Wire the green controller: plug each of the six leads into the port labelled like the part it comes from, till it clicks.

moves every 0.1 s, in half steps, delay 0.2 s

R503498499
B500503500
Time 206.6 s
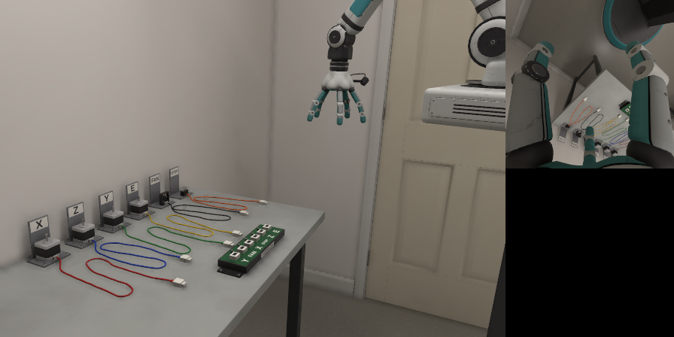C515 R565540586500600500438500422158t500410647i585472647m553573647r447573647l415472647e617404537

B501511500
B502522500
R497498496 B503533500
B503543500
B504551499
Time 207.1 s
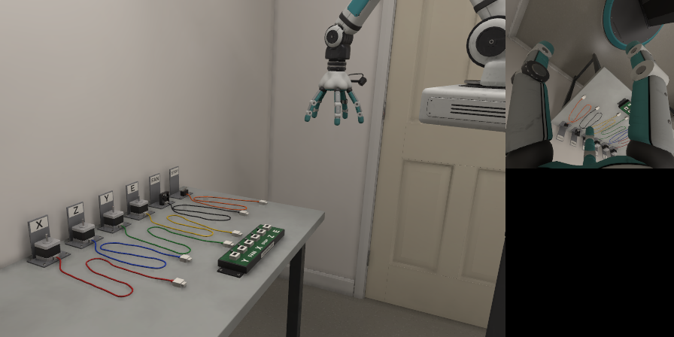C515 R560540580500600500438500422158t500410647i585472647m553573647r447573647l415472647e611404531

B504556499
B505560500
B505563500
B505563499
B505561499
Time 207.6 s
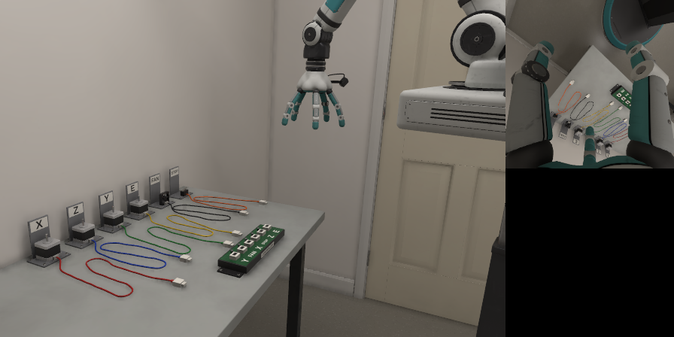C515 R538540556500600500438500422158t500410647i585472647m553573647r447573647l415472647e589404508

B504558500
B504553500
B503545500
B503536499
B502527499
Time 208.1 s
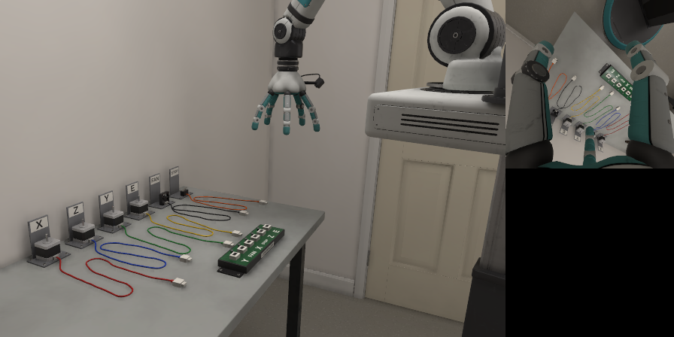C515 R517540533500600500438500422158t500410647i585472647m553573647r447573647l415472647e569404485

B501517500
hold
hold
hold
hold
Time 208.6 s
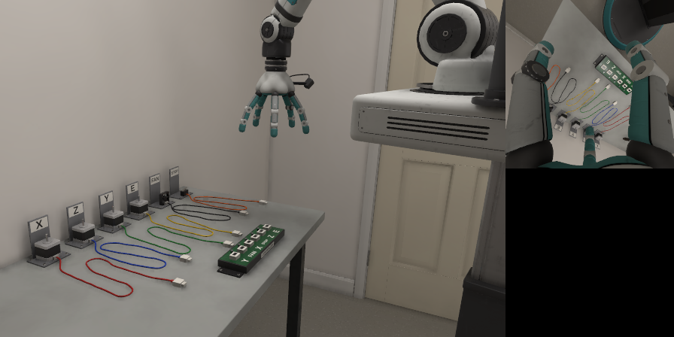C515 R512540528500600500437500422158t500410647i585472647m553573647r447573647l415472647e563404479

hold
hold
hold
hold
hold
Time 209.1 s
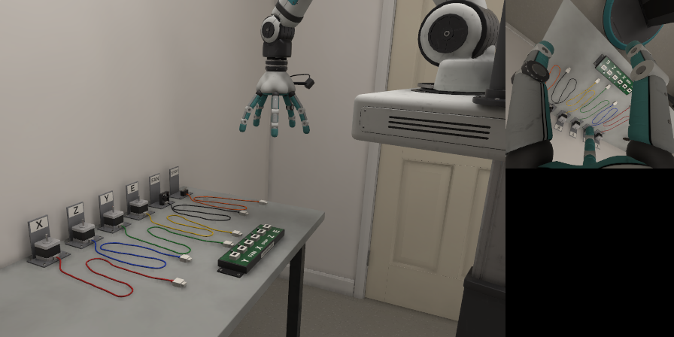C515 R512540528500600500437500422158t500410647i585472647m553573647r447573647l415472647e563404479

Ri502499499l498499499
Ri510497495l490497495
Ri519494489l481494489
Ri518494489l482494489
Ri516495489l484495489
Ri512496490l488496490
hold
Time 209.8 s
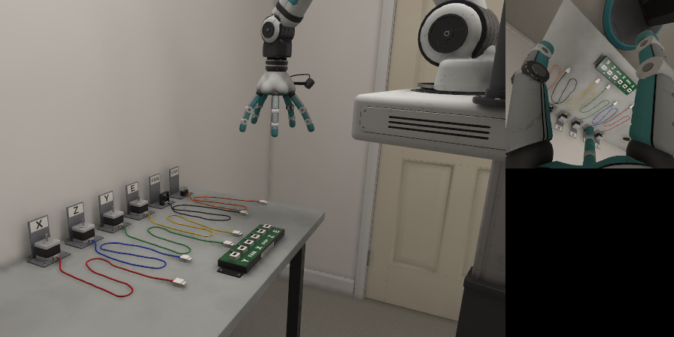C515 R512540528500600500437500422158t500410647i602467637m553573647r447573647l397467637e563404479

Ri505499496l495499496
hold
R501506498500504500500t500504500i501500500m498497500r502497500l499500500
R497516496498512499500t500507500m496494500r504494500
R489528492497520496500t500510500m494492500r506492500
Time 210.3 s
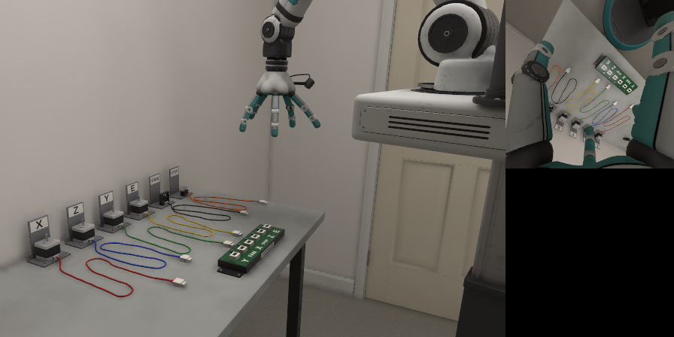C515 R512540528500600500437500422158t500410647i613464629m553573647r447573647l387464629e563404479

R480540487498528495500t500511500m494491500r506491500
R477546483497534494500t500509500m494491500r506491500
R476546481497534494500t500507500m494491500r506491500
R478546482497532492500t500505500m493491500r507491500
R478544482497532492500t500505500m493491500r507491500
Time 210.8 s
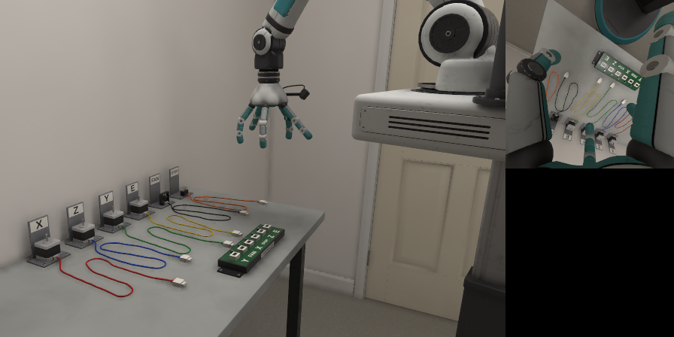C515 R507551525505600497420502440134t500425647i613464629m544560647r456560647l387464629e553411484

R478544482498534490500t500506500m493491500r507491500
R478544482498532490500t500507500m493491500r507491500
R477546483498532490500t500508500m493491500r507491500
R475544483501532489500t500508500m493491500r507491500
R475544483502532488500t500509500m493490500r507490500
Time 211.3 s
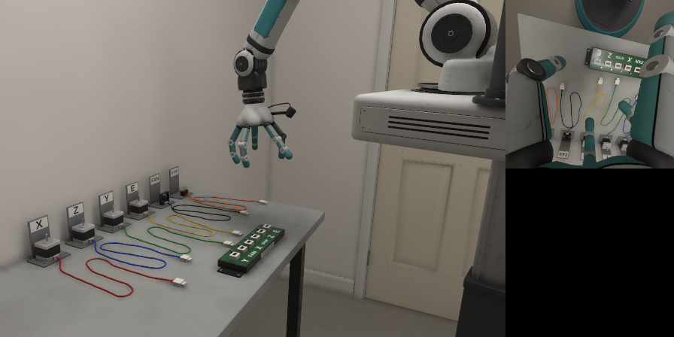C515 R500564520513599492406510467106t500434647i613464629m534547647r466547647l387464629e541422488

R478544482502532488500t500509500m493490497r507490497
R478544482502532488500t500509500m493490493r507490493
R478544482502532488500t500509500m493490489r507490489
R479546484504530488500t500510499m494491488r506491488
R481548485506530489500t500511496m494492492r506492492
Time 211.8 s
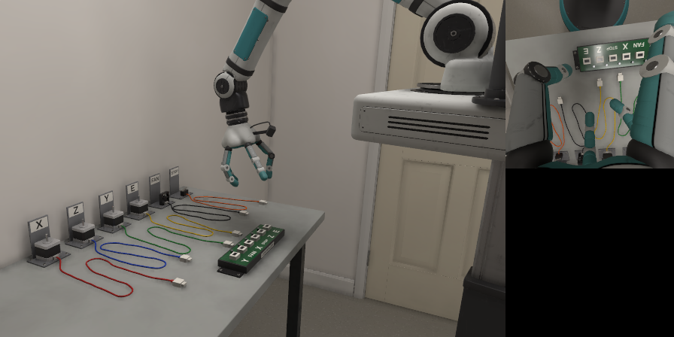C515 R493576514522597489403522498073t500447647i613464629m524532643r476532643l387464629e530435490

R484550487507532488500t500511492m494492496r506492496
R487552491507532488500t500511489m495493499r505493499
R492554494507530488500t500511489
R496558495506526489500t500511493
R499558497504518493500t500509497
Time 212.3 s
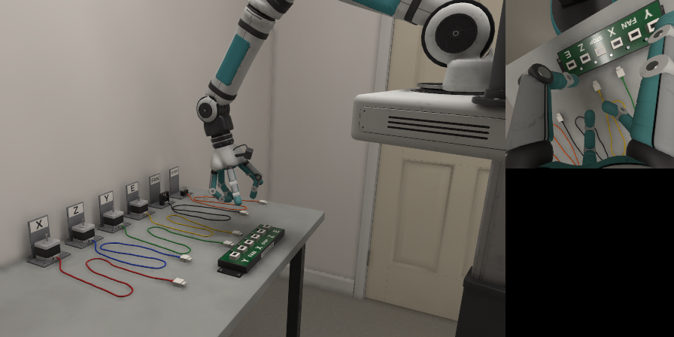C515 R488591511531594486410533528042t500464638i613464629m515521633r485521633l387464629e521451491

R502552501t500507499
R501538503502502501500t500497501m498497498r502497498
R498522504t500507494i497501502m493490493r507490493l503501502
R499508502t500502500i500499500m499500500r501500500l500499500
R500502500i501499499m502502501r498502501l499499499
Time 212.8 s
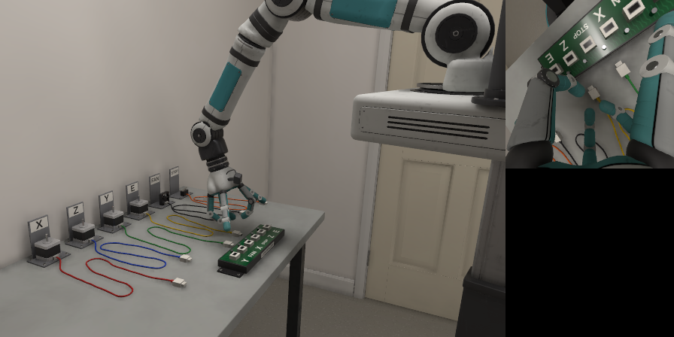C515 R487604511534593485416537539031t500473633i613464629m513518632r487518632l387464629e517463492

Ri502499498m504505504r496505504l498499498
Rt500500501m502503502r498503502
hold
hold
hold
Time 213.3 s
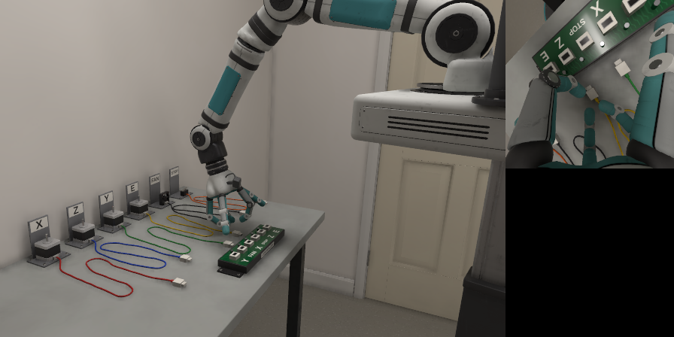C515 R487605511533593485416537539030t500477633i613463629m513518633r487518633l387463629e517463492

hold
R504496500
R506496501
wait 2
R502502501
R502522501
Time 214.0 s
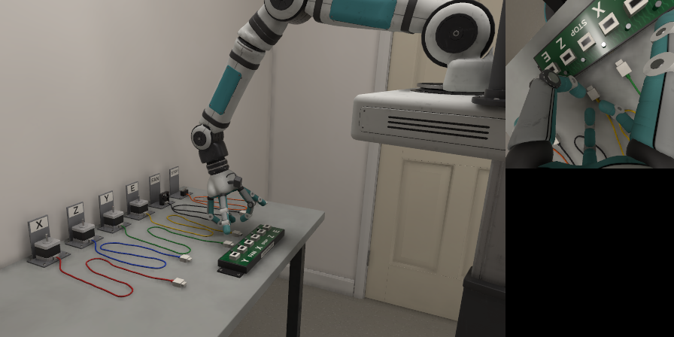C515 R487605511533593485416537539030t500477633i613463629m513518633r487518633l387463629e517463492

R504540500
R504536500
R502520501
hold
R504500500
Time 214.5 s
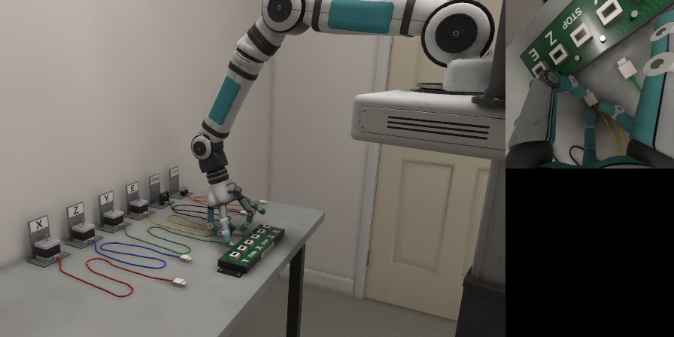C515 R487613511534593485416537539030t500477633i613463629m513518633r487518633l387463629e516469493

hold
hold
R503502499t500502500m499499500r501498500
Rt500506500m497496500r503496500
R503504499t500509500m495493500r505493500
R503506499t500508500
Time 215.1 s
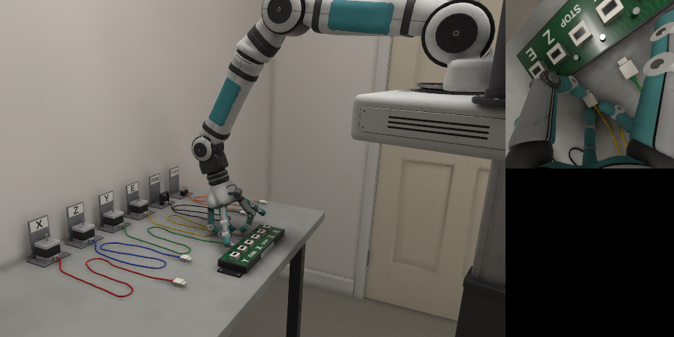C515 R487613511533593485415536539026t500479633i613463629m513517632r487517633l387463629e516469493

R503506499t500502498i499501501m498498498r502498498l501501501
R505506498t500504497i495502505m497497497r503496497l505502505
Rt500506495i494502505m495495495r505495495l506502505
Ri494502505r505495496l506502505
Ri494502505l506502505
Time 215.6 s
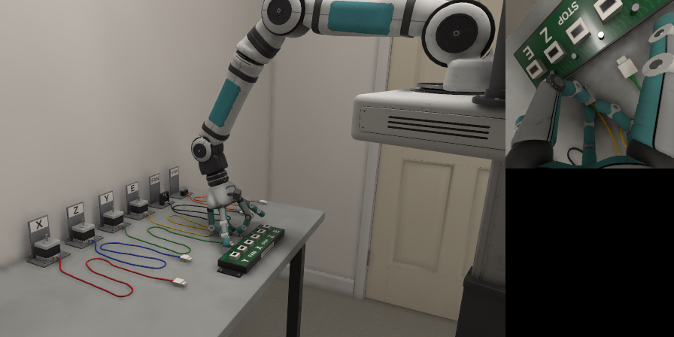C515 R487614511533593485415536539011t500488630i610465632m510511631r490511631l390465632e516470493

Ri494502505l506502505
R505494498i494502504r505497497l506502504
R505486498i494502504l506502504
R503480499t500501501i494502504m495498498l506502504
R502478501i493502504r505497497l507502504
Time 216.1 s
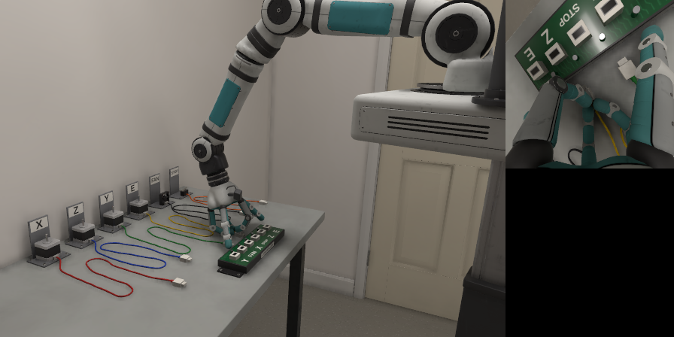C515 R488613511533593485416536539007t500491627i600468639m510509630r490509631l400468639e516469493

R502476501
R502476501t500502500m495497497r506496496
R503484499i496501502m494497497l504501502
Ri496501502l504501502
Rt500502500i496501502m494497497l504501502
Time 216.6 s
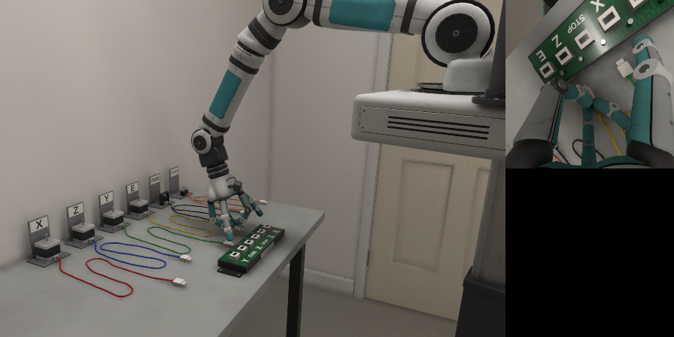C515 R487608511533593485416536539005t500493627i593470643m509508631r491508631l407470643e517464492

Ri497501501r507497496l503501501
Rr506496496
R504488502t500498502i505498497m496499498r505498498l495498497
R504480502t500495504i513496492m498501500r503501500l487496492
R503476499t500493505i521493486m499503501r501503501l482494489
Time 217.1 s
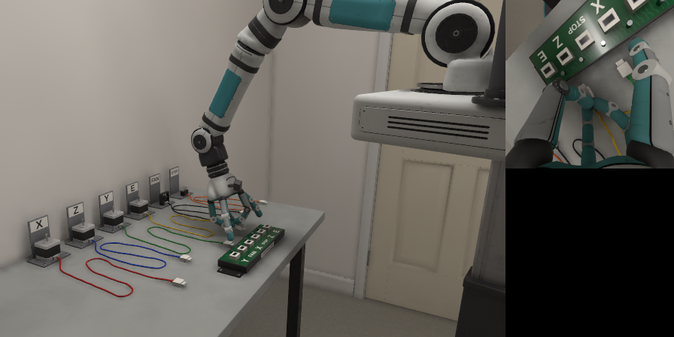C515 R488607511533593485416537539003t500495627i590471645m509507631r490507632l410471645e517464492

R503476499t500493505i517495489l484495489
R502478501t500494503i512496491m498504501r502504500l487496491
R503484499t500498501i506498495l492498494
Rm497502500r503502500
R502496501i503499497
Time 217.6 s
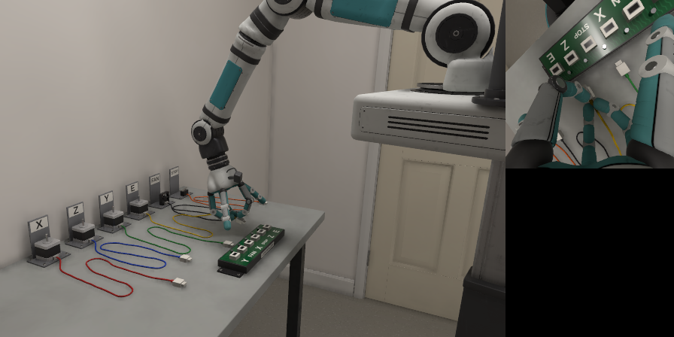C515 R488601511533593485416537539012t500486633i611464631m509511633r491511633l389464631e518459492

Rt500501500
Rr503500499
Rm497500499r504500498
Rt500503502
hold
Rt500503502
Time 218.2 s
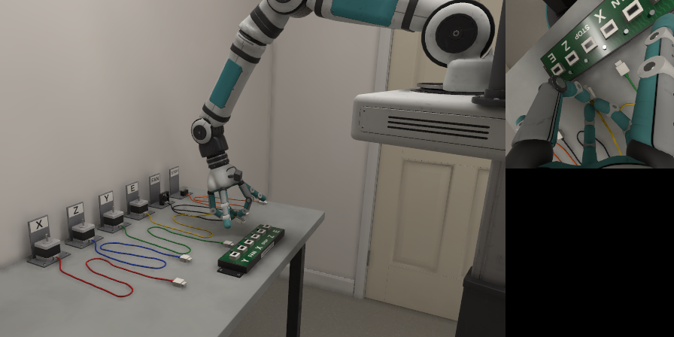C515 R488601511533593485416537539012t500487633i611464631m509512634r491512634l388464630e518459492

Rt500503502
Rt500503502
Rt500503502r503499498
hold
hold
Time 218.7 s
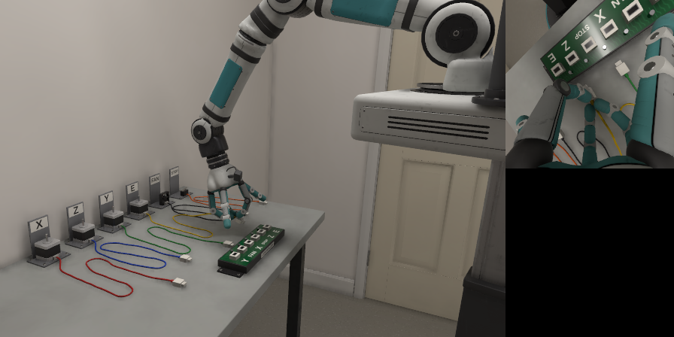C515 R488601511533593485416537539010t500492637i611464631m509512634r491513634l388464630e518459492

hold
hold
R502494501t500507494i501500499m498498498r501498498
R502492501t500509492i499500500m497496497r502496497l501500500
R503488499t500510491i496501503m496495496r504495496l504501503
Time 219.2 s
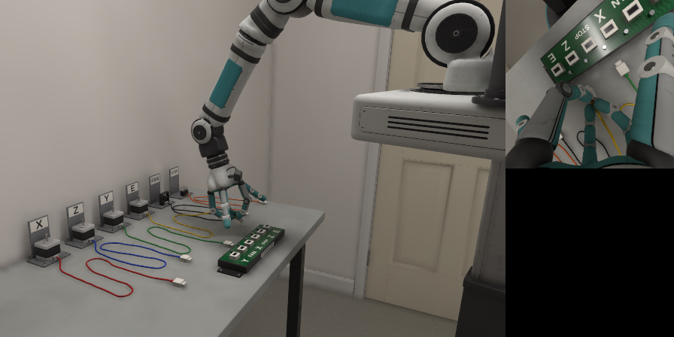C515 R488601511533593485416537539009t500493638i611464630m509512634r491513634l388464630e518459492

R503486499i494502505l507502506
R503484499i495502504m496496496l506502505
R504484500i496501503l504501503
Rt500503498i498501501l503501502
R502494501
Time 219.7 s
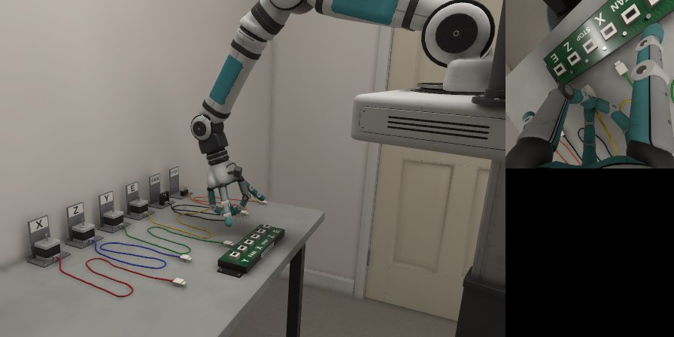C515 R487598511533593485416536539003t500500631i602467639m509511634r491512634l397467638e519456491

hold
hold
Ri503499498l498499499
R504496500
R508486497503500506500
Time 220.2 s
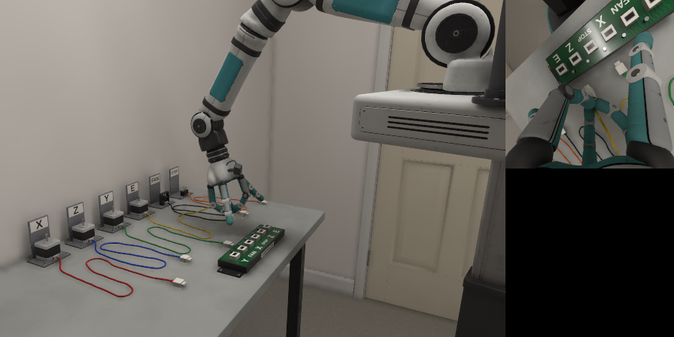C515 R487597511533593485416537539004t500500631i596469643m509511634r491512634l402468642e519456491

R511474497507500513500
R515470497513500523500
R520474497516502529500
R526478498517502532500
R529482497517502532500
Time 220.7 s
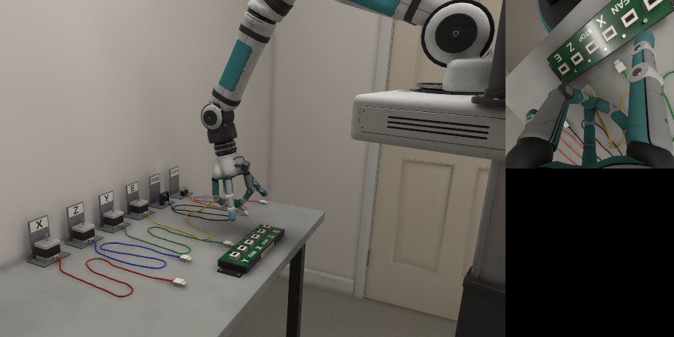C515 R490592510518598494411519542004t500500631i597468642m509511634r491512634l400468640e524442489

R531488496517502532500
R533492497516502533500
R533496497514502534500
R533498497514502534500
R533500497515502532500
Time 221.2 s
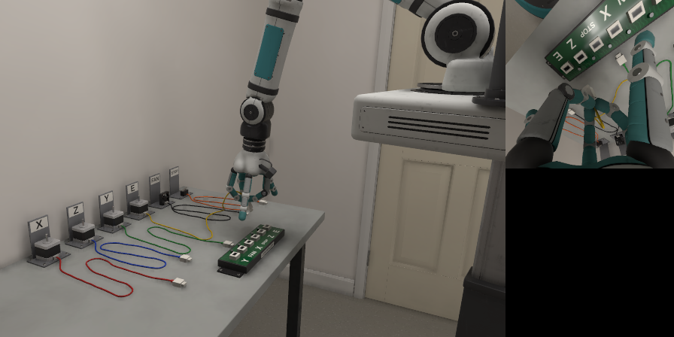C515 R497589510487599509412485544004t500500631i597468642m509511634r491512634l400468640e532430488

R533500497515502532500
R533502497516502533500
R533504497516502533500
R538508497515502532500
R536514496515502528500
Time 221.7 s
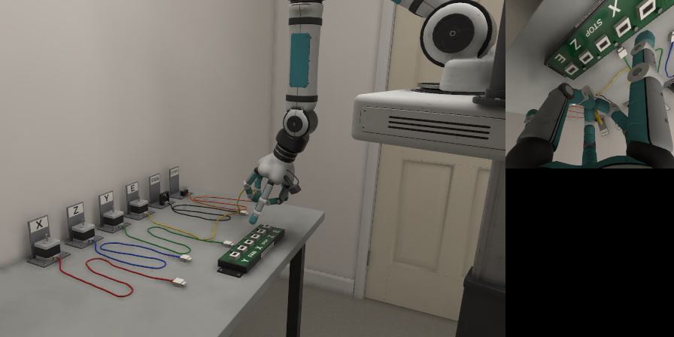C515 R505590509458588523422452542004t500500631i597468642m509511634r491512634l400468640e534433494

R530526498510500516500
R521534500503500506500
R508528502
R501518503
R499510502
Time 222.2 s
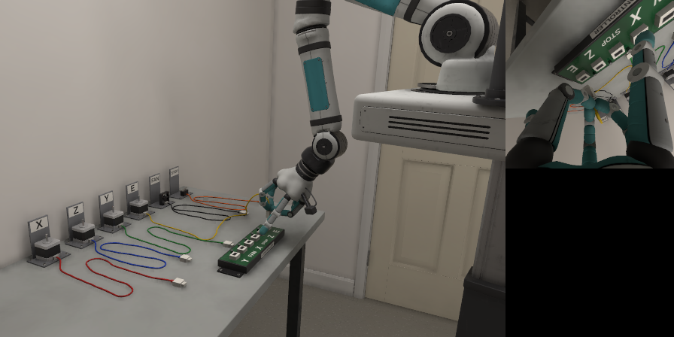C515 R511597509447580529430440538004t500500631i597468642m509511634r491512634l400468640e531446502

R502506501
R503504499
R503502499
hold
R502500501
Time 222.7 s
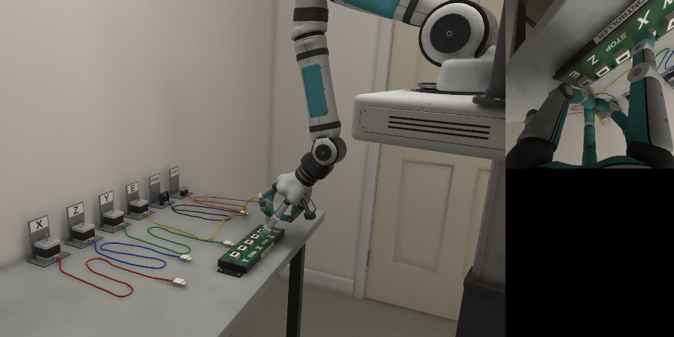C515 R511599509447580529430440538004t500500631i597468642m509511634r491512634l400468640e530448503

hold
hold
hold
R500498500502500501500
R498498499
R498502499501498503500
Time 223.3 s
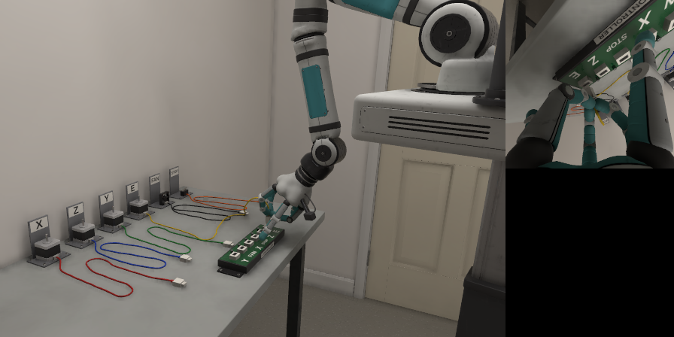C515 R510599509447580529430440538004t500500631i597468642m509511634r491512634l400468640e530449503

R500504500
R503504499
R504504500
hold
R503502499
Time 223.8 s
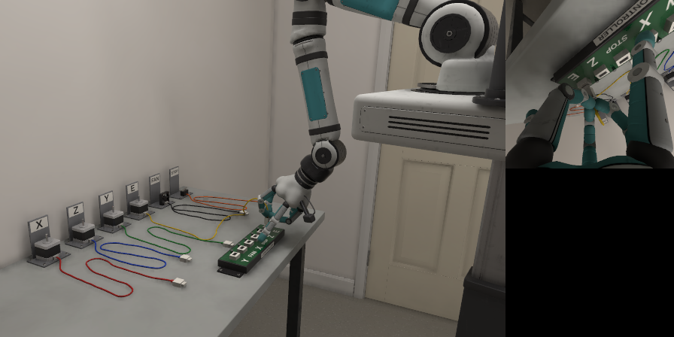C515 R510600509446579529430439537004t500500631i597468642m509511634r491512634l400468640e529451503

hold
hold
hold
R502506501
R502512501
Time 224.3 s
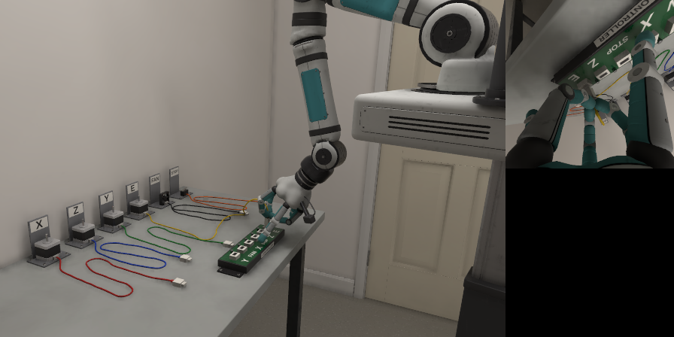C515 R510600509446579529430439537004t500500631i597468642m509511634r491512634l400468640e529451503

R504514500
R504514500
R503518499
R503520499t500500501i503499498m496496497r503495497
R503520499t500500501i505498497l498500498
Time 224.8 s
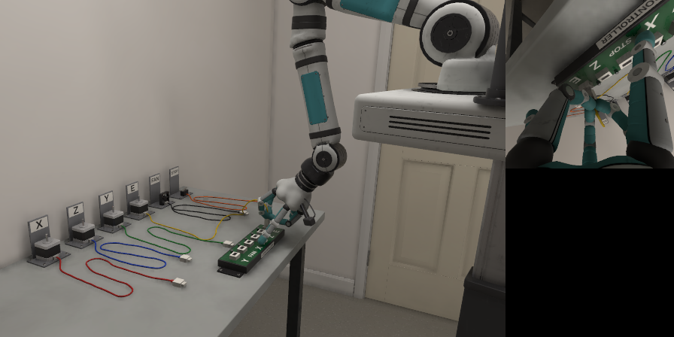C515 R510602509445578529431438537007t500502630i597468642m509513633r490513633l400468640e529453504

hold
Ri504498497l498499498
Ri504498497l501500501
R500506500i502498498r504496498l503501502
R503490499t500494502i501499499m498498499r502498499l500500499
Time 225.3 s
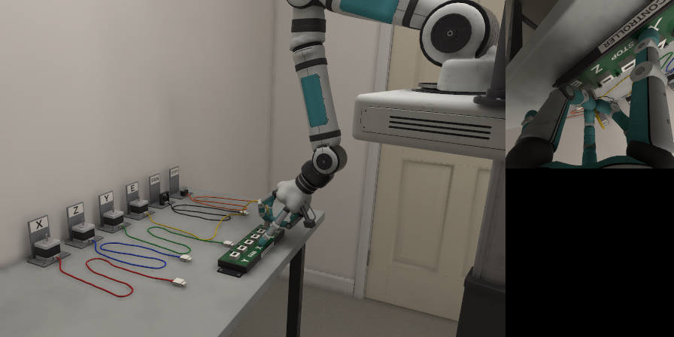C515 R510603509445579529431438537006t500501630i602468639m509513632r490513633l399467639e529454504

R504468497t500483503i507497494m502503499r499502499l492498494
R502434496t500477502i510497491m504507500r497506500l488496491
R497414494499500497500i509497492r496507500l489496492
R485428490495498488500t500490500l493498494
R472454485488498480500l497499497
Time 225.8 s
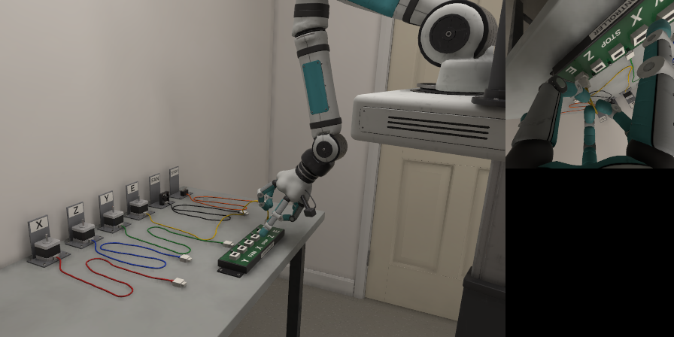C515 R510591508447580529430439538024t500481633i610464632m512516632r488516632l390464632e532440499

R464476483484498474500
R460490481485496469500
R458498480485496469500l497499497
R460500481485498469500l497499497
R461502480485496469500
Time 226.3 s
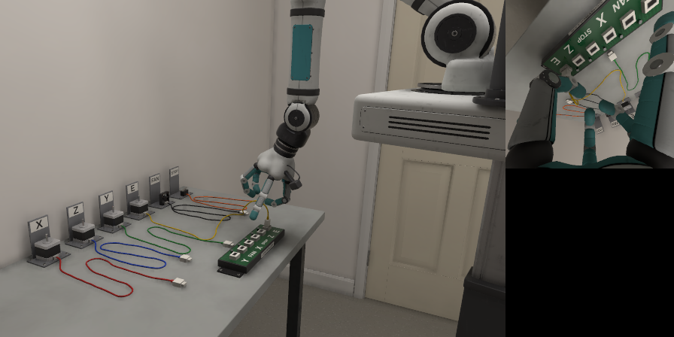C515 R500585503467593516417464542030t500477633i612463630m513518633r486519632l389464631e534426485

R459502479485496469500
R461504480487498468500
R461506480487496468500
R465514481485496469500
R468522483485496469500
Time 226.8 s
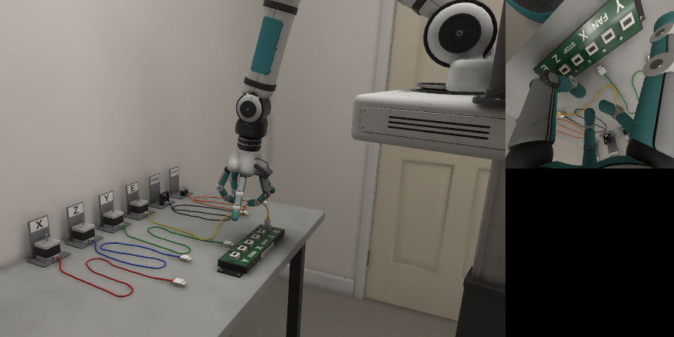C515 R489587497497600503409495542030t500477633i612463629m513518633r486519632l389464631e528430479

R477530488485496469500
R483536493484498471500
R492542498481498472500
R497544501482498475500
R502544501488498485500
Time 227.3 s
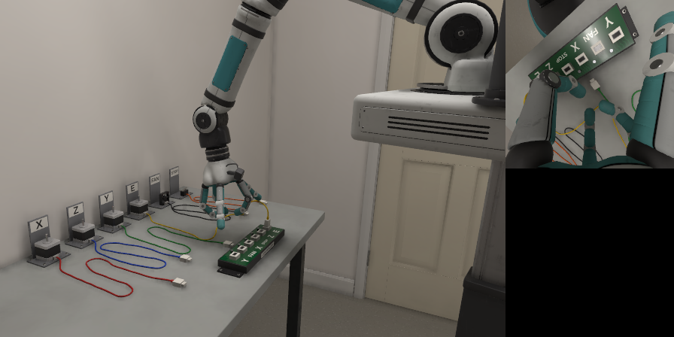C515 R483596494526596488412528537030t500477633i612463629m513518633r486519632l389464630e517449481

R503542499
R502530501
R499516502500500500500
R499506502
hold
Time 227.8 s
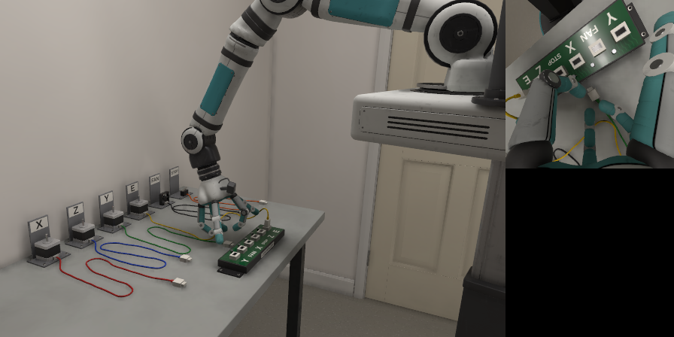C515 R483605494533593483414537535030t500477633i612463629m513518633r486519632l388464630e514461483

hold
R502498501
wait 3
R503520499500502500500
R500540500
R500536500
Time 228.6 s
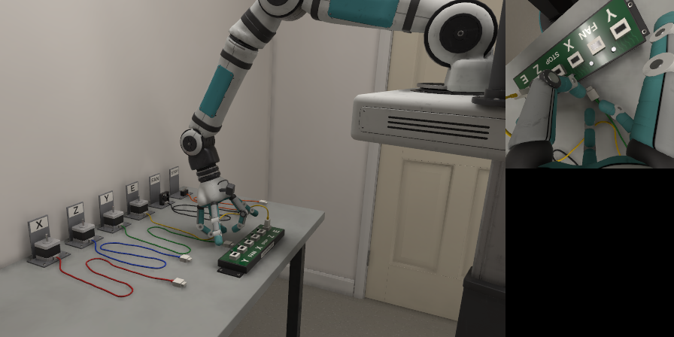C515 R482606494533593483414537535030t500477633i612463629m513518633r486519632l388464630e513463484

R502518501
R504506500
hold
hold
R503502499t500504500m498497500r501498501l499500499
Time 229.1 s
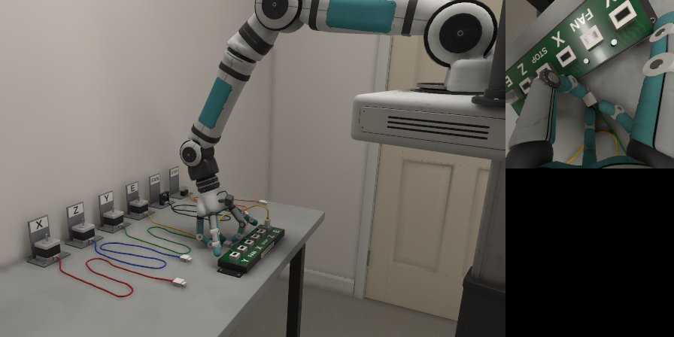C515 R482613494533593483414537535029t500477633i612463629m513518633r487518632l388464630e512468484

R503504499t500507500m496494500r503495501
R505504498t500510500m494492500r506493501
R505506498t500505500m497496500r506493501l498499498
R505506498t500505499m496495499r504497500
R506508497t500501499m498499498r501500499
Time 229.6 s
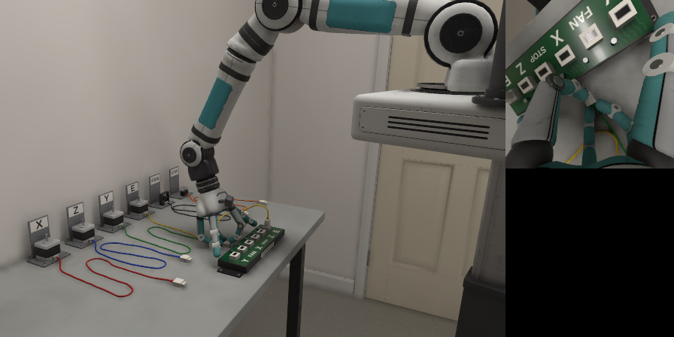C515 R482613494532593483414536536014t500486633i612463629m509512634r490512633l389464631e512468484

Rt500504497i497501503m497497496r503499496l501500500
R508506497t500506496i494502505m495495495r504497495l504501504
Rt500506496m495494494r505496495l507502506
Rt500504498i494502505m495495495l507502505
R507496499i494502505r505497497l506502505
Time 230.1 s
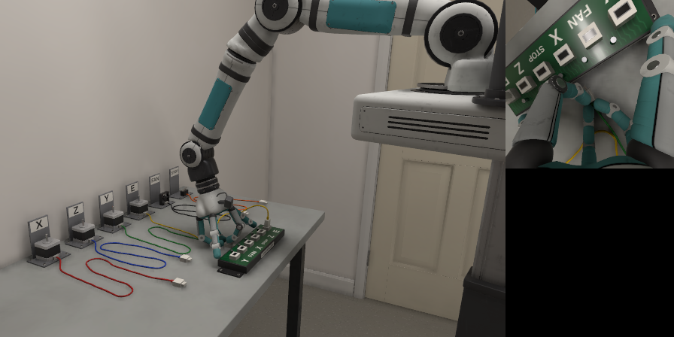C515 R482614494532593484414536536007t500492628i609465633m509510632r490509631l393465634e512469484

R507488499l506502504
R504480500i494502505m494496496l506502504
R503476499t500501501i494502504l504501503
R503476499i494502504r506498498l504502503
R503478499i494502504m494497496
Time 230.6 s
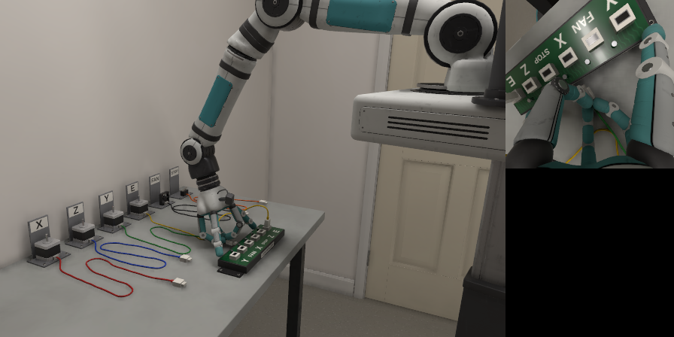C515 R482610494533593483414537535004t500494627i602467638m509508631r490508630l402468641e513466484

R502484501t500501500i494502504m494496496r506497497l500500499
Rt500501500l499499499
Rl500500499
Rt500500501i499500500m494497496l504501502
Rm494497496r505498497l503501502
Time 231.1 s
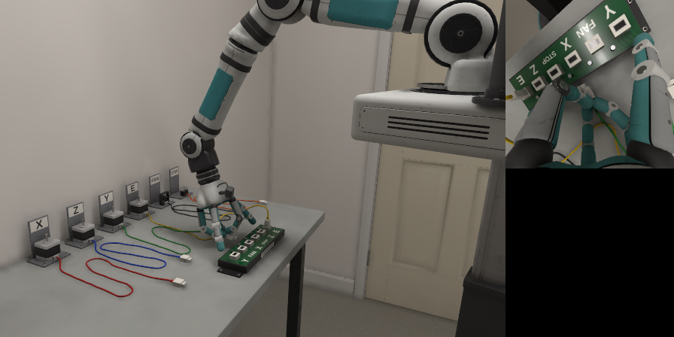C515 R482607494533593483414537535003t500495627i594470643m509507632r490507631l403468641e513463484

R503488499t500498502i505498497m495498497r504499498l497499498
R503480499t500495504i512496492m497501500r502501500l488496492
R502476501t500493505i513496491m499503501r501503501l484495488
R502476501t500493505i511497492l485495489
R504478500t500495503i510497492m498503500r502503501
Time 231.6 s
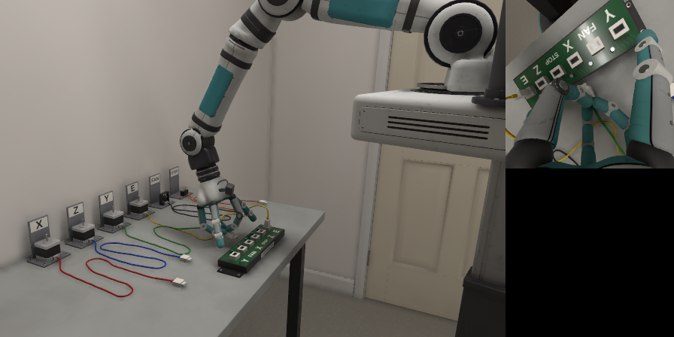C515 R482604494533593483414537535006t500491630i603467638m509508632r490507632l396466637e514461483

R503484499t500498501m498503500r503503501
R502490501
Rt500501500i502499498r504502500l499500499
Rm497500499
Rr504500499
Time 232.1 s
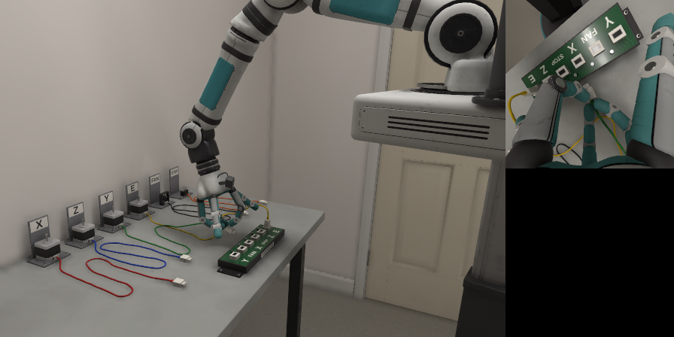C515 R482601494533593483414537535012t500487633i612464630m509512634r491511634l388464630e515458483

Rt500503502
hold
Rt500503502
Rt500503502
Rt500502503
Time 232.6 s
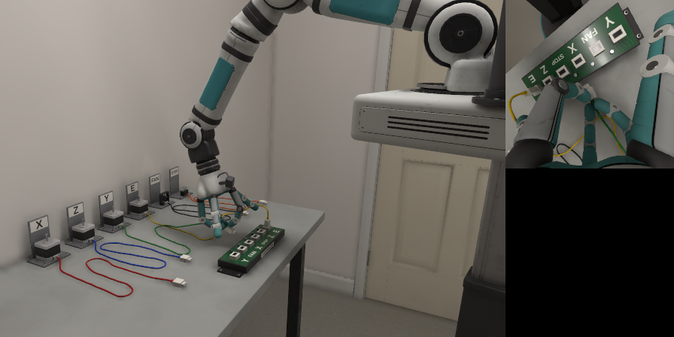C515 R482601494533593483414537535010t500490635i613463629m509512634r492512634l389464631e515458483

Rm496499498
hold
hold
hold
hold
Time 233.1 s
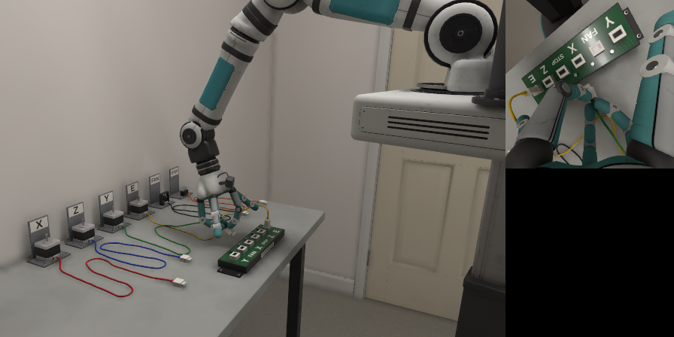C515 R482601494533593483414537535009t500492638i613463629m509512634r492512634l389464631e515458483

Rt500502498m498498498r502498498
R502494501t500509493i499500501m497497497r502496497l499500499
R502492501t500511491i497501503m496495496r504495496l501500501
R503488499i493502506m496495495r504495495l505502504
R503486499t500505495i492503507l507502506
R502482501i493502506l507502506
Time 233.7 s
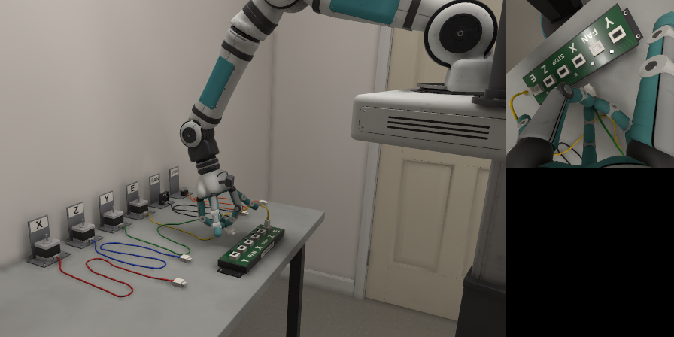C515 R482600494533593483414537535004t500499632i610464632m509511634r491510634l391465633e515457483

R502484501i494502505l506502505
R503490499i494502505
hold
R502496501
hold
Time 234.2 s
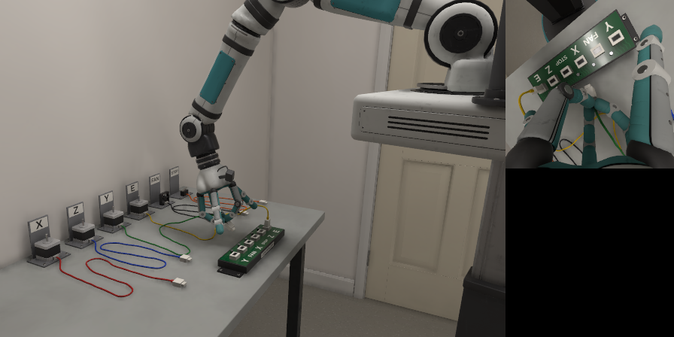C515 R482597494533593483414537535003t500499632i600467640m509511633r491510633l399467639e515455483

hold
Rl501500501
R504490500501500503500
R508472497503500508500
R509458496505500516500
R510452494508498527500
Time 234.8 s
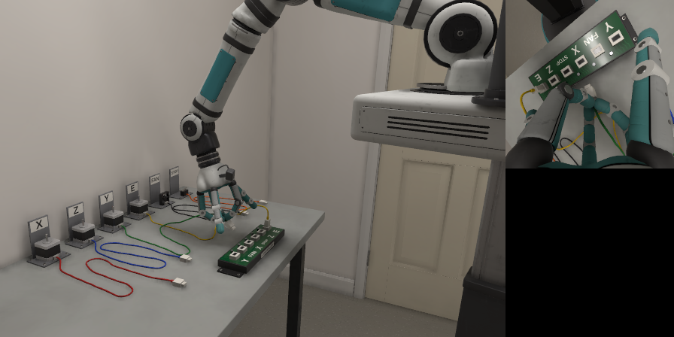C515 R483595494530594484413534536003t500499632i600468640m509511633r491510633l400468640e517451482

R511452488512498533500
R511456479515498535500
R514466469516496533500
R517478459516496533500
R519490456515498532500
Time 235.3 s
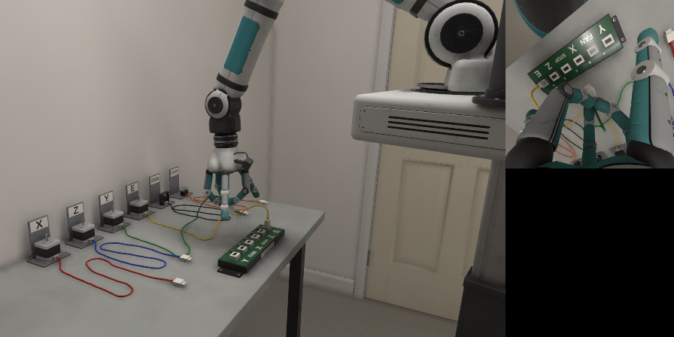C515 R484583489502600496407503536003t500499632i600468640m509511633r491510633l400468640e527430476

R519496460515498528500
R516498461513498527500
R515500458514498530500
R519502456515498532500
R520508454515498535500
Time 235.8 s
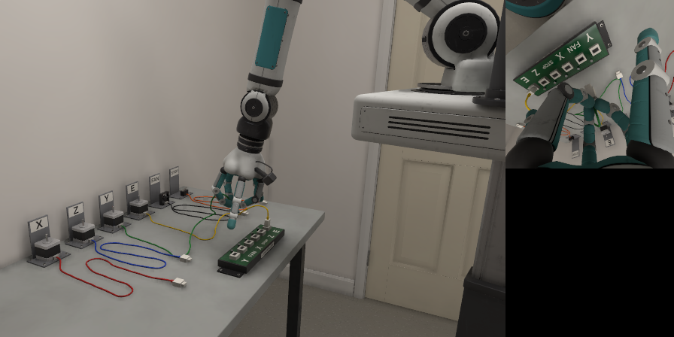C515 R488582478473596509410472532003t500499632i600468640m509511633r491510633l400467640e529423466

R517518455514496534500
R514532464514496534500
R511544474511498531500
R507550486508498520500
R503548495
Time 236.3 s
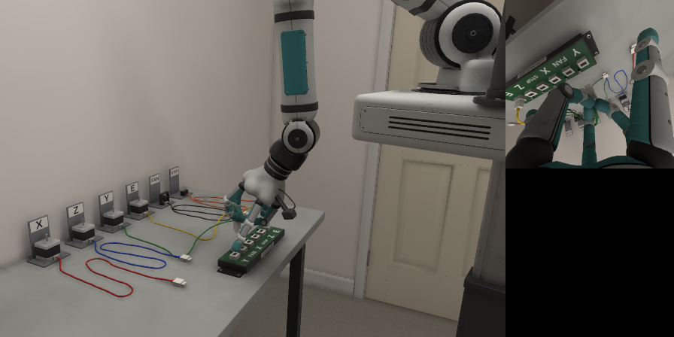C515 R491589468446582519422442524003t500499632i600468640m509511633r491510633l400467640e518436456

R502534501
R499520502
R499512502
R500508500
hold
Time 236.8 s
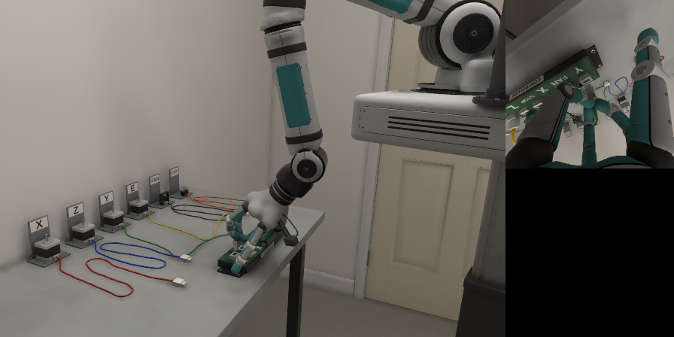C515 R490598467443579520424439523003t500499632i600468640m509511633r491510633l400467640e512447455

R504500500
R502500501
R502500501
hold
hold
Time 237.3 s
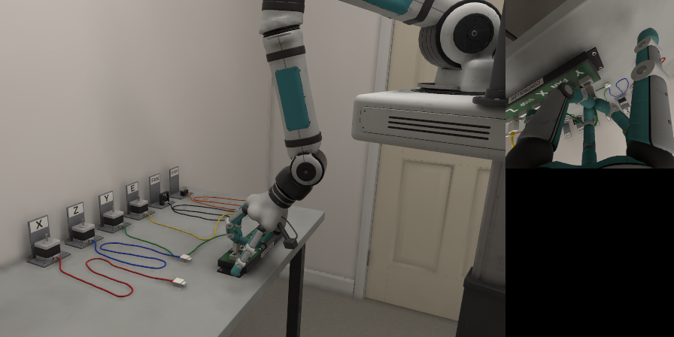C515 R490599467443579520424439523003t500499632i600468640m509511633r491510633l400467640e511449455

R502498501504500502500
R500498500508502502500
R500502500
R503506499504500502500
R502506501
R502502501
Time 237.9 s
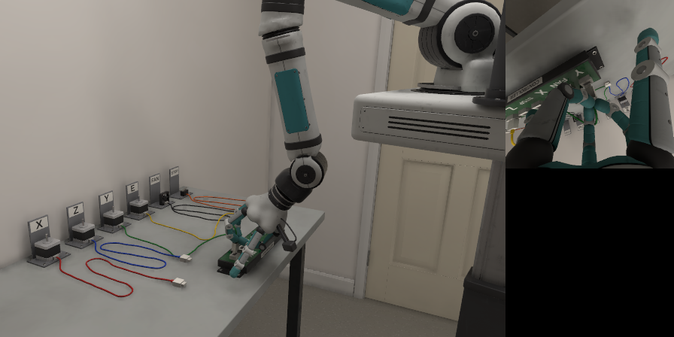C515 R490599467442578524425438521003t500499632i600468640m509511633r491510633l400467640e511450453

R502500501
R503502499
hold
hold
R502500501
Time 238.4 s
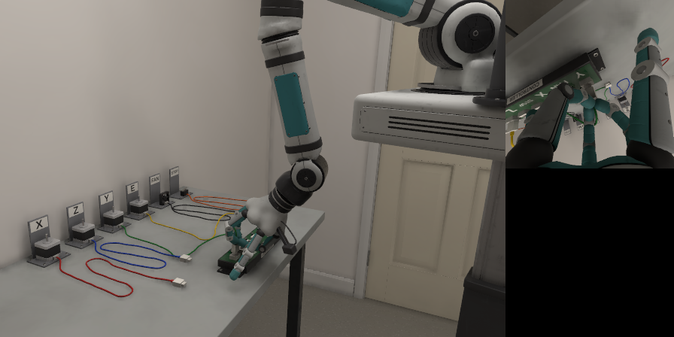C515 R490600467442577524425437521003t500499631i600468640m509512633r491510633l400467640e510451453

hold
hold
hold
R502506501
R504510502
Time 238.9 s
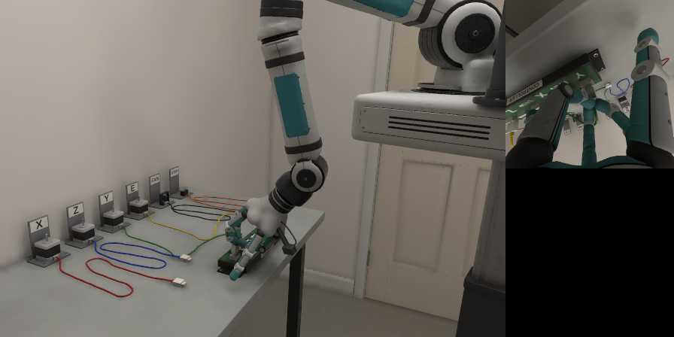C515 R490600467442577524425437521003t500500631i600468640m509512633r491510633l400467640e510451453

R504512500
R504516500
R504518502
R504520502
R504520502
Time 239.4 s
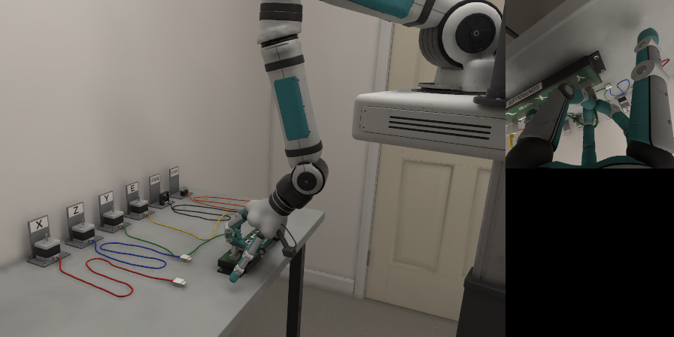C515 R490602467441577524426436521005t500501630i600468640m509514632r490510632l400467640e509454453

hold
R501520503
hold
hold
R501522503
R501524503
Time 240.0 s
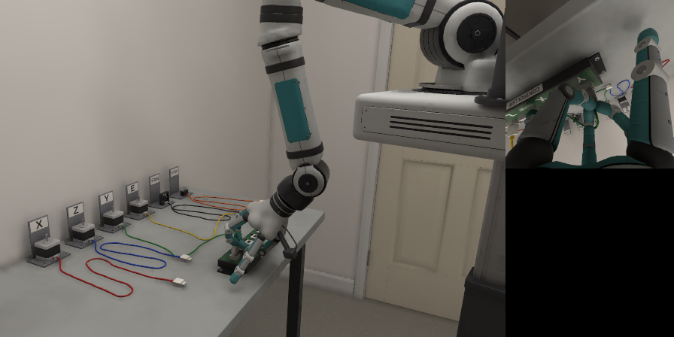C515 R490602467440576524426436520006t500501629i600468640m509515631r490511631l400467640e509454452

R501526503
R501528503
hold
R498528504t500500501m497492500r506495499
Ri501500499l499500499
Ri502499498m497493499l498499498
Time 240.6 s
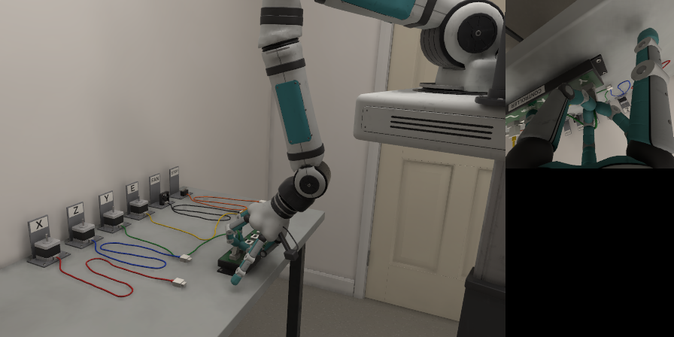C515 R490603467440576524426436520006t500501629i600468640m508515631r490510630l400467640e509456452

Rr505497500
R503516504t500499501i501500499l499500499
R505500503t500494502i503499498m499495500r503500501l497499498
R508478502497500496500t500483504i508498494m502500501r499505502l492498494
R505444503t500479504i511496491m504504500r496508501l489497491
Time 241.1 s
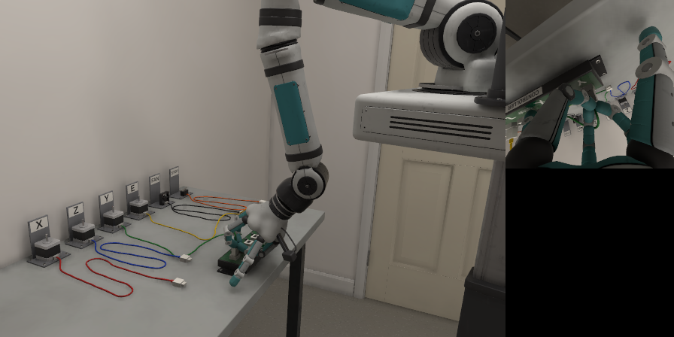C515 R490603467441577524426436520005t500501630i601467639m509515632r490510631l399467639e509455452

R499416502496500498500t500481501i509497492m504506499r495509501l491497492
R487424502491500486500m503505500
R477446506486502475500m502502500
R463468510484502471500t500499500
R453482512482502470500
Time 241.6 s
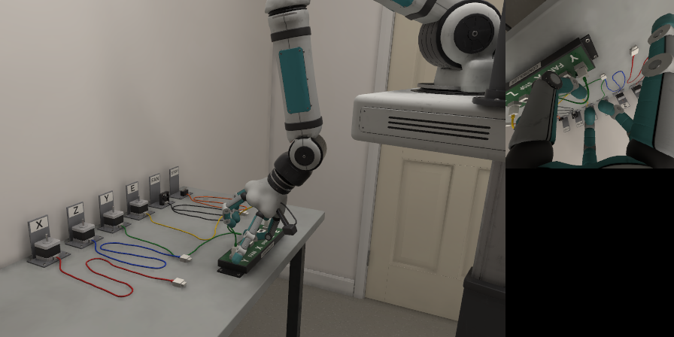C515 R488588467448583520421444524029t500477632i612464630m513519632r487518632l388464630e521432456

R450494510482502470500
R450500510481502472500
R450502510481502472500
R452502513485502469500
R453504512485502469500
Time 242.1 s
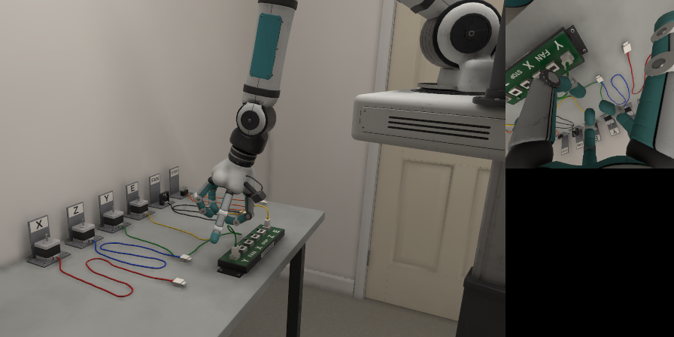C515 R475585470473596506410472533030t500477633i612463629m514519633r486519633l388463629e524429462

R452506509485504469500
R455512508486504470500
R460520508489502469500
R469532508490502468500
R477540506490504468500
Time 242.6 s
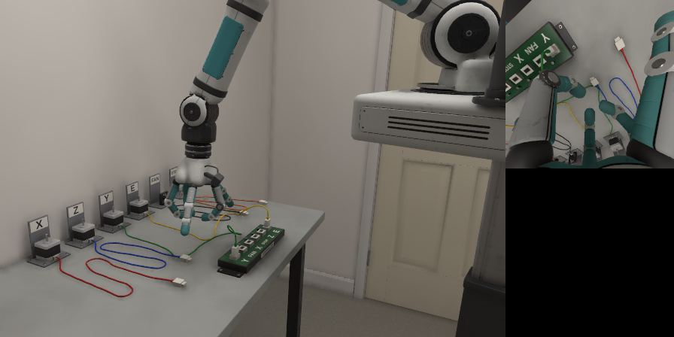C515 R462588472502600493407504537030t500477633i612463629m514519633r486519633l388463629e516442466

R487544502493502467500
R496546500495500470500
R500546500497500480500
R502540501498500490500
R501526503
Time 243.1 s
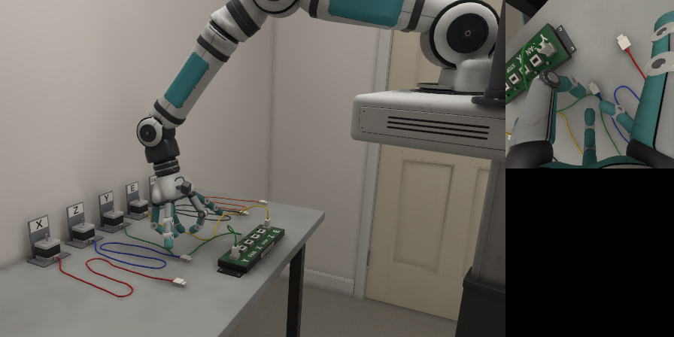C515 R458600473531594486414534537030t500477633i612463629m514519633r486519633l388463629e507468468

R499514502
R499506502
R500502500
hold
hold
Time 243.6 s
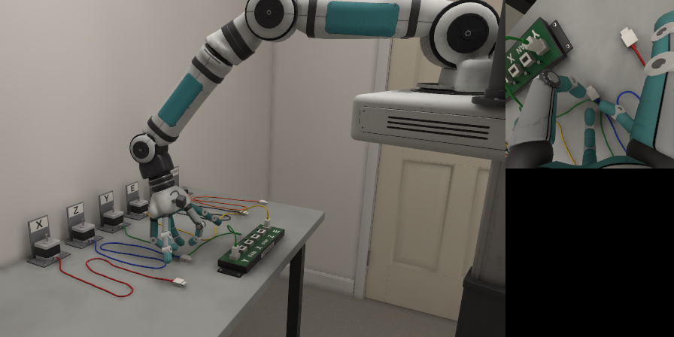C515 R458606473534593485415537537030t500477633i612463629m514519633r486519633l388463629e507474468

hold
R503520499500502500500
R503540499
R502536501
R500518500
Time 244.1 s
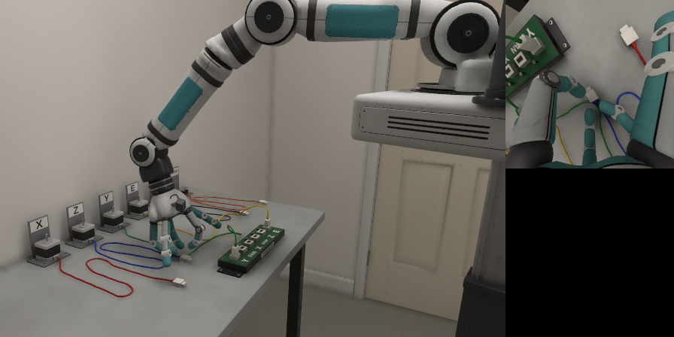C515 R458611473534593485415537538030t500477633i612463629m514519633r486519633l388463629e506479468

R503506499
R504502500
hold
Rm500502501
Rt500502500m499501501r501499500
R504502500t500505500m497498501r503496500
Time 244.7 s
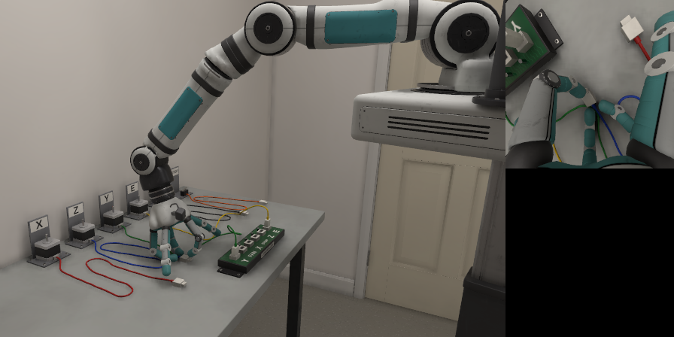C515 R457613473533593485415536538029t500477633i612463629m514517632r486519632l388463629e506481468

R504504500t500509500m495495501r505494500
R507506499t500510500m493492501r506492500
R509506500t500501499m498499499r501499499l500500501
R509506500t500504497i497501503m496497497r503496497l503501503
R509508500t500504498i495502504m496497497r503496497l506502505
Rt500505498i494502505
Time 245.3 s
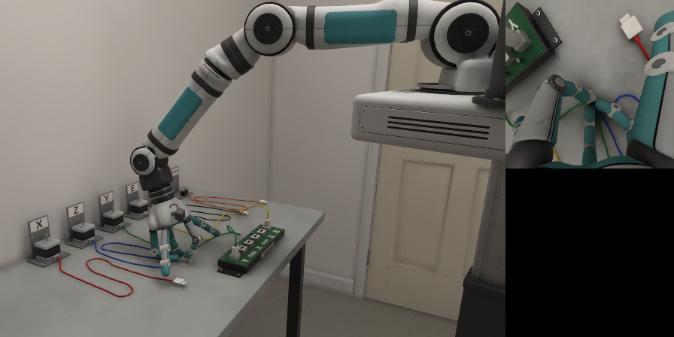C515 R457613473533593485415536538015t500486632i612463629m511512633r491513632l387463629e506481468

R510506498i494502505m495497498l503501503
Rt500502499i495502504r503497498
R510504498i494502504m495497497l499500500
R510498498t500502499i494502504r504497497l501501501
R510488498t500502499i494502504m494497497l503501502
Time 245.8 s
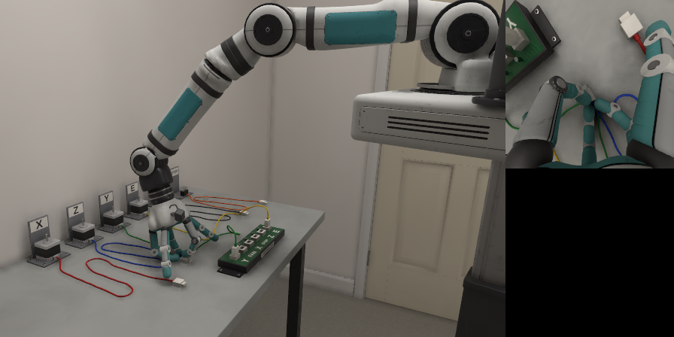C515 R457614473532593485415536538009t500491629i605466636m511510632r491510631l395466636e506482468

R507482499t500502499i495501503m494497496r505497496l503501502
R504478500t500503499i495502503m494496496l503501502
R504476500t500500501i494502503m496498498r504499499l504501503
R503476499t500499502i495502503m496499499r504500499l505502503
R503484499t500499502i496501503m495498498r505499499
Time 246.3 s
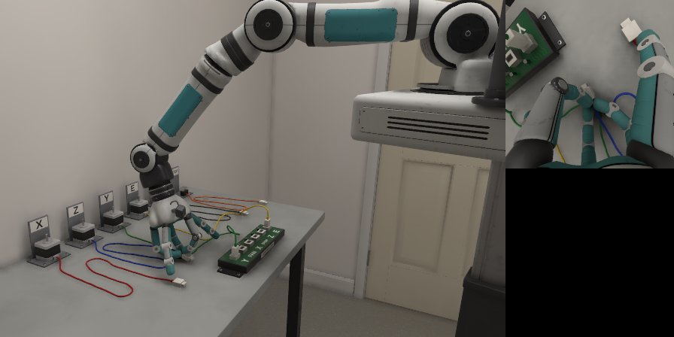C515 R458610473534593485415537538004t500494627i597469641m509508631r491507630l399467639e506477468

Rt500500501i497501502l501500501
R502496501i496501502l503501501
Rl503501502
Rt500500501m495498498l502501501
Rt500499501m496499498l503501501
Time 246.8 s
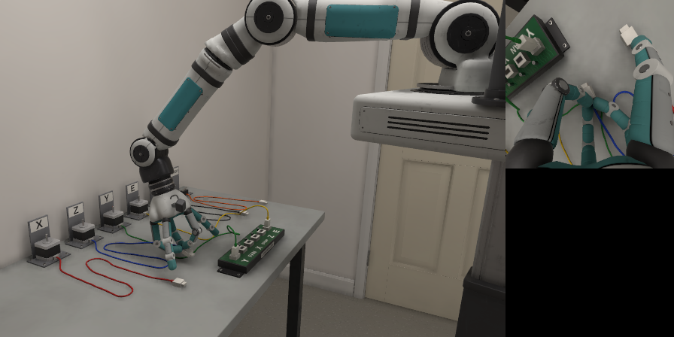C515 R458608473534593485415537538004t500494629i590471644m509508632r491507631l405469643e506476468

R503492499i502499499r504500499l501500500
R503484499t500497502i510497495m497501499r503501500l492497495
R502478501t500495503i517494490m498502500r502502501l485495490
R502476501t500495503i517495489m498502500r501503500l484495488
R504476500t500496502i512496491m498502500r502503500
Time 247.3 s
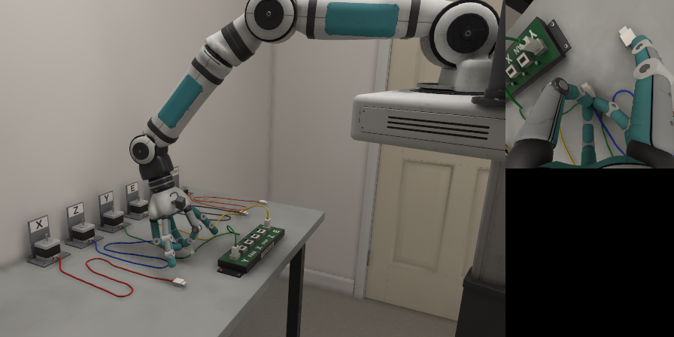C515 R457605473534593485415537538006t500491630i598468641m509509633r491508633l400467639e507473468

R503480499i509497492l492497493
R502488501m498501500r503502500
R502494501m497500499
Rr503501499
hold
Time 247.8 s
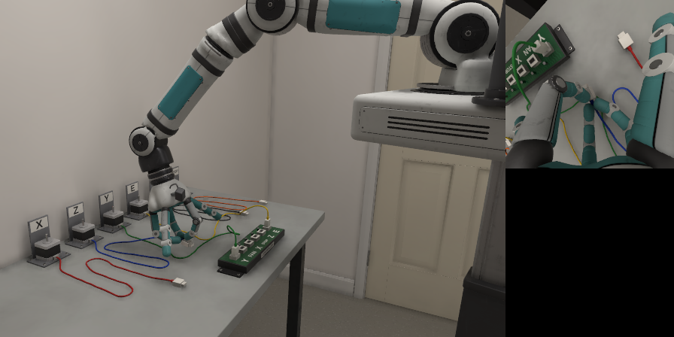C515 R457601473534593485415537538011t500487632i612463629m509511634r491511633l387463629e507470468

Rr504500498
Rm496499498
Rt500503502
hold
Rt500503502
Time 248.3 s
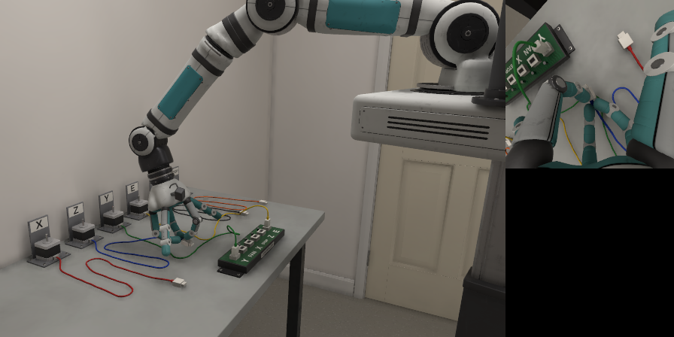C515 R457601473534593485415537538011t500488633i613463629m509511634r491511633l387463629e507470468

Rt500503502
Rt500503502
Rt500503502
hold
hold
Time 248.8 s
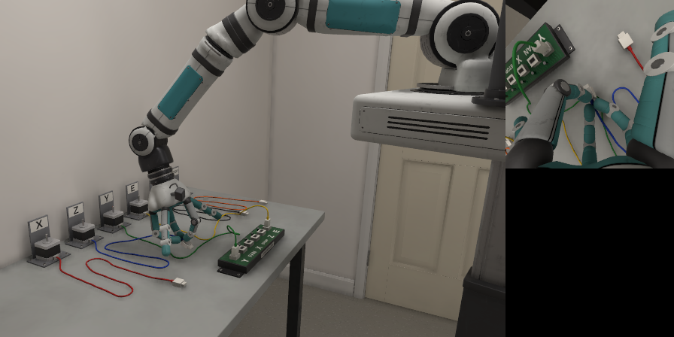C515 R457601473534593485415537538009t500492637i613463629m509511634r491512633l387463629e507470468

hold
hold
R504494500t500507494i499501501m498497498r502498498l501501501
R504490500t500509492i495502505m497496497r503496497l505502505
R502488501i494502505l506502505
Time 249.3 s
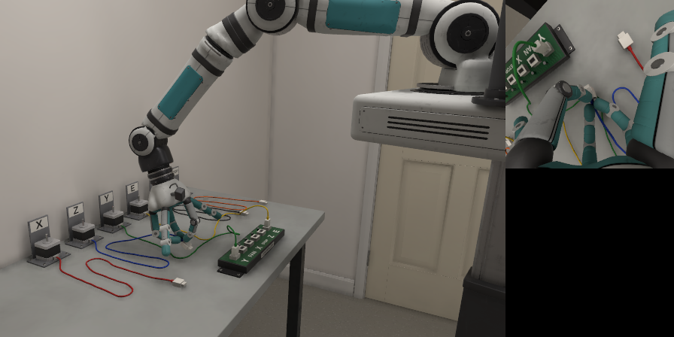C515 R458601473534593485415537538008t500493637i613463629m509511634r491512634l387463629e507470468

R502486501i494502505l506502505
R503484499i494502505r503497497l506502505
R503482499i494502505l506502505
Rt500502498i494502504l506502505
Ri494502504l506502504
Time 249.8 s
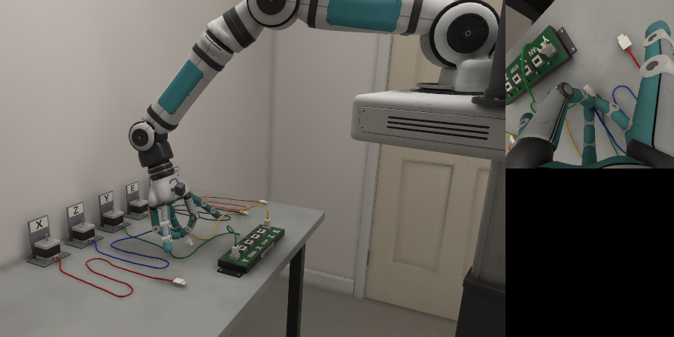C515 R458598473534593485415537538004t500499632i605466636m509510634r491511633l395466636e508467468

hold
Ri494502503l501500501
Rl503501502
hold
Ri498500501l500500499
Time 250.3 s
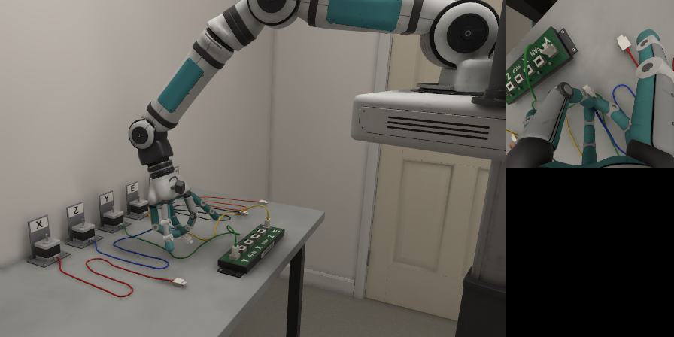C515 R458597473534593485415537538003t500499631i596469641m509510634r491511633l400468640e508467468

Ri499500501l500500499
Rl501500500
Rl504501502
hold
hold
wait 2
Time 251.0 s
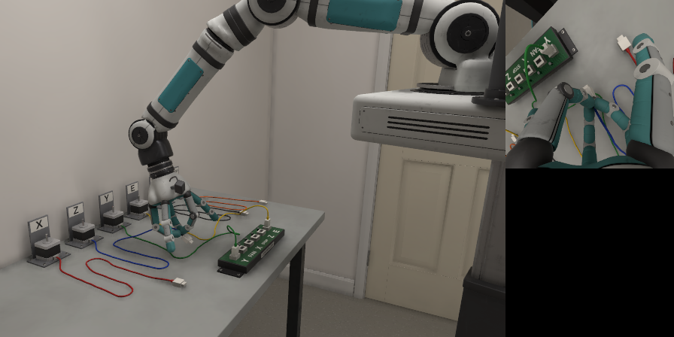C515 R458597473534593485415537538003t500499631i594469643m509510634r491511633l406469642e508467468

hold
R512478502501500503500
R521458507503500506500
R530446511509502518500
R537442515513502527500
R547448522513502532500
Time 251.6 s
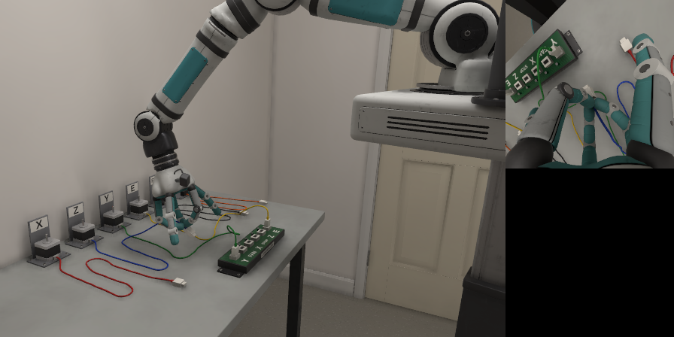C515 R461591474527595488413530539003t500499631i594469643m509510634r491511633l406469642e511454468

R555462529513502532500
R563478535513502532500
R565490536513502532500
R566498534515502532500
R564500533515500531500
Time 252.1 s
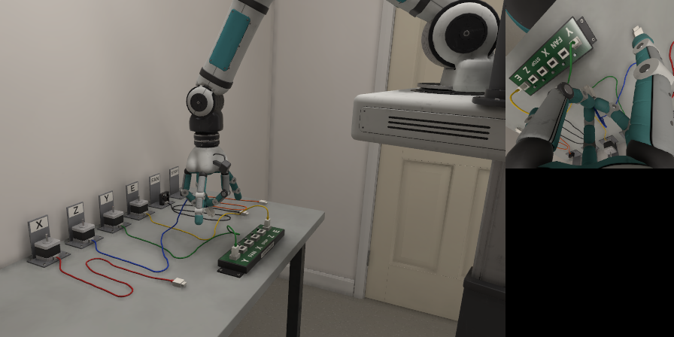C515 R475582483497600500410497543003t500499631i594469643m509510634r491511633l406469642e525430470

R550498529512500524500
R536498517506500519500
R530500516506500514500
R530498520509502514500
R543500525512502520500
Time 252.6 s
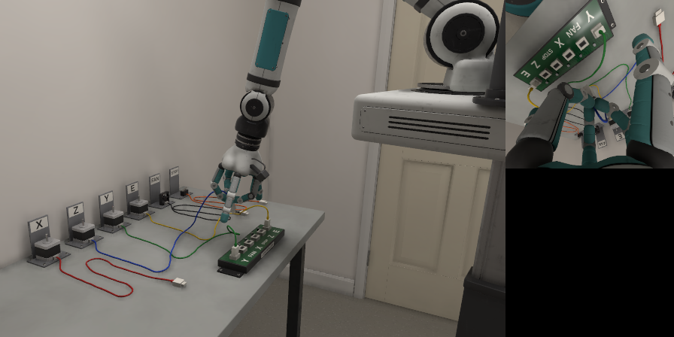C515 R486582489475596509413474542003t500499631i594469643m509510634r491511633l406469642e530424474

R559502529513502527500
R567502531515502531500
R567506528518502530500
R556524523517504524500m496497497
R545550517513504518500t500503498i498501501m496497496l502501501
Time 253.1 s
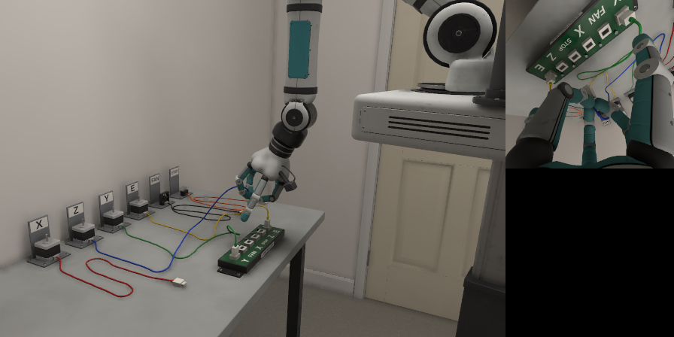C515 R501583498453586522423449538003t500499631i594469643m509510634r491511633l406469642e532427483

R528558510508502511500t500502499m496497497l503501502
R512552504l502501501
R502538501i501500500l500500501
R500522500l499500499
R499512502
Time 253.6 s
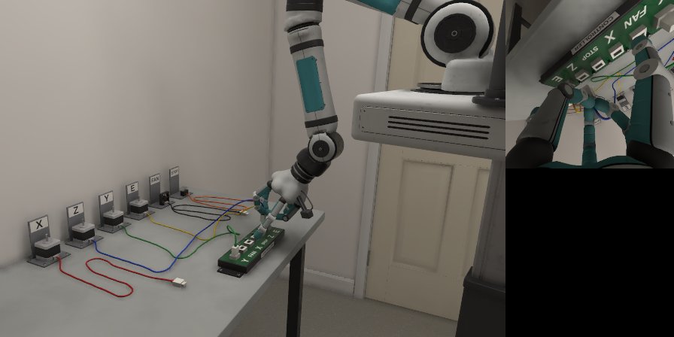C515 R506596500446580527429440536003t500499631i592470644m509510634r491511633l408470644e524446493

R501508503
R502506501
hold
hold
hold
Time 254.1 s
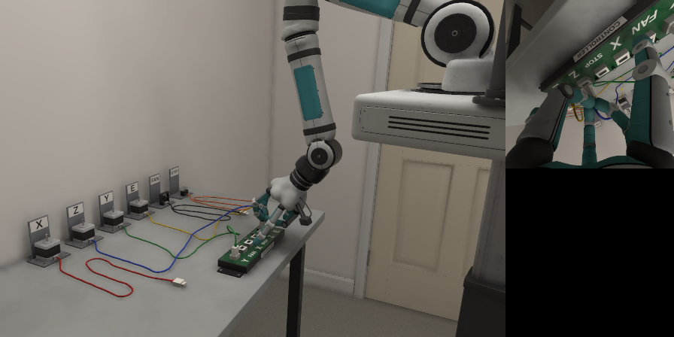C515 R506599500447580528429440536003t500499631i594470643m509510634r491511633l407470643e523449493

hold
R503500499499502502500
R501500498
R501502498
R503504499
hold
R504502500
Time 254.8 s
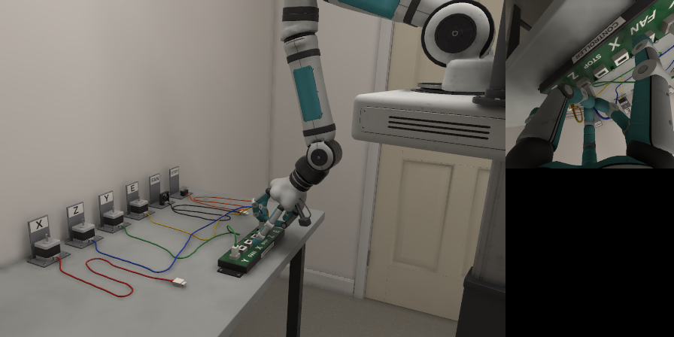C515 R506599500446580528429440537003t500499631i594470643m509510634r491511633l407470643e523450493

R503502499
R502502501
hold
R502500501500502500500t500503498m496497496l501500501
Ri499500500m496496496r504496496l502501501
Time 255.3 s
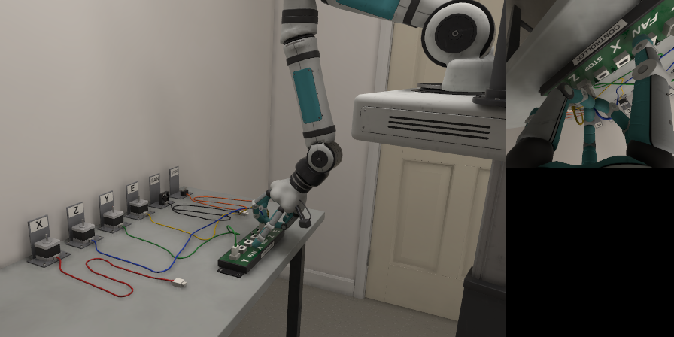C515 R506600500446580528429439537003t500499631i594470643m509510634r491511633l407470643e522451493

Ri498500501l503501502
hold
Ri497501501
hold
R502504501
R502510501
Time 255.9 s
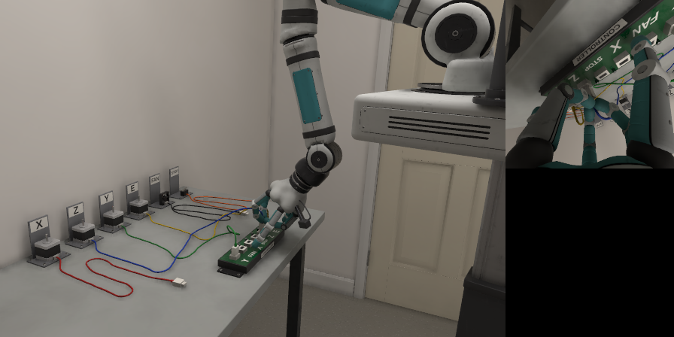C515 R506600500447580528430440537003t500499631i591470645m509510634r491511633l410471645e522451493

R503512499
R503514499
R502514501
R502518501t500501500i502499499m496497498r504496498l499499499
R502522501i505499498l496499498
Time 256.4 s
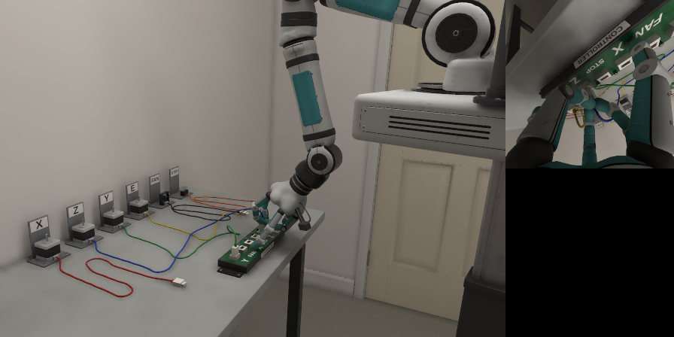C515 R506602500446579529430439537004t500500630i590471645m509511633r490512632l410471645e522453493

R499520502i506497497l494498497
hold
R497518501i504497498l496499498
hold
hold
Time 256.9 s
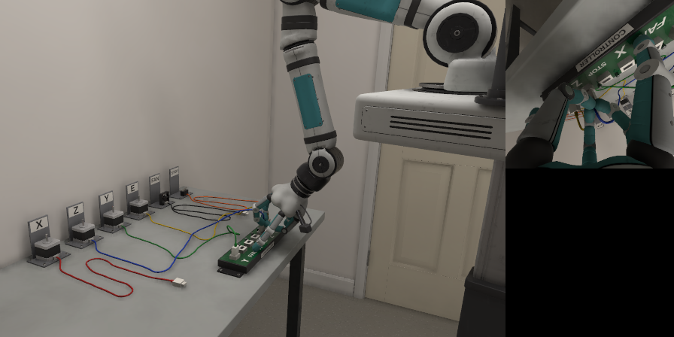C515 R506603500446579528430439537005t500500630i595471642m510511632r490513632l405469642e521454494

R500520500
R500522500i502499498l499499499
R500524500
R500526500
R497526501i500498500
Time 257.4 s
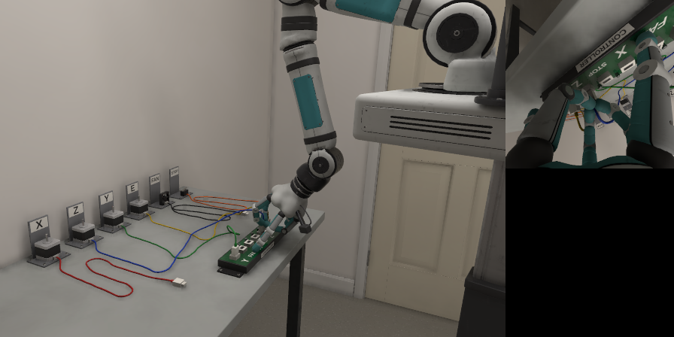C515 R506603500445579528431438537006t500501630i598470641m510512632r490513632l403469641e521455494

hold
R500526500
hold
R500522500t500499500i500498499l499500500
R504504497t500493502i501498499m498498500r503497500l496499497
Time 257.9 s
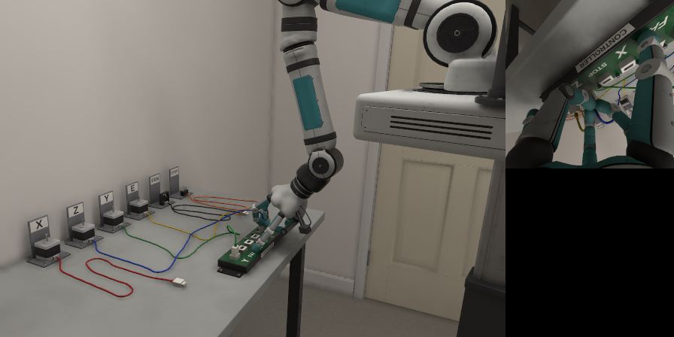C515 R506603500445579528431438537007t500502630i600469640m510512632r490514631l403468641e521455495

R505478496t500483504i504497497m502503501r500501500l490497493
R502440496t500478503i512495490m504506500r497505500l488496491
R497408492500498500500t500482501r497506499l490497492
R483416473493496492500i509497492l493498494
R461442454486494484500r499502500
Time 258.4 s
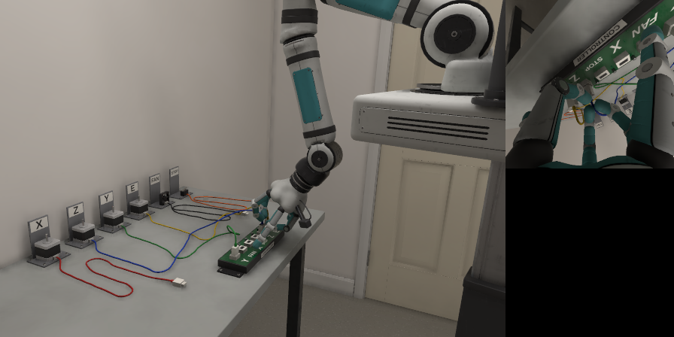C515 R506595500447580528430440538020t500483633i606465635m511515632r489516632l392465634e526441490

R447470443483494477500m501501500
R442492438481496472500
R440500437481496467500
R444500439483496468500
R461500454488496476500
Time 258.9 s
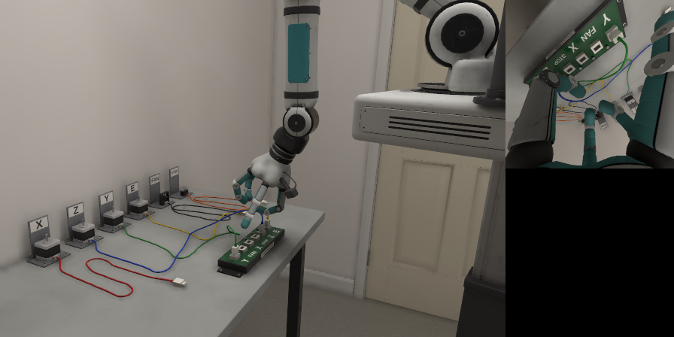C515 R494585485463592514418460541030t500477632i613463629m513518632r487519633l388464629e528426471

R476500472492498485500
R483500477494500490500
R481500476494498490500
R483500477497498489500
R482500479497500489500
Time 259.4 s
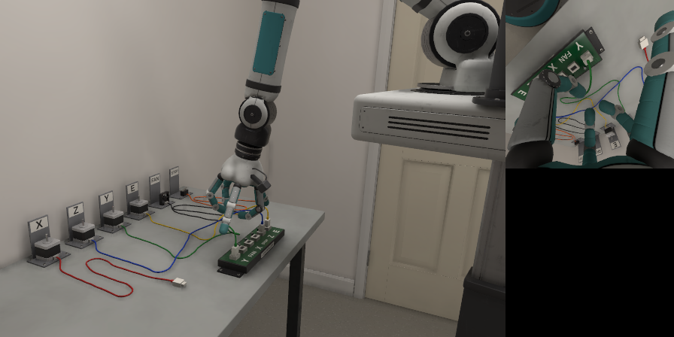C515 R485585474480598505412480542030t500477632i613463629m513518632r487519633l388464629e526426465

R468500465493500483500
R452500445489498474500
R441502433488496467500
R437502431486496466500
R438508433486496466500
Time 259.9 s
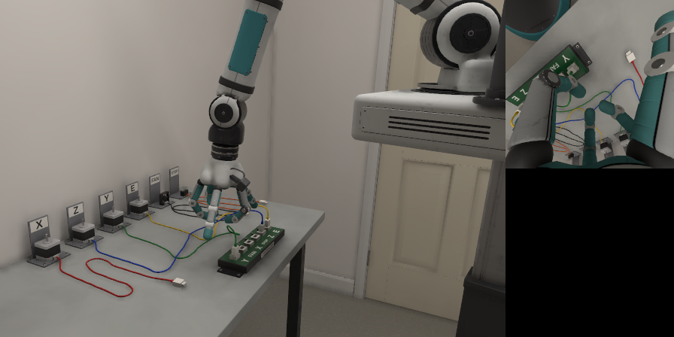C515 R475586463498600498409499542030t500477632i613463629m513518632r487519633l388464629e520433458

R441516435486496466500
R454540449489496469500
R470566466490498477500
R486572484493500487500
R497562496497500496500
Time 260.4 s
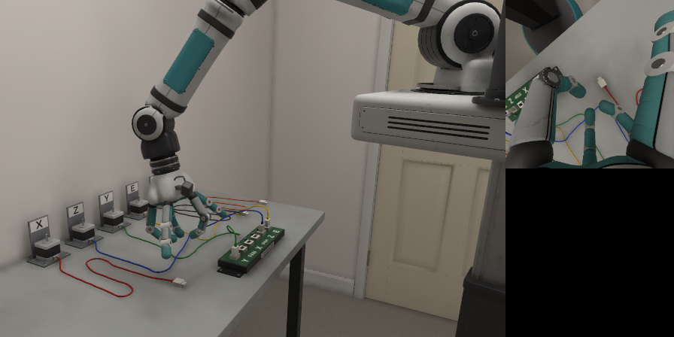C515 R461593446530595488413532537030t500477632i613463629m513518632r487519633l388464629e508459453

R502540501
R499520502
R496506503
R499502502
R502500501
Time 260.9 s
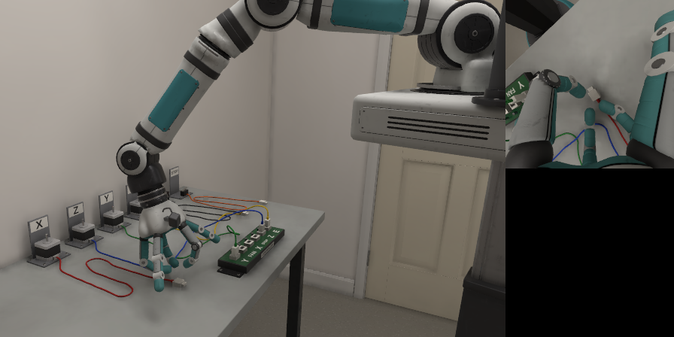C515 R459605445534593486414537536030t500477632i613463629m513518632r487519633l388464629e505470453

hold
hold
R502520501
R502540501
R503536499
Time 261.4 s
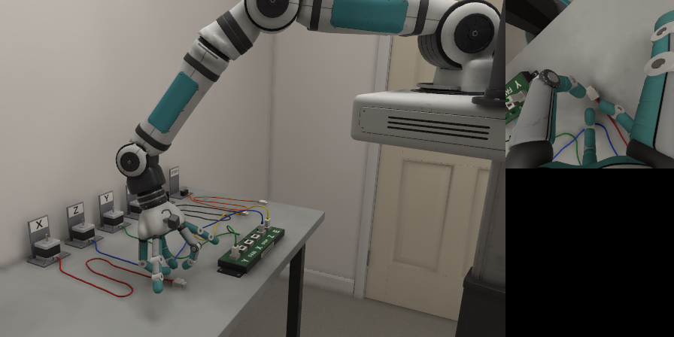C515 R459608445534593486414536536030t500477632i613463629m513518632r487519633l388464629e505472453

R501520498
hold
hold
R504502500t500502500m499500500r501499500
R504504500t500505500m497497500r503496500
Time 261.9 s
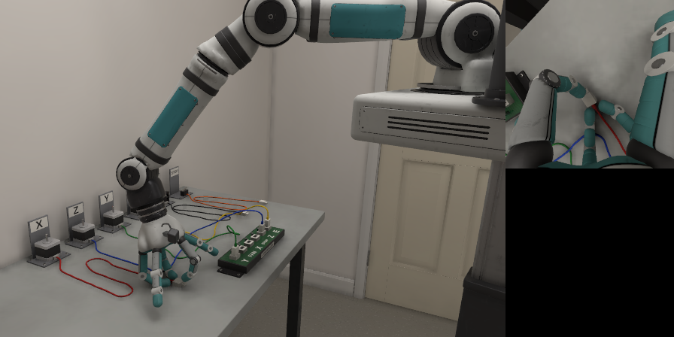C515 R458613445533593486414536536029t500477632i613463629m513518632r487518632l388464629e505477453

R504506500t500508500m495494500r505494500
Rt500510500m493492500r507492500
R507508499t500502499i499500501m499500500r501500500
R507508499t500503497i496501504m498498497r503498497l504501504
Rt500504496i494502505m497497495r504496495l506502505
Rt500505496i494502505
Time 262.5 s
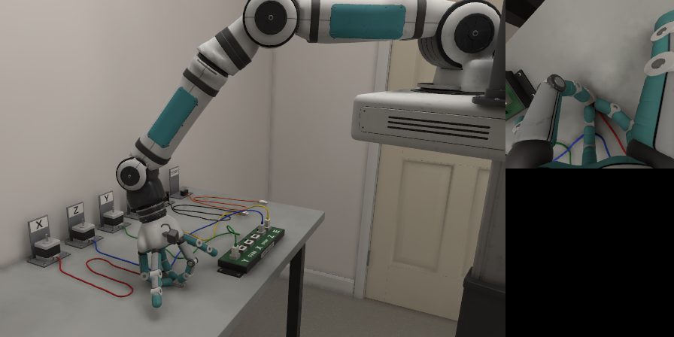C515 R458614445533593486414536536014t500486631i612463629m510512632r490512632l388464629e505478453

Rt500504498i494502505m496497498l506502505
Ri494502505l506502505
R509496500i494502505r504498498l506502505
R509488500t500501501i494502504m496498498r505497498l506502504
R504480500t500500501i494502504m496498498r504498498l506502504
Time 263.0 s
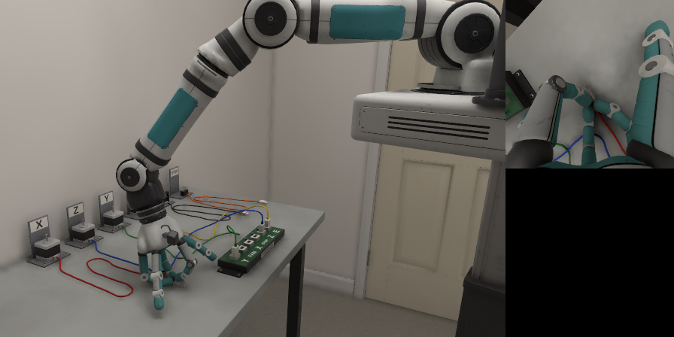C515 R458614445533594487414535536009t500491627i604466637m509510630r490510630l396466637e505478453

R503476499t500499502i495502503m497499499r504499499l505502503
R503476499t500500501i494502503m496499499l506502503
R503476499i495502503r504499498
R504484502t500501500i495502503r504498498l505501502
Rt500501500i495502502m496498498l505501502
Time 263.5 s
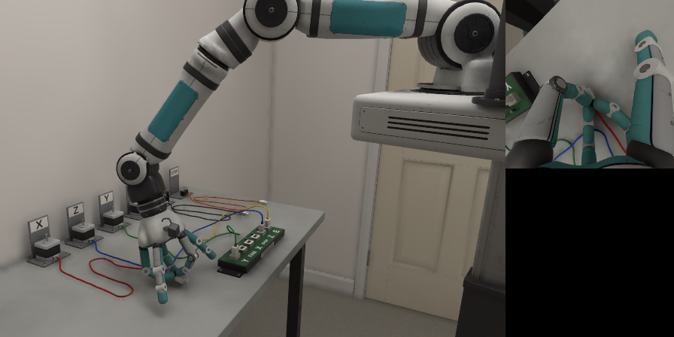C515 R458609445533593486414536536008t500491629i595469642m509509631r491509631l405469642e505473453

Ri497501501l504501502
R503498499t500501500i498501501r505497498
R503496499t500501500i499500500m495498498
R503488499t500500501i505498497m496499498r504499498l494498497
R502480501t500497503i515495491m498501500r502501500l487496492
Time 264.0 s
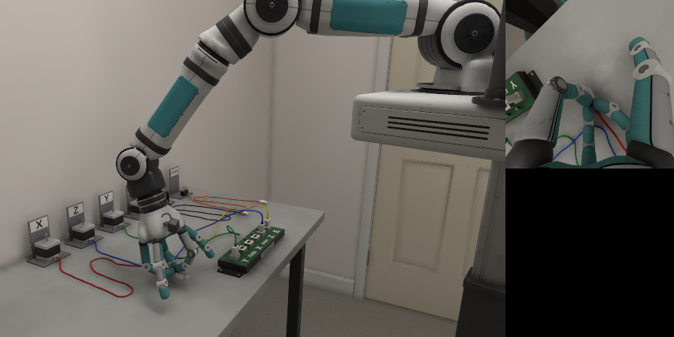C515 R459608445534593486414536536006t500492629i590471645m509508631r491509632l411471645e505472453

R502476501t500495504i517494489m499503501r501503501l482495489
R503476499t500494504i513496491l484495489
R503478499i511497492l487496490
R502484501t500499501m498501500r501501500
R502490501i505498496
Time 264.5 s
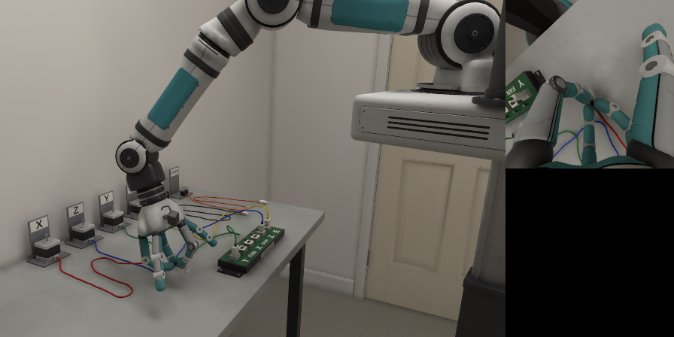C515 R459603445534593486414536536012t500487633i606465635m509511633r491511633l393465634e506467453

Ri502499498r502501499
Rt500500499m497500499
hold
hold
Rt500503503r503500499
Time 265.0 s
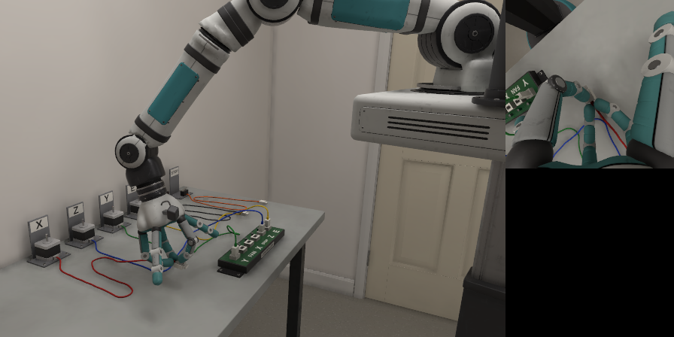C515 R459601445534593486414536536013t500486633i612463629m509512633r491512633l387464629e506467453

hold
hold
Rt500503502
Rt500503502r503499498
Rt500503502
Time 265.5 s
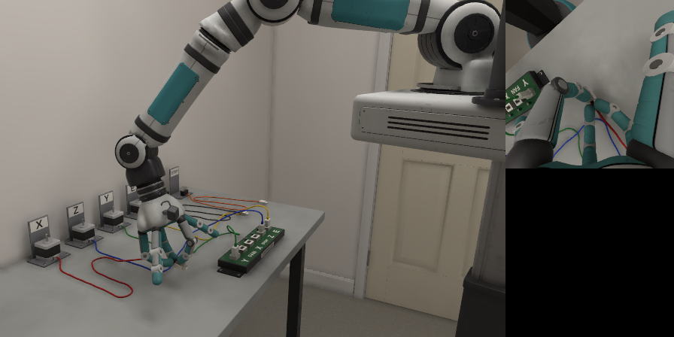C515 R459601445534593486414536536012t500489636i613463629m509512634r491513634l387464629e506467453

hold
hold
hold
R503494499t500507494m499498499r501498499
R503490499t500509492i497501502m497497497r502497497l502501502
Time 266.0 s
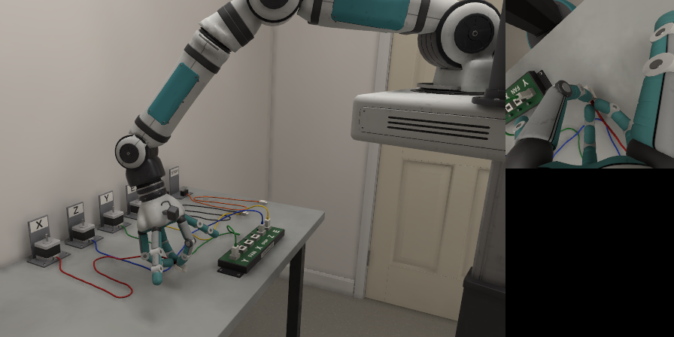C515 R459602445534593486414536536010t500492638i613463629m509512634r491513633l387464629e506467453

R502488501t500509492i494502505m496496497r503496497l506502505
R504486502i494502505
R504482502i494502505m497497497l506502505
R503482499i494502505r504497497l506502505
R503488499i494502505l506502505
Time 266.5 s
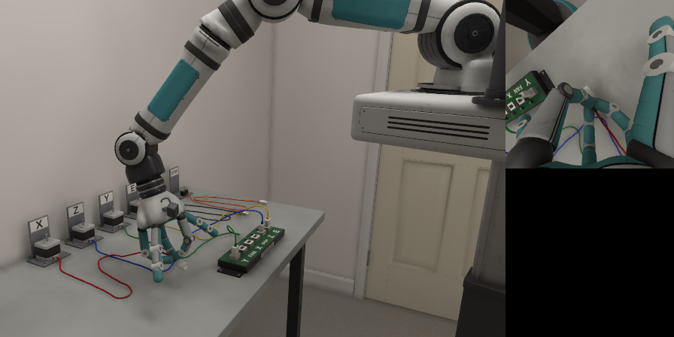C515 R459599445534593486414536536004t500499631i608465633m509511633r490511633l392465634e506464453

Ri494502504l506502504
Ri494502504l506502504
Rt500503498i494502504m496497497l507502504
R504494502i493502504l507502504
R511478506i493502504l507502504
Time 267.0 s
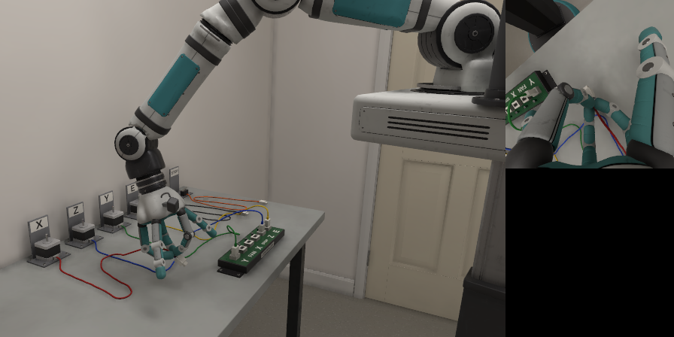C515 R459597445534593486414536536004t500499631i599468640m509510633r491512633l401468640e507463453

R519458510499500502500l506502503
R527442521501502512500i496502502l505501502
R534438529504504522500
R541450538507504529500
R545468544510502532500
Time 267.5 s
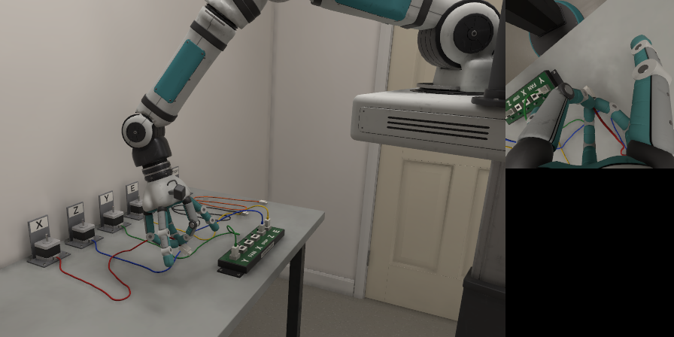C515 R463588449528595486412531537003t500500631i591470644m509510633r491512633l410471645e512446455

R545484548511502535500
R546492551511502535500
R546498551514502534500
R545500548515504532500
R537498537514502525500
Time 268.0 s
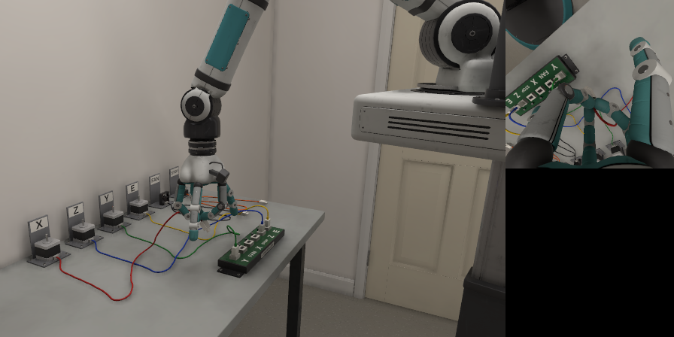C515 R473582462496600495409498541003t500500631i590471645m509510633r491512633l411471645e524428460

R527498526510500519500
R525500522510502516500
R526500527510502516500
R538500536516502522500
R552502539519504528500
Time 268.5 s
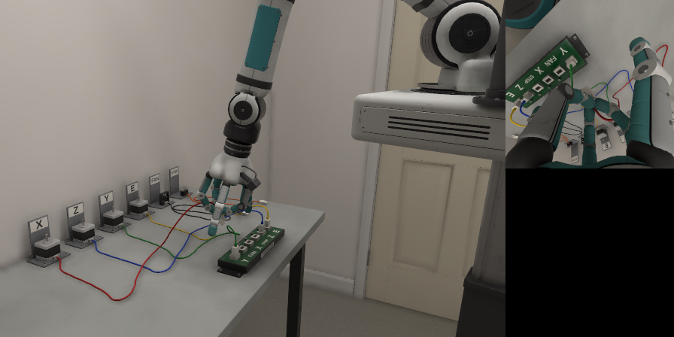C515 R481583471475597505412475541003t500500631i590471645m509510633r491512633l411471645e527425463

R560502536520506531500
R560508532520506531500
R552530525517504527500
R543552518514504521500
R527558509
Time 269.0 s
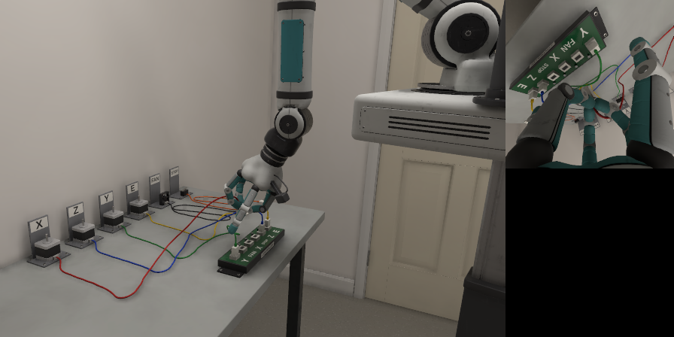C515 R494584481451585522424447538003t500500631i590471645m509510633r491512633l411471645e522432468

R509550505
R501534503502500501500
R499520502
R500512500
R502508501
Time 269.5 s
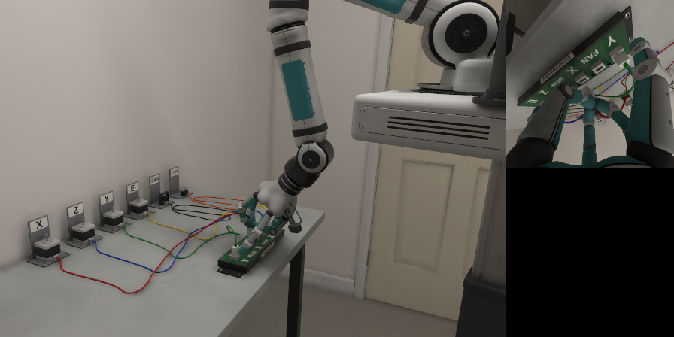C515 R498597483446580527429440536003t500500631i590471645m509510633r491512633l411471645e514447470

hold
R502500501
hold
R503500499
hold
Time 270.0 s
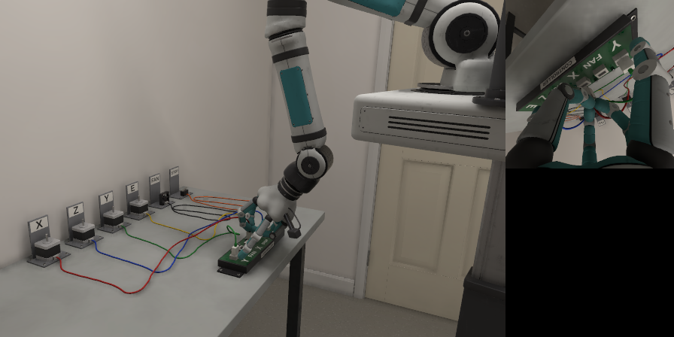C515 R498599483446580527429440536003t500500631i590471645m509510633r491512633l411471645e514449471

hold
R502498501495502504500
R503498499492504507500
R504502500495504506500
R504504500
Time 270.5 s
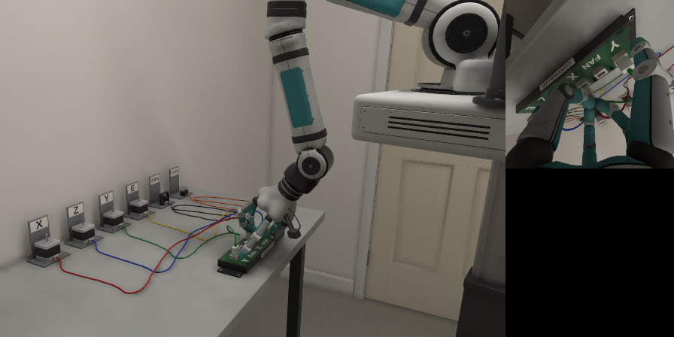C515 R497599483445579526431439539003t500500631i590471645m509510633r491512633l411471645e514450472

R502504501
R502502501
R502502501
hold
hold
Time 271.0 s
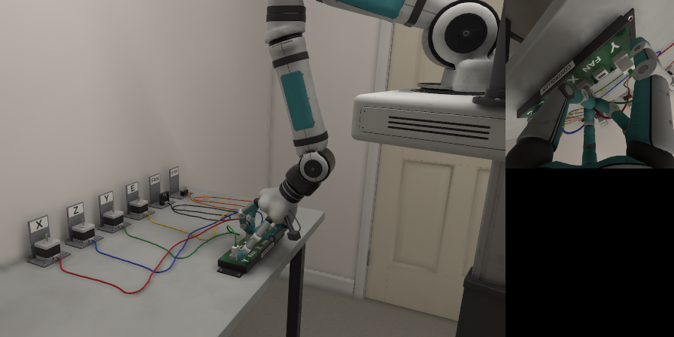C515 R498600483444579526432438539003t500500631i590471645m509510633r491512633l411471645e513452473

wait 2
R503498499
R503496499
hold
R504496500
hold
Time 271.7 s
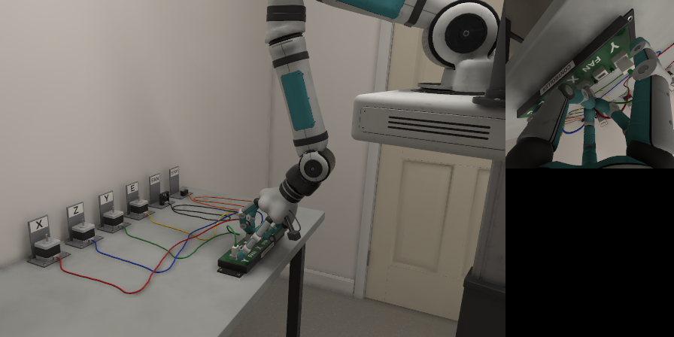C515 R498600483444579526432439539003t500500631i590471645m509510633r491512633l411471645e513451472

hold
R502500501
R502502501
hold
R503500499
hold
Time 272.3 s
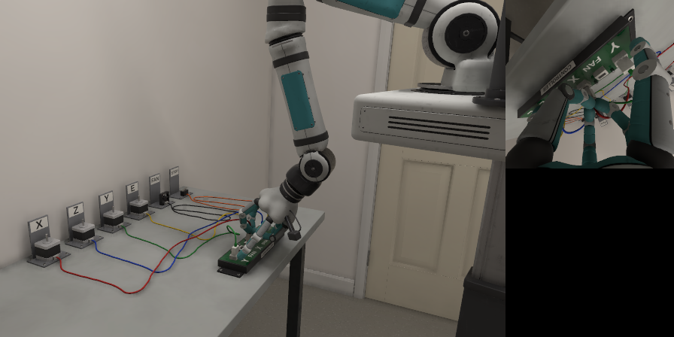C515 R498600483444579526432438539003t500500631i590471645m509510633r491512633l411471645e513452473

hold
R502502501
hold
R502500501
hold
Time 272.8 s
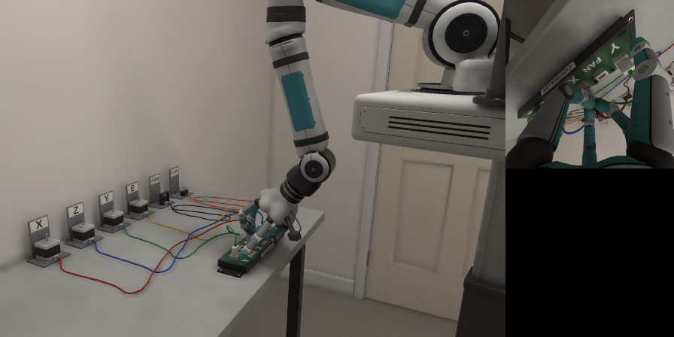C515 R498601483444579526432438539003t500500631i590471645m509510633r491512633l411471645e513452472

hold
hold
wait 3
R502506501
R502510501
R503514499
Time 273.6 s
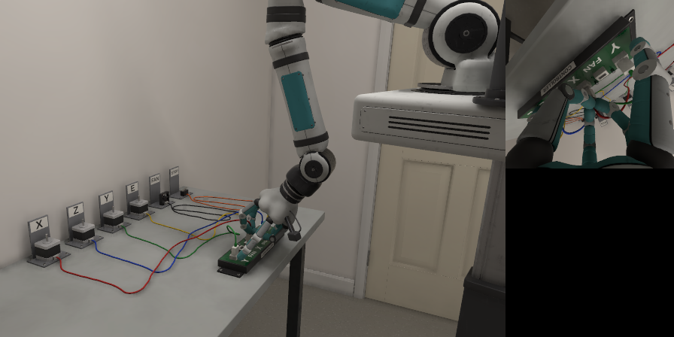C515 R498601483444579526432438539004t500500631i590471645m509510633r491512633l411471645e513452473

R502518501
R501520503
R497522501
R495526502
R494526503
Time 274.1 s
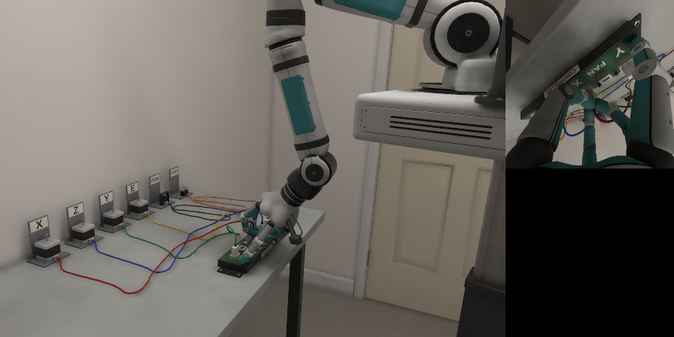C515 R499603482445579528431438538003t500500630i590471645m508508631r490513632l410478645e512454471

R491526504
Ri498497501r504495498l501491500
hold
hold
R490518506
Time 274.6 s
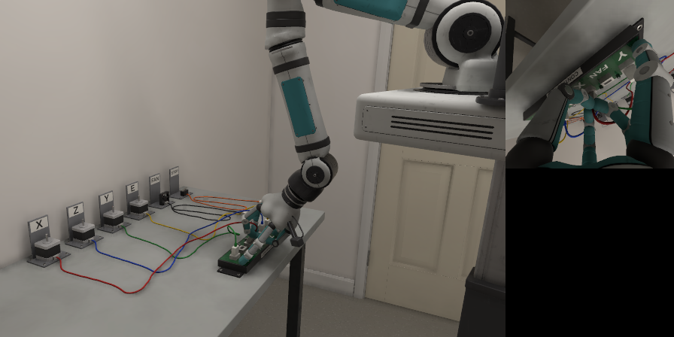C515 R500603482445579528431439538002t500500630i592474645m508508631r490513631l410481645e511455470

R490510506
R490504506i498497500
R493498505
R495496506
R498494504i499500500
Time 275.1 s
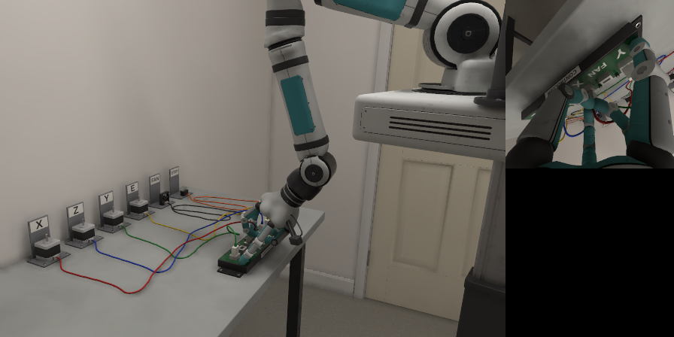C515 R499602483445579527431439539002t500500631i590471645m508508631r490512632l410475645e512453471

R499492502
R502490501
R504490500
R503492499
R502494501
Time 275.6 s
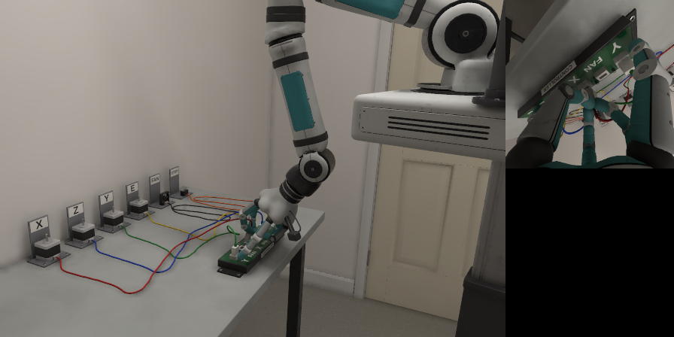C515 R498600483444579526432439539002t500501631i589471645m509508632r490510632l411471645e513451473

R502496501t500502498r503498498
hold
Rt500500498
hold
hold
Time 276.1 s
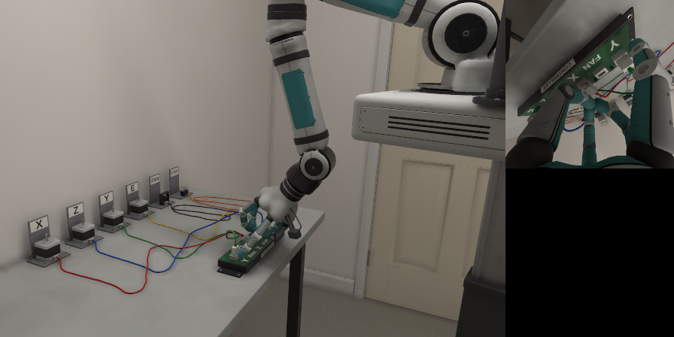C515 R498600483444579526432438539001t500500631i589471645m508509632r492510632l411471645e514451473

R504492500499498497500t500499500i504499498m498500499r502499499l497499499
R505484498498496495500t500491501i512496493m500503500r499503500l488496493
R505480498498492486500t500483503i518494489m503506501r497506501l483494489
R502480501495486475500t500483502i516494489m503507501
R501482503493484469500i511496492m503505501l488496491
R500482504493482469500i508497494l492498494
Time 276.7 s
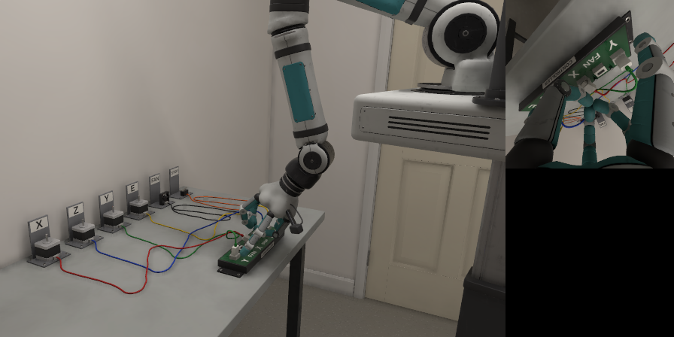C515 R499597483450583522425445537013t500488632i601467638m509512632r491513632l399467638e518442473

R498482504492482469500t500499500l494498495
R496482503492482469500i504499497l496499497
R494484503492482469500
R492486503492482469500
R489492503493482469500
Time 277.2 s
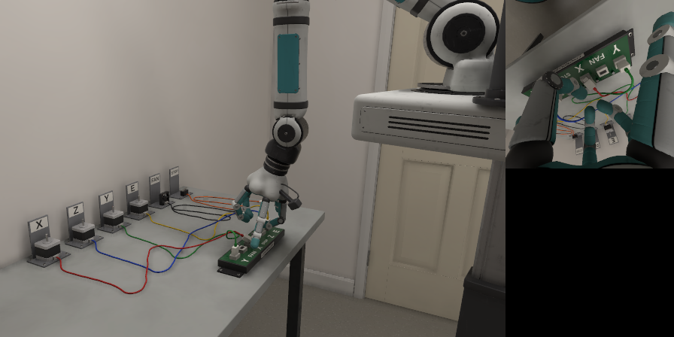C515 R498593483474596509407472525022t500480633i612463630m511516633r489515632l387463629e525430474

R488500505494482468500
R491506504494482468500
R494510503493482469500
R496512503495486475500
R500514500498490483500
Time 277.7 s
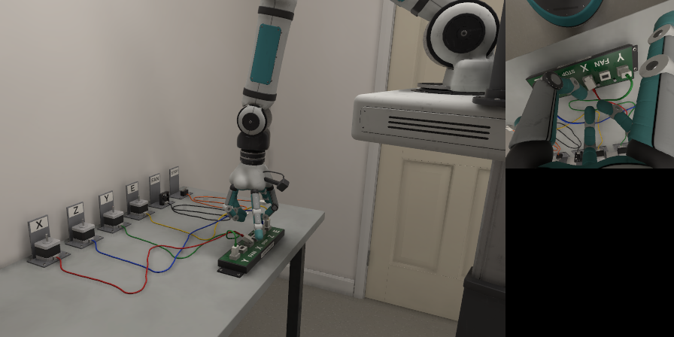C515 R496592484503600501400503509022t500480633i613463629m511516633r489515632l387463629e523433474

R500516500497496492500
R498516499499498497500
R497512501500500500500
R500508500
hold
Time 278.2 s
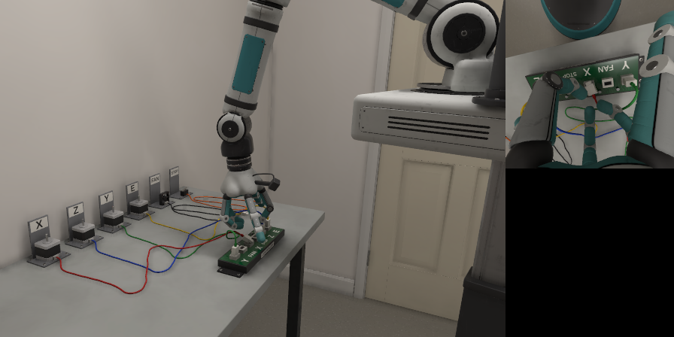C515 R495597484514599500401514502022t500480633i613463629m511516633r489515632l387463629e519439474

hold
hold
R502506501t500498500m501501500r498502500
R502514501
R502516501
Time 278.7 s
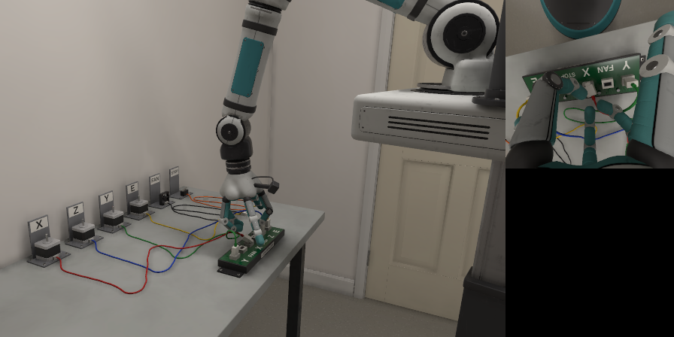C515 R494598484514599499401514502023t500480633i613463629m511516633r489515632l387463629e519440474

R502514501m501501500
R504514502
R504512500
R503508499
R502506501l501500500
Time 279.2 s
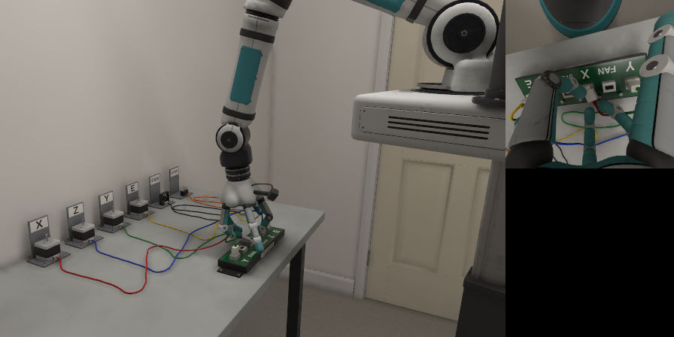C515 R494603484514599500401514502027t500479633i613463629m512517633r487517632l387463629e517444475

R502504501
hold
R503500499
Rl499500500
hold
hold
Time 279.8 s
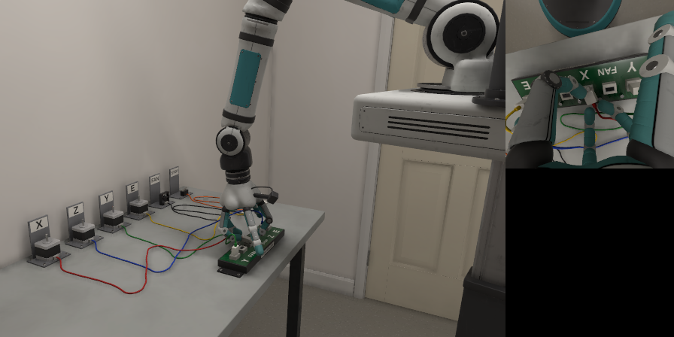C515 R494604484514599499401514502027t500479633i613463629m513517633r487517632l388463629e517445475

R502500501501500494500
R500502500499500488500
R500502500498500486500
R500502500499502484500
R500504500501502485500
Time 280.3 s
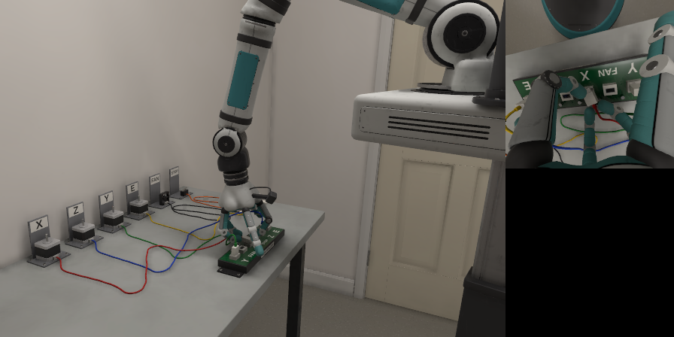C515 R494605484520598499402520502027t500479633i613463629m513517633r487517632l387463629e515448474

R500504500500500487500
R500502500498500486500
R500500500500500487500
R502500501500500491500
hold
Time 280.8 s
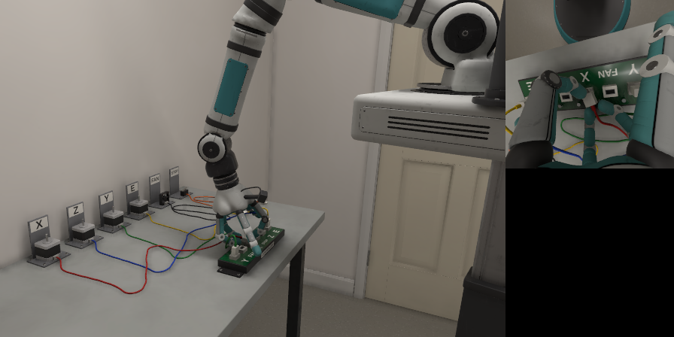C515 R494606484534594499406534503027t500479633i613463629m513517633r487517632l387463629e513453473

hold
hold
R503496499t500503500m498497500r502498500
R502494501t500507500m496494500r504495500
Rt500510500m496494500r506492500
Rt500505500m497496500r503496500
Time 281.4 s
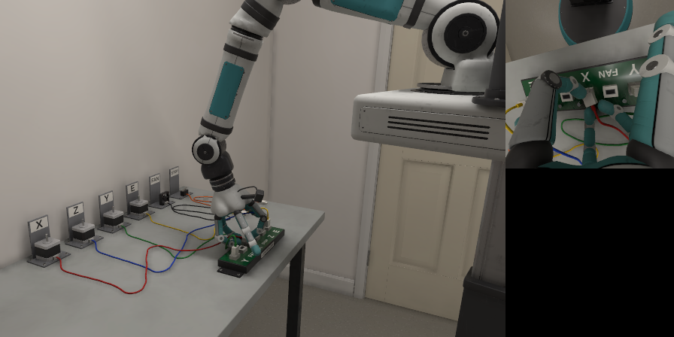C515 R494605484536593499407536503024t500480633i613463629m512516633r488516633l387463629e512454473

Rt500500499m499499500r501500500
Rt500502498i499500500m497496497r502497497
Rt500505497i497501503m496495496r503496496l503501503
Ri494502505m496495496l506502505
Rt500505498i494502505m496494496r504495497l507502506
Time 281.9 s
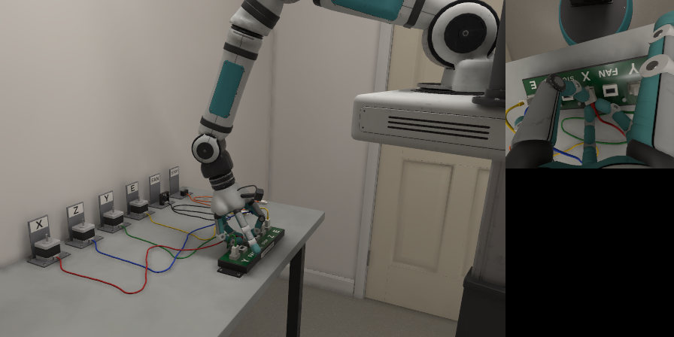C515 R494605484536593499407536503015t500485632i612464630m510513634r490513633l387464629e513454473

R503500499t500504498i494502505m495494495r504495496l507502505
Ri494502505l506502505
Ri494502505l506502505
Ri494502504l506502504
Ri495502504
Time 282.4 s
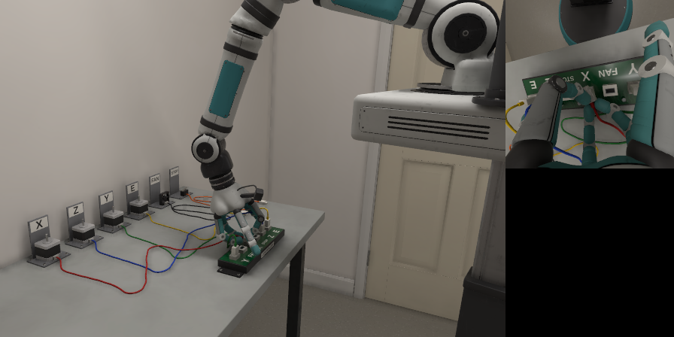C515 R494605484536593499407536503011t500490629i604466637m510512634r490511632l396466637e512454473

hold
Ri496501502r504497497l505501503
Ri499500500l506502503
hold
Rt500502500i498501501m495494494r505496497l504501502
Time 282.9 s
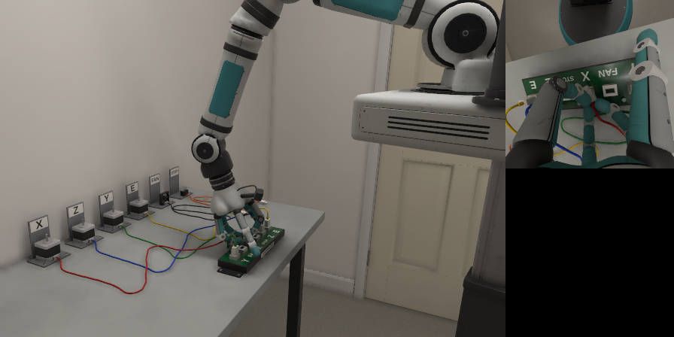C515 R494605484536593499407536503010t500490628i597469642m510512634r491511632l403468641e512454473

R504496500i496502502l504501502
R504494500i495502503m495493494r505496496
R502490501i496501502
R502488501t500502500i496501502m494493494
R503484499
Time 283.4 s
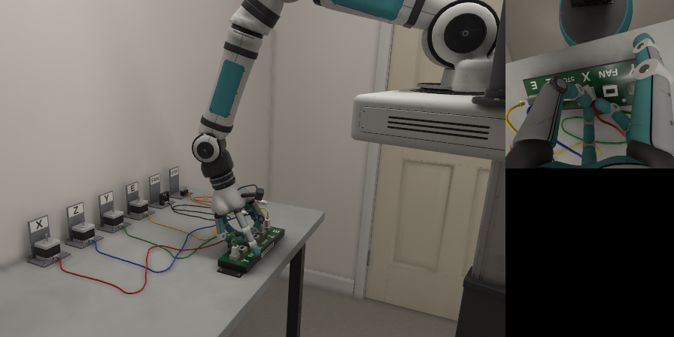C515 R494604484536593499407536503010t500491629i594470643m510512634r491510632l410471645e513453473

R503482499
R502482501
R502482501
R503486499
R503492499
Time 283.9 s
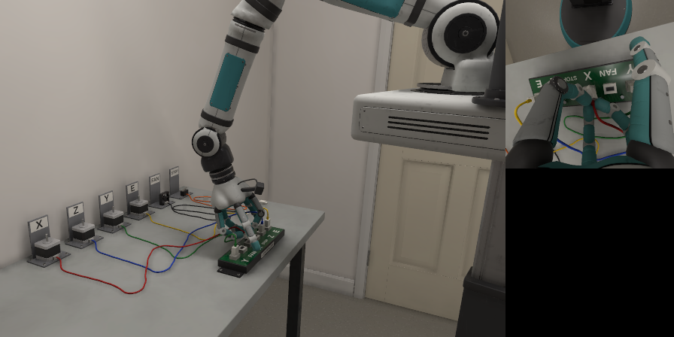C515 R494600484536593499407536503008t500491629i590471645m510512634r493508630l410471645e514449473

R502496501
hold
hold
R503492499t500503499i499500500r503498499
R503486499t500502499i503499498r503499499l496499498
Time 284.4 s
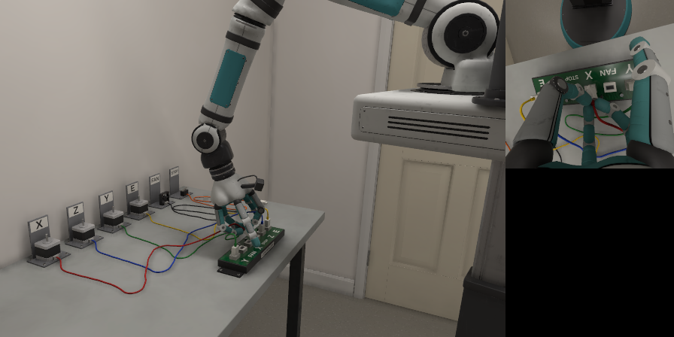C515 R494599484536593499407536503008t500491629i590471645m510512634r493508630l410471645e514449473

R503482499t500499502i513496492m496496497r501501501l487496492
R504484500t500497503i517494489m498498498r500503502l482495489
R504484502t500496503i517495489l484495489
R502486501i513496490r500503502l488496491
Rm497499498l492497493
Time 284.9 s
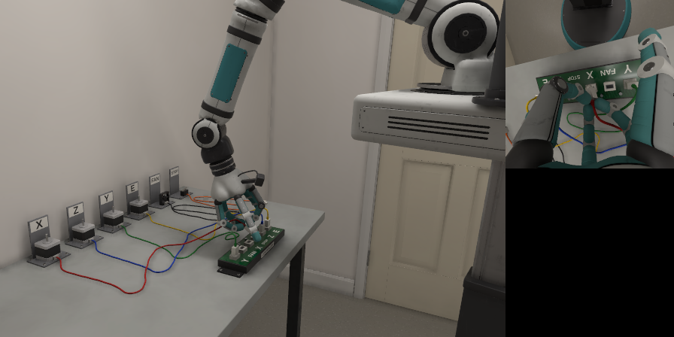C515 R494595484536593499407536503010t500488632i605466636m510511634r492509632l395466636e516445472

R503496499r501502501
R502496501i503499497m497499498
hold
Rr500499500
Rm499498499
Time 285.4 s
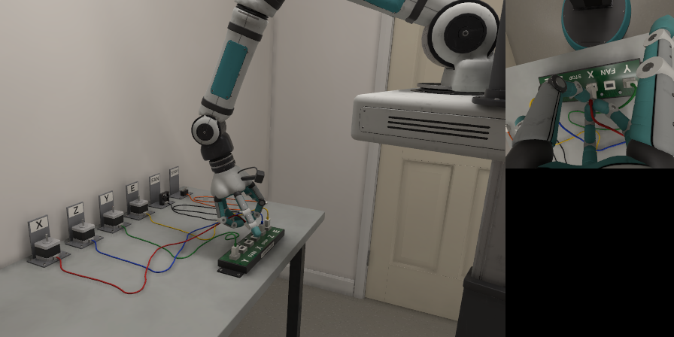C515 R494594484536593499407536503011t500487633i611464631m507511633r492511633l388463630e516445472

hold
hold
Rt500501499
hold
Rm500499499
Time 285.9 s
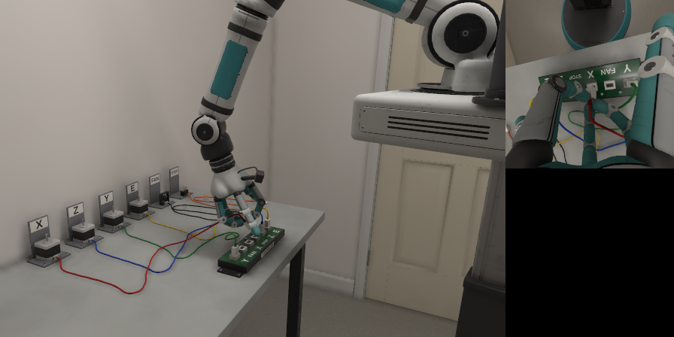C515 R494594484536593499407536503010t500487633i612464630m507510632r492510633l388463630e516445472

hold
hold
hold
hold
hold
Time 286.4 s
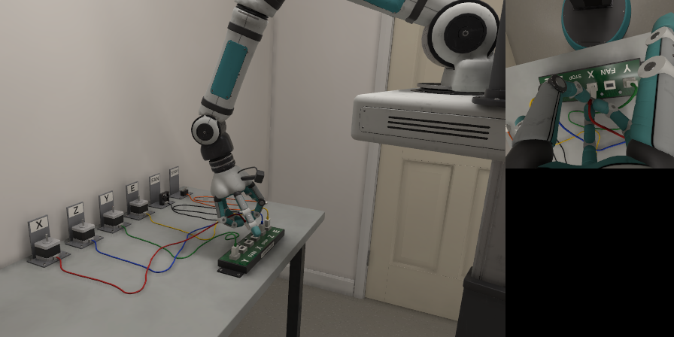C515 R494594484536593499407536503010t500487633i612464630m507510632r492510633l388463630e516445472

hold
Rm500499500
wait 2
Rt500501500
hold
Rm500500499
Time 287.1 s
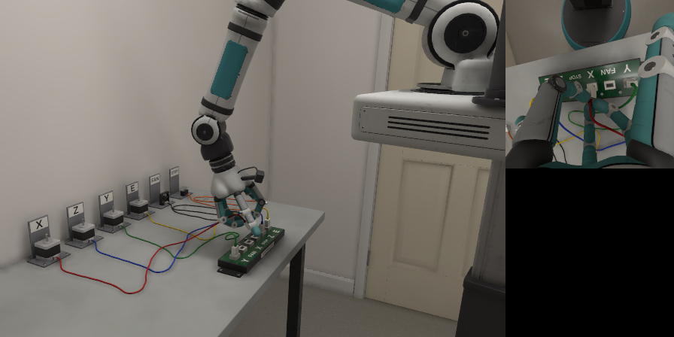C515 R494594484536593499407536503010t500487632i612464630m508510633r492510633l388463630e516445472

hold
hold
hold
hold
Rm499499500
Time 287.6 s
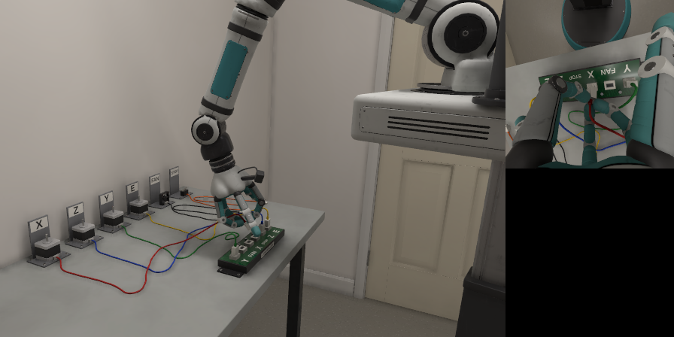C515 R494594484536593499407536503010t500487633i612464630m508511632r492510633l388463630e516445472

hold
hold
hold
Rt500500499
hold
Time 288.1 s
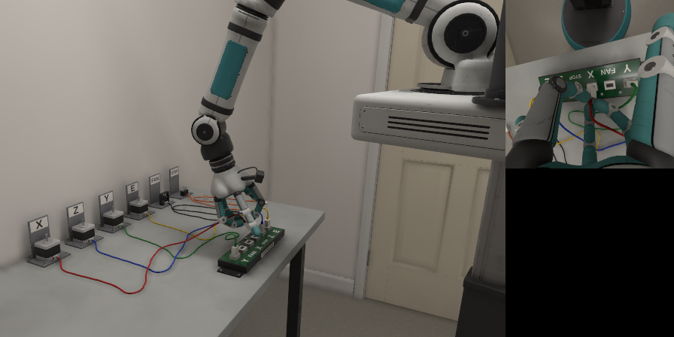C515 R494594484536593499407536503010t500487633i612464630m508511633r492510633l388463630e516445472

Ri501500499r502498499
R503496499r504496499
R503494499
R503492499t500500501r503496500
R504492502i502499498r504495502
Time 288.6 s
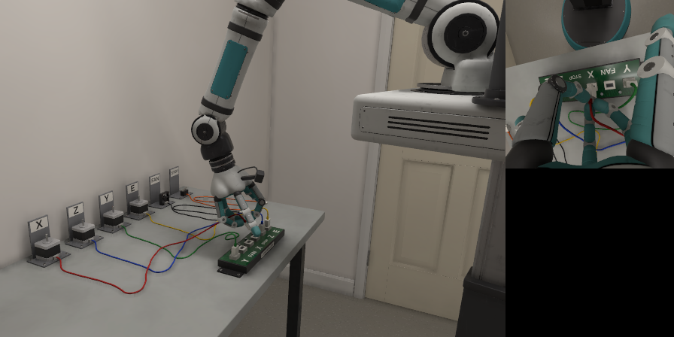C515 R494594484536593499407536503008t500487632i611464631m508510633r494508633l388463630e516444472

R504492502r504495502
R502494501m499500500r505495500
R503494499t500501499r502499498
Rt500503498i500500499m498498498r502498497l501500500
Rt500502500i501500499m498499500r502499499l500500499
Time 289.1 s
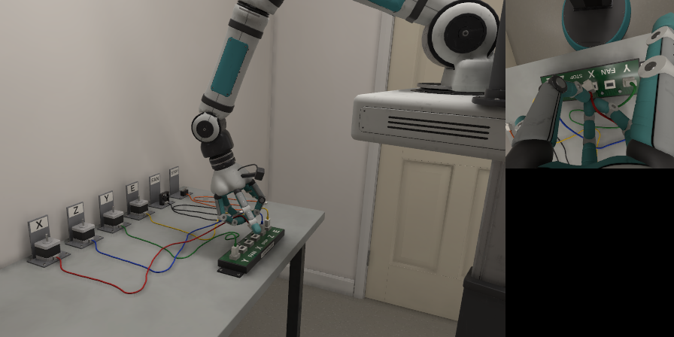C515 R494592484536593499407536503004t500487633i612464630m508510633r497502635l388463630e517443472

Rt500505500m496496500r503497499
hold
Rt500505499m496495499
Rt500506499m495494501
Rt500506499m495493500
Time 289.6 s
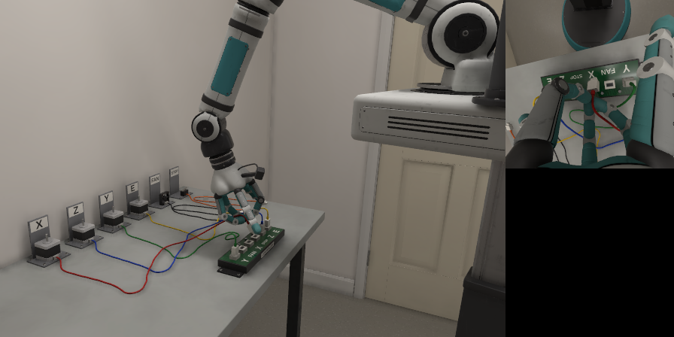C515 R494592484536593499407536503000t500490634i611464631m506508635r497502636l392465633e517443472

Rt500507498m494493498
Rt500508498m493492496
Rt500504496i502499498m495495496r504498497
Rt500506494i501499499m494493494r506496495l497499497
Rt500508492i497501502m493491492r507494493l501500500
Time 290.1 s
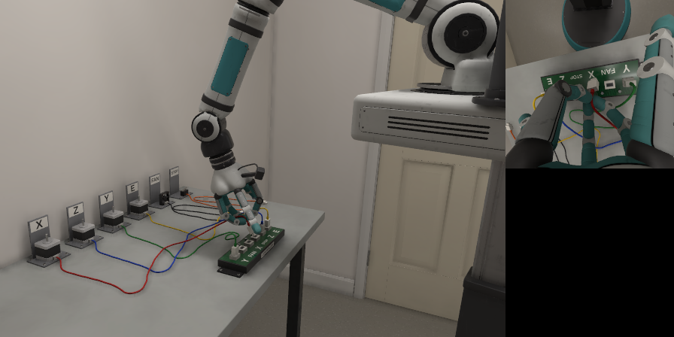C515 R494592484536593499407536503000t500493637i611464631m506507639r495503638l392465633e517443472

Ri494502505r507494493l504501503
Ri494502505l505502504
R501492498i494502505l503501503
R499476493i494502505l501501501
R491462482502500501500i494502504
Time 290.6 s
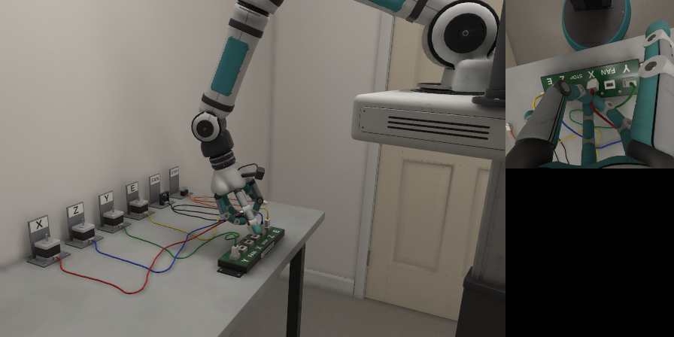C515 R494592484536593499407536503000t500493635i605466636m506506638r495503637l400467640e517443472

R477456466504502500500i495502504l501500500
R463460454504508500500i497501502l501500501
R456476445503514499500i496501502l501500501
R454494442500520500500i499500500l504501502
R452502441500522500500i502499499l502501501
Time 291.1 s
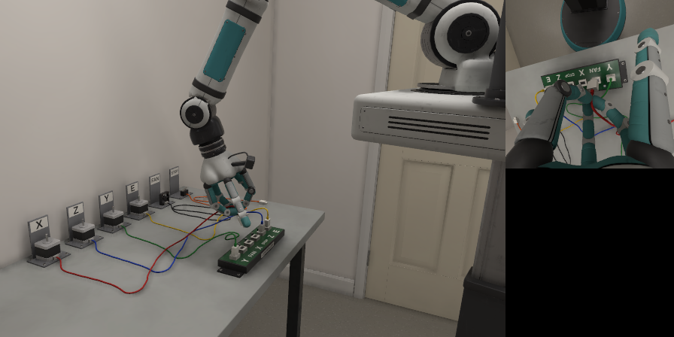C515 R486583474536593500407536509000t500493635i598468642m506506638r495503637l400467640e518438464

R452504441500522500500l500501500
R454504437499522502500l496499497
R453504439497522501500
R455504440497524501500
R454510442496524503500
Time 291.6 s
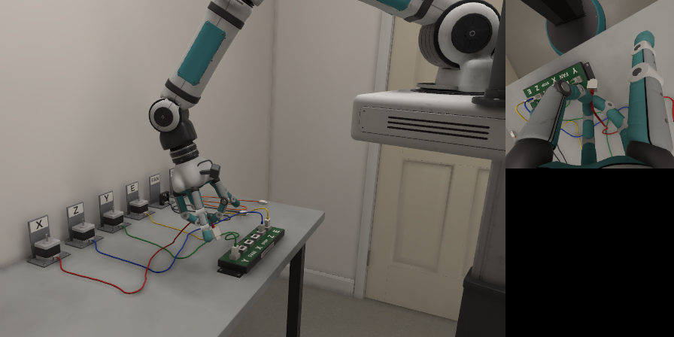C515 R472584456536593492411536529000t500493635i597468642m506506638r495503637l405469643e513445457

R454520446496524503500
R461538457496520500500
R475558475497514501500
R484564492498508504500
R493552501
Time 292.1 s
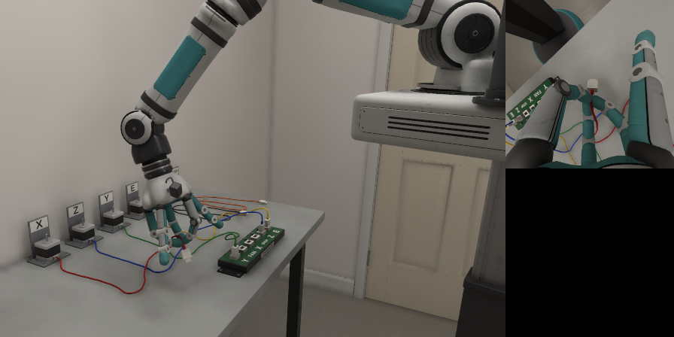C515 R461593443533593483418537544000t500493635i598468642m506506638r495503637l405469643e508458453

R497542505
R495538506
R490532506500500500500
R486520506
R485512503
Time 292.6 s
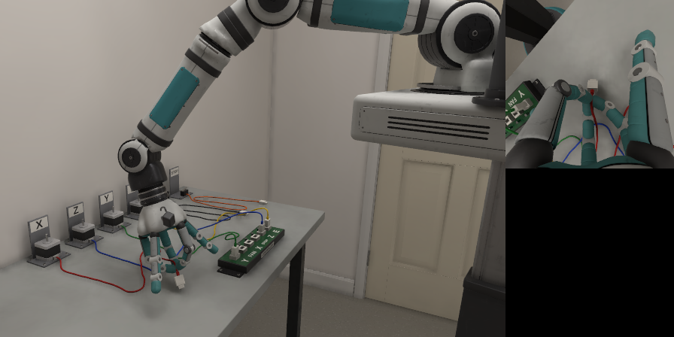C515 R458606444532593482419537545000t500493635i598468642m506506638r495503637l405469643e505471453

R484512501
R484514501
R485516499
R488516498
R493514496
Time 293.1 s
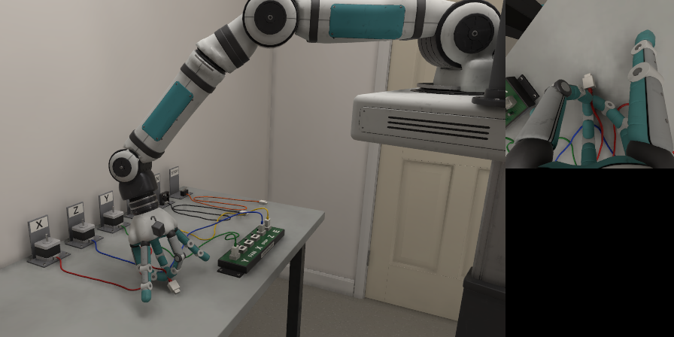C515 R453610444532593482419537545000t500492635i598468642m506506638r495502637l405469643e505479453

R495512497
R496508498t500508494r507495494
R501504498t500506495i503499498m494494494r506496495l494498496
Rt500507495i504499497m494494495l493498495
Rm494493494r507496494
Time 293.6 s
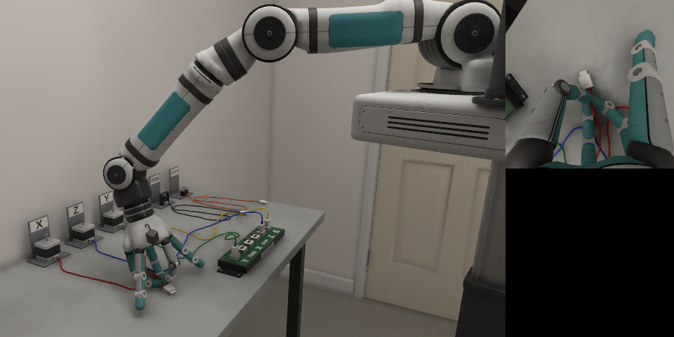C515 R451613444532593482419537545000t500493635i598468641m505505637r495502637l405469643e504484453

Rt500508494r507495494
Ri502499499l497499498
R502498501i502499499
hold
Rm493492493
hold
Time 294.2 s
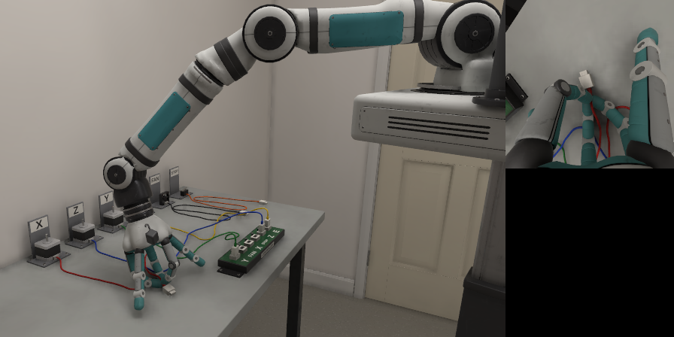C515 R450613444532593482419537545000t500492635i600467640m505505637r494502637l402468641e504484453

Rl499499499
Ri501500499
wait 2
Rr507495494l496499497
Rt500503495i506498496m496497494r504499495l493498495
Rt500493497i514495489m503506496r497509497l492498495
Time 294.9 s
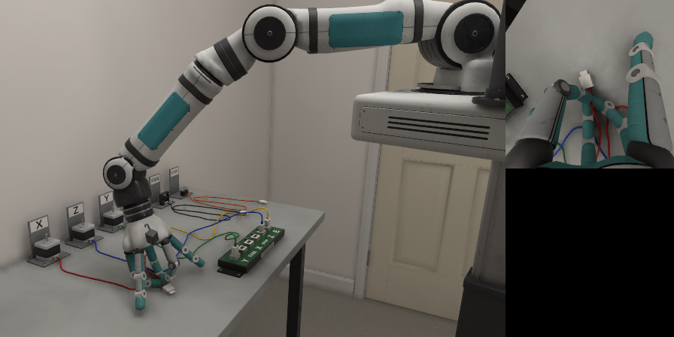C515 R450613444532593482419537545000t500492635i596469643m505505637r494502637l403468642e504484453

Rt500486499i512496491m507512495r492517499l487496490
Rt500485500m508513496r492516500l490497492
Rr494510499l494498495
Ri504499497m505508500r496506499l494498495
Rt500499500i504499497m503505501r497505499
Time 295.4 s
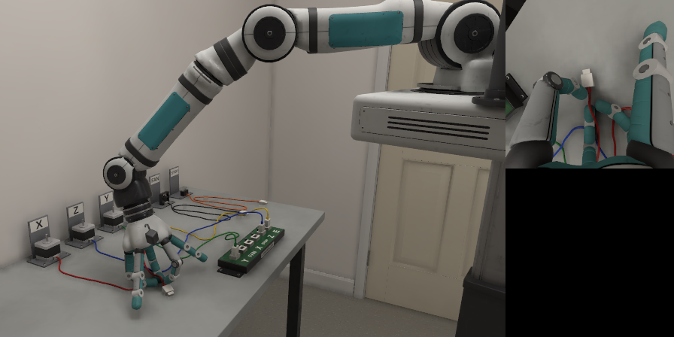C515 R450613444532593482419536545026t500478633i606465635m512517632r488516633l392465633e504484453

R502498501i504499497m503505501
Ri504499496m502504502
Rr499503501l498499498
Ri503499497m501502502
hold
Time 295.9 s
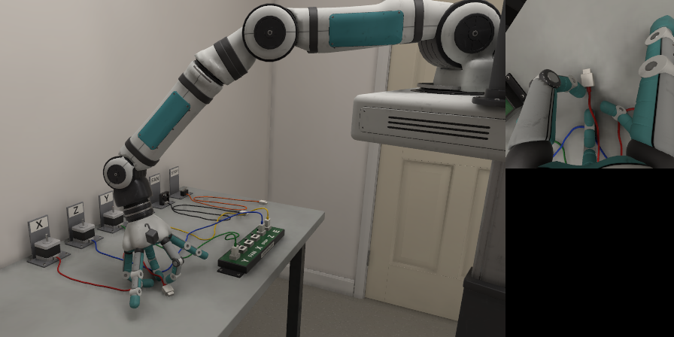C515 R450613444532593482419536545032t500477633i611464631m515520632r486519632l389464631e504484453

Rm500501502r500501501
hold
R503498499r501500501
R504496497m499501501
R508488493500508500500m499500501
R514478487500516500500r501499500
R517474484500522500500m499498500
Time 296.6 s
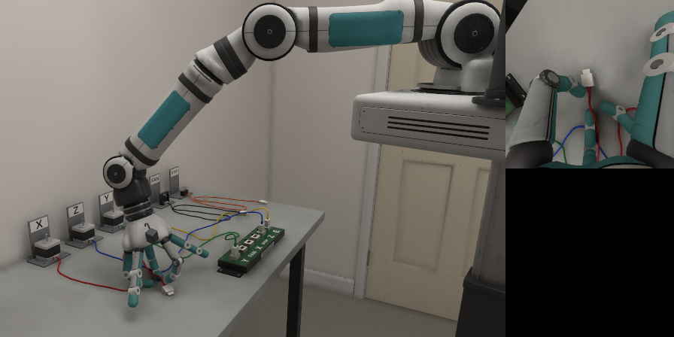C515 R451612443531593482420536547033t500477633i613464629m514521634r486520633l387463629e504482453

R518478482500526500500m500498499r500499500
R517486484498524499500r500499500
R515490485498520499500m500499499
R511494492500512500500
R506496497
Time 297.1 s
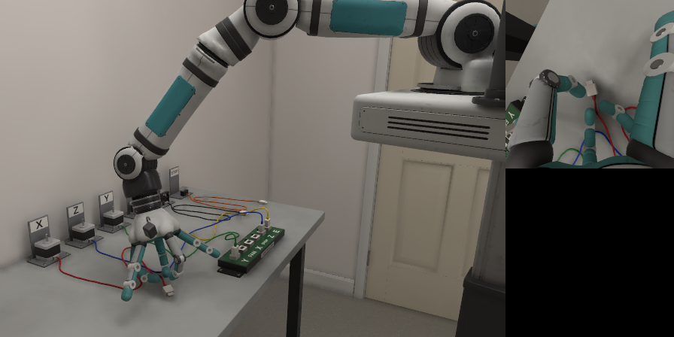C515 R454608439527593475432537563031t500477633i613464629m514519633r486519633l387463629e505472453

hold
hold
hold
R502500501500504500500
R503502499500508500500
R503504499499514502500
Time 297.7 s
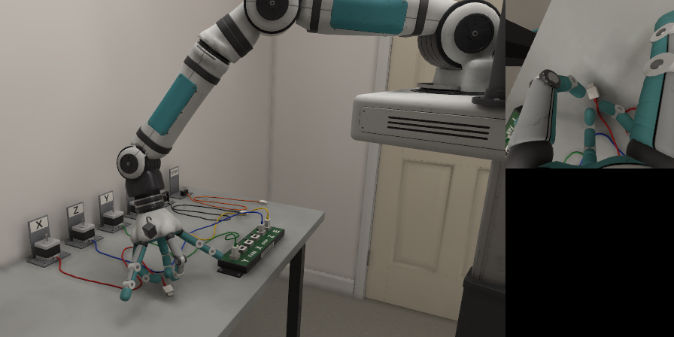C515 R455608438527593475433537565030t500477633i613464629m514519633r486519633l387463629e505472453

R503506499499518502500
R502506496500518500500
R502506496500518500500
R503506499500514500500
R502504501500510500500
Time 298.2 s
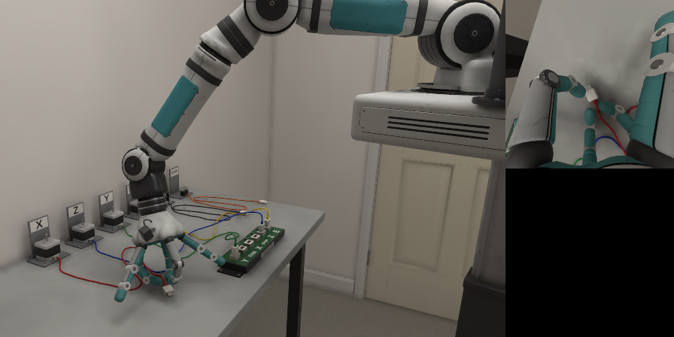C515 R455610437522593471443537574030t500477633i613464629m514519633r486519633l387463629e505472454

R503506499500506500500
R503506499
R503504499
R502500501
hold
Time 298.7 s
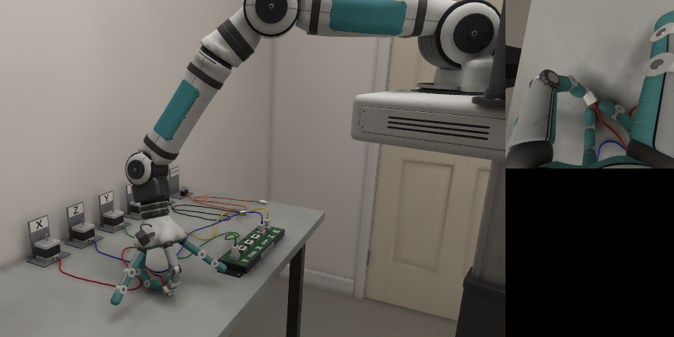C515 R455612437521593470449537577030t500477633i613464629m514519633r486519633l387463629e505473454

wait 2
Rt500504500m498497500r502497500
R502498501t500507500m496494500r504494500
Rt500510500m494492500r506491500
Rt500501499m499499499r501499499
Rt500504497i497501502m497497497r502497497l502501502
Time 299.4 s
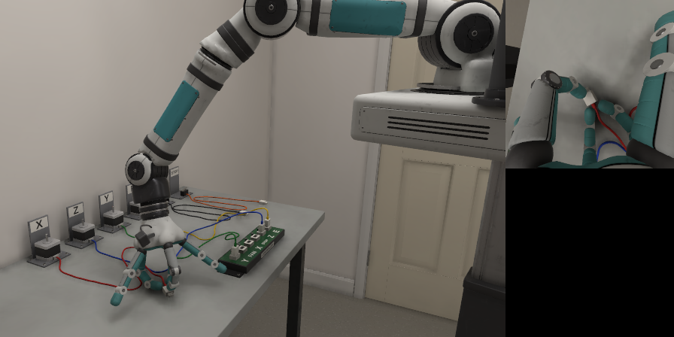C515 R454612437521593470448537577022t500481633i613464629m511515633r489516633l387463629e505473454

Rt500505495i494502505m497496495r503496495l505502504
Rt500507495i494502505m495494495r505494495l507502506
Ri494502505l506502505
Rt500503499i494502505m496497498l506502505
Ri494502505r504498498l506502505
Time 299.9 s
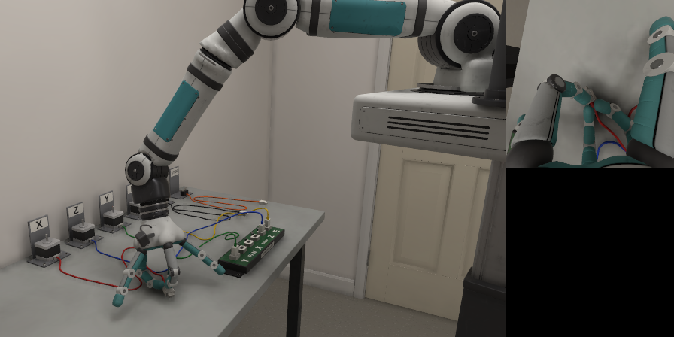C515 R454612437521593470448537577009t500489628i608465633m509509630r491510630l392465633e505473454

Ri494502504l506502504
Rt500502500i494502504m495497498r505497498l506502504
R502498501i493502504l505502504
R502500501i493502504m495497497l506502504
R503502499t500502500i493502504m495497497r506496497
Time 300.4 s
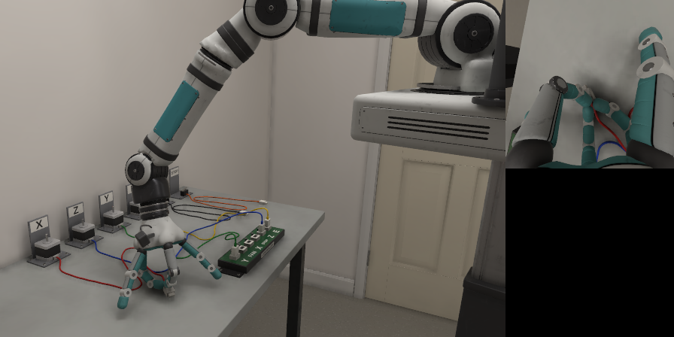C515 R454612437521593470448537577006t500492628i599468640m509508631r491509631l401468640e505473454

R503502499i493502503m494497497l501500500
R504502500l500500499
R504504502t500501500m494497496r506497496l501500500
R504506502i499500501r506497496l503501502
R503506499t500501501m494497496l505502502
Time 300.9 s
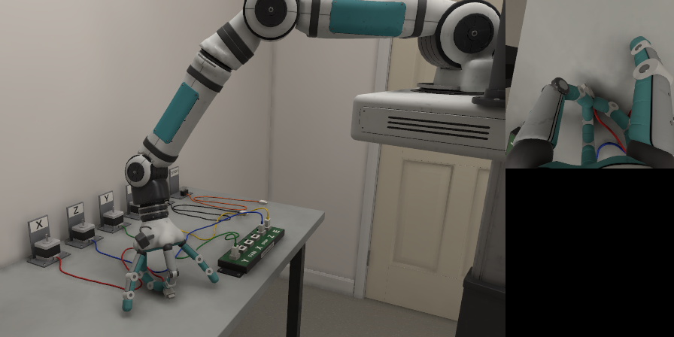C515 R454613437521593470448537577003t500494627i589471645m509507631r491507631l405469642e505475454

R503504499t500500502m494497497r506498497l504501502
Rm494498497l502501501
R503504499r505498497l502500501
Rt500499502m495498497
Rt500498503m495499498r505499498
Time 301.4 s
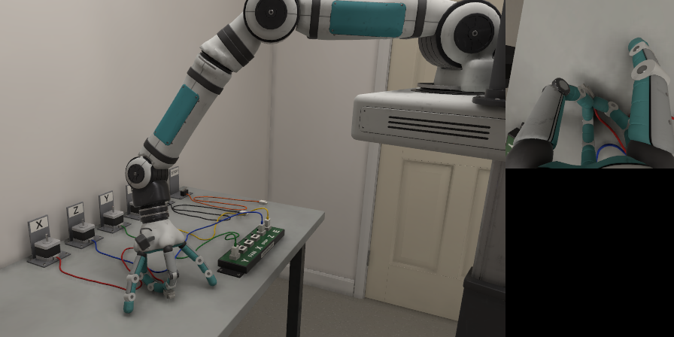C515 R454614437520593470448537578002t500495627i589471645m509507632r491507632l409471645e505475454

Rr504500498
Ri501500499m496500498l499500499
Rt500497504i503499498r504500499l497499498
Ri506498497m496501499r504501499l494499497
R505500498i508498496m497501499l492498496
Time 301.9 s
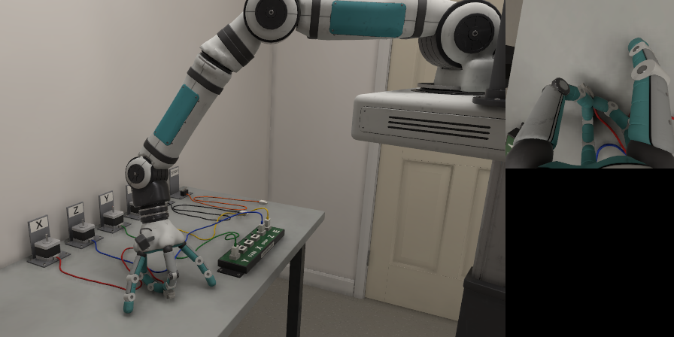C515 R454614437520593470448536578002t500494627i589471645m509506632r491506632l410470645e505475454

R505492498t500496504i509497495r503501499l492498495
R503484499i508498495r503501499l492497495
R503478499i507498495l493497495
R504476500t500498502i506498496m497501499l493498496
R502476501i506498496l494498496
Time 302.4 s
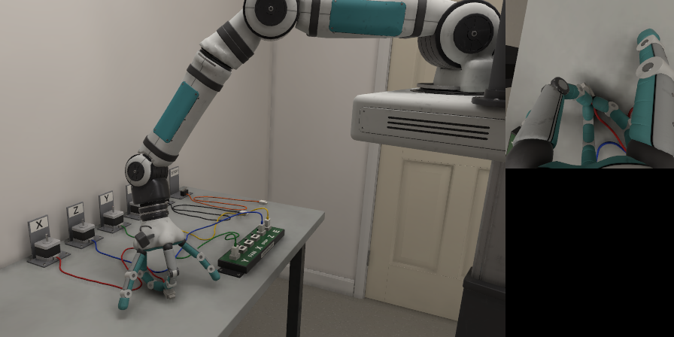C515 R454612437521593470448537577006t500491631i601467639m509508633r491508633l399467638e505473454

R502480501m497500499
hold
hold
Rl499500499
hold
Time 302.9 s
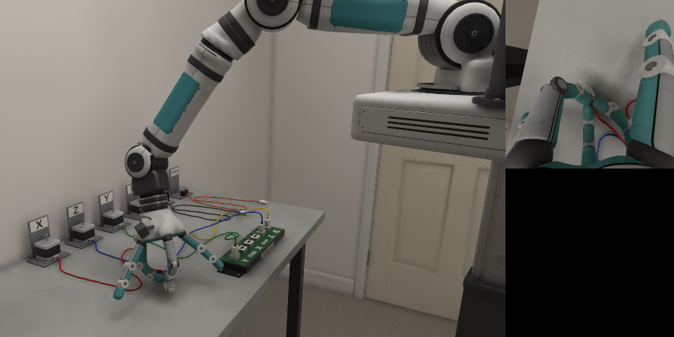C515 R454608437521593470448537577007t500490631i607465634m509508633r491508633l394465635e505470454

R503492499i501500499m497500499l499500499
R503484499t500499501i503499497m498501499r502501499l497499497
R502476501t500498501i505498495l495498496
R504476502t500497501i505498495m499502499r501502499l495498495
R502476501m498501499r502501499
R503480499m498501499
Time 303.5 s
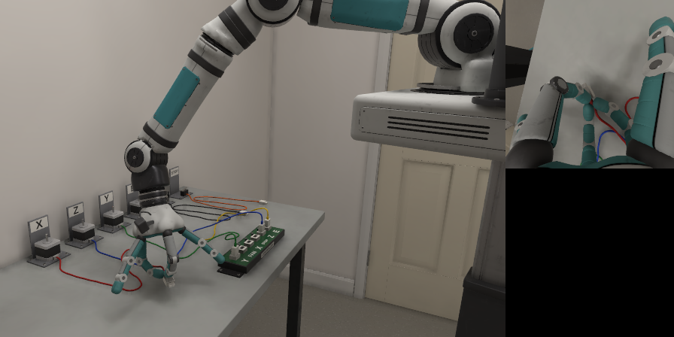C515 R454604437521593470448537577009t500488632i611464631m509509633r491510633l388464630e506466454

R503488499l497499497
Rm497501499l496499496
R502496501r503500499l496499496
Rl496499496
Rm497500499
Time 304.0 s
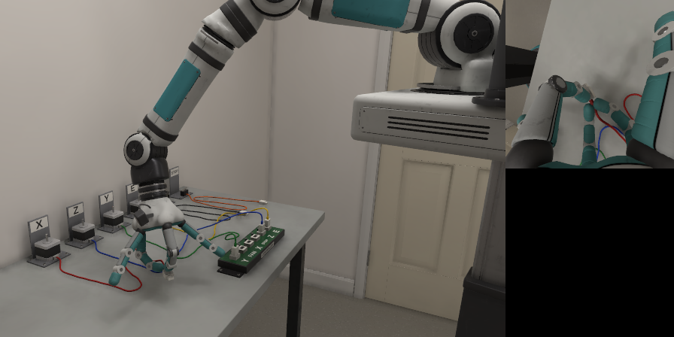C515 R454602437521593470448537577011t500487633i612464629m509511633r491510633l390464632e506464454

Rt500500502l498499498
Rt500503502
Rt500503502
Rt500503502
Rt500503502
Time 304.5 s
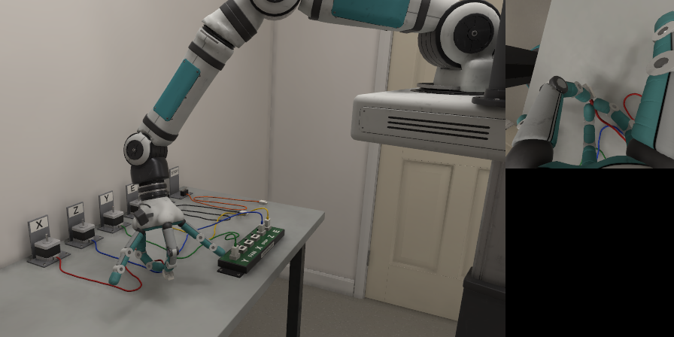C515 R454601437521593470448537577010t500489635i612464629m509511633r491511633l390464632e506464454

Rt500503502
Rt500503502
hold
hold
hold
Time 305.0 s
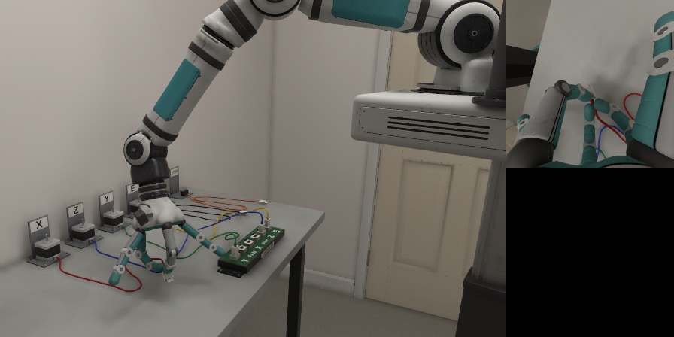C515 R454601437521593470448537577008t500492638i612464629m509511634r491511634l390464632e506464454

hold
R504494500t500507493m498498498r502498498
R504492500t500509491i499500501m497497497r503497497l499500499
R502488501t500511491i497501503m496495496r504495496l503501502
R502486501t500507494i494502505l506502505
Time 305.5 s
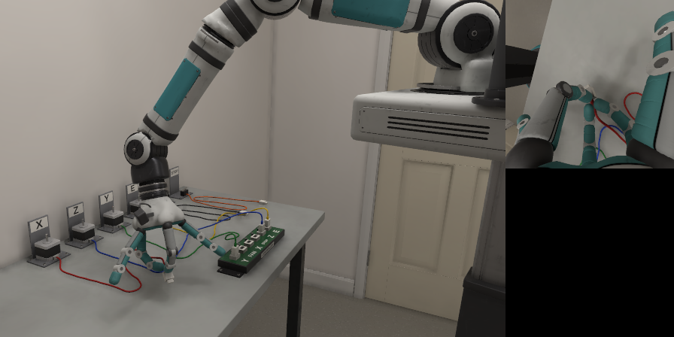C515 R454601437521593470448537577006t500496634i612463629m509511633r491511634l390464632e507463454

R503484499i494502505l506502505
R503482499i494502505l504502503
Ri494502505l502501502
Ri494502504
Ri494502504
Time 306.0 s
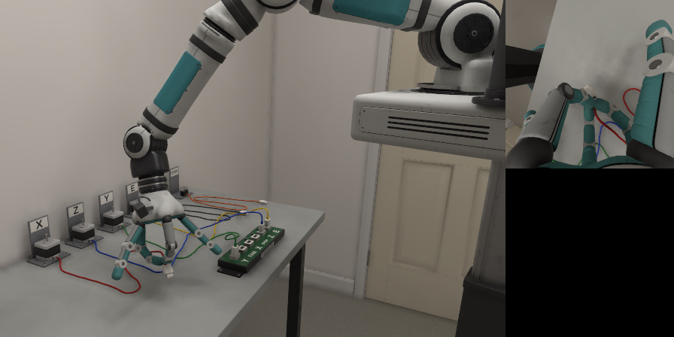C515 R454597437520593470448537577003t500499632i605466635m509511634r491511634l400468640e507461454

Ri494502504l501500500
R504494502i494502504
R512478504501498503500i494502504l502501501
R519460510503498506500i494502504l504501503
R525446517509492514500i494502503l505502503
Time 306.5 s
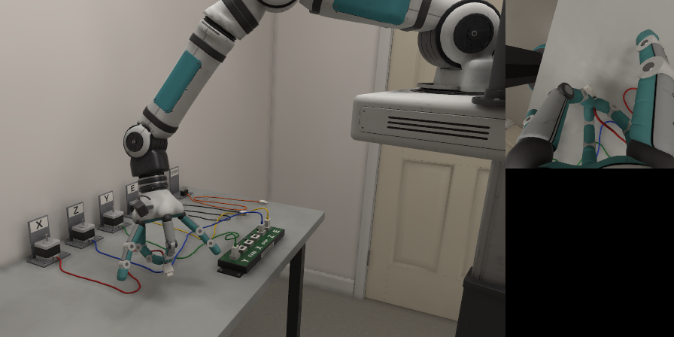C515 R455596438520593470448536577003t500499632i596469641m509511634r491511634l401468640e508458454

R530444525513486523500i495502503l504501502
R535450532517482527500l499500499
R539462541519482528500l501500500
R543476547520482526500l503501501
R546488551518482525500
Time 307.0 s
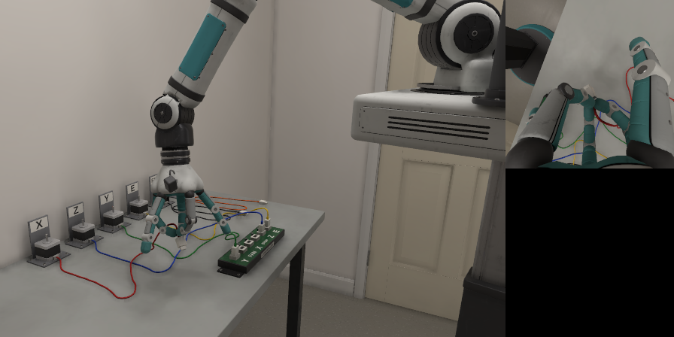C515 R463583446503599484433514573003t500500631i590471645m509511634r491511634l404469642e518436454

R546496551518482525500l504501502
R543500552521482525500
R540500548519484524500
R537500542516486522500
R539500543517486520500
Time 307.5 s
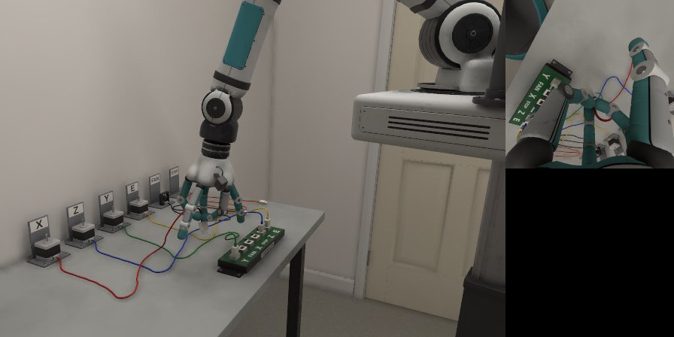C515 R473582460480598500422484560003t500500631i589471645m509511634r491511634l410471645e525427457

R545502548517484523500
R549502553521484525500
R551500549523484526500
R555500545523484526500
R558502540523484526500
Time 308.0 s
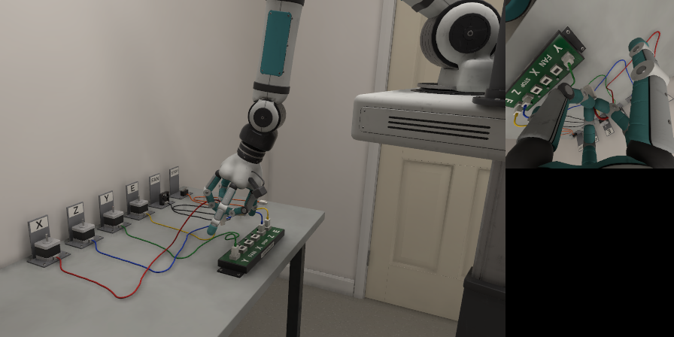C515 R484583473458590512420458543003t500500631i589471645m509511634r491511634l410471645e527425463

R558514535519490519500
R556540532513498509500
R543558525508502502500
R522558514
R507544504
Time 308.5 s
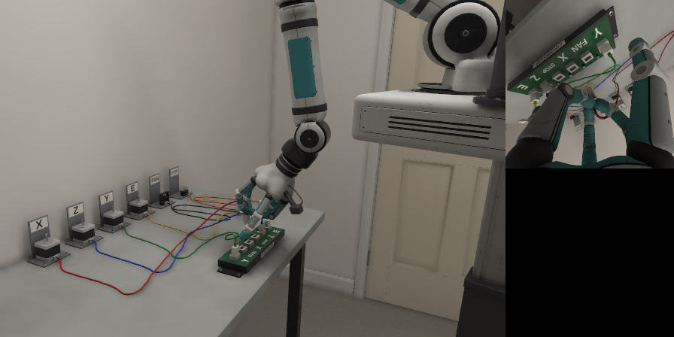C515 R498590483446581521424442530003t500500631i589471645m509511634r491511634l410471645e520438474

R500528500
R500516500
R500508500
R502504501
R502502501
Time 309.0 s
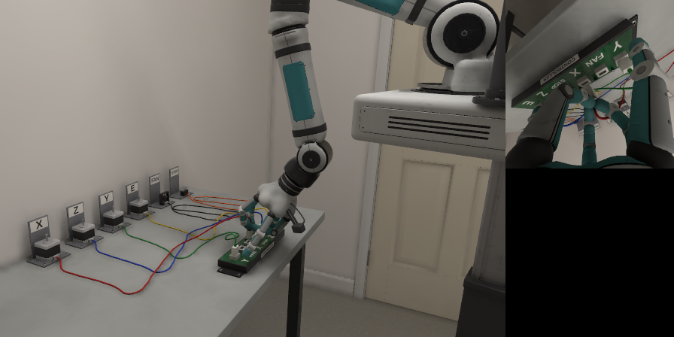C515 R498598483446581521424442530003t500500631i589471645m509511634r491511634l410471645e516447475

R502502501
hold
hold
hold
R504498500499500497500
R506498501
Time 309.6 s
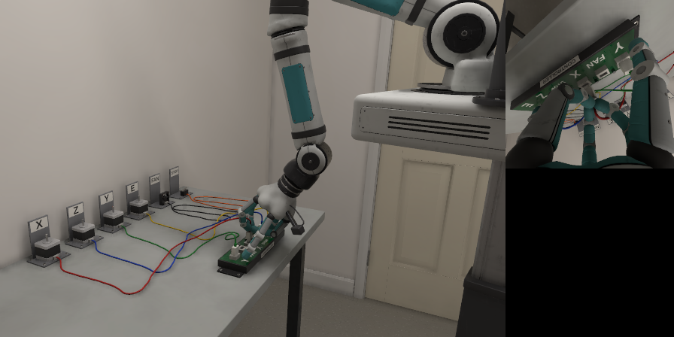C515 R498599484446581521424442530003t500500631i589471645m509511634r491511634l410471645e516448475

R505500503
R504502502
R502502501
R503502499
R503502499
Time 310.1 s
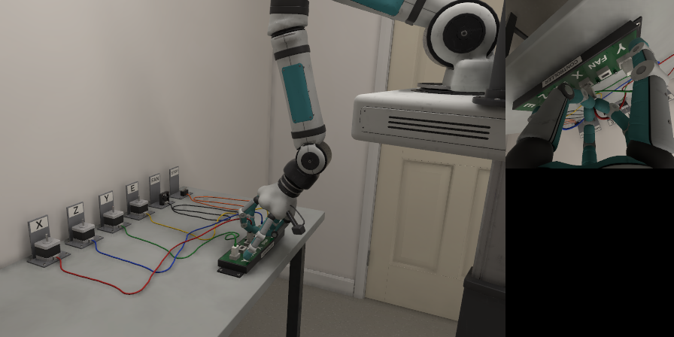C515 R498600484447582521423443530003t500500631i589471645m509511634r491511634l410471645e516448476

hold
R502502501
hold
hold
R503498499
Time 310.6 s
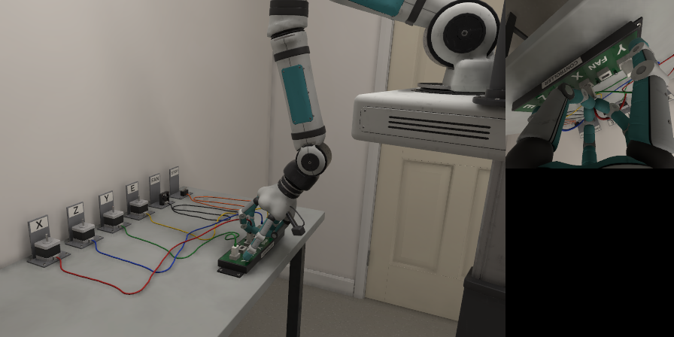C515 R498600484447582521424443530003t500500631i589471645m509511634r491511634l410471645e515448476

R503496499
R501496503
R499496502
R499498502
hold
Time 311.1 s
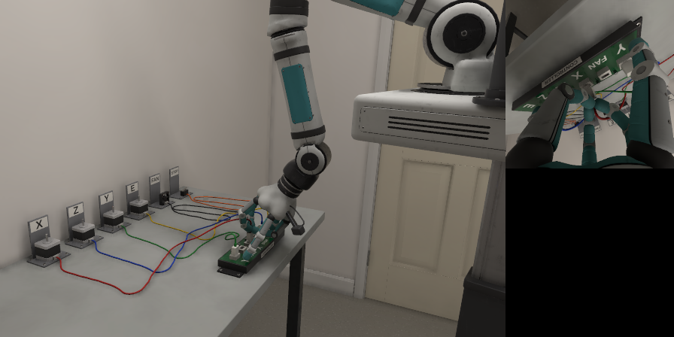C515 R498600484447582521423443530003t500500631i589471645m509511634r491511634l410471645e516448476

R503500499
R503502499
hold
hold
hold
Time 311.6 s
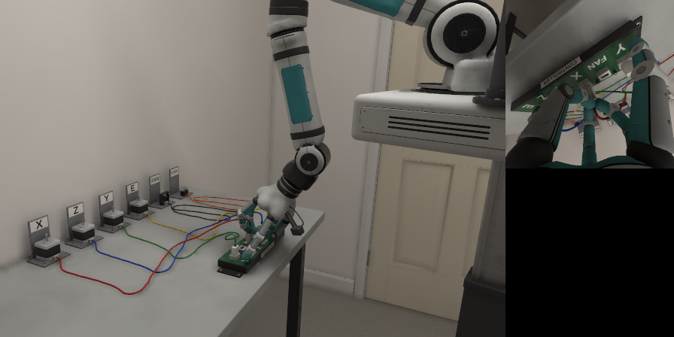C515 R498600484447582521423443530003t500500631i589471645m509511634r491511634l410471645e515448476

R502500501
hold
hold
R504504502
R504508502
R503510499
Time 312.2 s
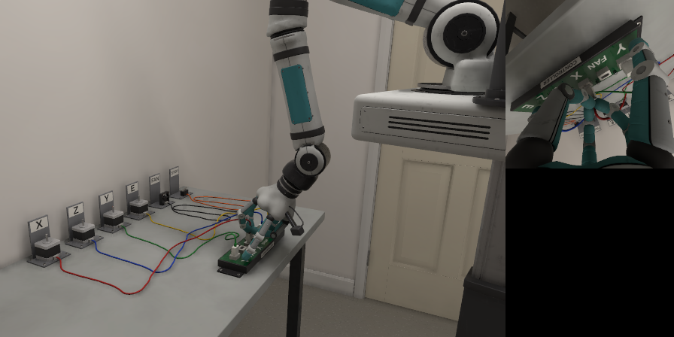C515 R498600484447582521424443530003t500500631i589471645m509511634r491511634l410471645e515449476

R503512499
R503510499
hold
hold
R504510500
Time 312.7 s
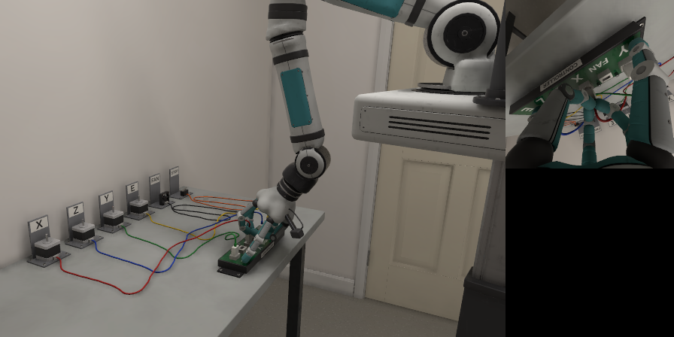C515 R498602484447582521424443530004t500501630i589471645m509512633r490511633l410471645e515450476

R504516500
R504520500
R502518501
R502518501
hold
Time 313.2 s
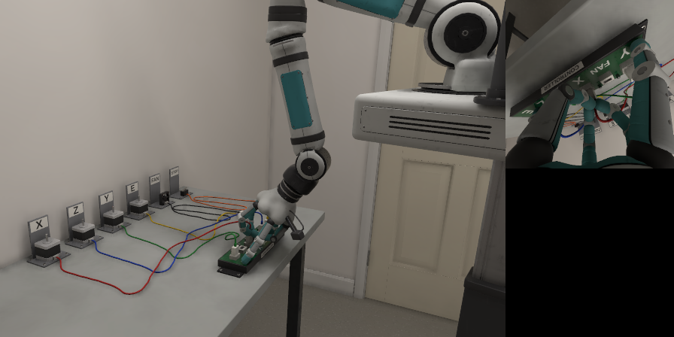C515 R498603484447582521424443530005t500501630i591473645m509512633r490511633l409472645e514451476

R502518501
hold
R502514501t500501499i499497500r505495496
R504496500t500495501i502496498m498497497r503498497l497497498
R506472501t500484504i513493491m502503499r499503499l486493491
R506432505t500479503i513494492m504507499r496507499l486495491
R503408515501502498500t500481501i519493486m504508500r495508500l487496491
R498424542498504487500t500489500i513495490l488496491
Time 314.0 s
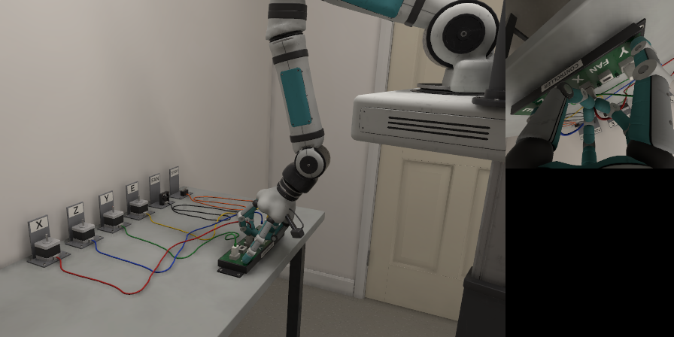C515 R498599484448583521423444530010t500492632i596469641m510512632r491512632l402468641e518443476

R492454571494506477500
R489480589492506469500
R488496595489504465500i501500499
R490502596485504465500
R490502596484504467500l499500499
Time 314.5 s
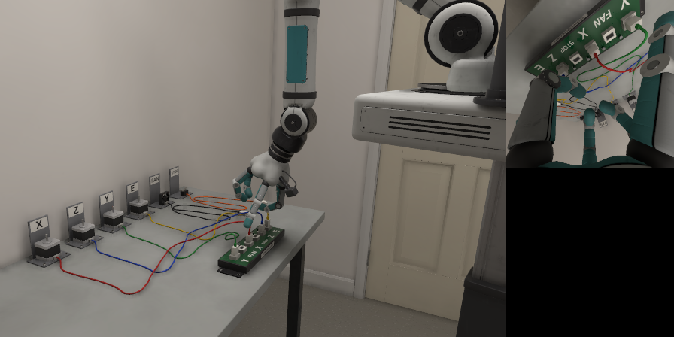C515 R497585500465592519415460535030t500477633i613463629m513519632r486518632l388464630e533427483

R492502597484504467500
R492502597481504467500
R494502598481504467500
R493504596484504467500
R491508590485504469500
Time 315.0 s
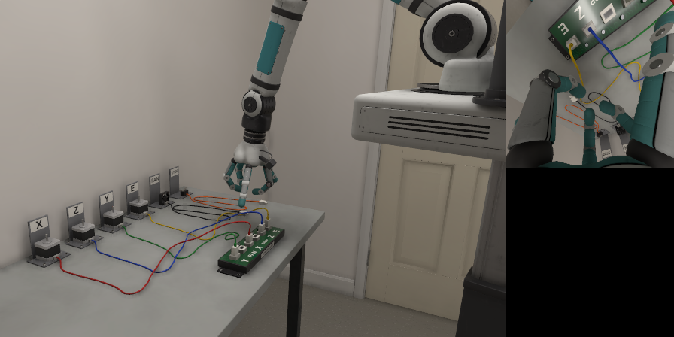C515 R494586527496600503409495542030t500477633i613463629m513519632r486519632l387464629e534435497

R492516584484504471500
R493534564484504474500
R495554540486502475500
R497564523490502477500
R500560509494502486500
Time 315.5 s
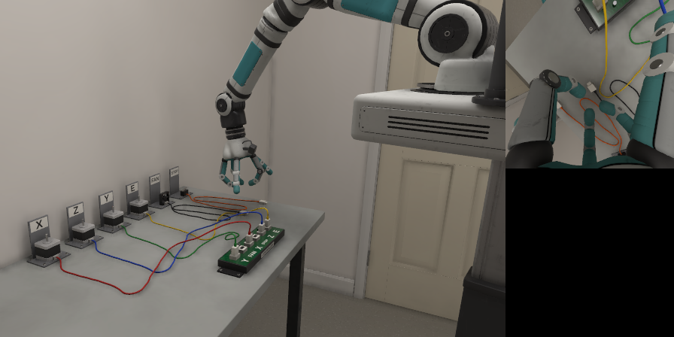C515 R492593548524596487414527543030t500477633i613463629m513519632r486519632l387464629e529463509

R499548502
R499528502
R497514501
hold
R500500500
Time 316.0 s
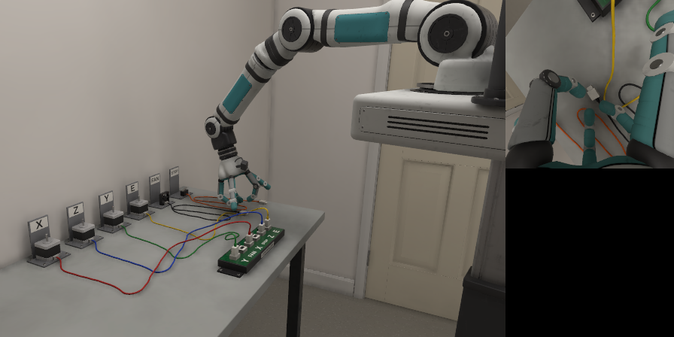C515 R491606550533593483417537543030t500477633i613463629m513519632r486519632l387464629e527479510

hold
hold
hold
R502520501
R504540502
R504536500
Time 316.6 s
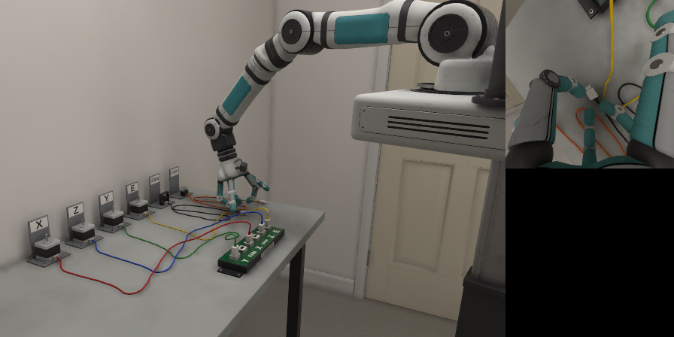C515 R491608550532593483417536543030t500477633i613463629m513519632r486519632l387464629e527481510

R503518499
R501506498r501500501
hold
hold
R504504497t500502500m500500501r501501501
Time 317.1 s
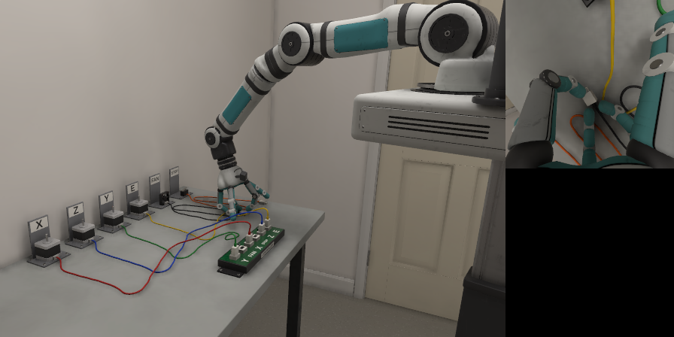C515 R491613551532593483417536543029t500477633i613463629m513518631r486517632l387464629e527486510

R504506497t500505500m498497501r503498501
R504508497t500509500m495495501r505495501
Rt500510500m493493502r507493501
R507510495t500505500m497498501r505497500
R507510495t500504500m500501501r505497500
Rt500503498i499501501m498498498r503499497l501500501
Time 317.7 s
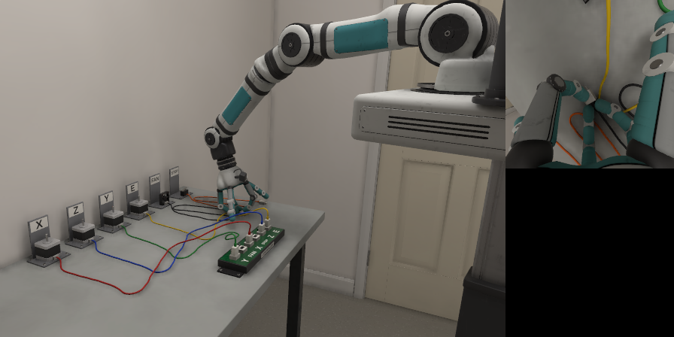C515 R490613551531594484417535543013t500487632i613463629m509511633r490511633l387464629e527487510

Rt500505497i495502505m496496497r505496496l505501504
Rt500507495i494502505m494494495r506494494l506502505
Ri494502505l506502505
R510500494t500503498i494502505l506502505
R510490494i494502505l506502505
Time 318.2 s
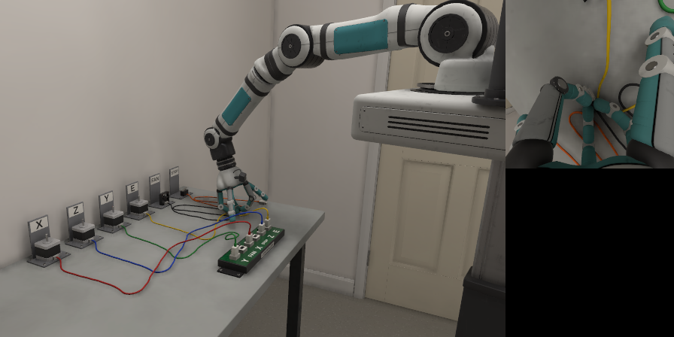C515 R490614551531594484417535543005t500494627i607465634m509508631r490508631l392465633e527487510

R506482497t500500501i494502504l506502504
R503478499t500499502i494502504m495498498r506498498l506502504
R503476499t500498503i494502504m495499499r505499499l506502504
R503476499i493502504r505499498l507502504
R503484499t500500501l507502504
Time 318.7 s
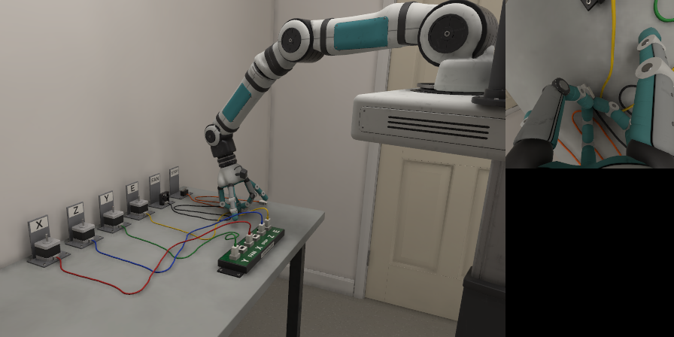C515 R491610550532593483417536543003t500494628i599468640m509507631r491507632l401468639e527483510

R503494499t500500501r505499498l507502504
Rt500499502i496501502m496500499l506502503
Rr505500499l503501501
R503496499i499500500m497500499r504500499l499500500
R503488499t500497502i505498497m497501499r503500499l493498496
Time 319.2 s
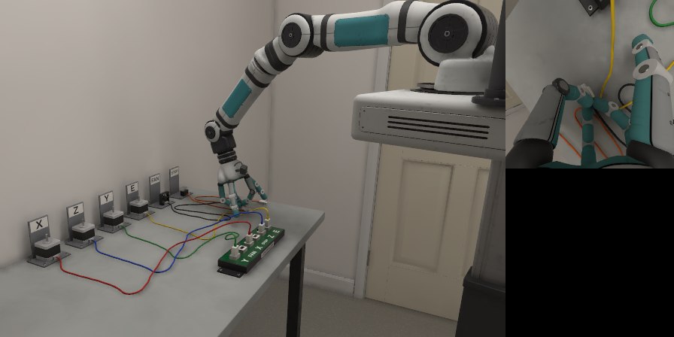C515 R491608550532593483417536543004t500494629i592470644m509507632r491507632l410471644e527481510

R502480501t500496502i513496492m498502500r502502499l487496492
R502476501t500495503i516495489r502503500l487496492
R503476499t500495502i515495489m498502500l487496491
R503478499t500497501i511497491m498502500r502502500l490497493
R503484499l492497493
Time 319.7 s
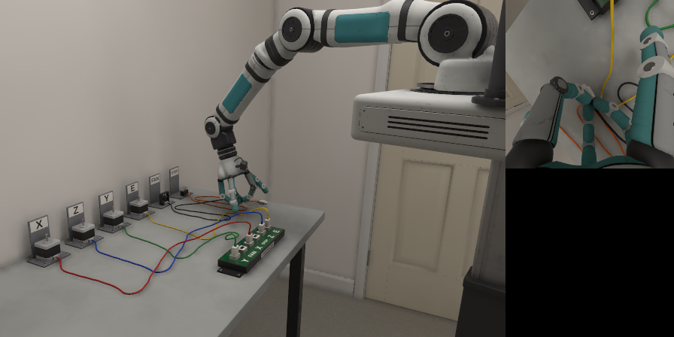C515 R491603550532593483417536543009t500489632i606465635m509509633r491509633l396466636e528477510

Ri503499497m497501499r503501499
hold
R503498499m496500499
Rr503500498l498499498
Rr504500498
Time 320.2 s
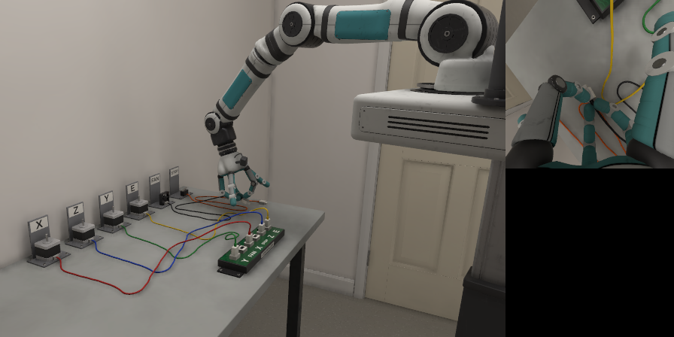C515 R491602550532593483417536543011t500487632i612464629m509511633r491511634l391464633e528475510

Rt500503502l496499496
hold
Rt500503502
Rt500503502
Rt500503502m496499498
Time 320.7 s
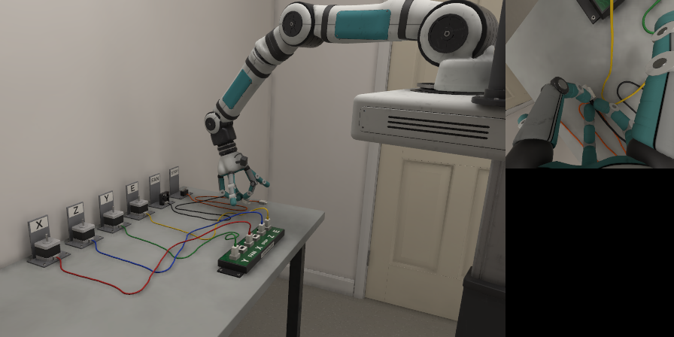C515 R491602550532593483417536543010t500490634i613463629m509511634r491511633l391464632e528475510

Rt500503502
hold
hold
hold
hold
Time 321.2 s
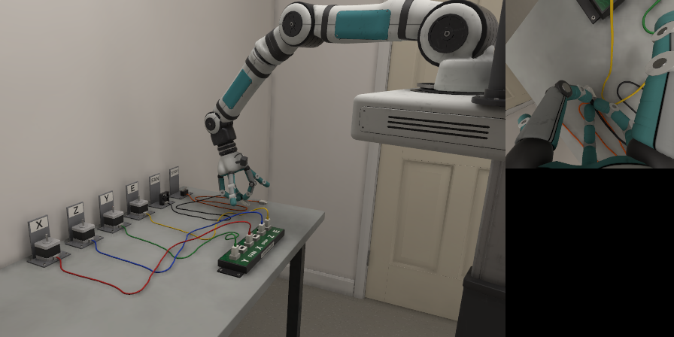C515 R491602550532593483417536543008t500492637i613463629m509511634r491512634l391464632e528475510

R502494501t500507494m498498498r502498498l497499497
R502492501t500509492i497501503m497496497r503496497l499500499
R503488499i495502504l502501502
R503486499i494502505l504501503
R503484499i494502505l504501503
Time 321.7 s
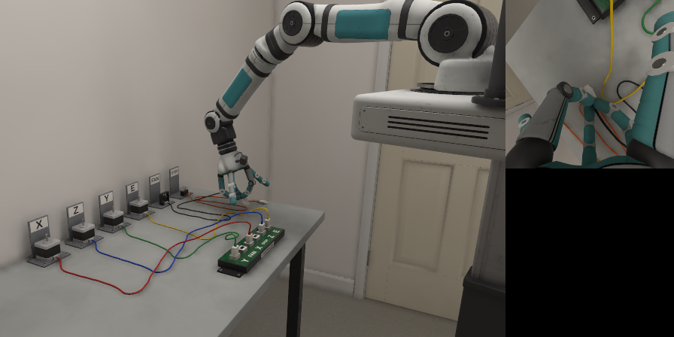C515 R491600550532593483417536543004t500498632i611464631m509510633r491511633l392465634e528474510

R503484499i494502504
R503488499i494502504l505502503
Ri494502504l505502504
Rl505502504
Ri497501502l505502503
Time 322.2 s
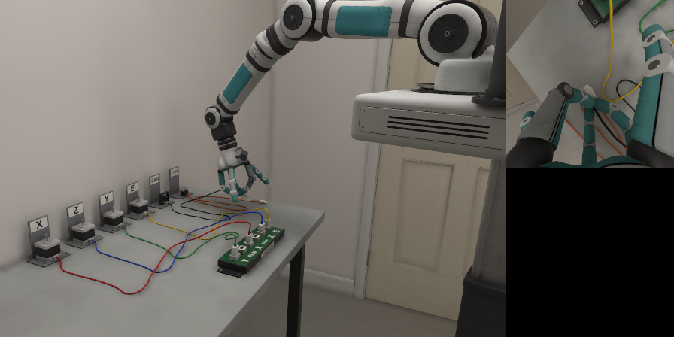C515 R491597550532593483417536543003t500499631i602467637m509510634r491511633l399467638e528471510

Ri497501502l501500500
hold
Ri497501502l502500501
hold
Ri497501502l504502502
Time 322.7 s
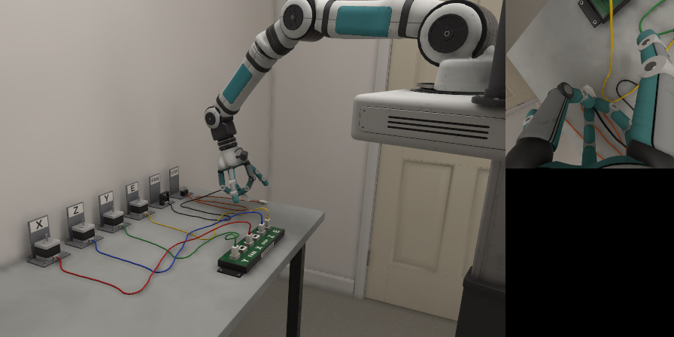C515 R491598550532593483417536543003t500499631i598468640m509510634r491511633l401468640e528471510

hold
hold
hold
hold
hold
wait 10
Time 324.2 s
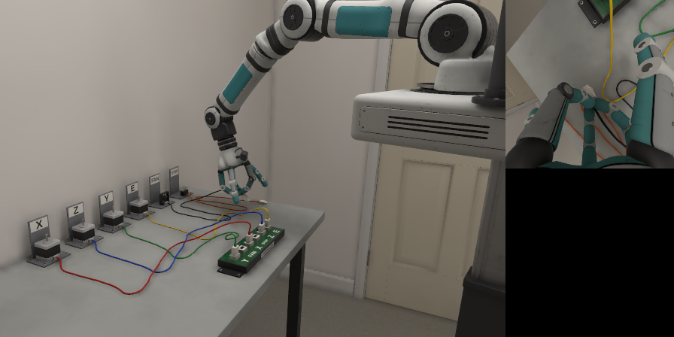C515 R491598550532593483417536543003t500499631i595469642m509510634r491511634l405470642e528471510

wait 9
R504480488
R507460474503500504500
R506446463507500513500
R507440452508500523500
R507448438510500528500t500502499i499500501l501500501
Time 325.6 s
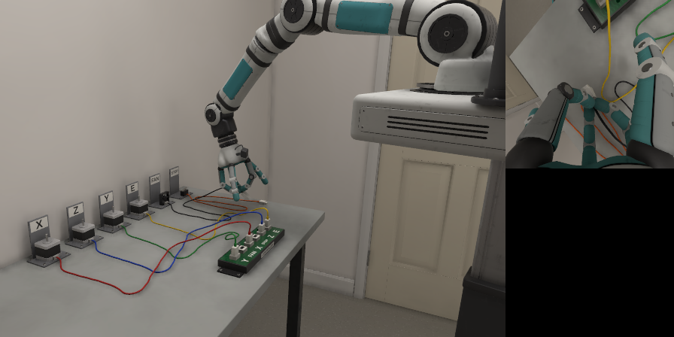C515 R491592547530594485416534543003t500499631i595469642m509510634r491511634l405470642e529459507

R507462422513500532500
R506478411515500531500
R506492406516500529500
R507500404516500529500
R507500404516500529500
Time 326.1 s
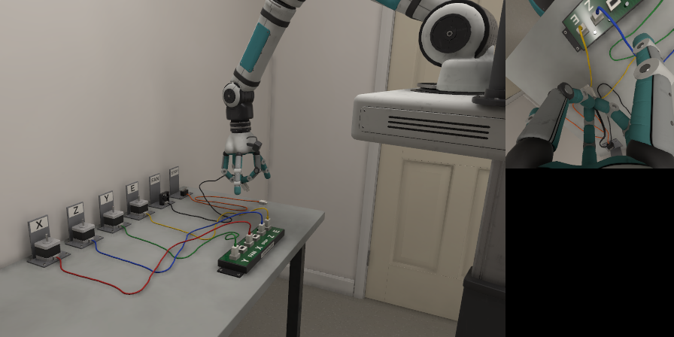C515 R492582527503600497411504546003t500499631i594469643m509511634r491511634l406470643e534432494

R506500403518500530500
R506500406518500530500
R506500406518500530500
R505500405517500532500i499500500l501500500
R506502406515498532500
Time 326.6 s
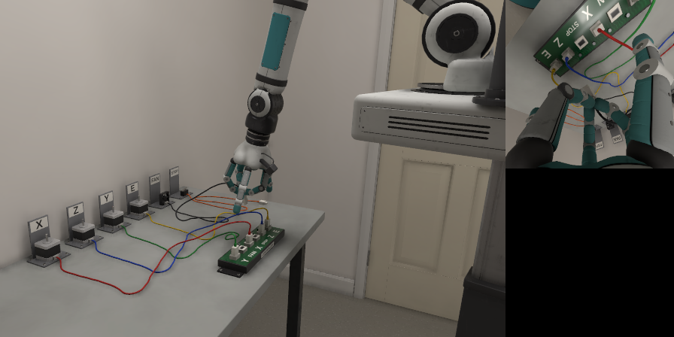C515 R493583501476596514415472544003t500499631i594469643m509510634r491511634l406470643e532424478

R510504408513498532500t500502498i499501501m496496496r504496496
R511524422512498529500t500503498i498501501l502500501
R511552440509498525500i497501501l502501501
R507560465505498516500i497501501l503501501
R502552488l502501501
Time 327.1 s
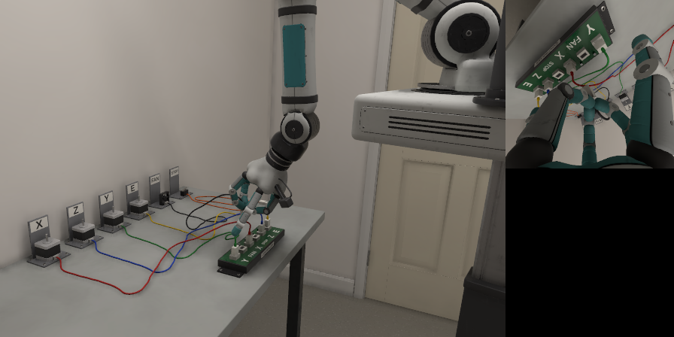C515 R494587477450583526426444537003t500499631i592470644m509510634r491511634l408470644e518436461

R500536500t500502499m496497497r503497497
R499522502i501499500l498499500
R499512502i502499499l497499499
R500508500i503499499
hold
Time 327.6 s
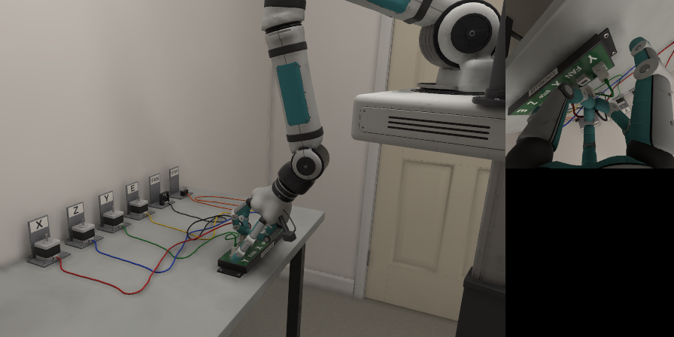C515 R494598475446580527429440536003t500499631i591470644m509511634r491511634l409470644e512448460

R502502501
hold
R504500500
hold
hold
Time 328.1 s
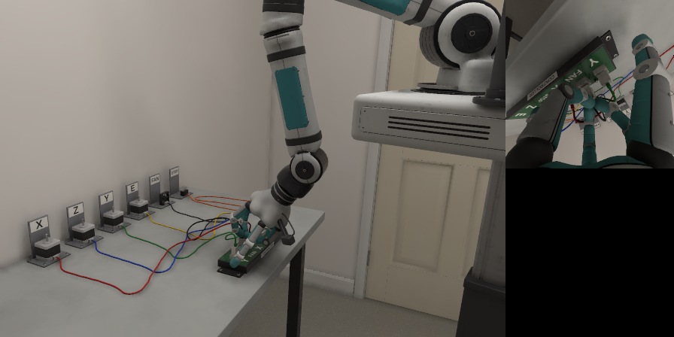C515 R493599475446580527428440536003t500500631i593470643m509511634r491511634l407470644e512449460

R502498501501500503500
R504500502
R504502502501498503500
R502502501
R502502501
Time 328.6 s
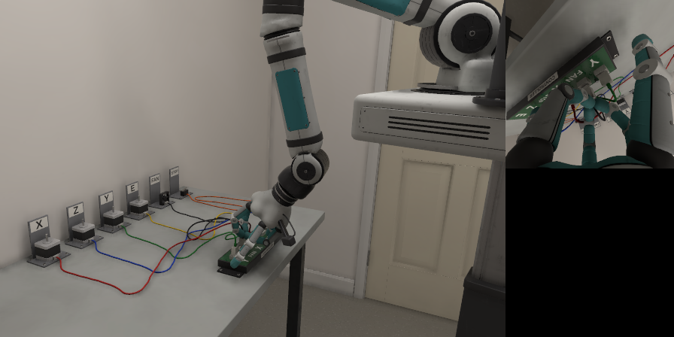C515 R494600475445579527429439535003t500500631i593470643m509511634r491511634l407470644e511450460

hold
hold
R503502499t500502498i499501500m496496496r504496496l501500500
Ri498501501l502501501
Rt500503498i497501501l502501501
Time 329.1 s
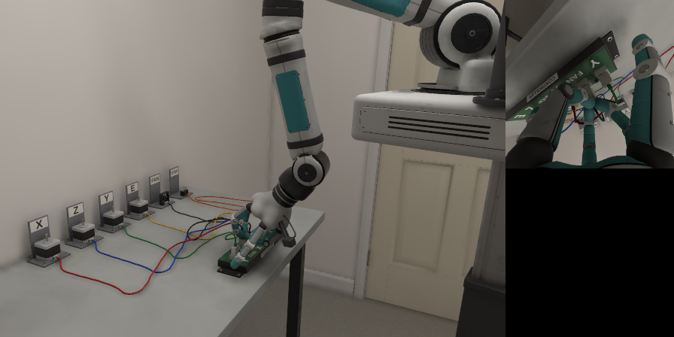C515 R494600475445579527429438535003t500500631i593470643m509511634r491511634l408470644e511451460

Rl502501501
hold
hold
R502504501
R502508501
R504510502
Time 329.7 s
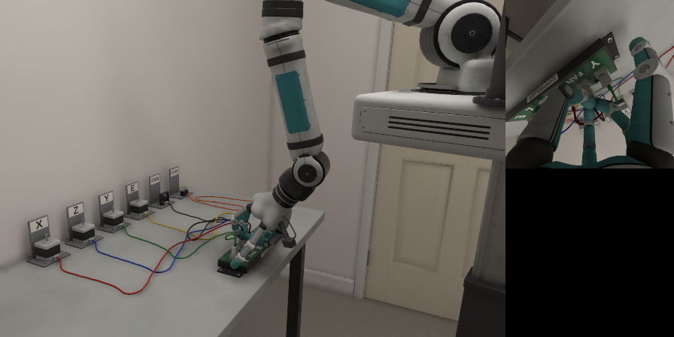C515 R494600475445579527429438535003t500500631i590471644m509511634r491511634l410471645e511451460

R502510501i499500501l501500500
R502508501
hold
hold
R502512501
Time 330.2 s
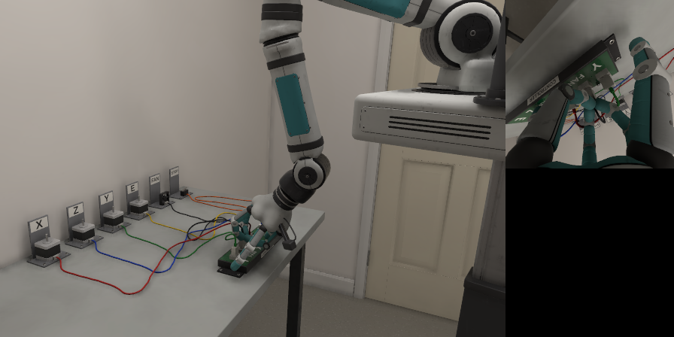C515 R494602475444579527429438535005t500501630i590471645m509511633r490512633l411471645e510452460

R502516501
R501520503t500500499i502499499l498499499
R499522502i505498497r504495498l495498498
R499522502i506498497m496496498l494497497
Ri506498497l494495497
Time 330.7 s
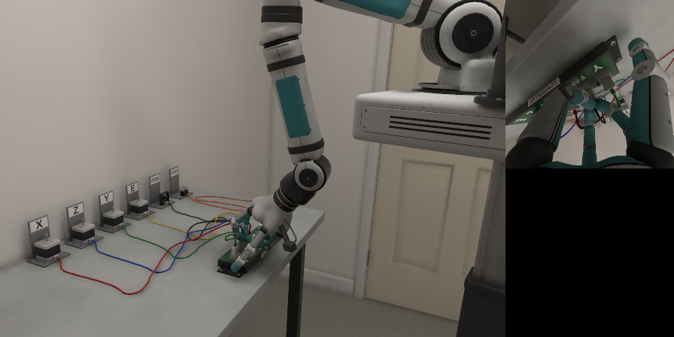C515 R494602475444578528430438534005t500501629i590471645m510511632r490513632l410473645e510454459

R501516503496500498500t500501500i504499498
R502516501i503499498l497496498
hold
hold
R504496500t500500501i501500499r505496498l499497499
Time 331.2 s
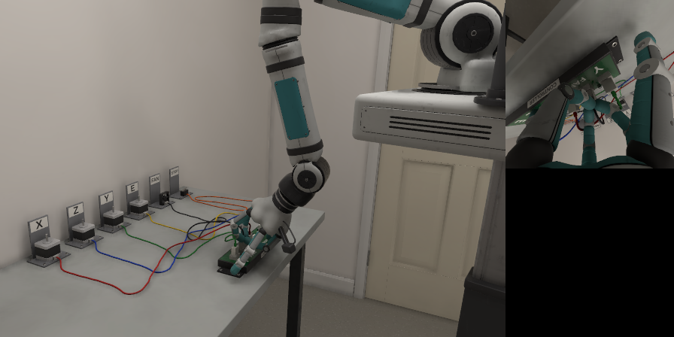C515 R494603475445578528429438534005t500501630i597468641m509511632r489512632l403471642e510454459

R506472501t500493502i505499497m499499500r503499499l496496497
R504436505t500483502i511497493m502505499r499503498l489495492
R506410510t500479503i512496491m504508500r496507500l488496491
R509422539504504497500t500483501i511496491m505508501r495507501l488496490
R512450572505506494500i505498495m504505501l493498494
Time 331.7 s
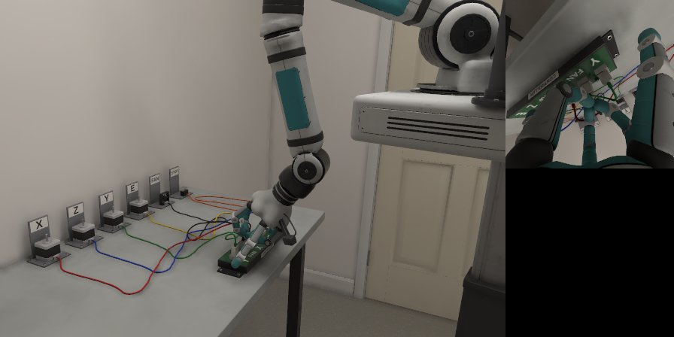C515 R494594475445579527429439535011t500490632i605466636m509512632r491512632l397466637e516441461

R512476592499506484500
R511494599493504474500i504499497
R512500601489502469500i503499498
R513500600486500470500i504499497
R513498600485500472500
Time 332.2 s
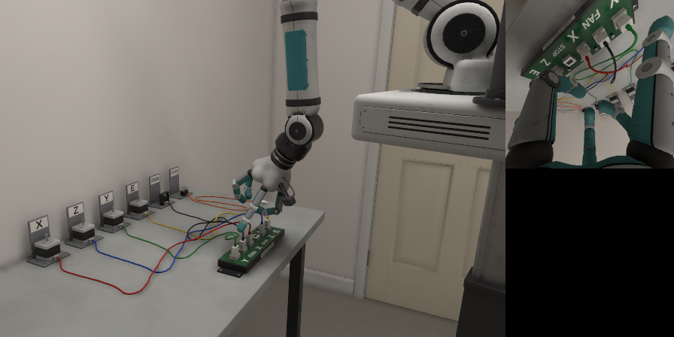C515 R497585497459587528422451538030t500477632i611464631m514519633r486518633l387463629e529428480

R513500600484500474500
R513500600483498476500
R515500600483498476500
R517502601483500477500
R519502602483500477500
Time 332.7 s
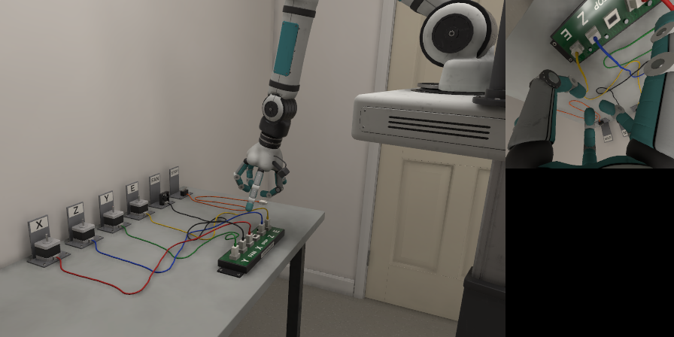C515 R500586524482597514412478542030t500477632i613463629m514519633r486518633l387463629e539429496

R517502601483498476500
R513502600485500476500
R513502600486500475500
R512502597486500475500
R511508591488500476500
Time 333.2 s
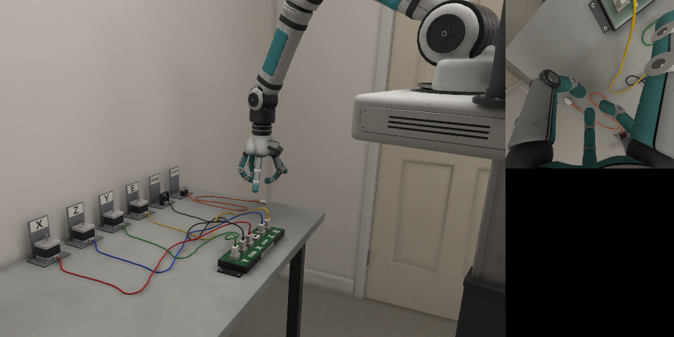C515 R504587552504600498410505543030t500477632i613463629m514519633r486518633l387463629e541443510

R510512584490500477500
R509528565491500479500
R504550540492498480500
R501564523494498481500
R501560512
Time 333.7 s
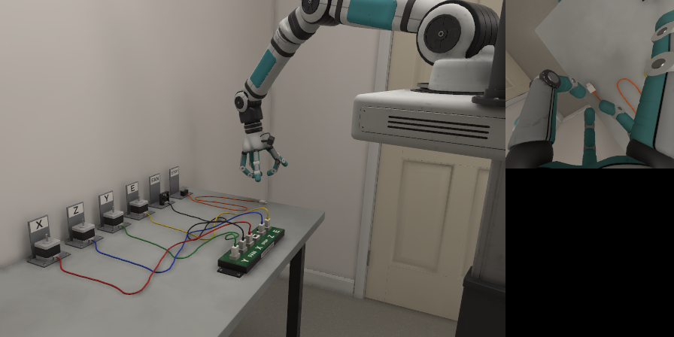C515 R507592574526595486414530541030t500477632i613463629m514519633r486518633l387463629e539471520

R501550503501500498500
R499530502
R497516501
R497506501
hold
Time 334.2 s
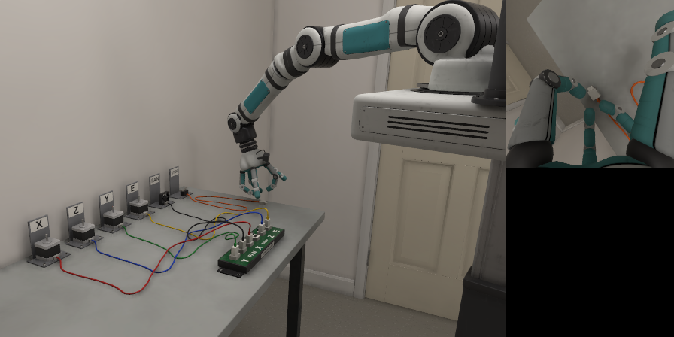C515 R507605576533593484416537540030t500477632i613463629m514519633r486518633l387463629e539489520

hold
R501498498
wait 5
R501498498
hold
hold
R502520496
R502538496500502500500
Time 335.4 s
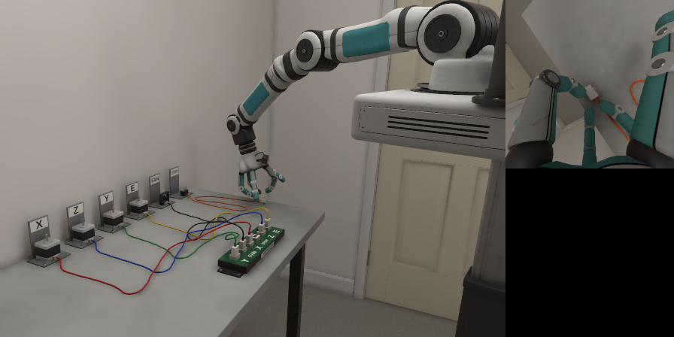C515 R507606576533593484416536540030t500477632i613463629m514519633r486518633l387463629e538490520

R504534497
R503518499
R503508499
hold
Rr500501500
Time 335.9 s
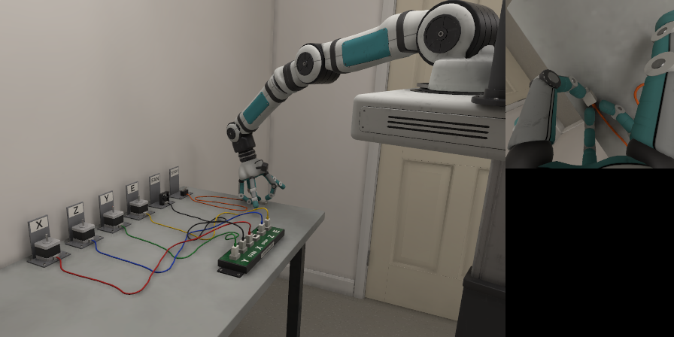C515 R507613576533593484416536541029t500477632i613463629m514518633r486518633l387463629e539498519

hold
Rt500502500m498499500r501499500
Rt500505500m496497500r503497500
R503504499t500508500m494494500r505494500
R504506497t500510500m494492500r506492500
R505506496t500502499i499500501m499499499r501499499l501500501
R505506496t500504497i495501504m497497497r503497497l504501504
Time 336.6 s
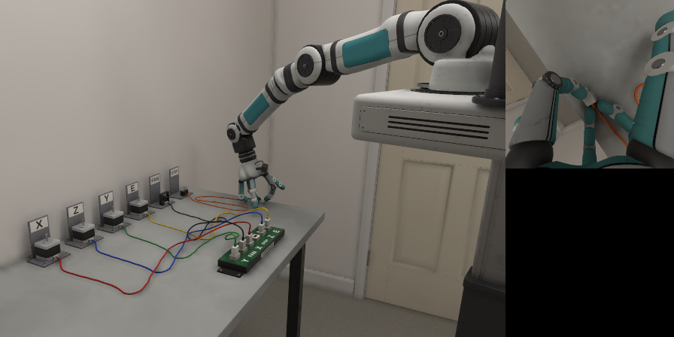C515 R506613576532593484416536541018t500483633i613463629m510514632r489514632l387463629e539499519

R507508495t500505496i494502505m496495495r504495495l506502505
Rt500505496i494502505l506502506
Rt500504498i494502505m495496497r505496497l506502505
R505506496i494502505l506502505
R505504496i494502504m495497497r505497497l506502505
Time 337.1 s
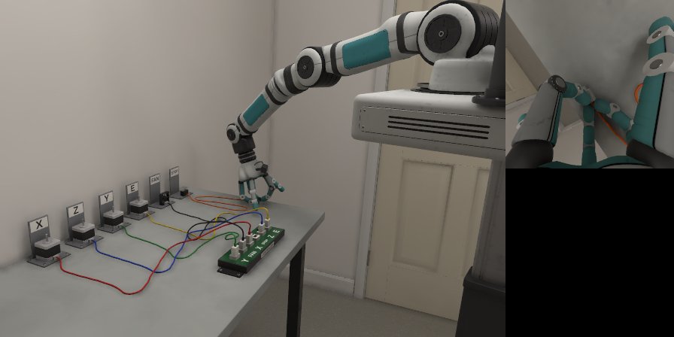C515 R506614576532593484416536541008t500490628i607465633m509509631r490509630l393465634e539500519

R505496494i494502504l506502504
R507488495i494502504l503501502
R504480497i493502504
R503476499i493502504l503501502
R503474499i493502504
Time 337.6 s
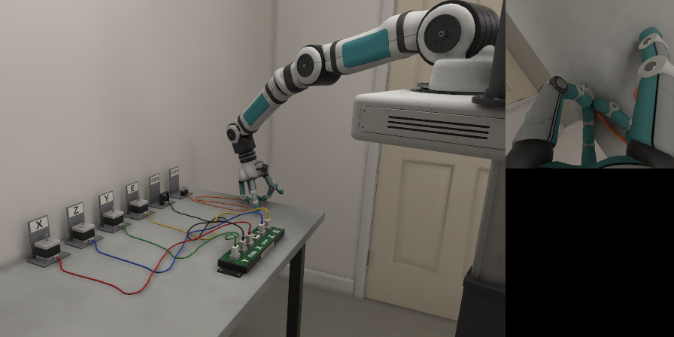C515 R507613576533593484416536541007t500491627i599468640m509508631r491508631l401467640e539496519

R503476499i495502503
R501484498i495502502
hold
hold
hold
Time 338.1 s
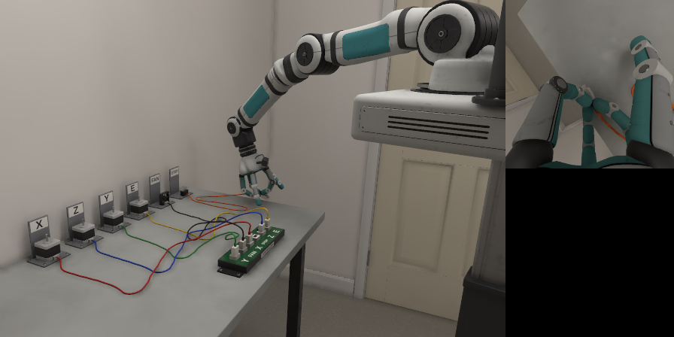C515 R507608576533593484416536541007t500491627i590471645m509508631r491508631l403468642e539491520

R504488497t500500501m496499498r504499498
R504478497t500499501
R503474499t500498502m497500499r503500499
R502476501t500499502r504499499
R501480498t500499502r503500499
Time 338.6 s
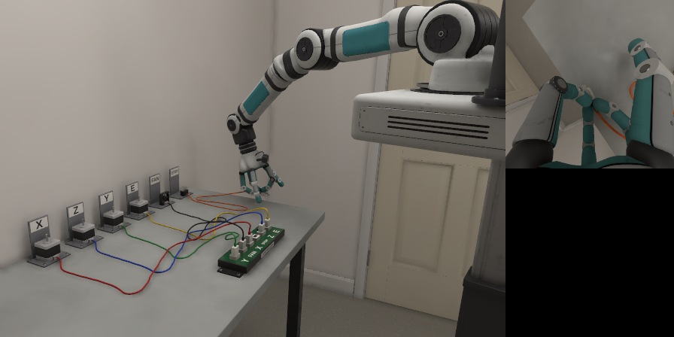C515 R507604576533593484416536541007t500491628i588471645m509508631r491509631l403468642e538487520

R501484498i501500500m497500499
Rt500499501i502499500m497500499r503500499
R503496499t500499502i505498498m497500500r503500500l498500498
Rt500498502i507498496m498501500r502501500l496499497
Ri509497495
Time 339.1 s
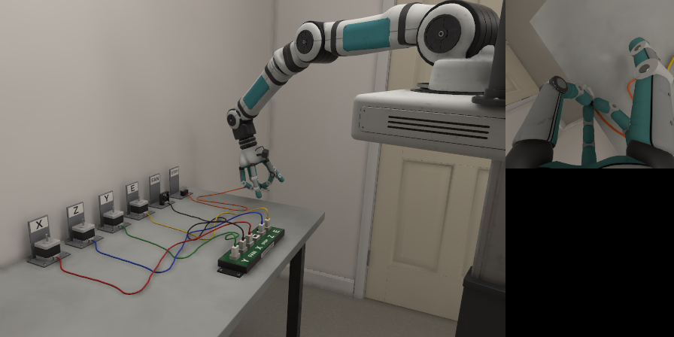C515 R507601576533593484416536541008t500490630i591470644m509509632r491509632l404468642e538484520

Ri510497494l495498497
R501496498t500499501i509497495l495498496
R501494498i507498495r502500500l495498496
R503492499i505498496l495499496
Ri504499497
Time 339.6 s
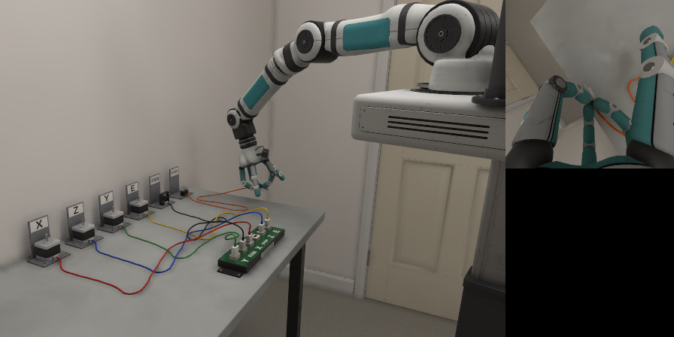C515 R507601576533593484416536541010t500488632i604466637m509510632r491510632l397466637e538484520

Ri504499497l496499497
R501498498
hold
hold
Rt500503502
Ri501500499
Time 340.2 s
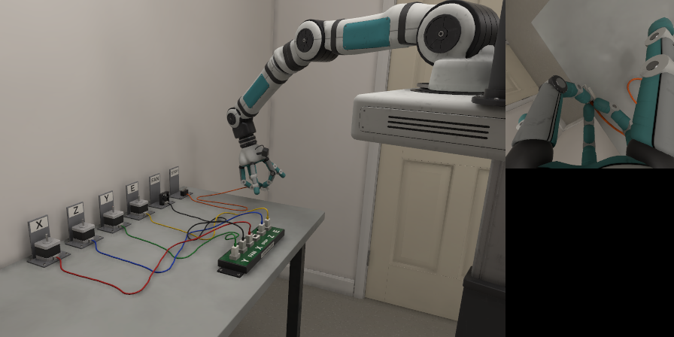C515 R507600576533593484416536541010t500488632i608465633m509510633r491510633l392465633e538483520

Rt500503502
Rt500503502m498500499
Rt500503502
Rt500503502
hold
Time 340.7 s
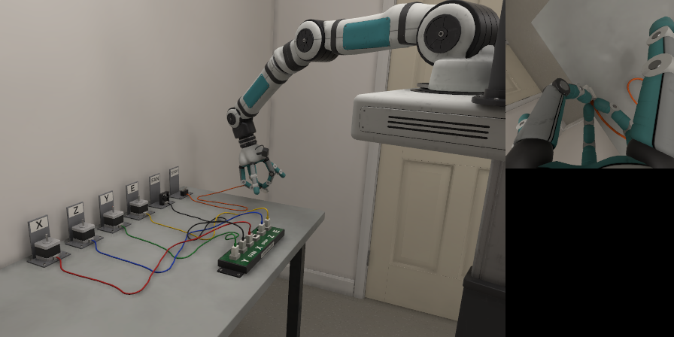C515 R507600576533593484416536541008t500492636i609465632m510511633r491510633l392465633e538483520

hold
hold
R503494499t500505495i503499497l496498496
R503490499t500508493i501499499m497498498r504498497l498499498
R503488499t500509492i495501504m496496497r505496496l505501504
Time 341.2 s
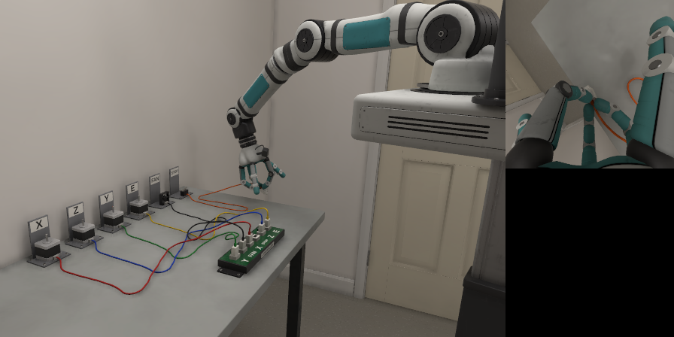C515 R507600576533593484416536541007t500494636i610465632m510511633r491511634l391465633e538483520

R501486498l506502505
R501484498i494502505l506502505
R501484498i494502505l506502505
R503488499i494502504l506502504
Ri494502504l506502504
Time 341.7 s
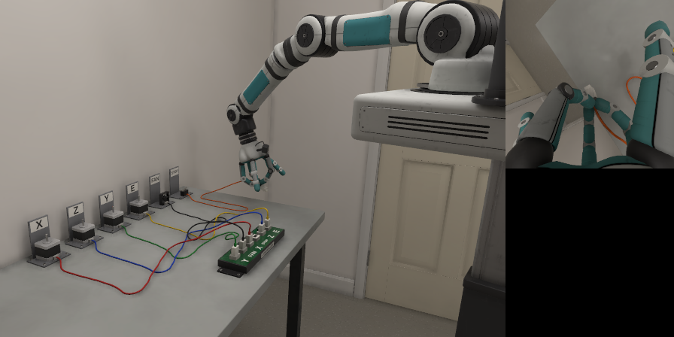C515 R507597576533593484416536541003t500500631i604466636m510511634r491510633l396466636e538480520

Ri494502504l506502504
Ri493502504l507502504
R502496496
R503480486i494502503l504502502
R503462472502498501500i495502503l504502502
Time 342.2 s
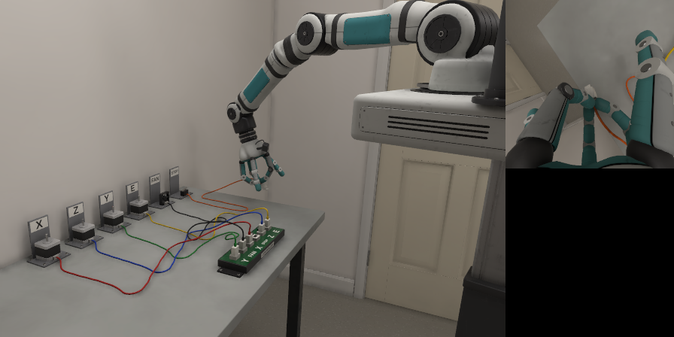C515 R507596576533593484416536541003t500500631i595469642m510511634r491510633l406469643e538479520

R503454461507498508500
R501454451510498515500i497501502l504501502
R501454446513496518500
R500466432514496521500
R497478415515496524500
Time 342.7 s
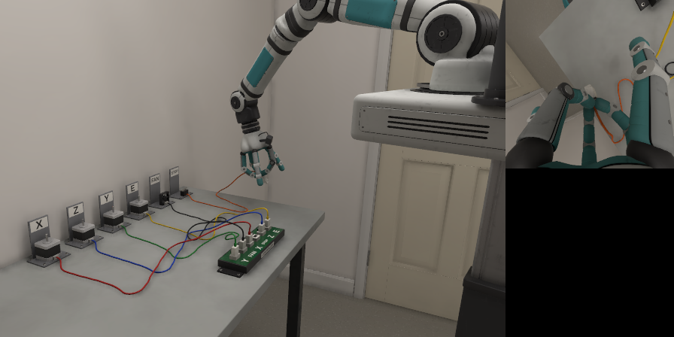C515 R507585565524597492412525541003t500500631i590471645m510511634r491510633l410471645e539453514

R497488406517498527500
R497496402516498529500
R497500399515496531500
R497500399515496531500
R496500401513498532500
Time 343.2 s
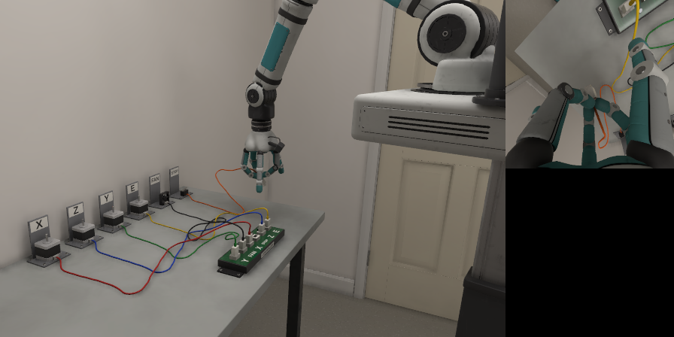C515 R504583540498600508408495540003t500500631i589471646m510511634r491510633l411471645e541431501

R497500403513498532500
R500500405513496532500
R498502400509496534500
R499504398506494535500
R503506400506494535500
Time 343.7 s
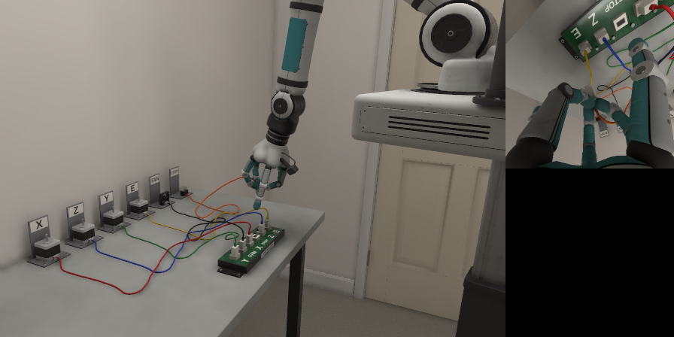C515 R503583514468593520414463535003t500500631i589471646m510511634r491510633l411471645e539425490

R504524414506494532500
R505550430504492527500
R504560457501494519500
R504554484
R501540498
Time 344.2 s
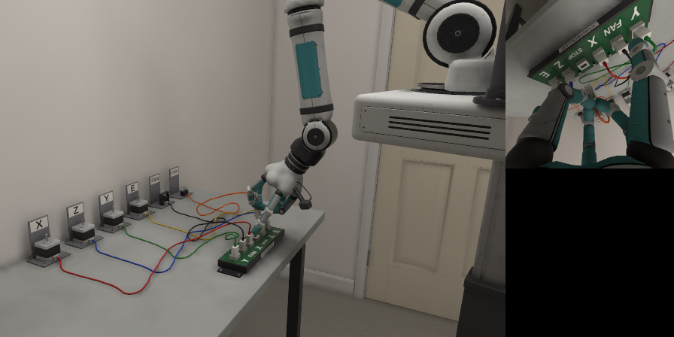C515 R503592493445581522424441528003t500500631i589471646m510511634r491510633l411471645e524441486

R499524502
R499512502
R501508503
R502506501
hold
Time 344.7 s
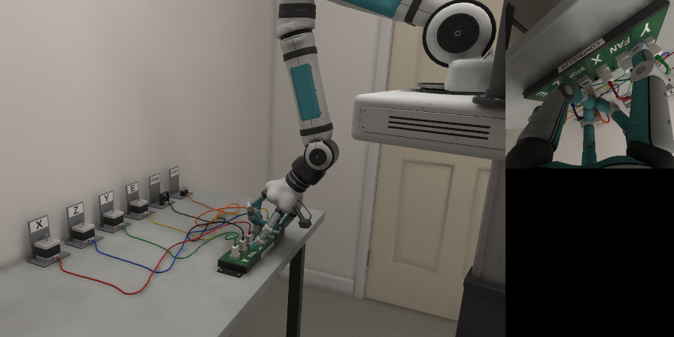C515 R502599493444580521425440528003t500500631i589471646m510511634r491510633l411471645e520449488

hold
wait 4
R504500502
hold
hold
R502498501501496503500
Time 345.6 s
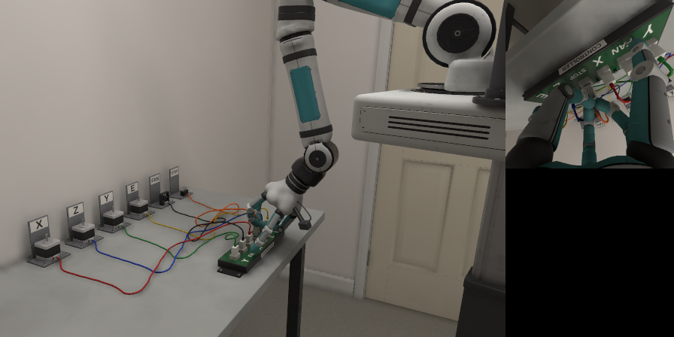C515 R502600493444580521425440528003t500500631i589471646m510511634r491510633l411471645e520449489

R504500502503494506500
hold
R502502501
R502502501
R502502501
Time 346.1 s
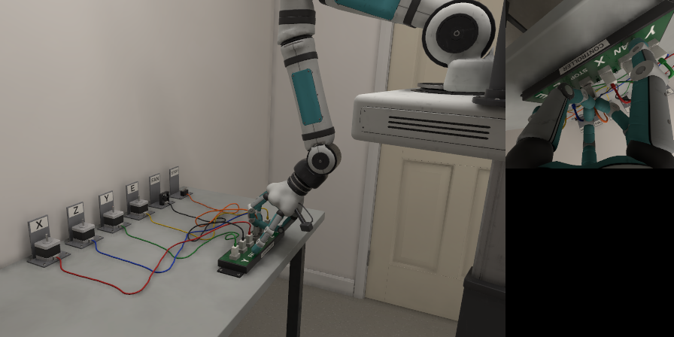C515 R502600493442578521426438525003t500500631i589471646m510511634r491510633l411471645e520451490

R502502501
hold
R503502499
hold
hold
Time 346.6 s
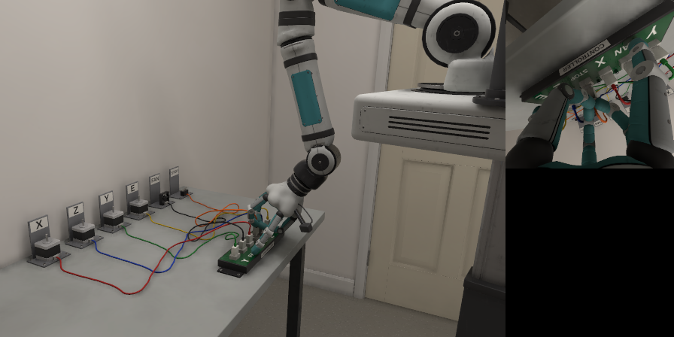C515 R502601493442578521426438525003t500500631i589471646m510511634r491510633l411471645e520452491

R503506499
R503510499
R503510499
R502512501
R502512501
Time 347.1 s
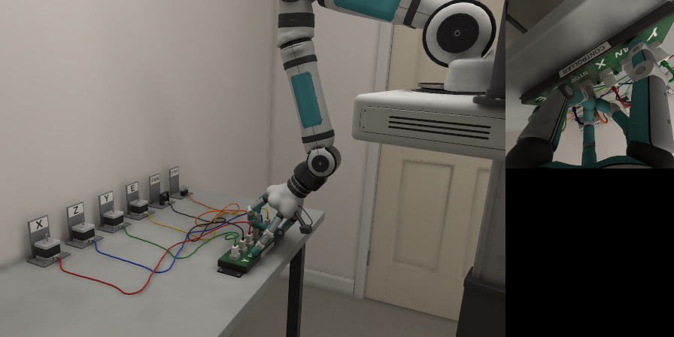C515 R502601493441578521426438525003t500500630i589471646m510512633r491510633l411471645e520453491

hold
hold
R502514501t500501500i502499498m496496498r504498498l497499498
R502518501i505498497l495498497
R501522503i506496496l493498496
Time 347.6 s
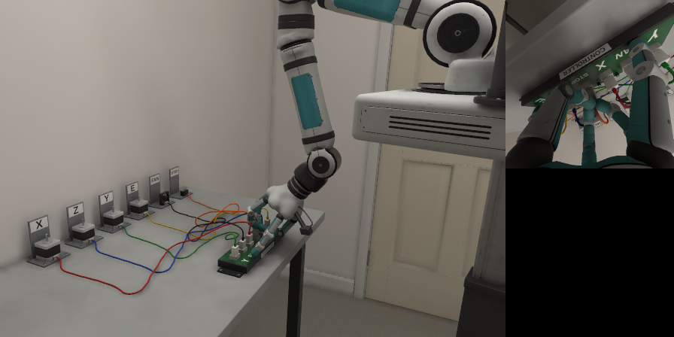C515 R502602493441578521426437525004t500500630i590472645m510512633r491510632l411471645e520454491

R501524503
R501522503i504494497l496498498
R502520501
hold
hold
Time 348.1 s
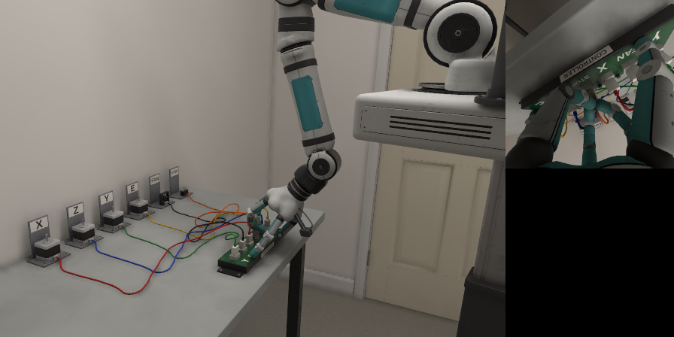C515 R502603493441578520426437525005t500501630i595474642m510513633r491511632l405471642e519455492

R504498500t500498501i502496498m496496498r503498499l496497498
R507474499t500489502i504495497m499500499r500502500l494496496
R504436500t500480503i511494492m502504499r496506500l488495491
R505406498500502496500t500479501i512495491m503506499r495508500
R505404496498506486500l490497491
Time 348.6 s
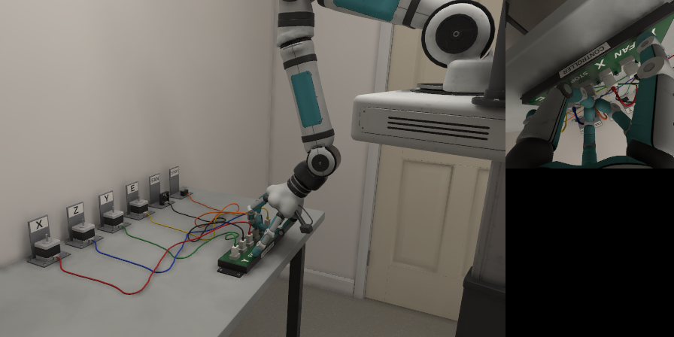C515 R502597493442579521425438525010t500491632i600469639m510513632r491512632l398467638e522448490

R503412490496510478500i507497494l493498494
R501418485492512476500t500498500m501502500
R503418481489510474500i503499498
R504418480486508475500i502499498
R503430481486506479500i501500499
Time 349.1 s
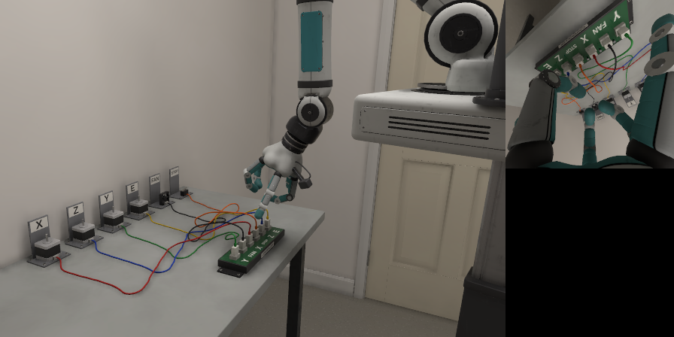C515 R503573490460589520418455534029t500477632i612464630m513518632r487518632l387463629e540416473

R503448486489504487500
R501472494494502495500
hold
hold
hold
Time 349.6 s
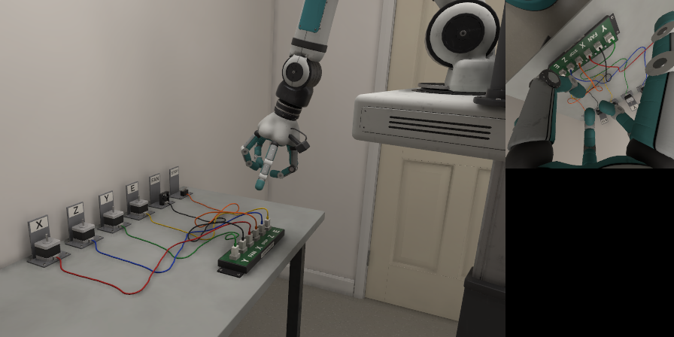C515 R504561486470594514415467540030t500477632i612463629m513519632r487518632l387463629e552405466

hold
hold
hold
hold
hold
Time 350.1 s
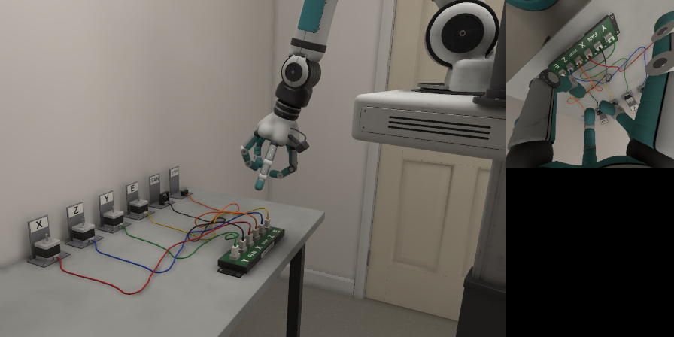C515 R504562486470594514415467540030t500477632i612463629m513519632r487518632l387463629e552405466

hold
hold
hold
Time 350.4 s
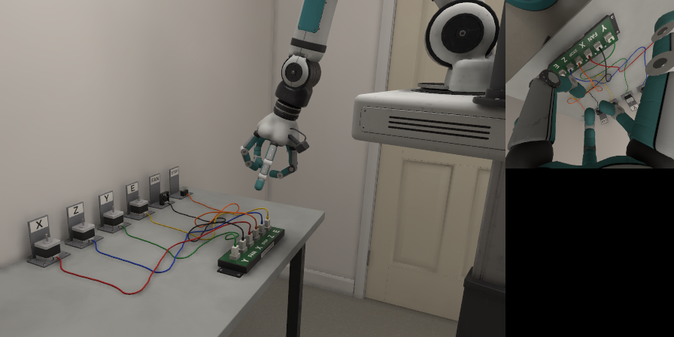C515 R504562486470594514415467540030t500477632i612463629m513519632r487518632l387463629e552405466

hold
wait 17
R503498499
done
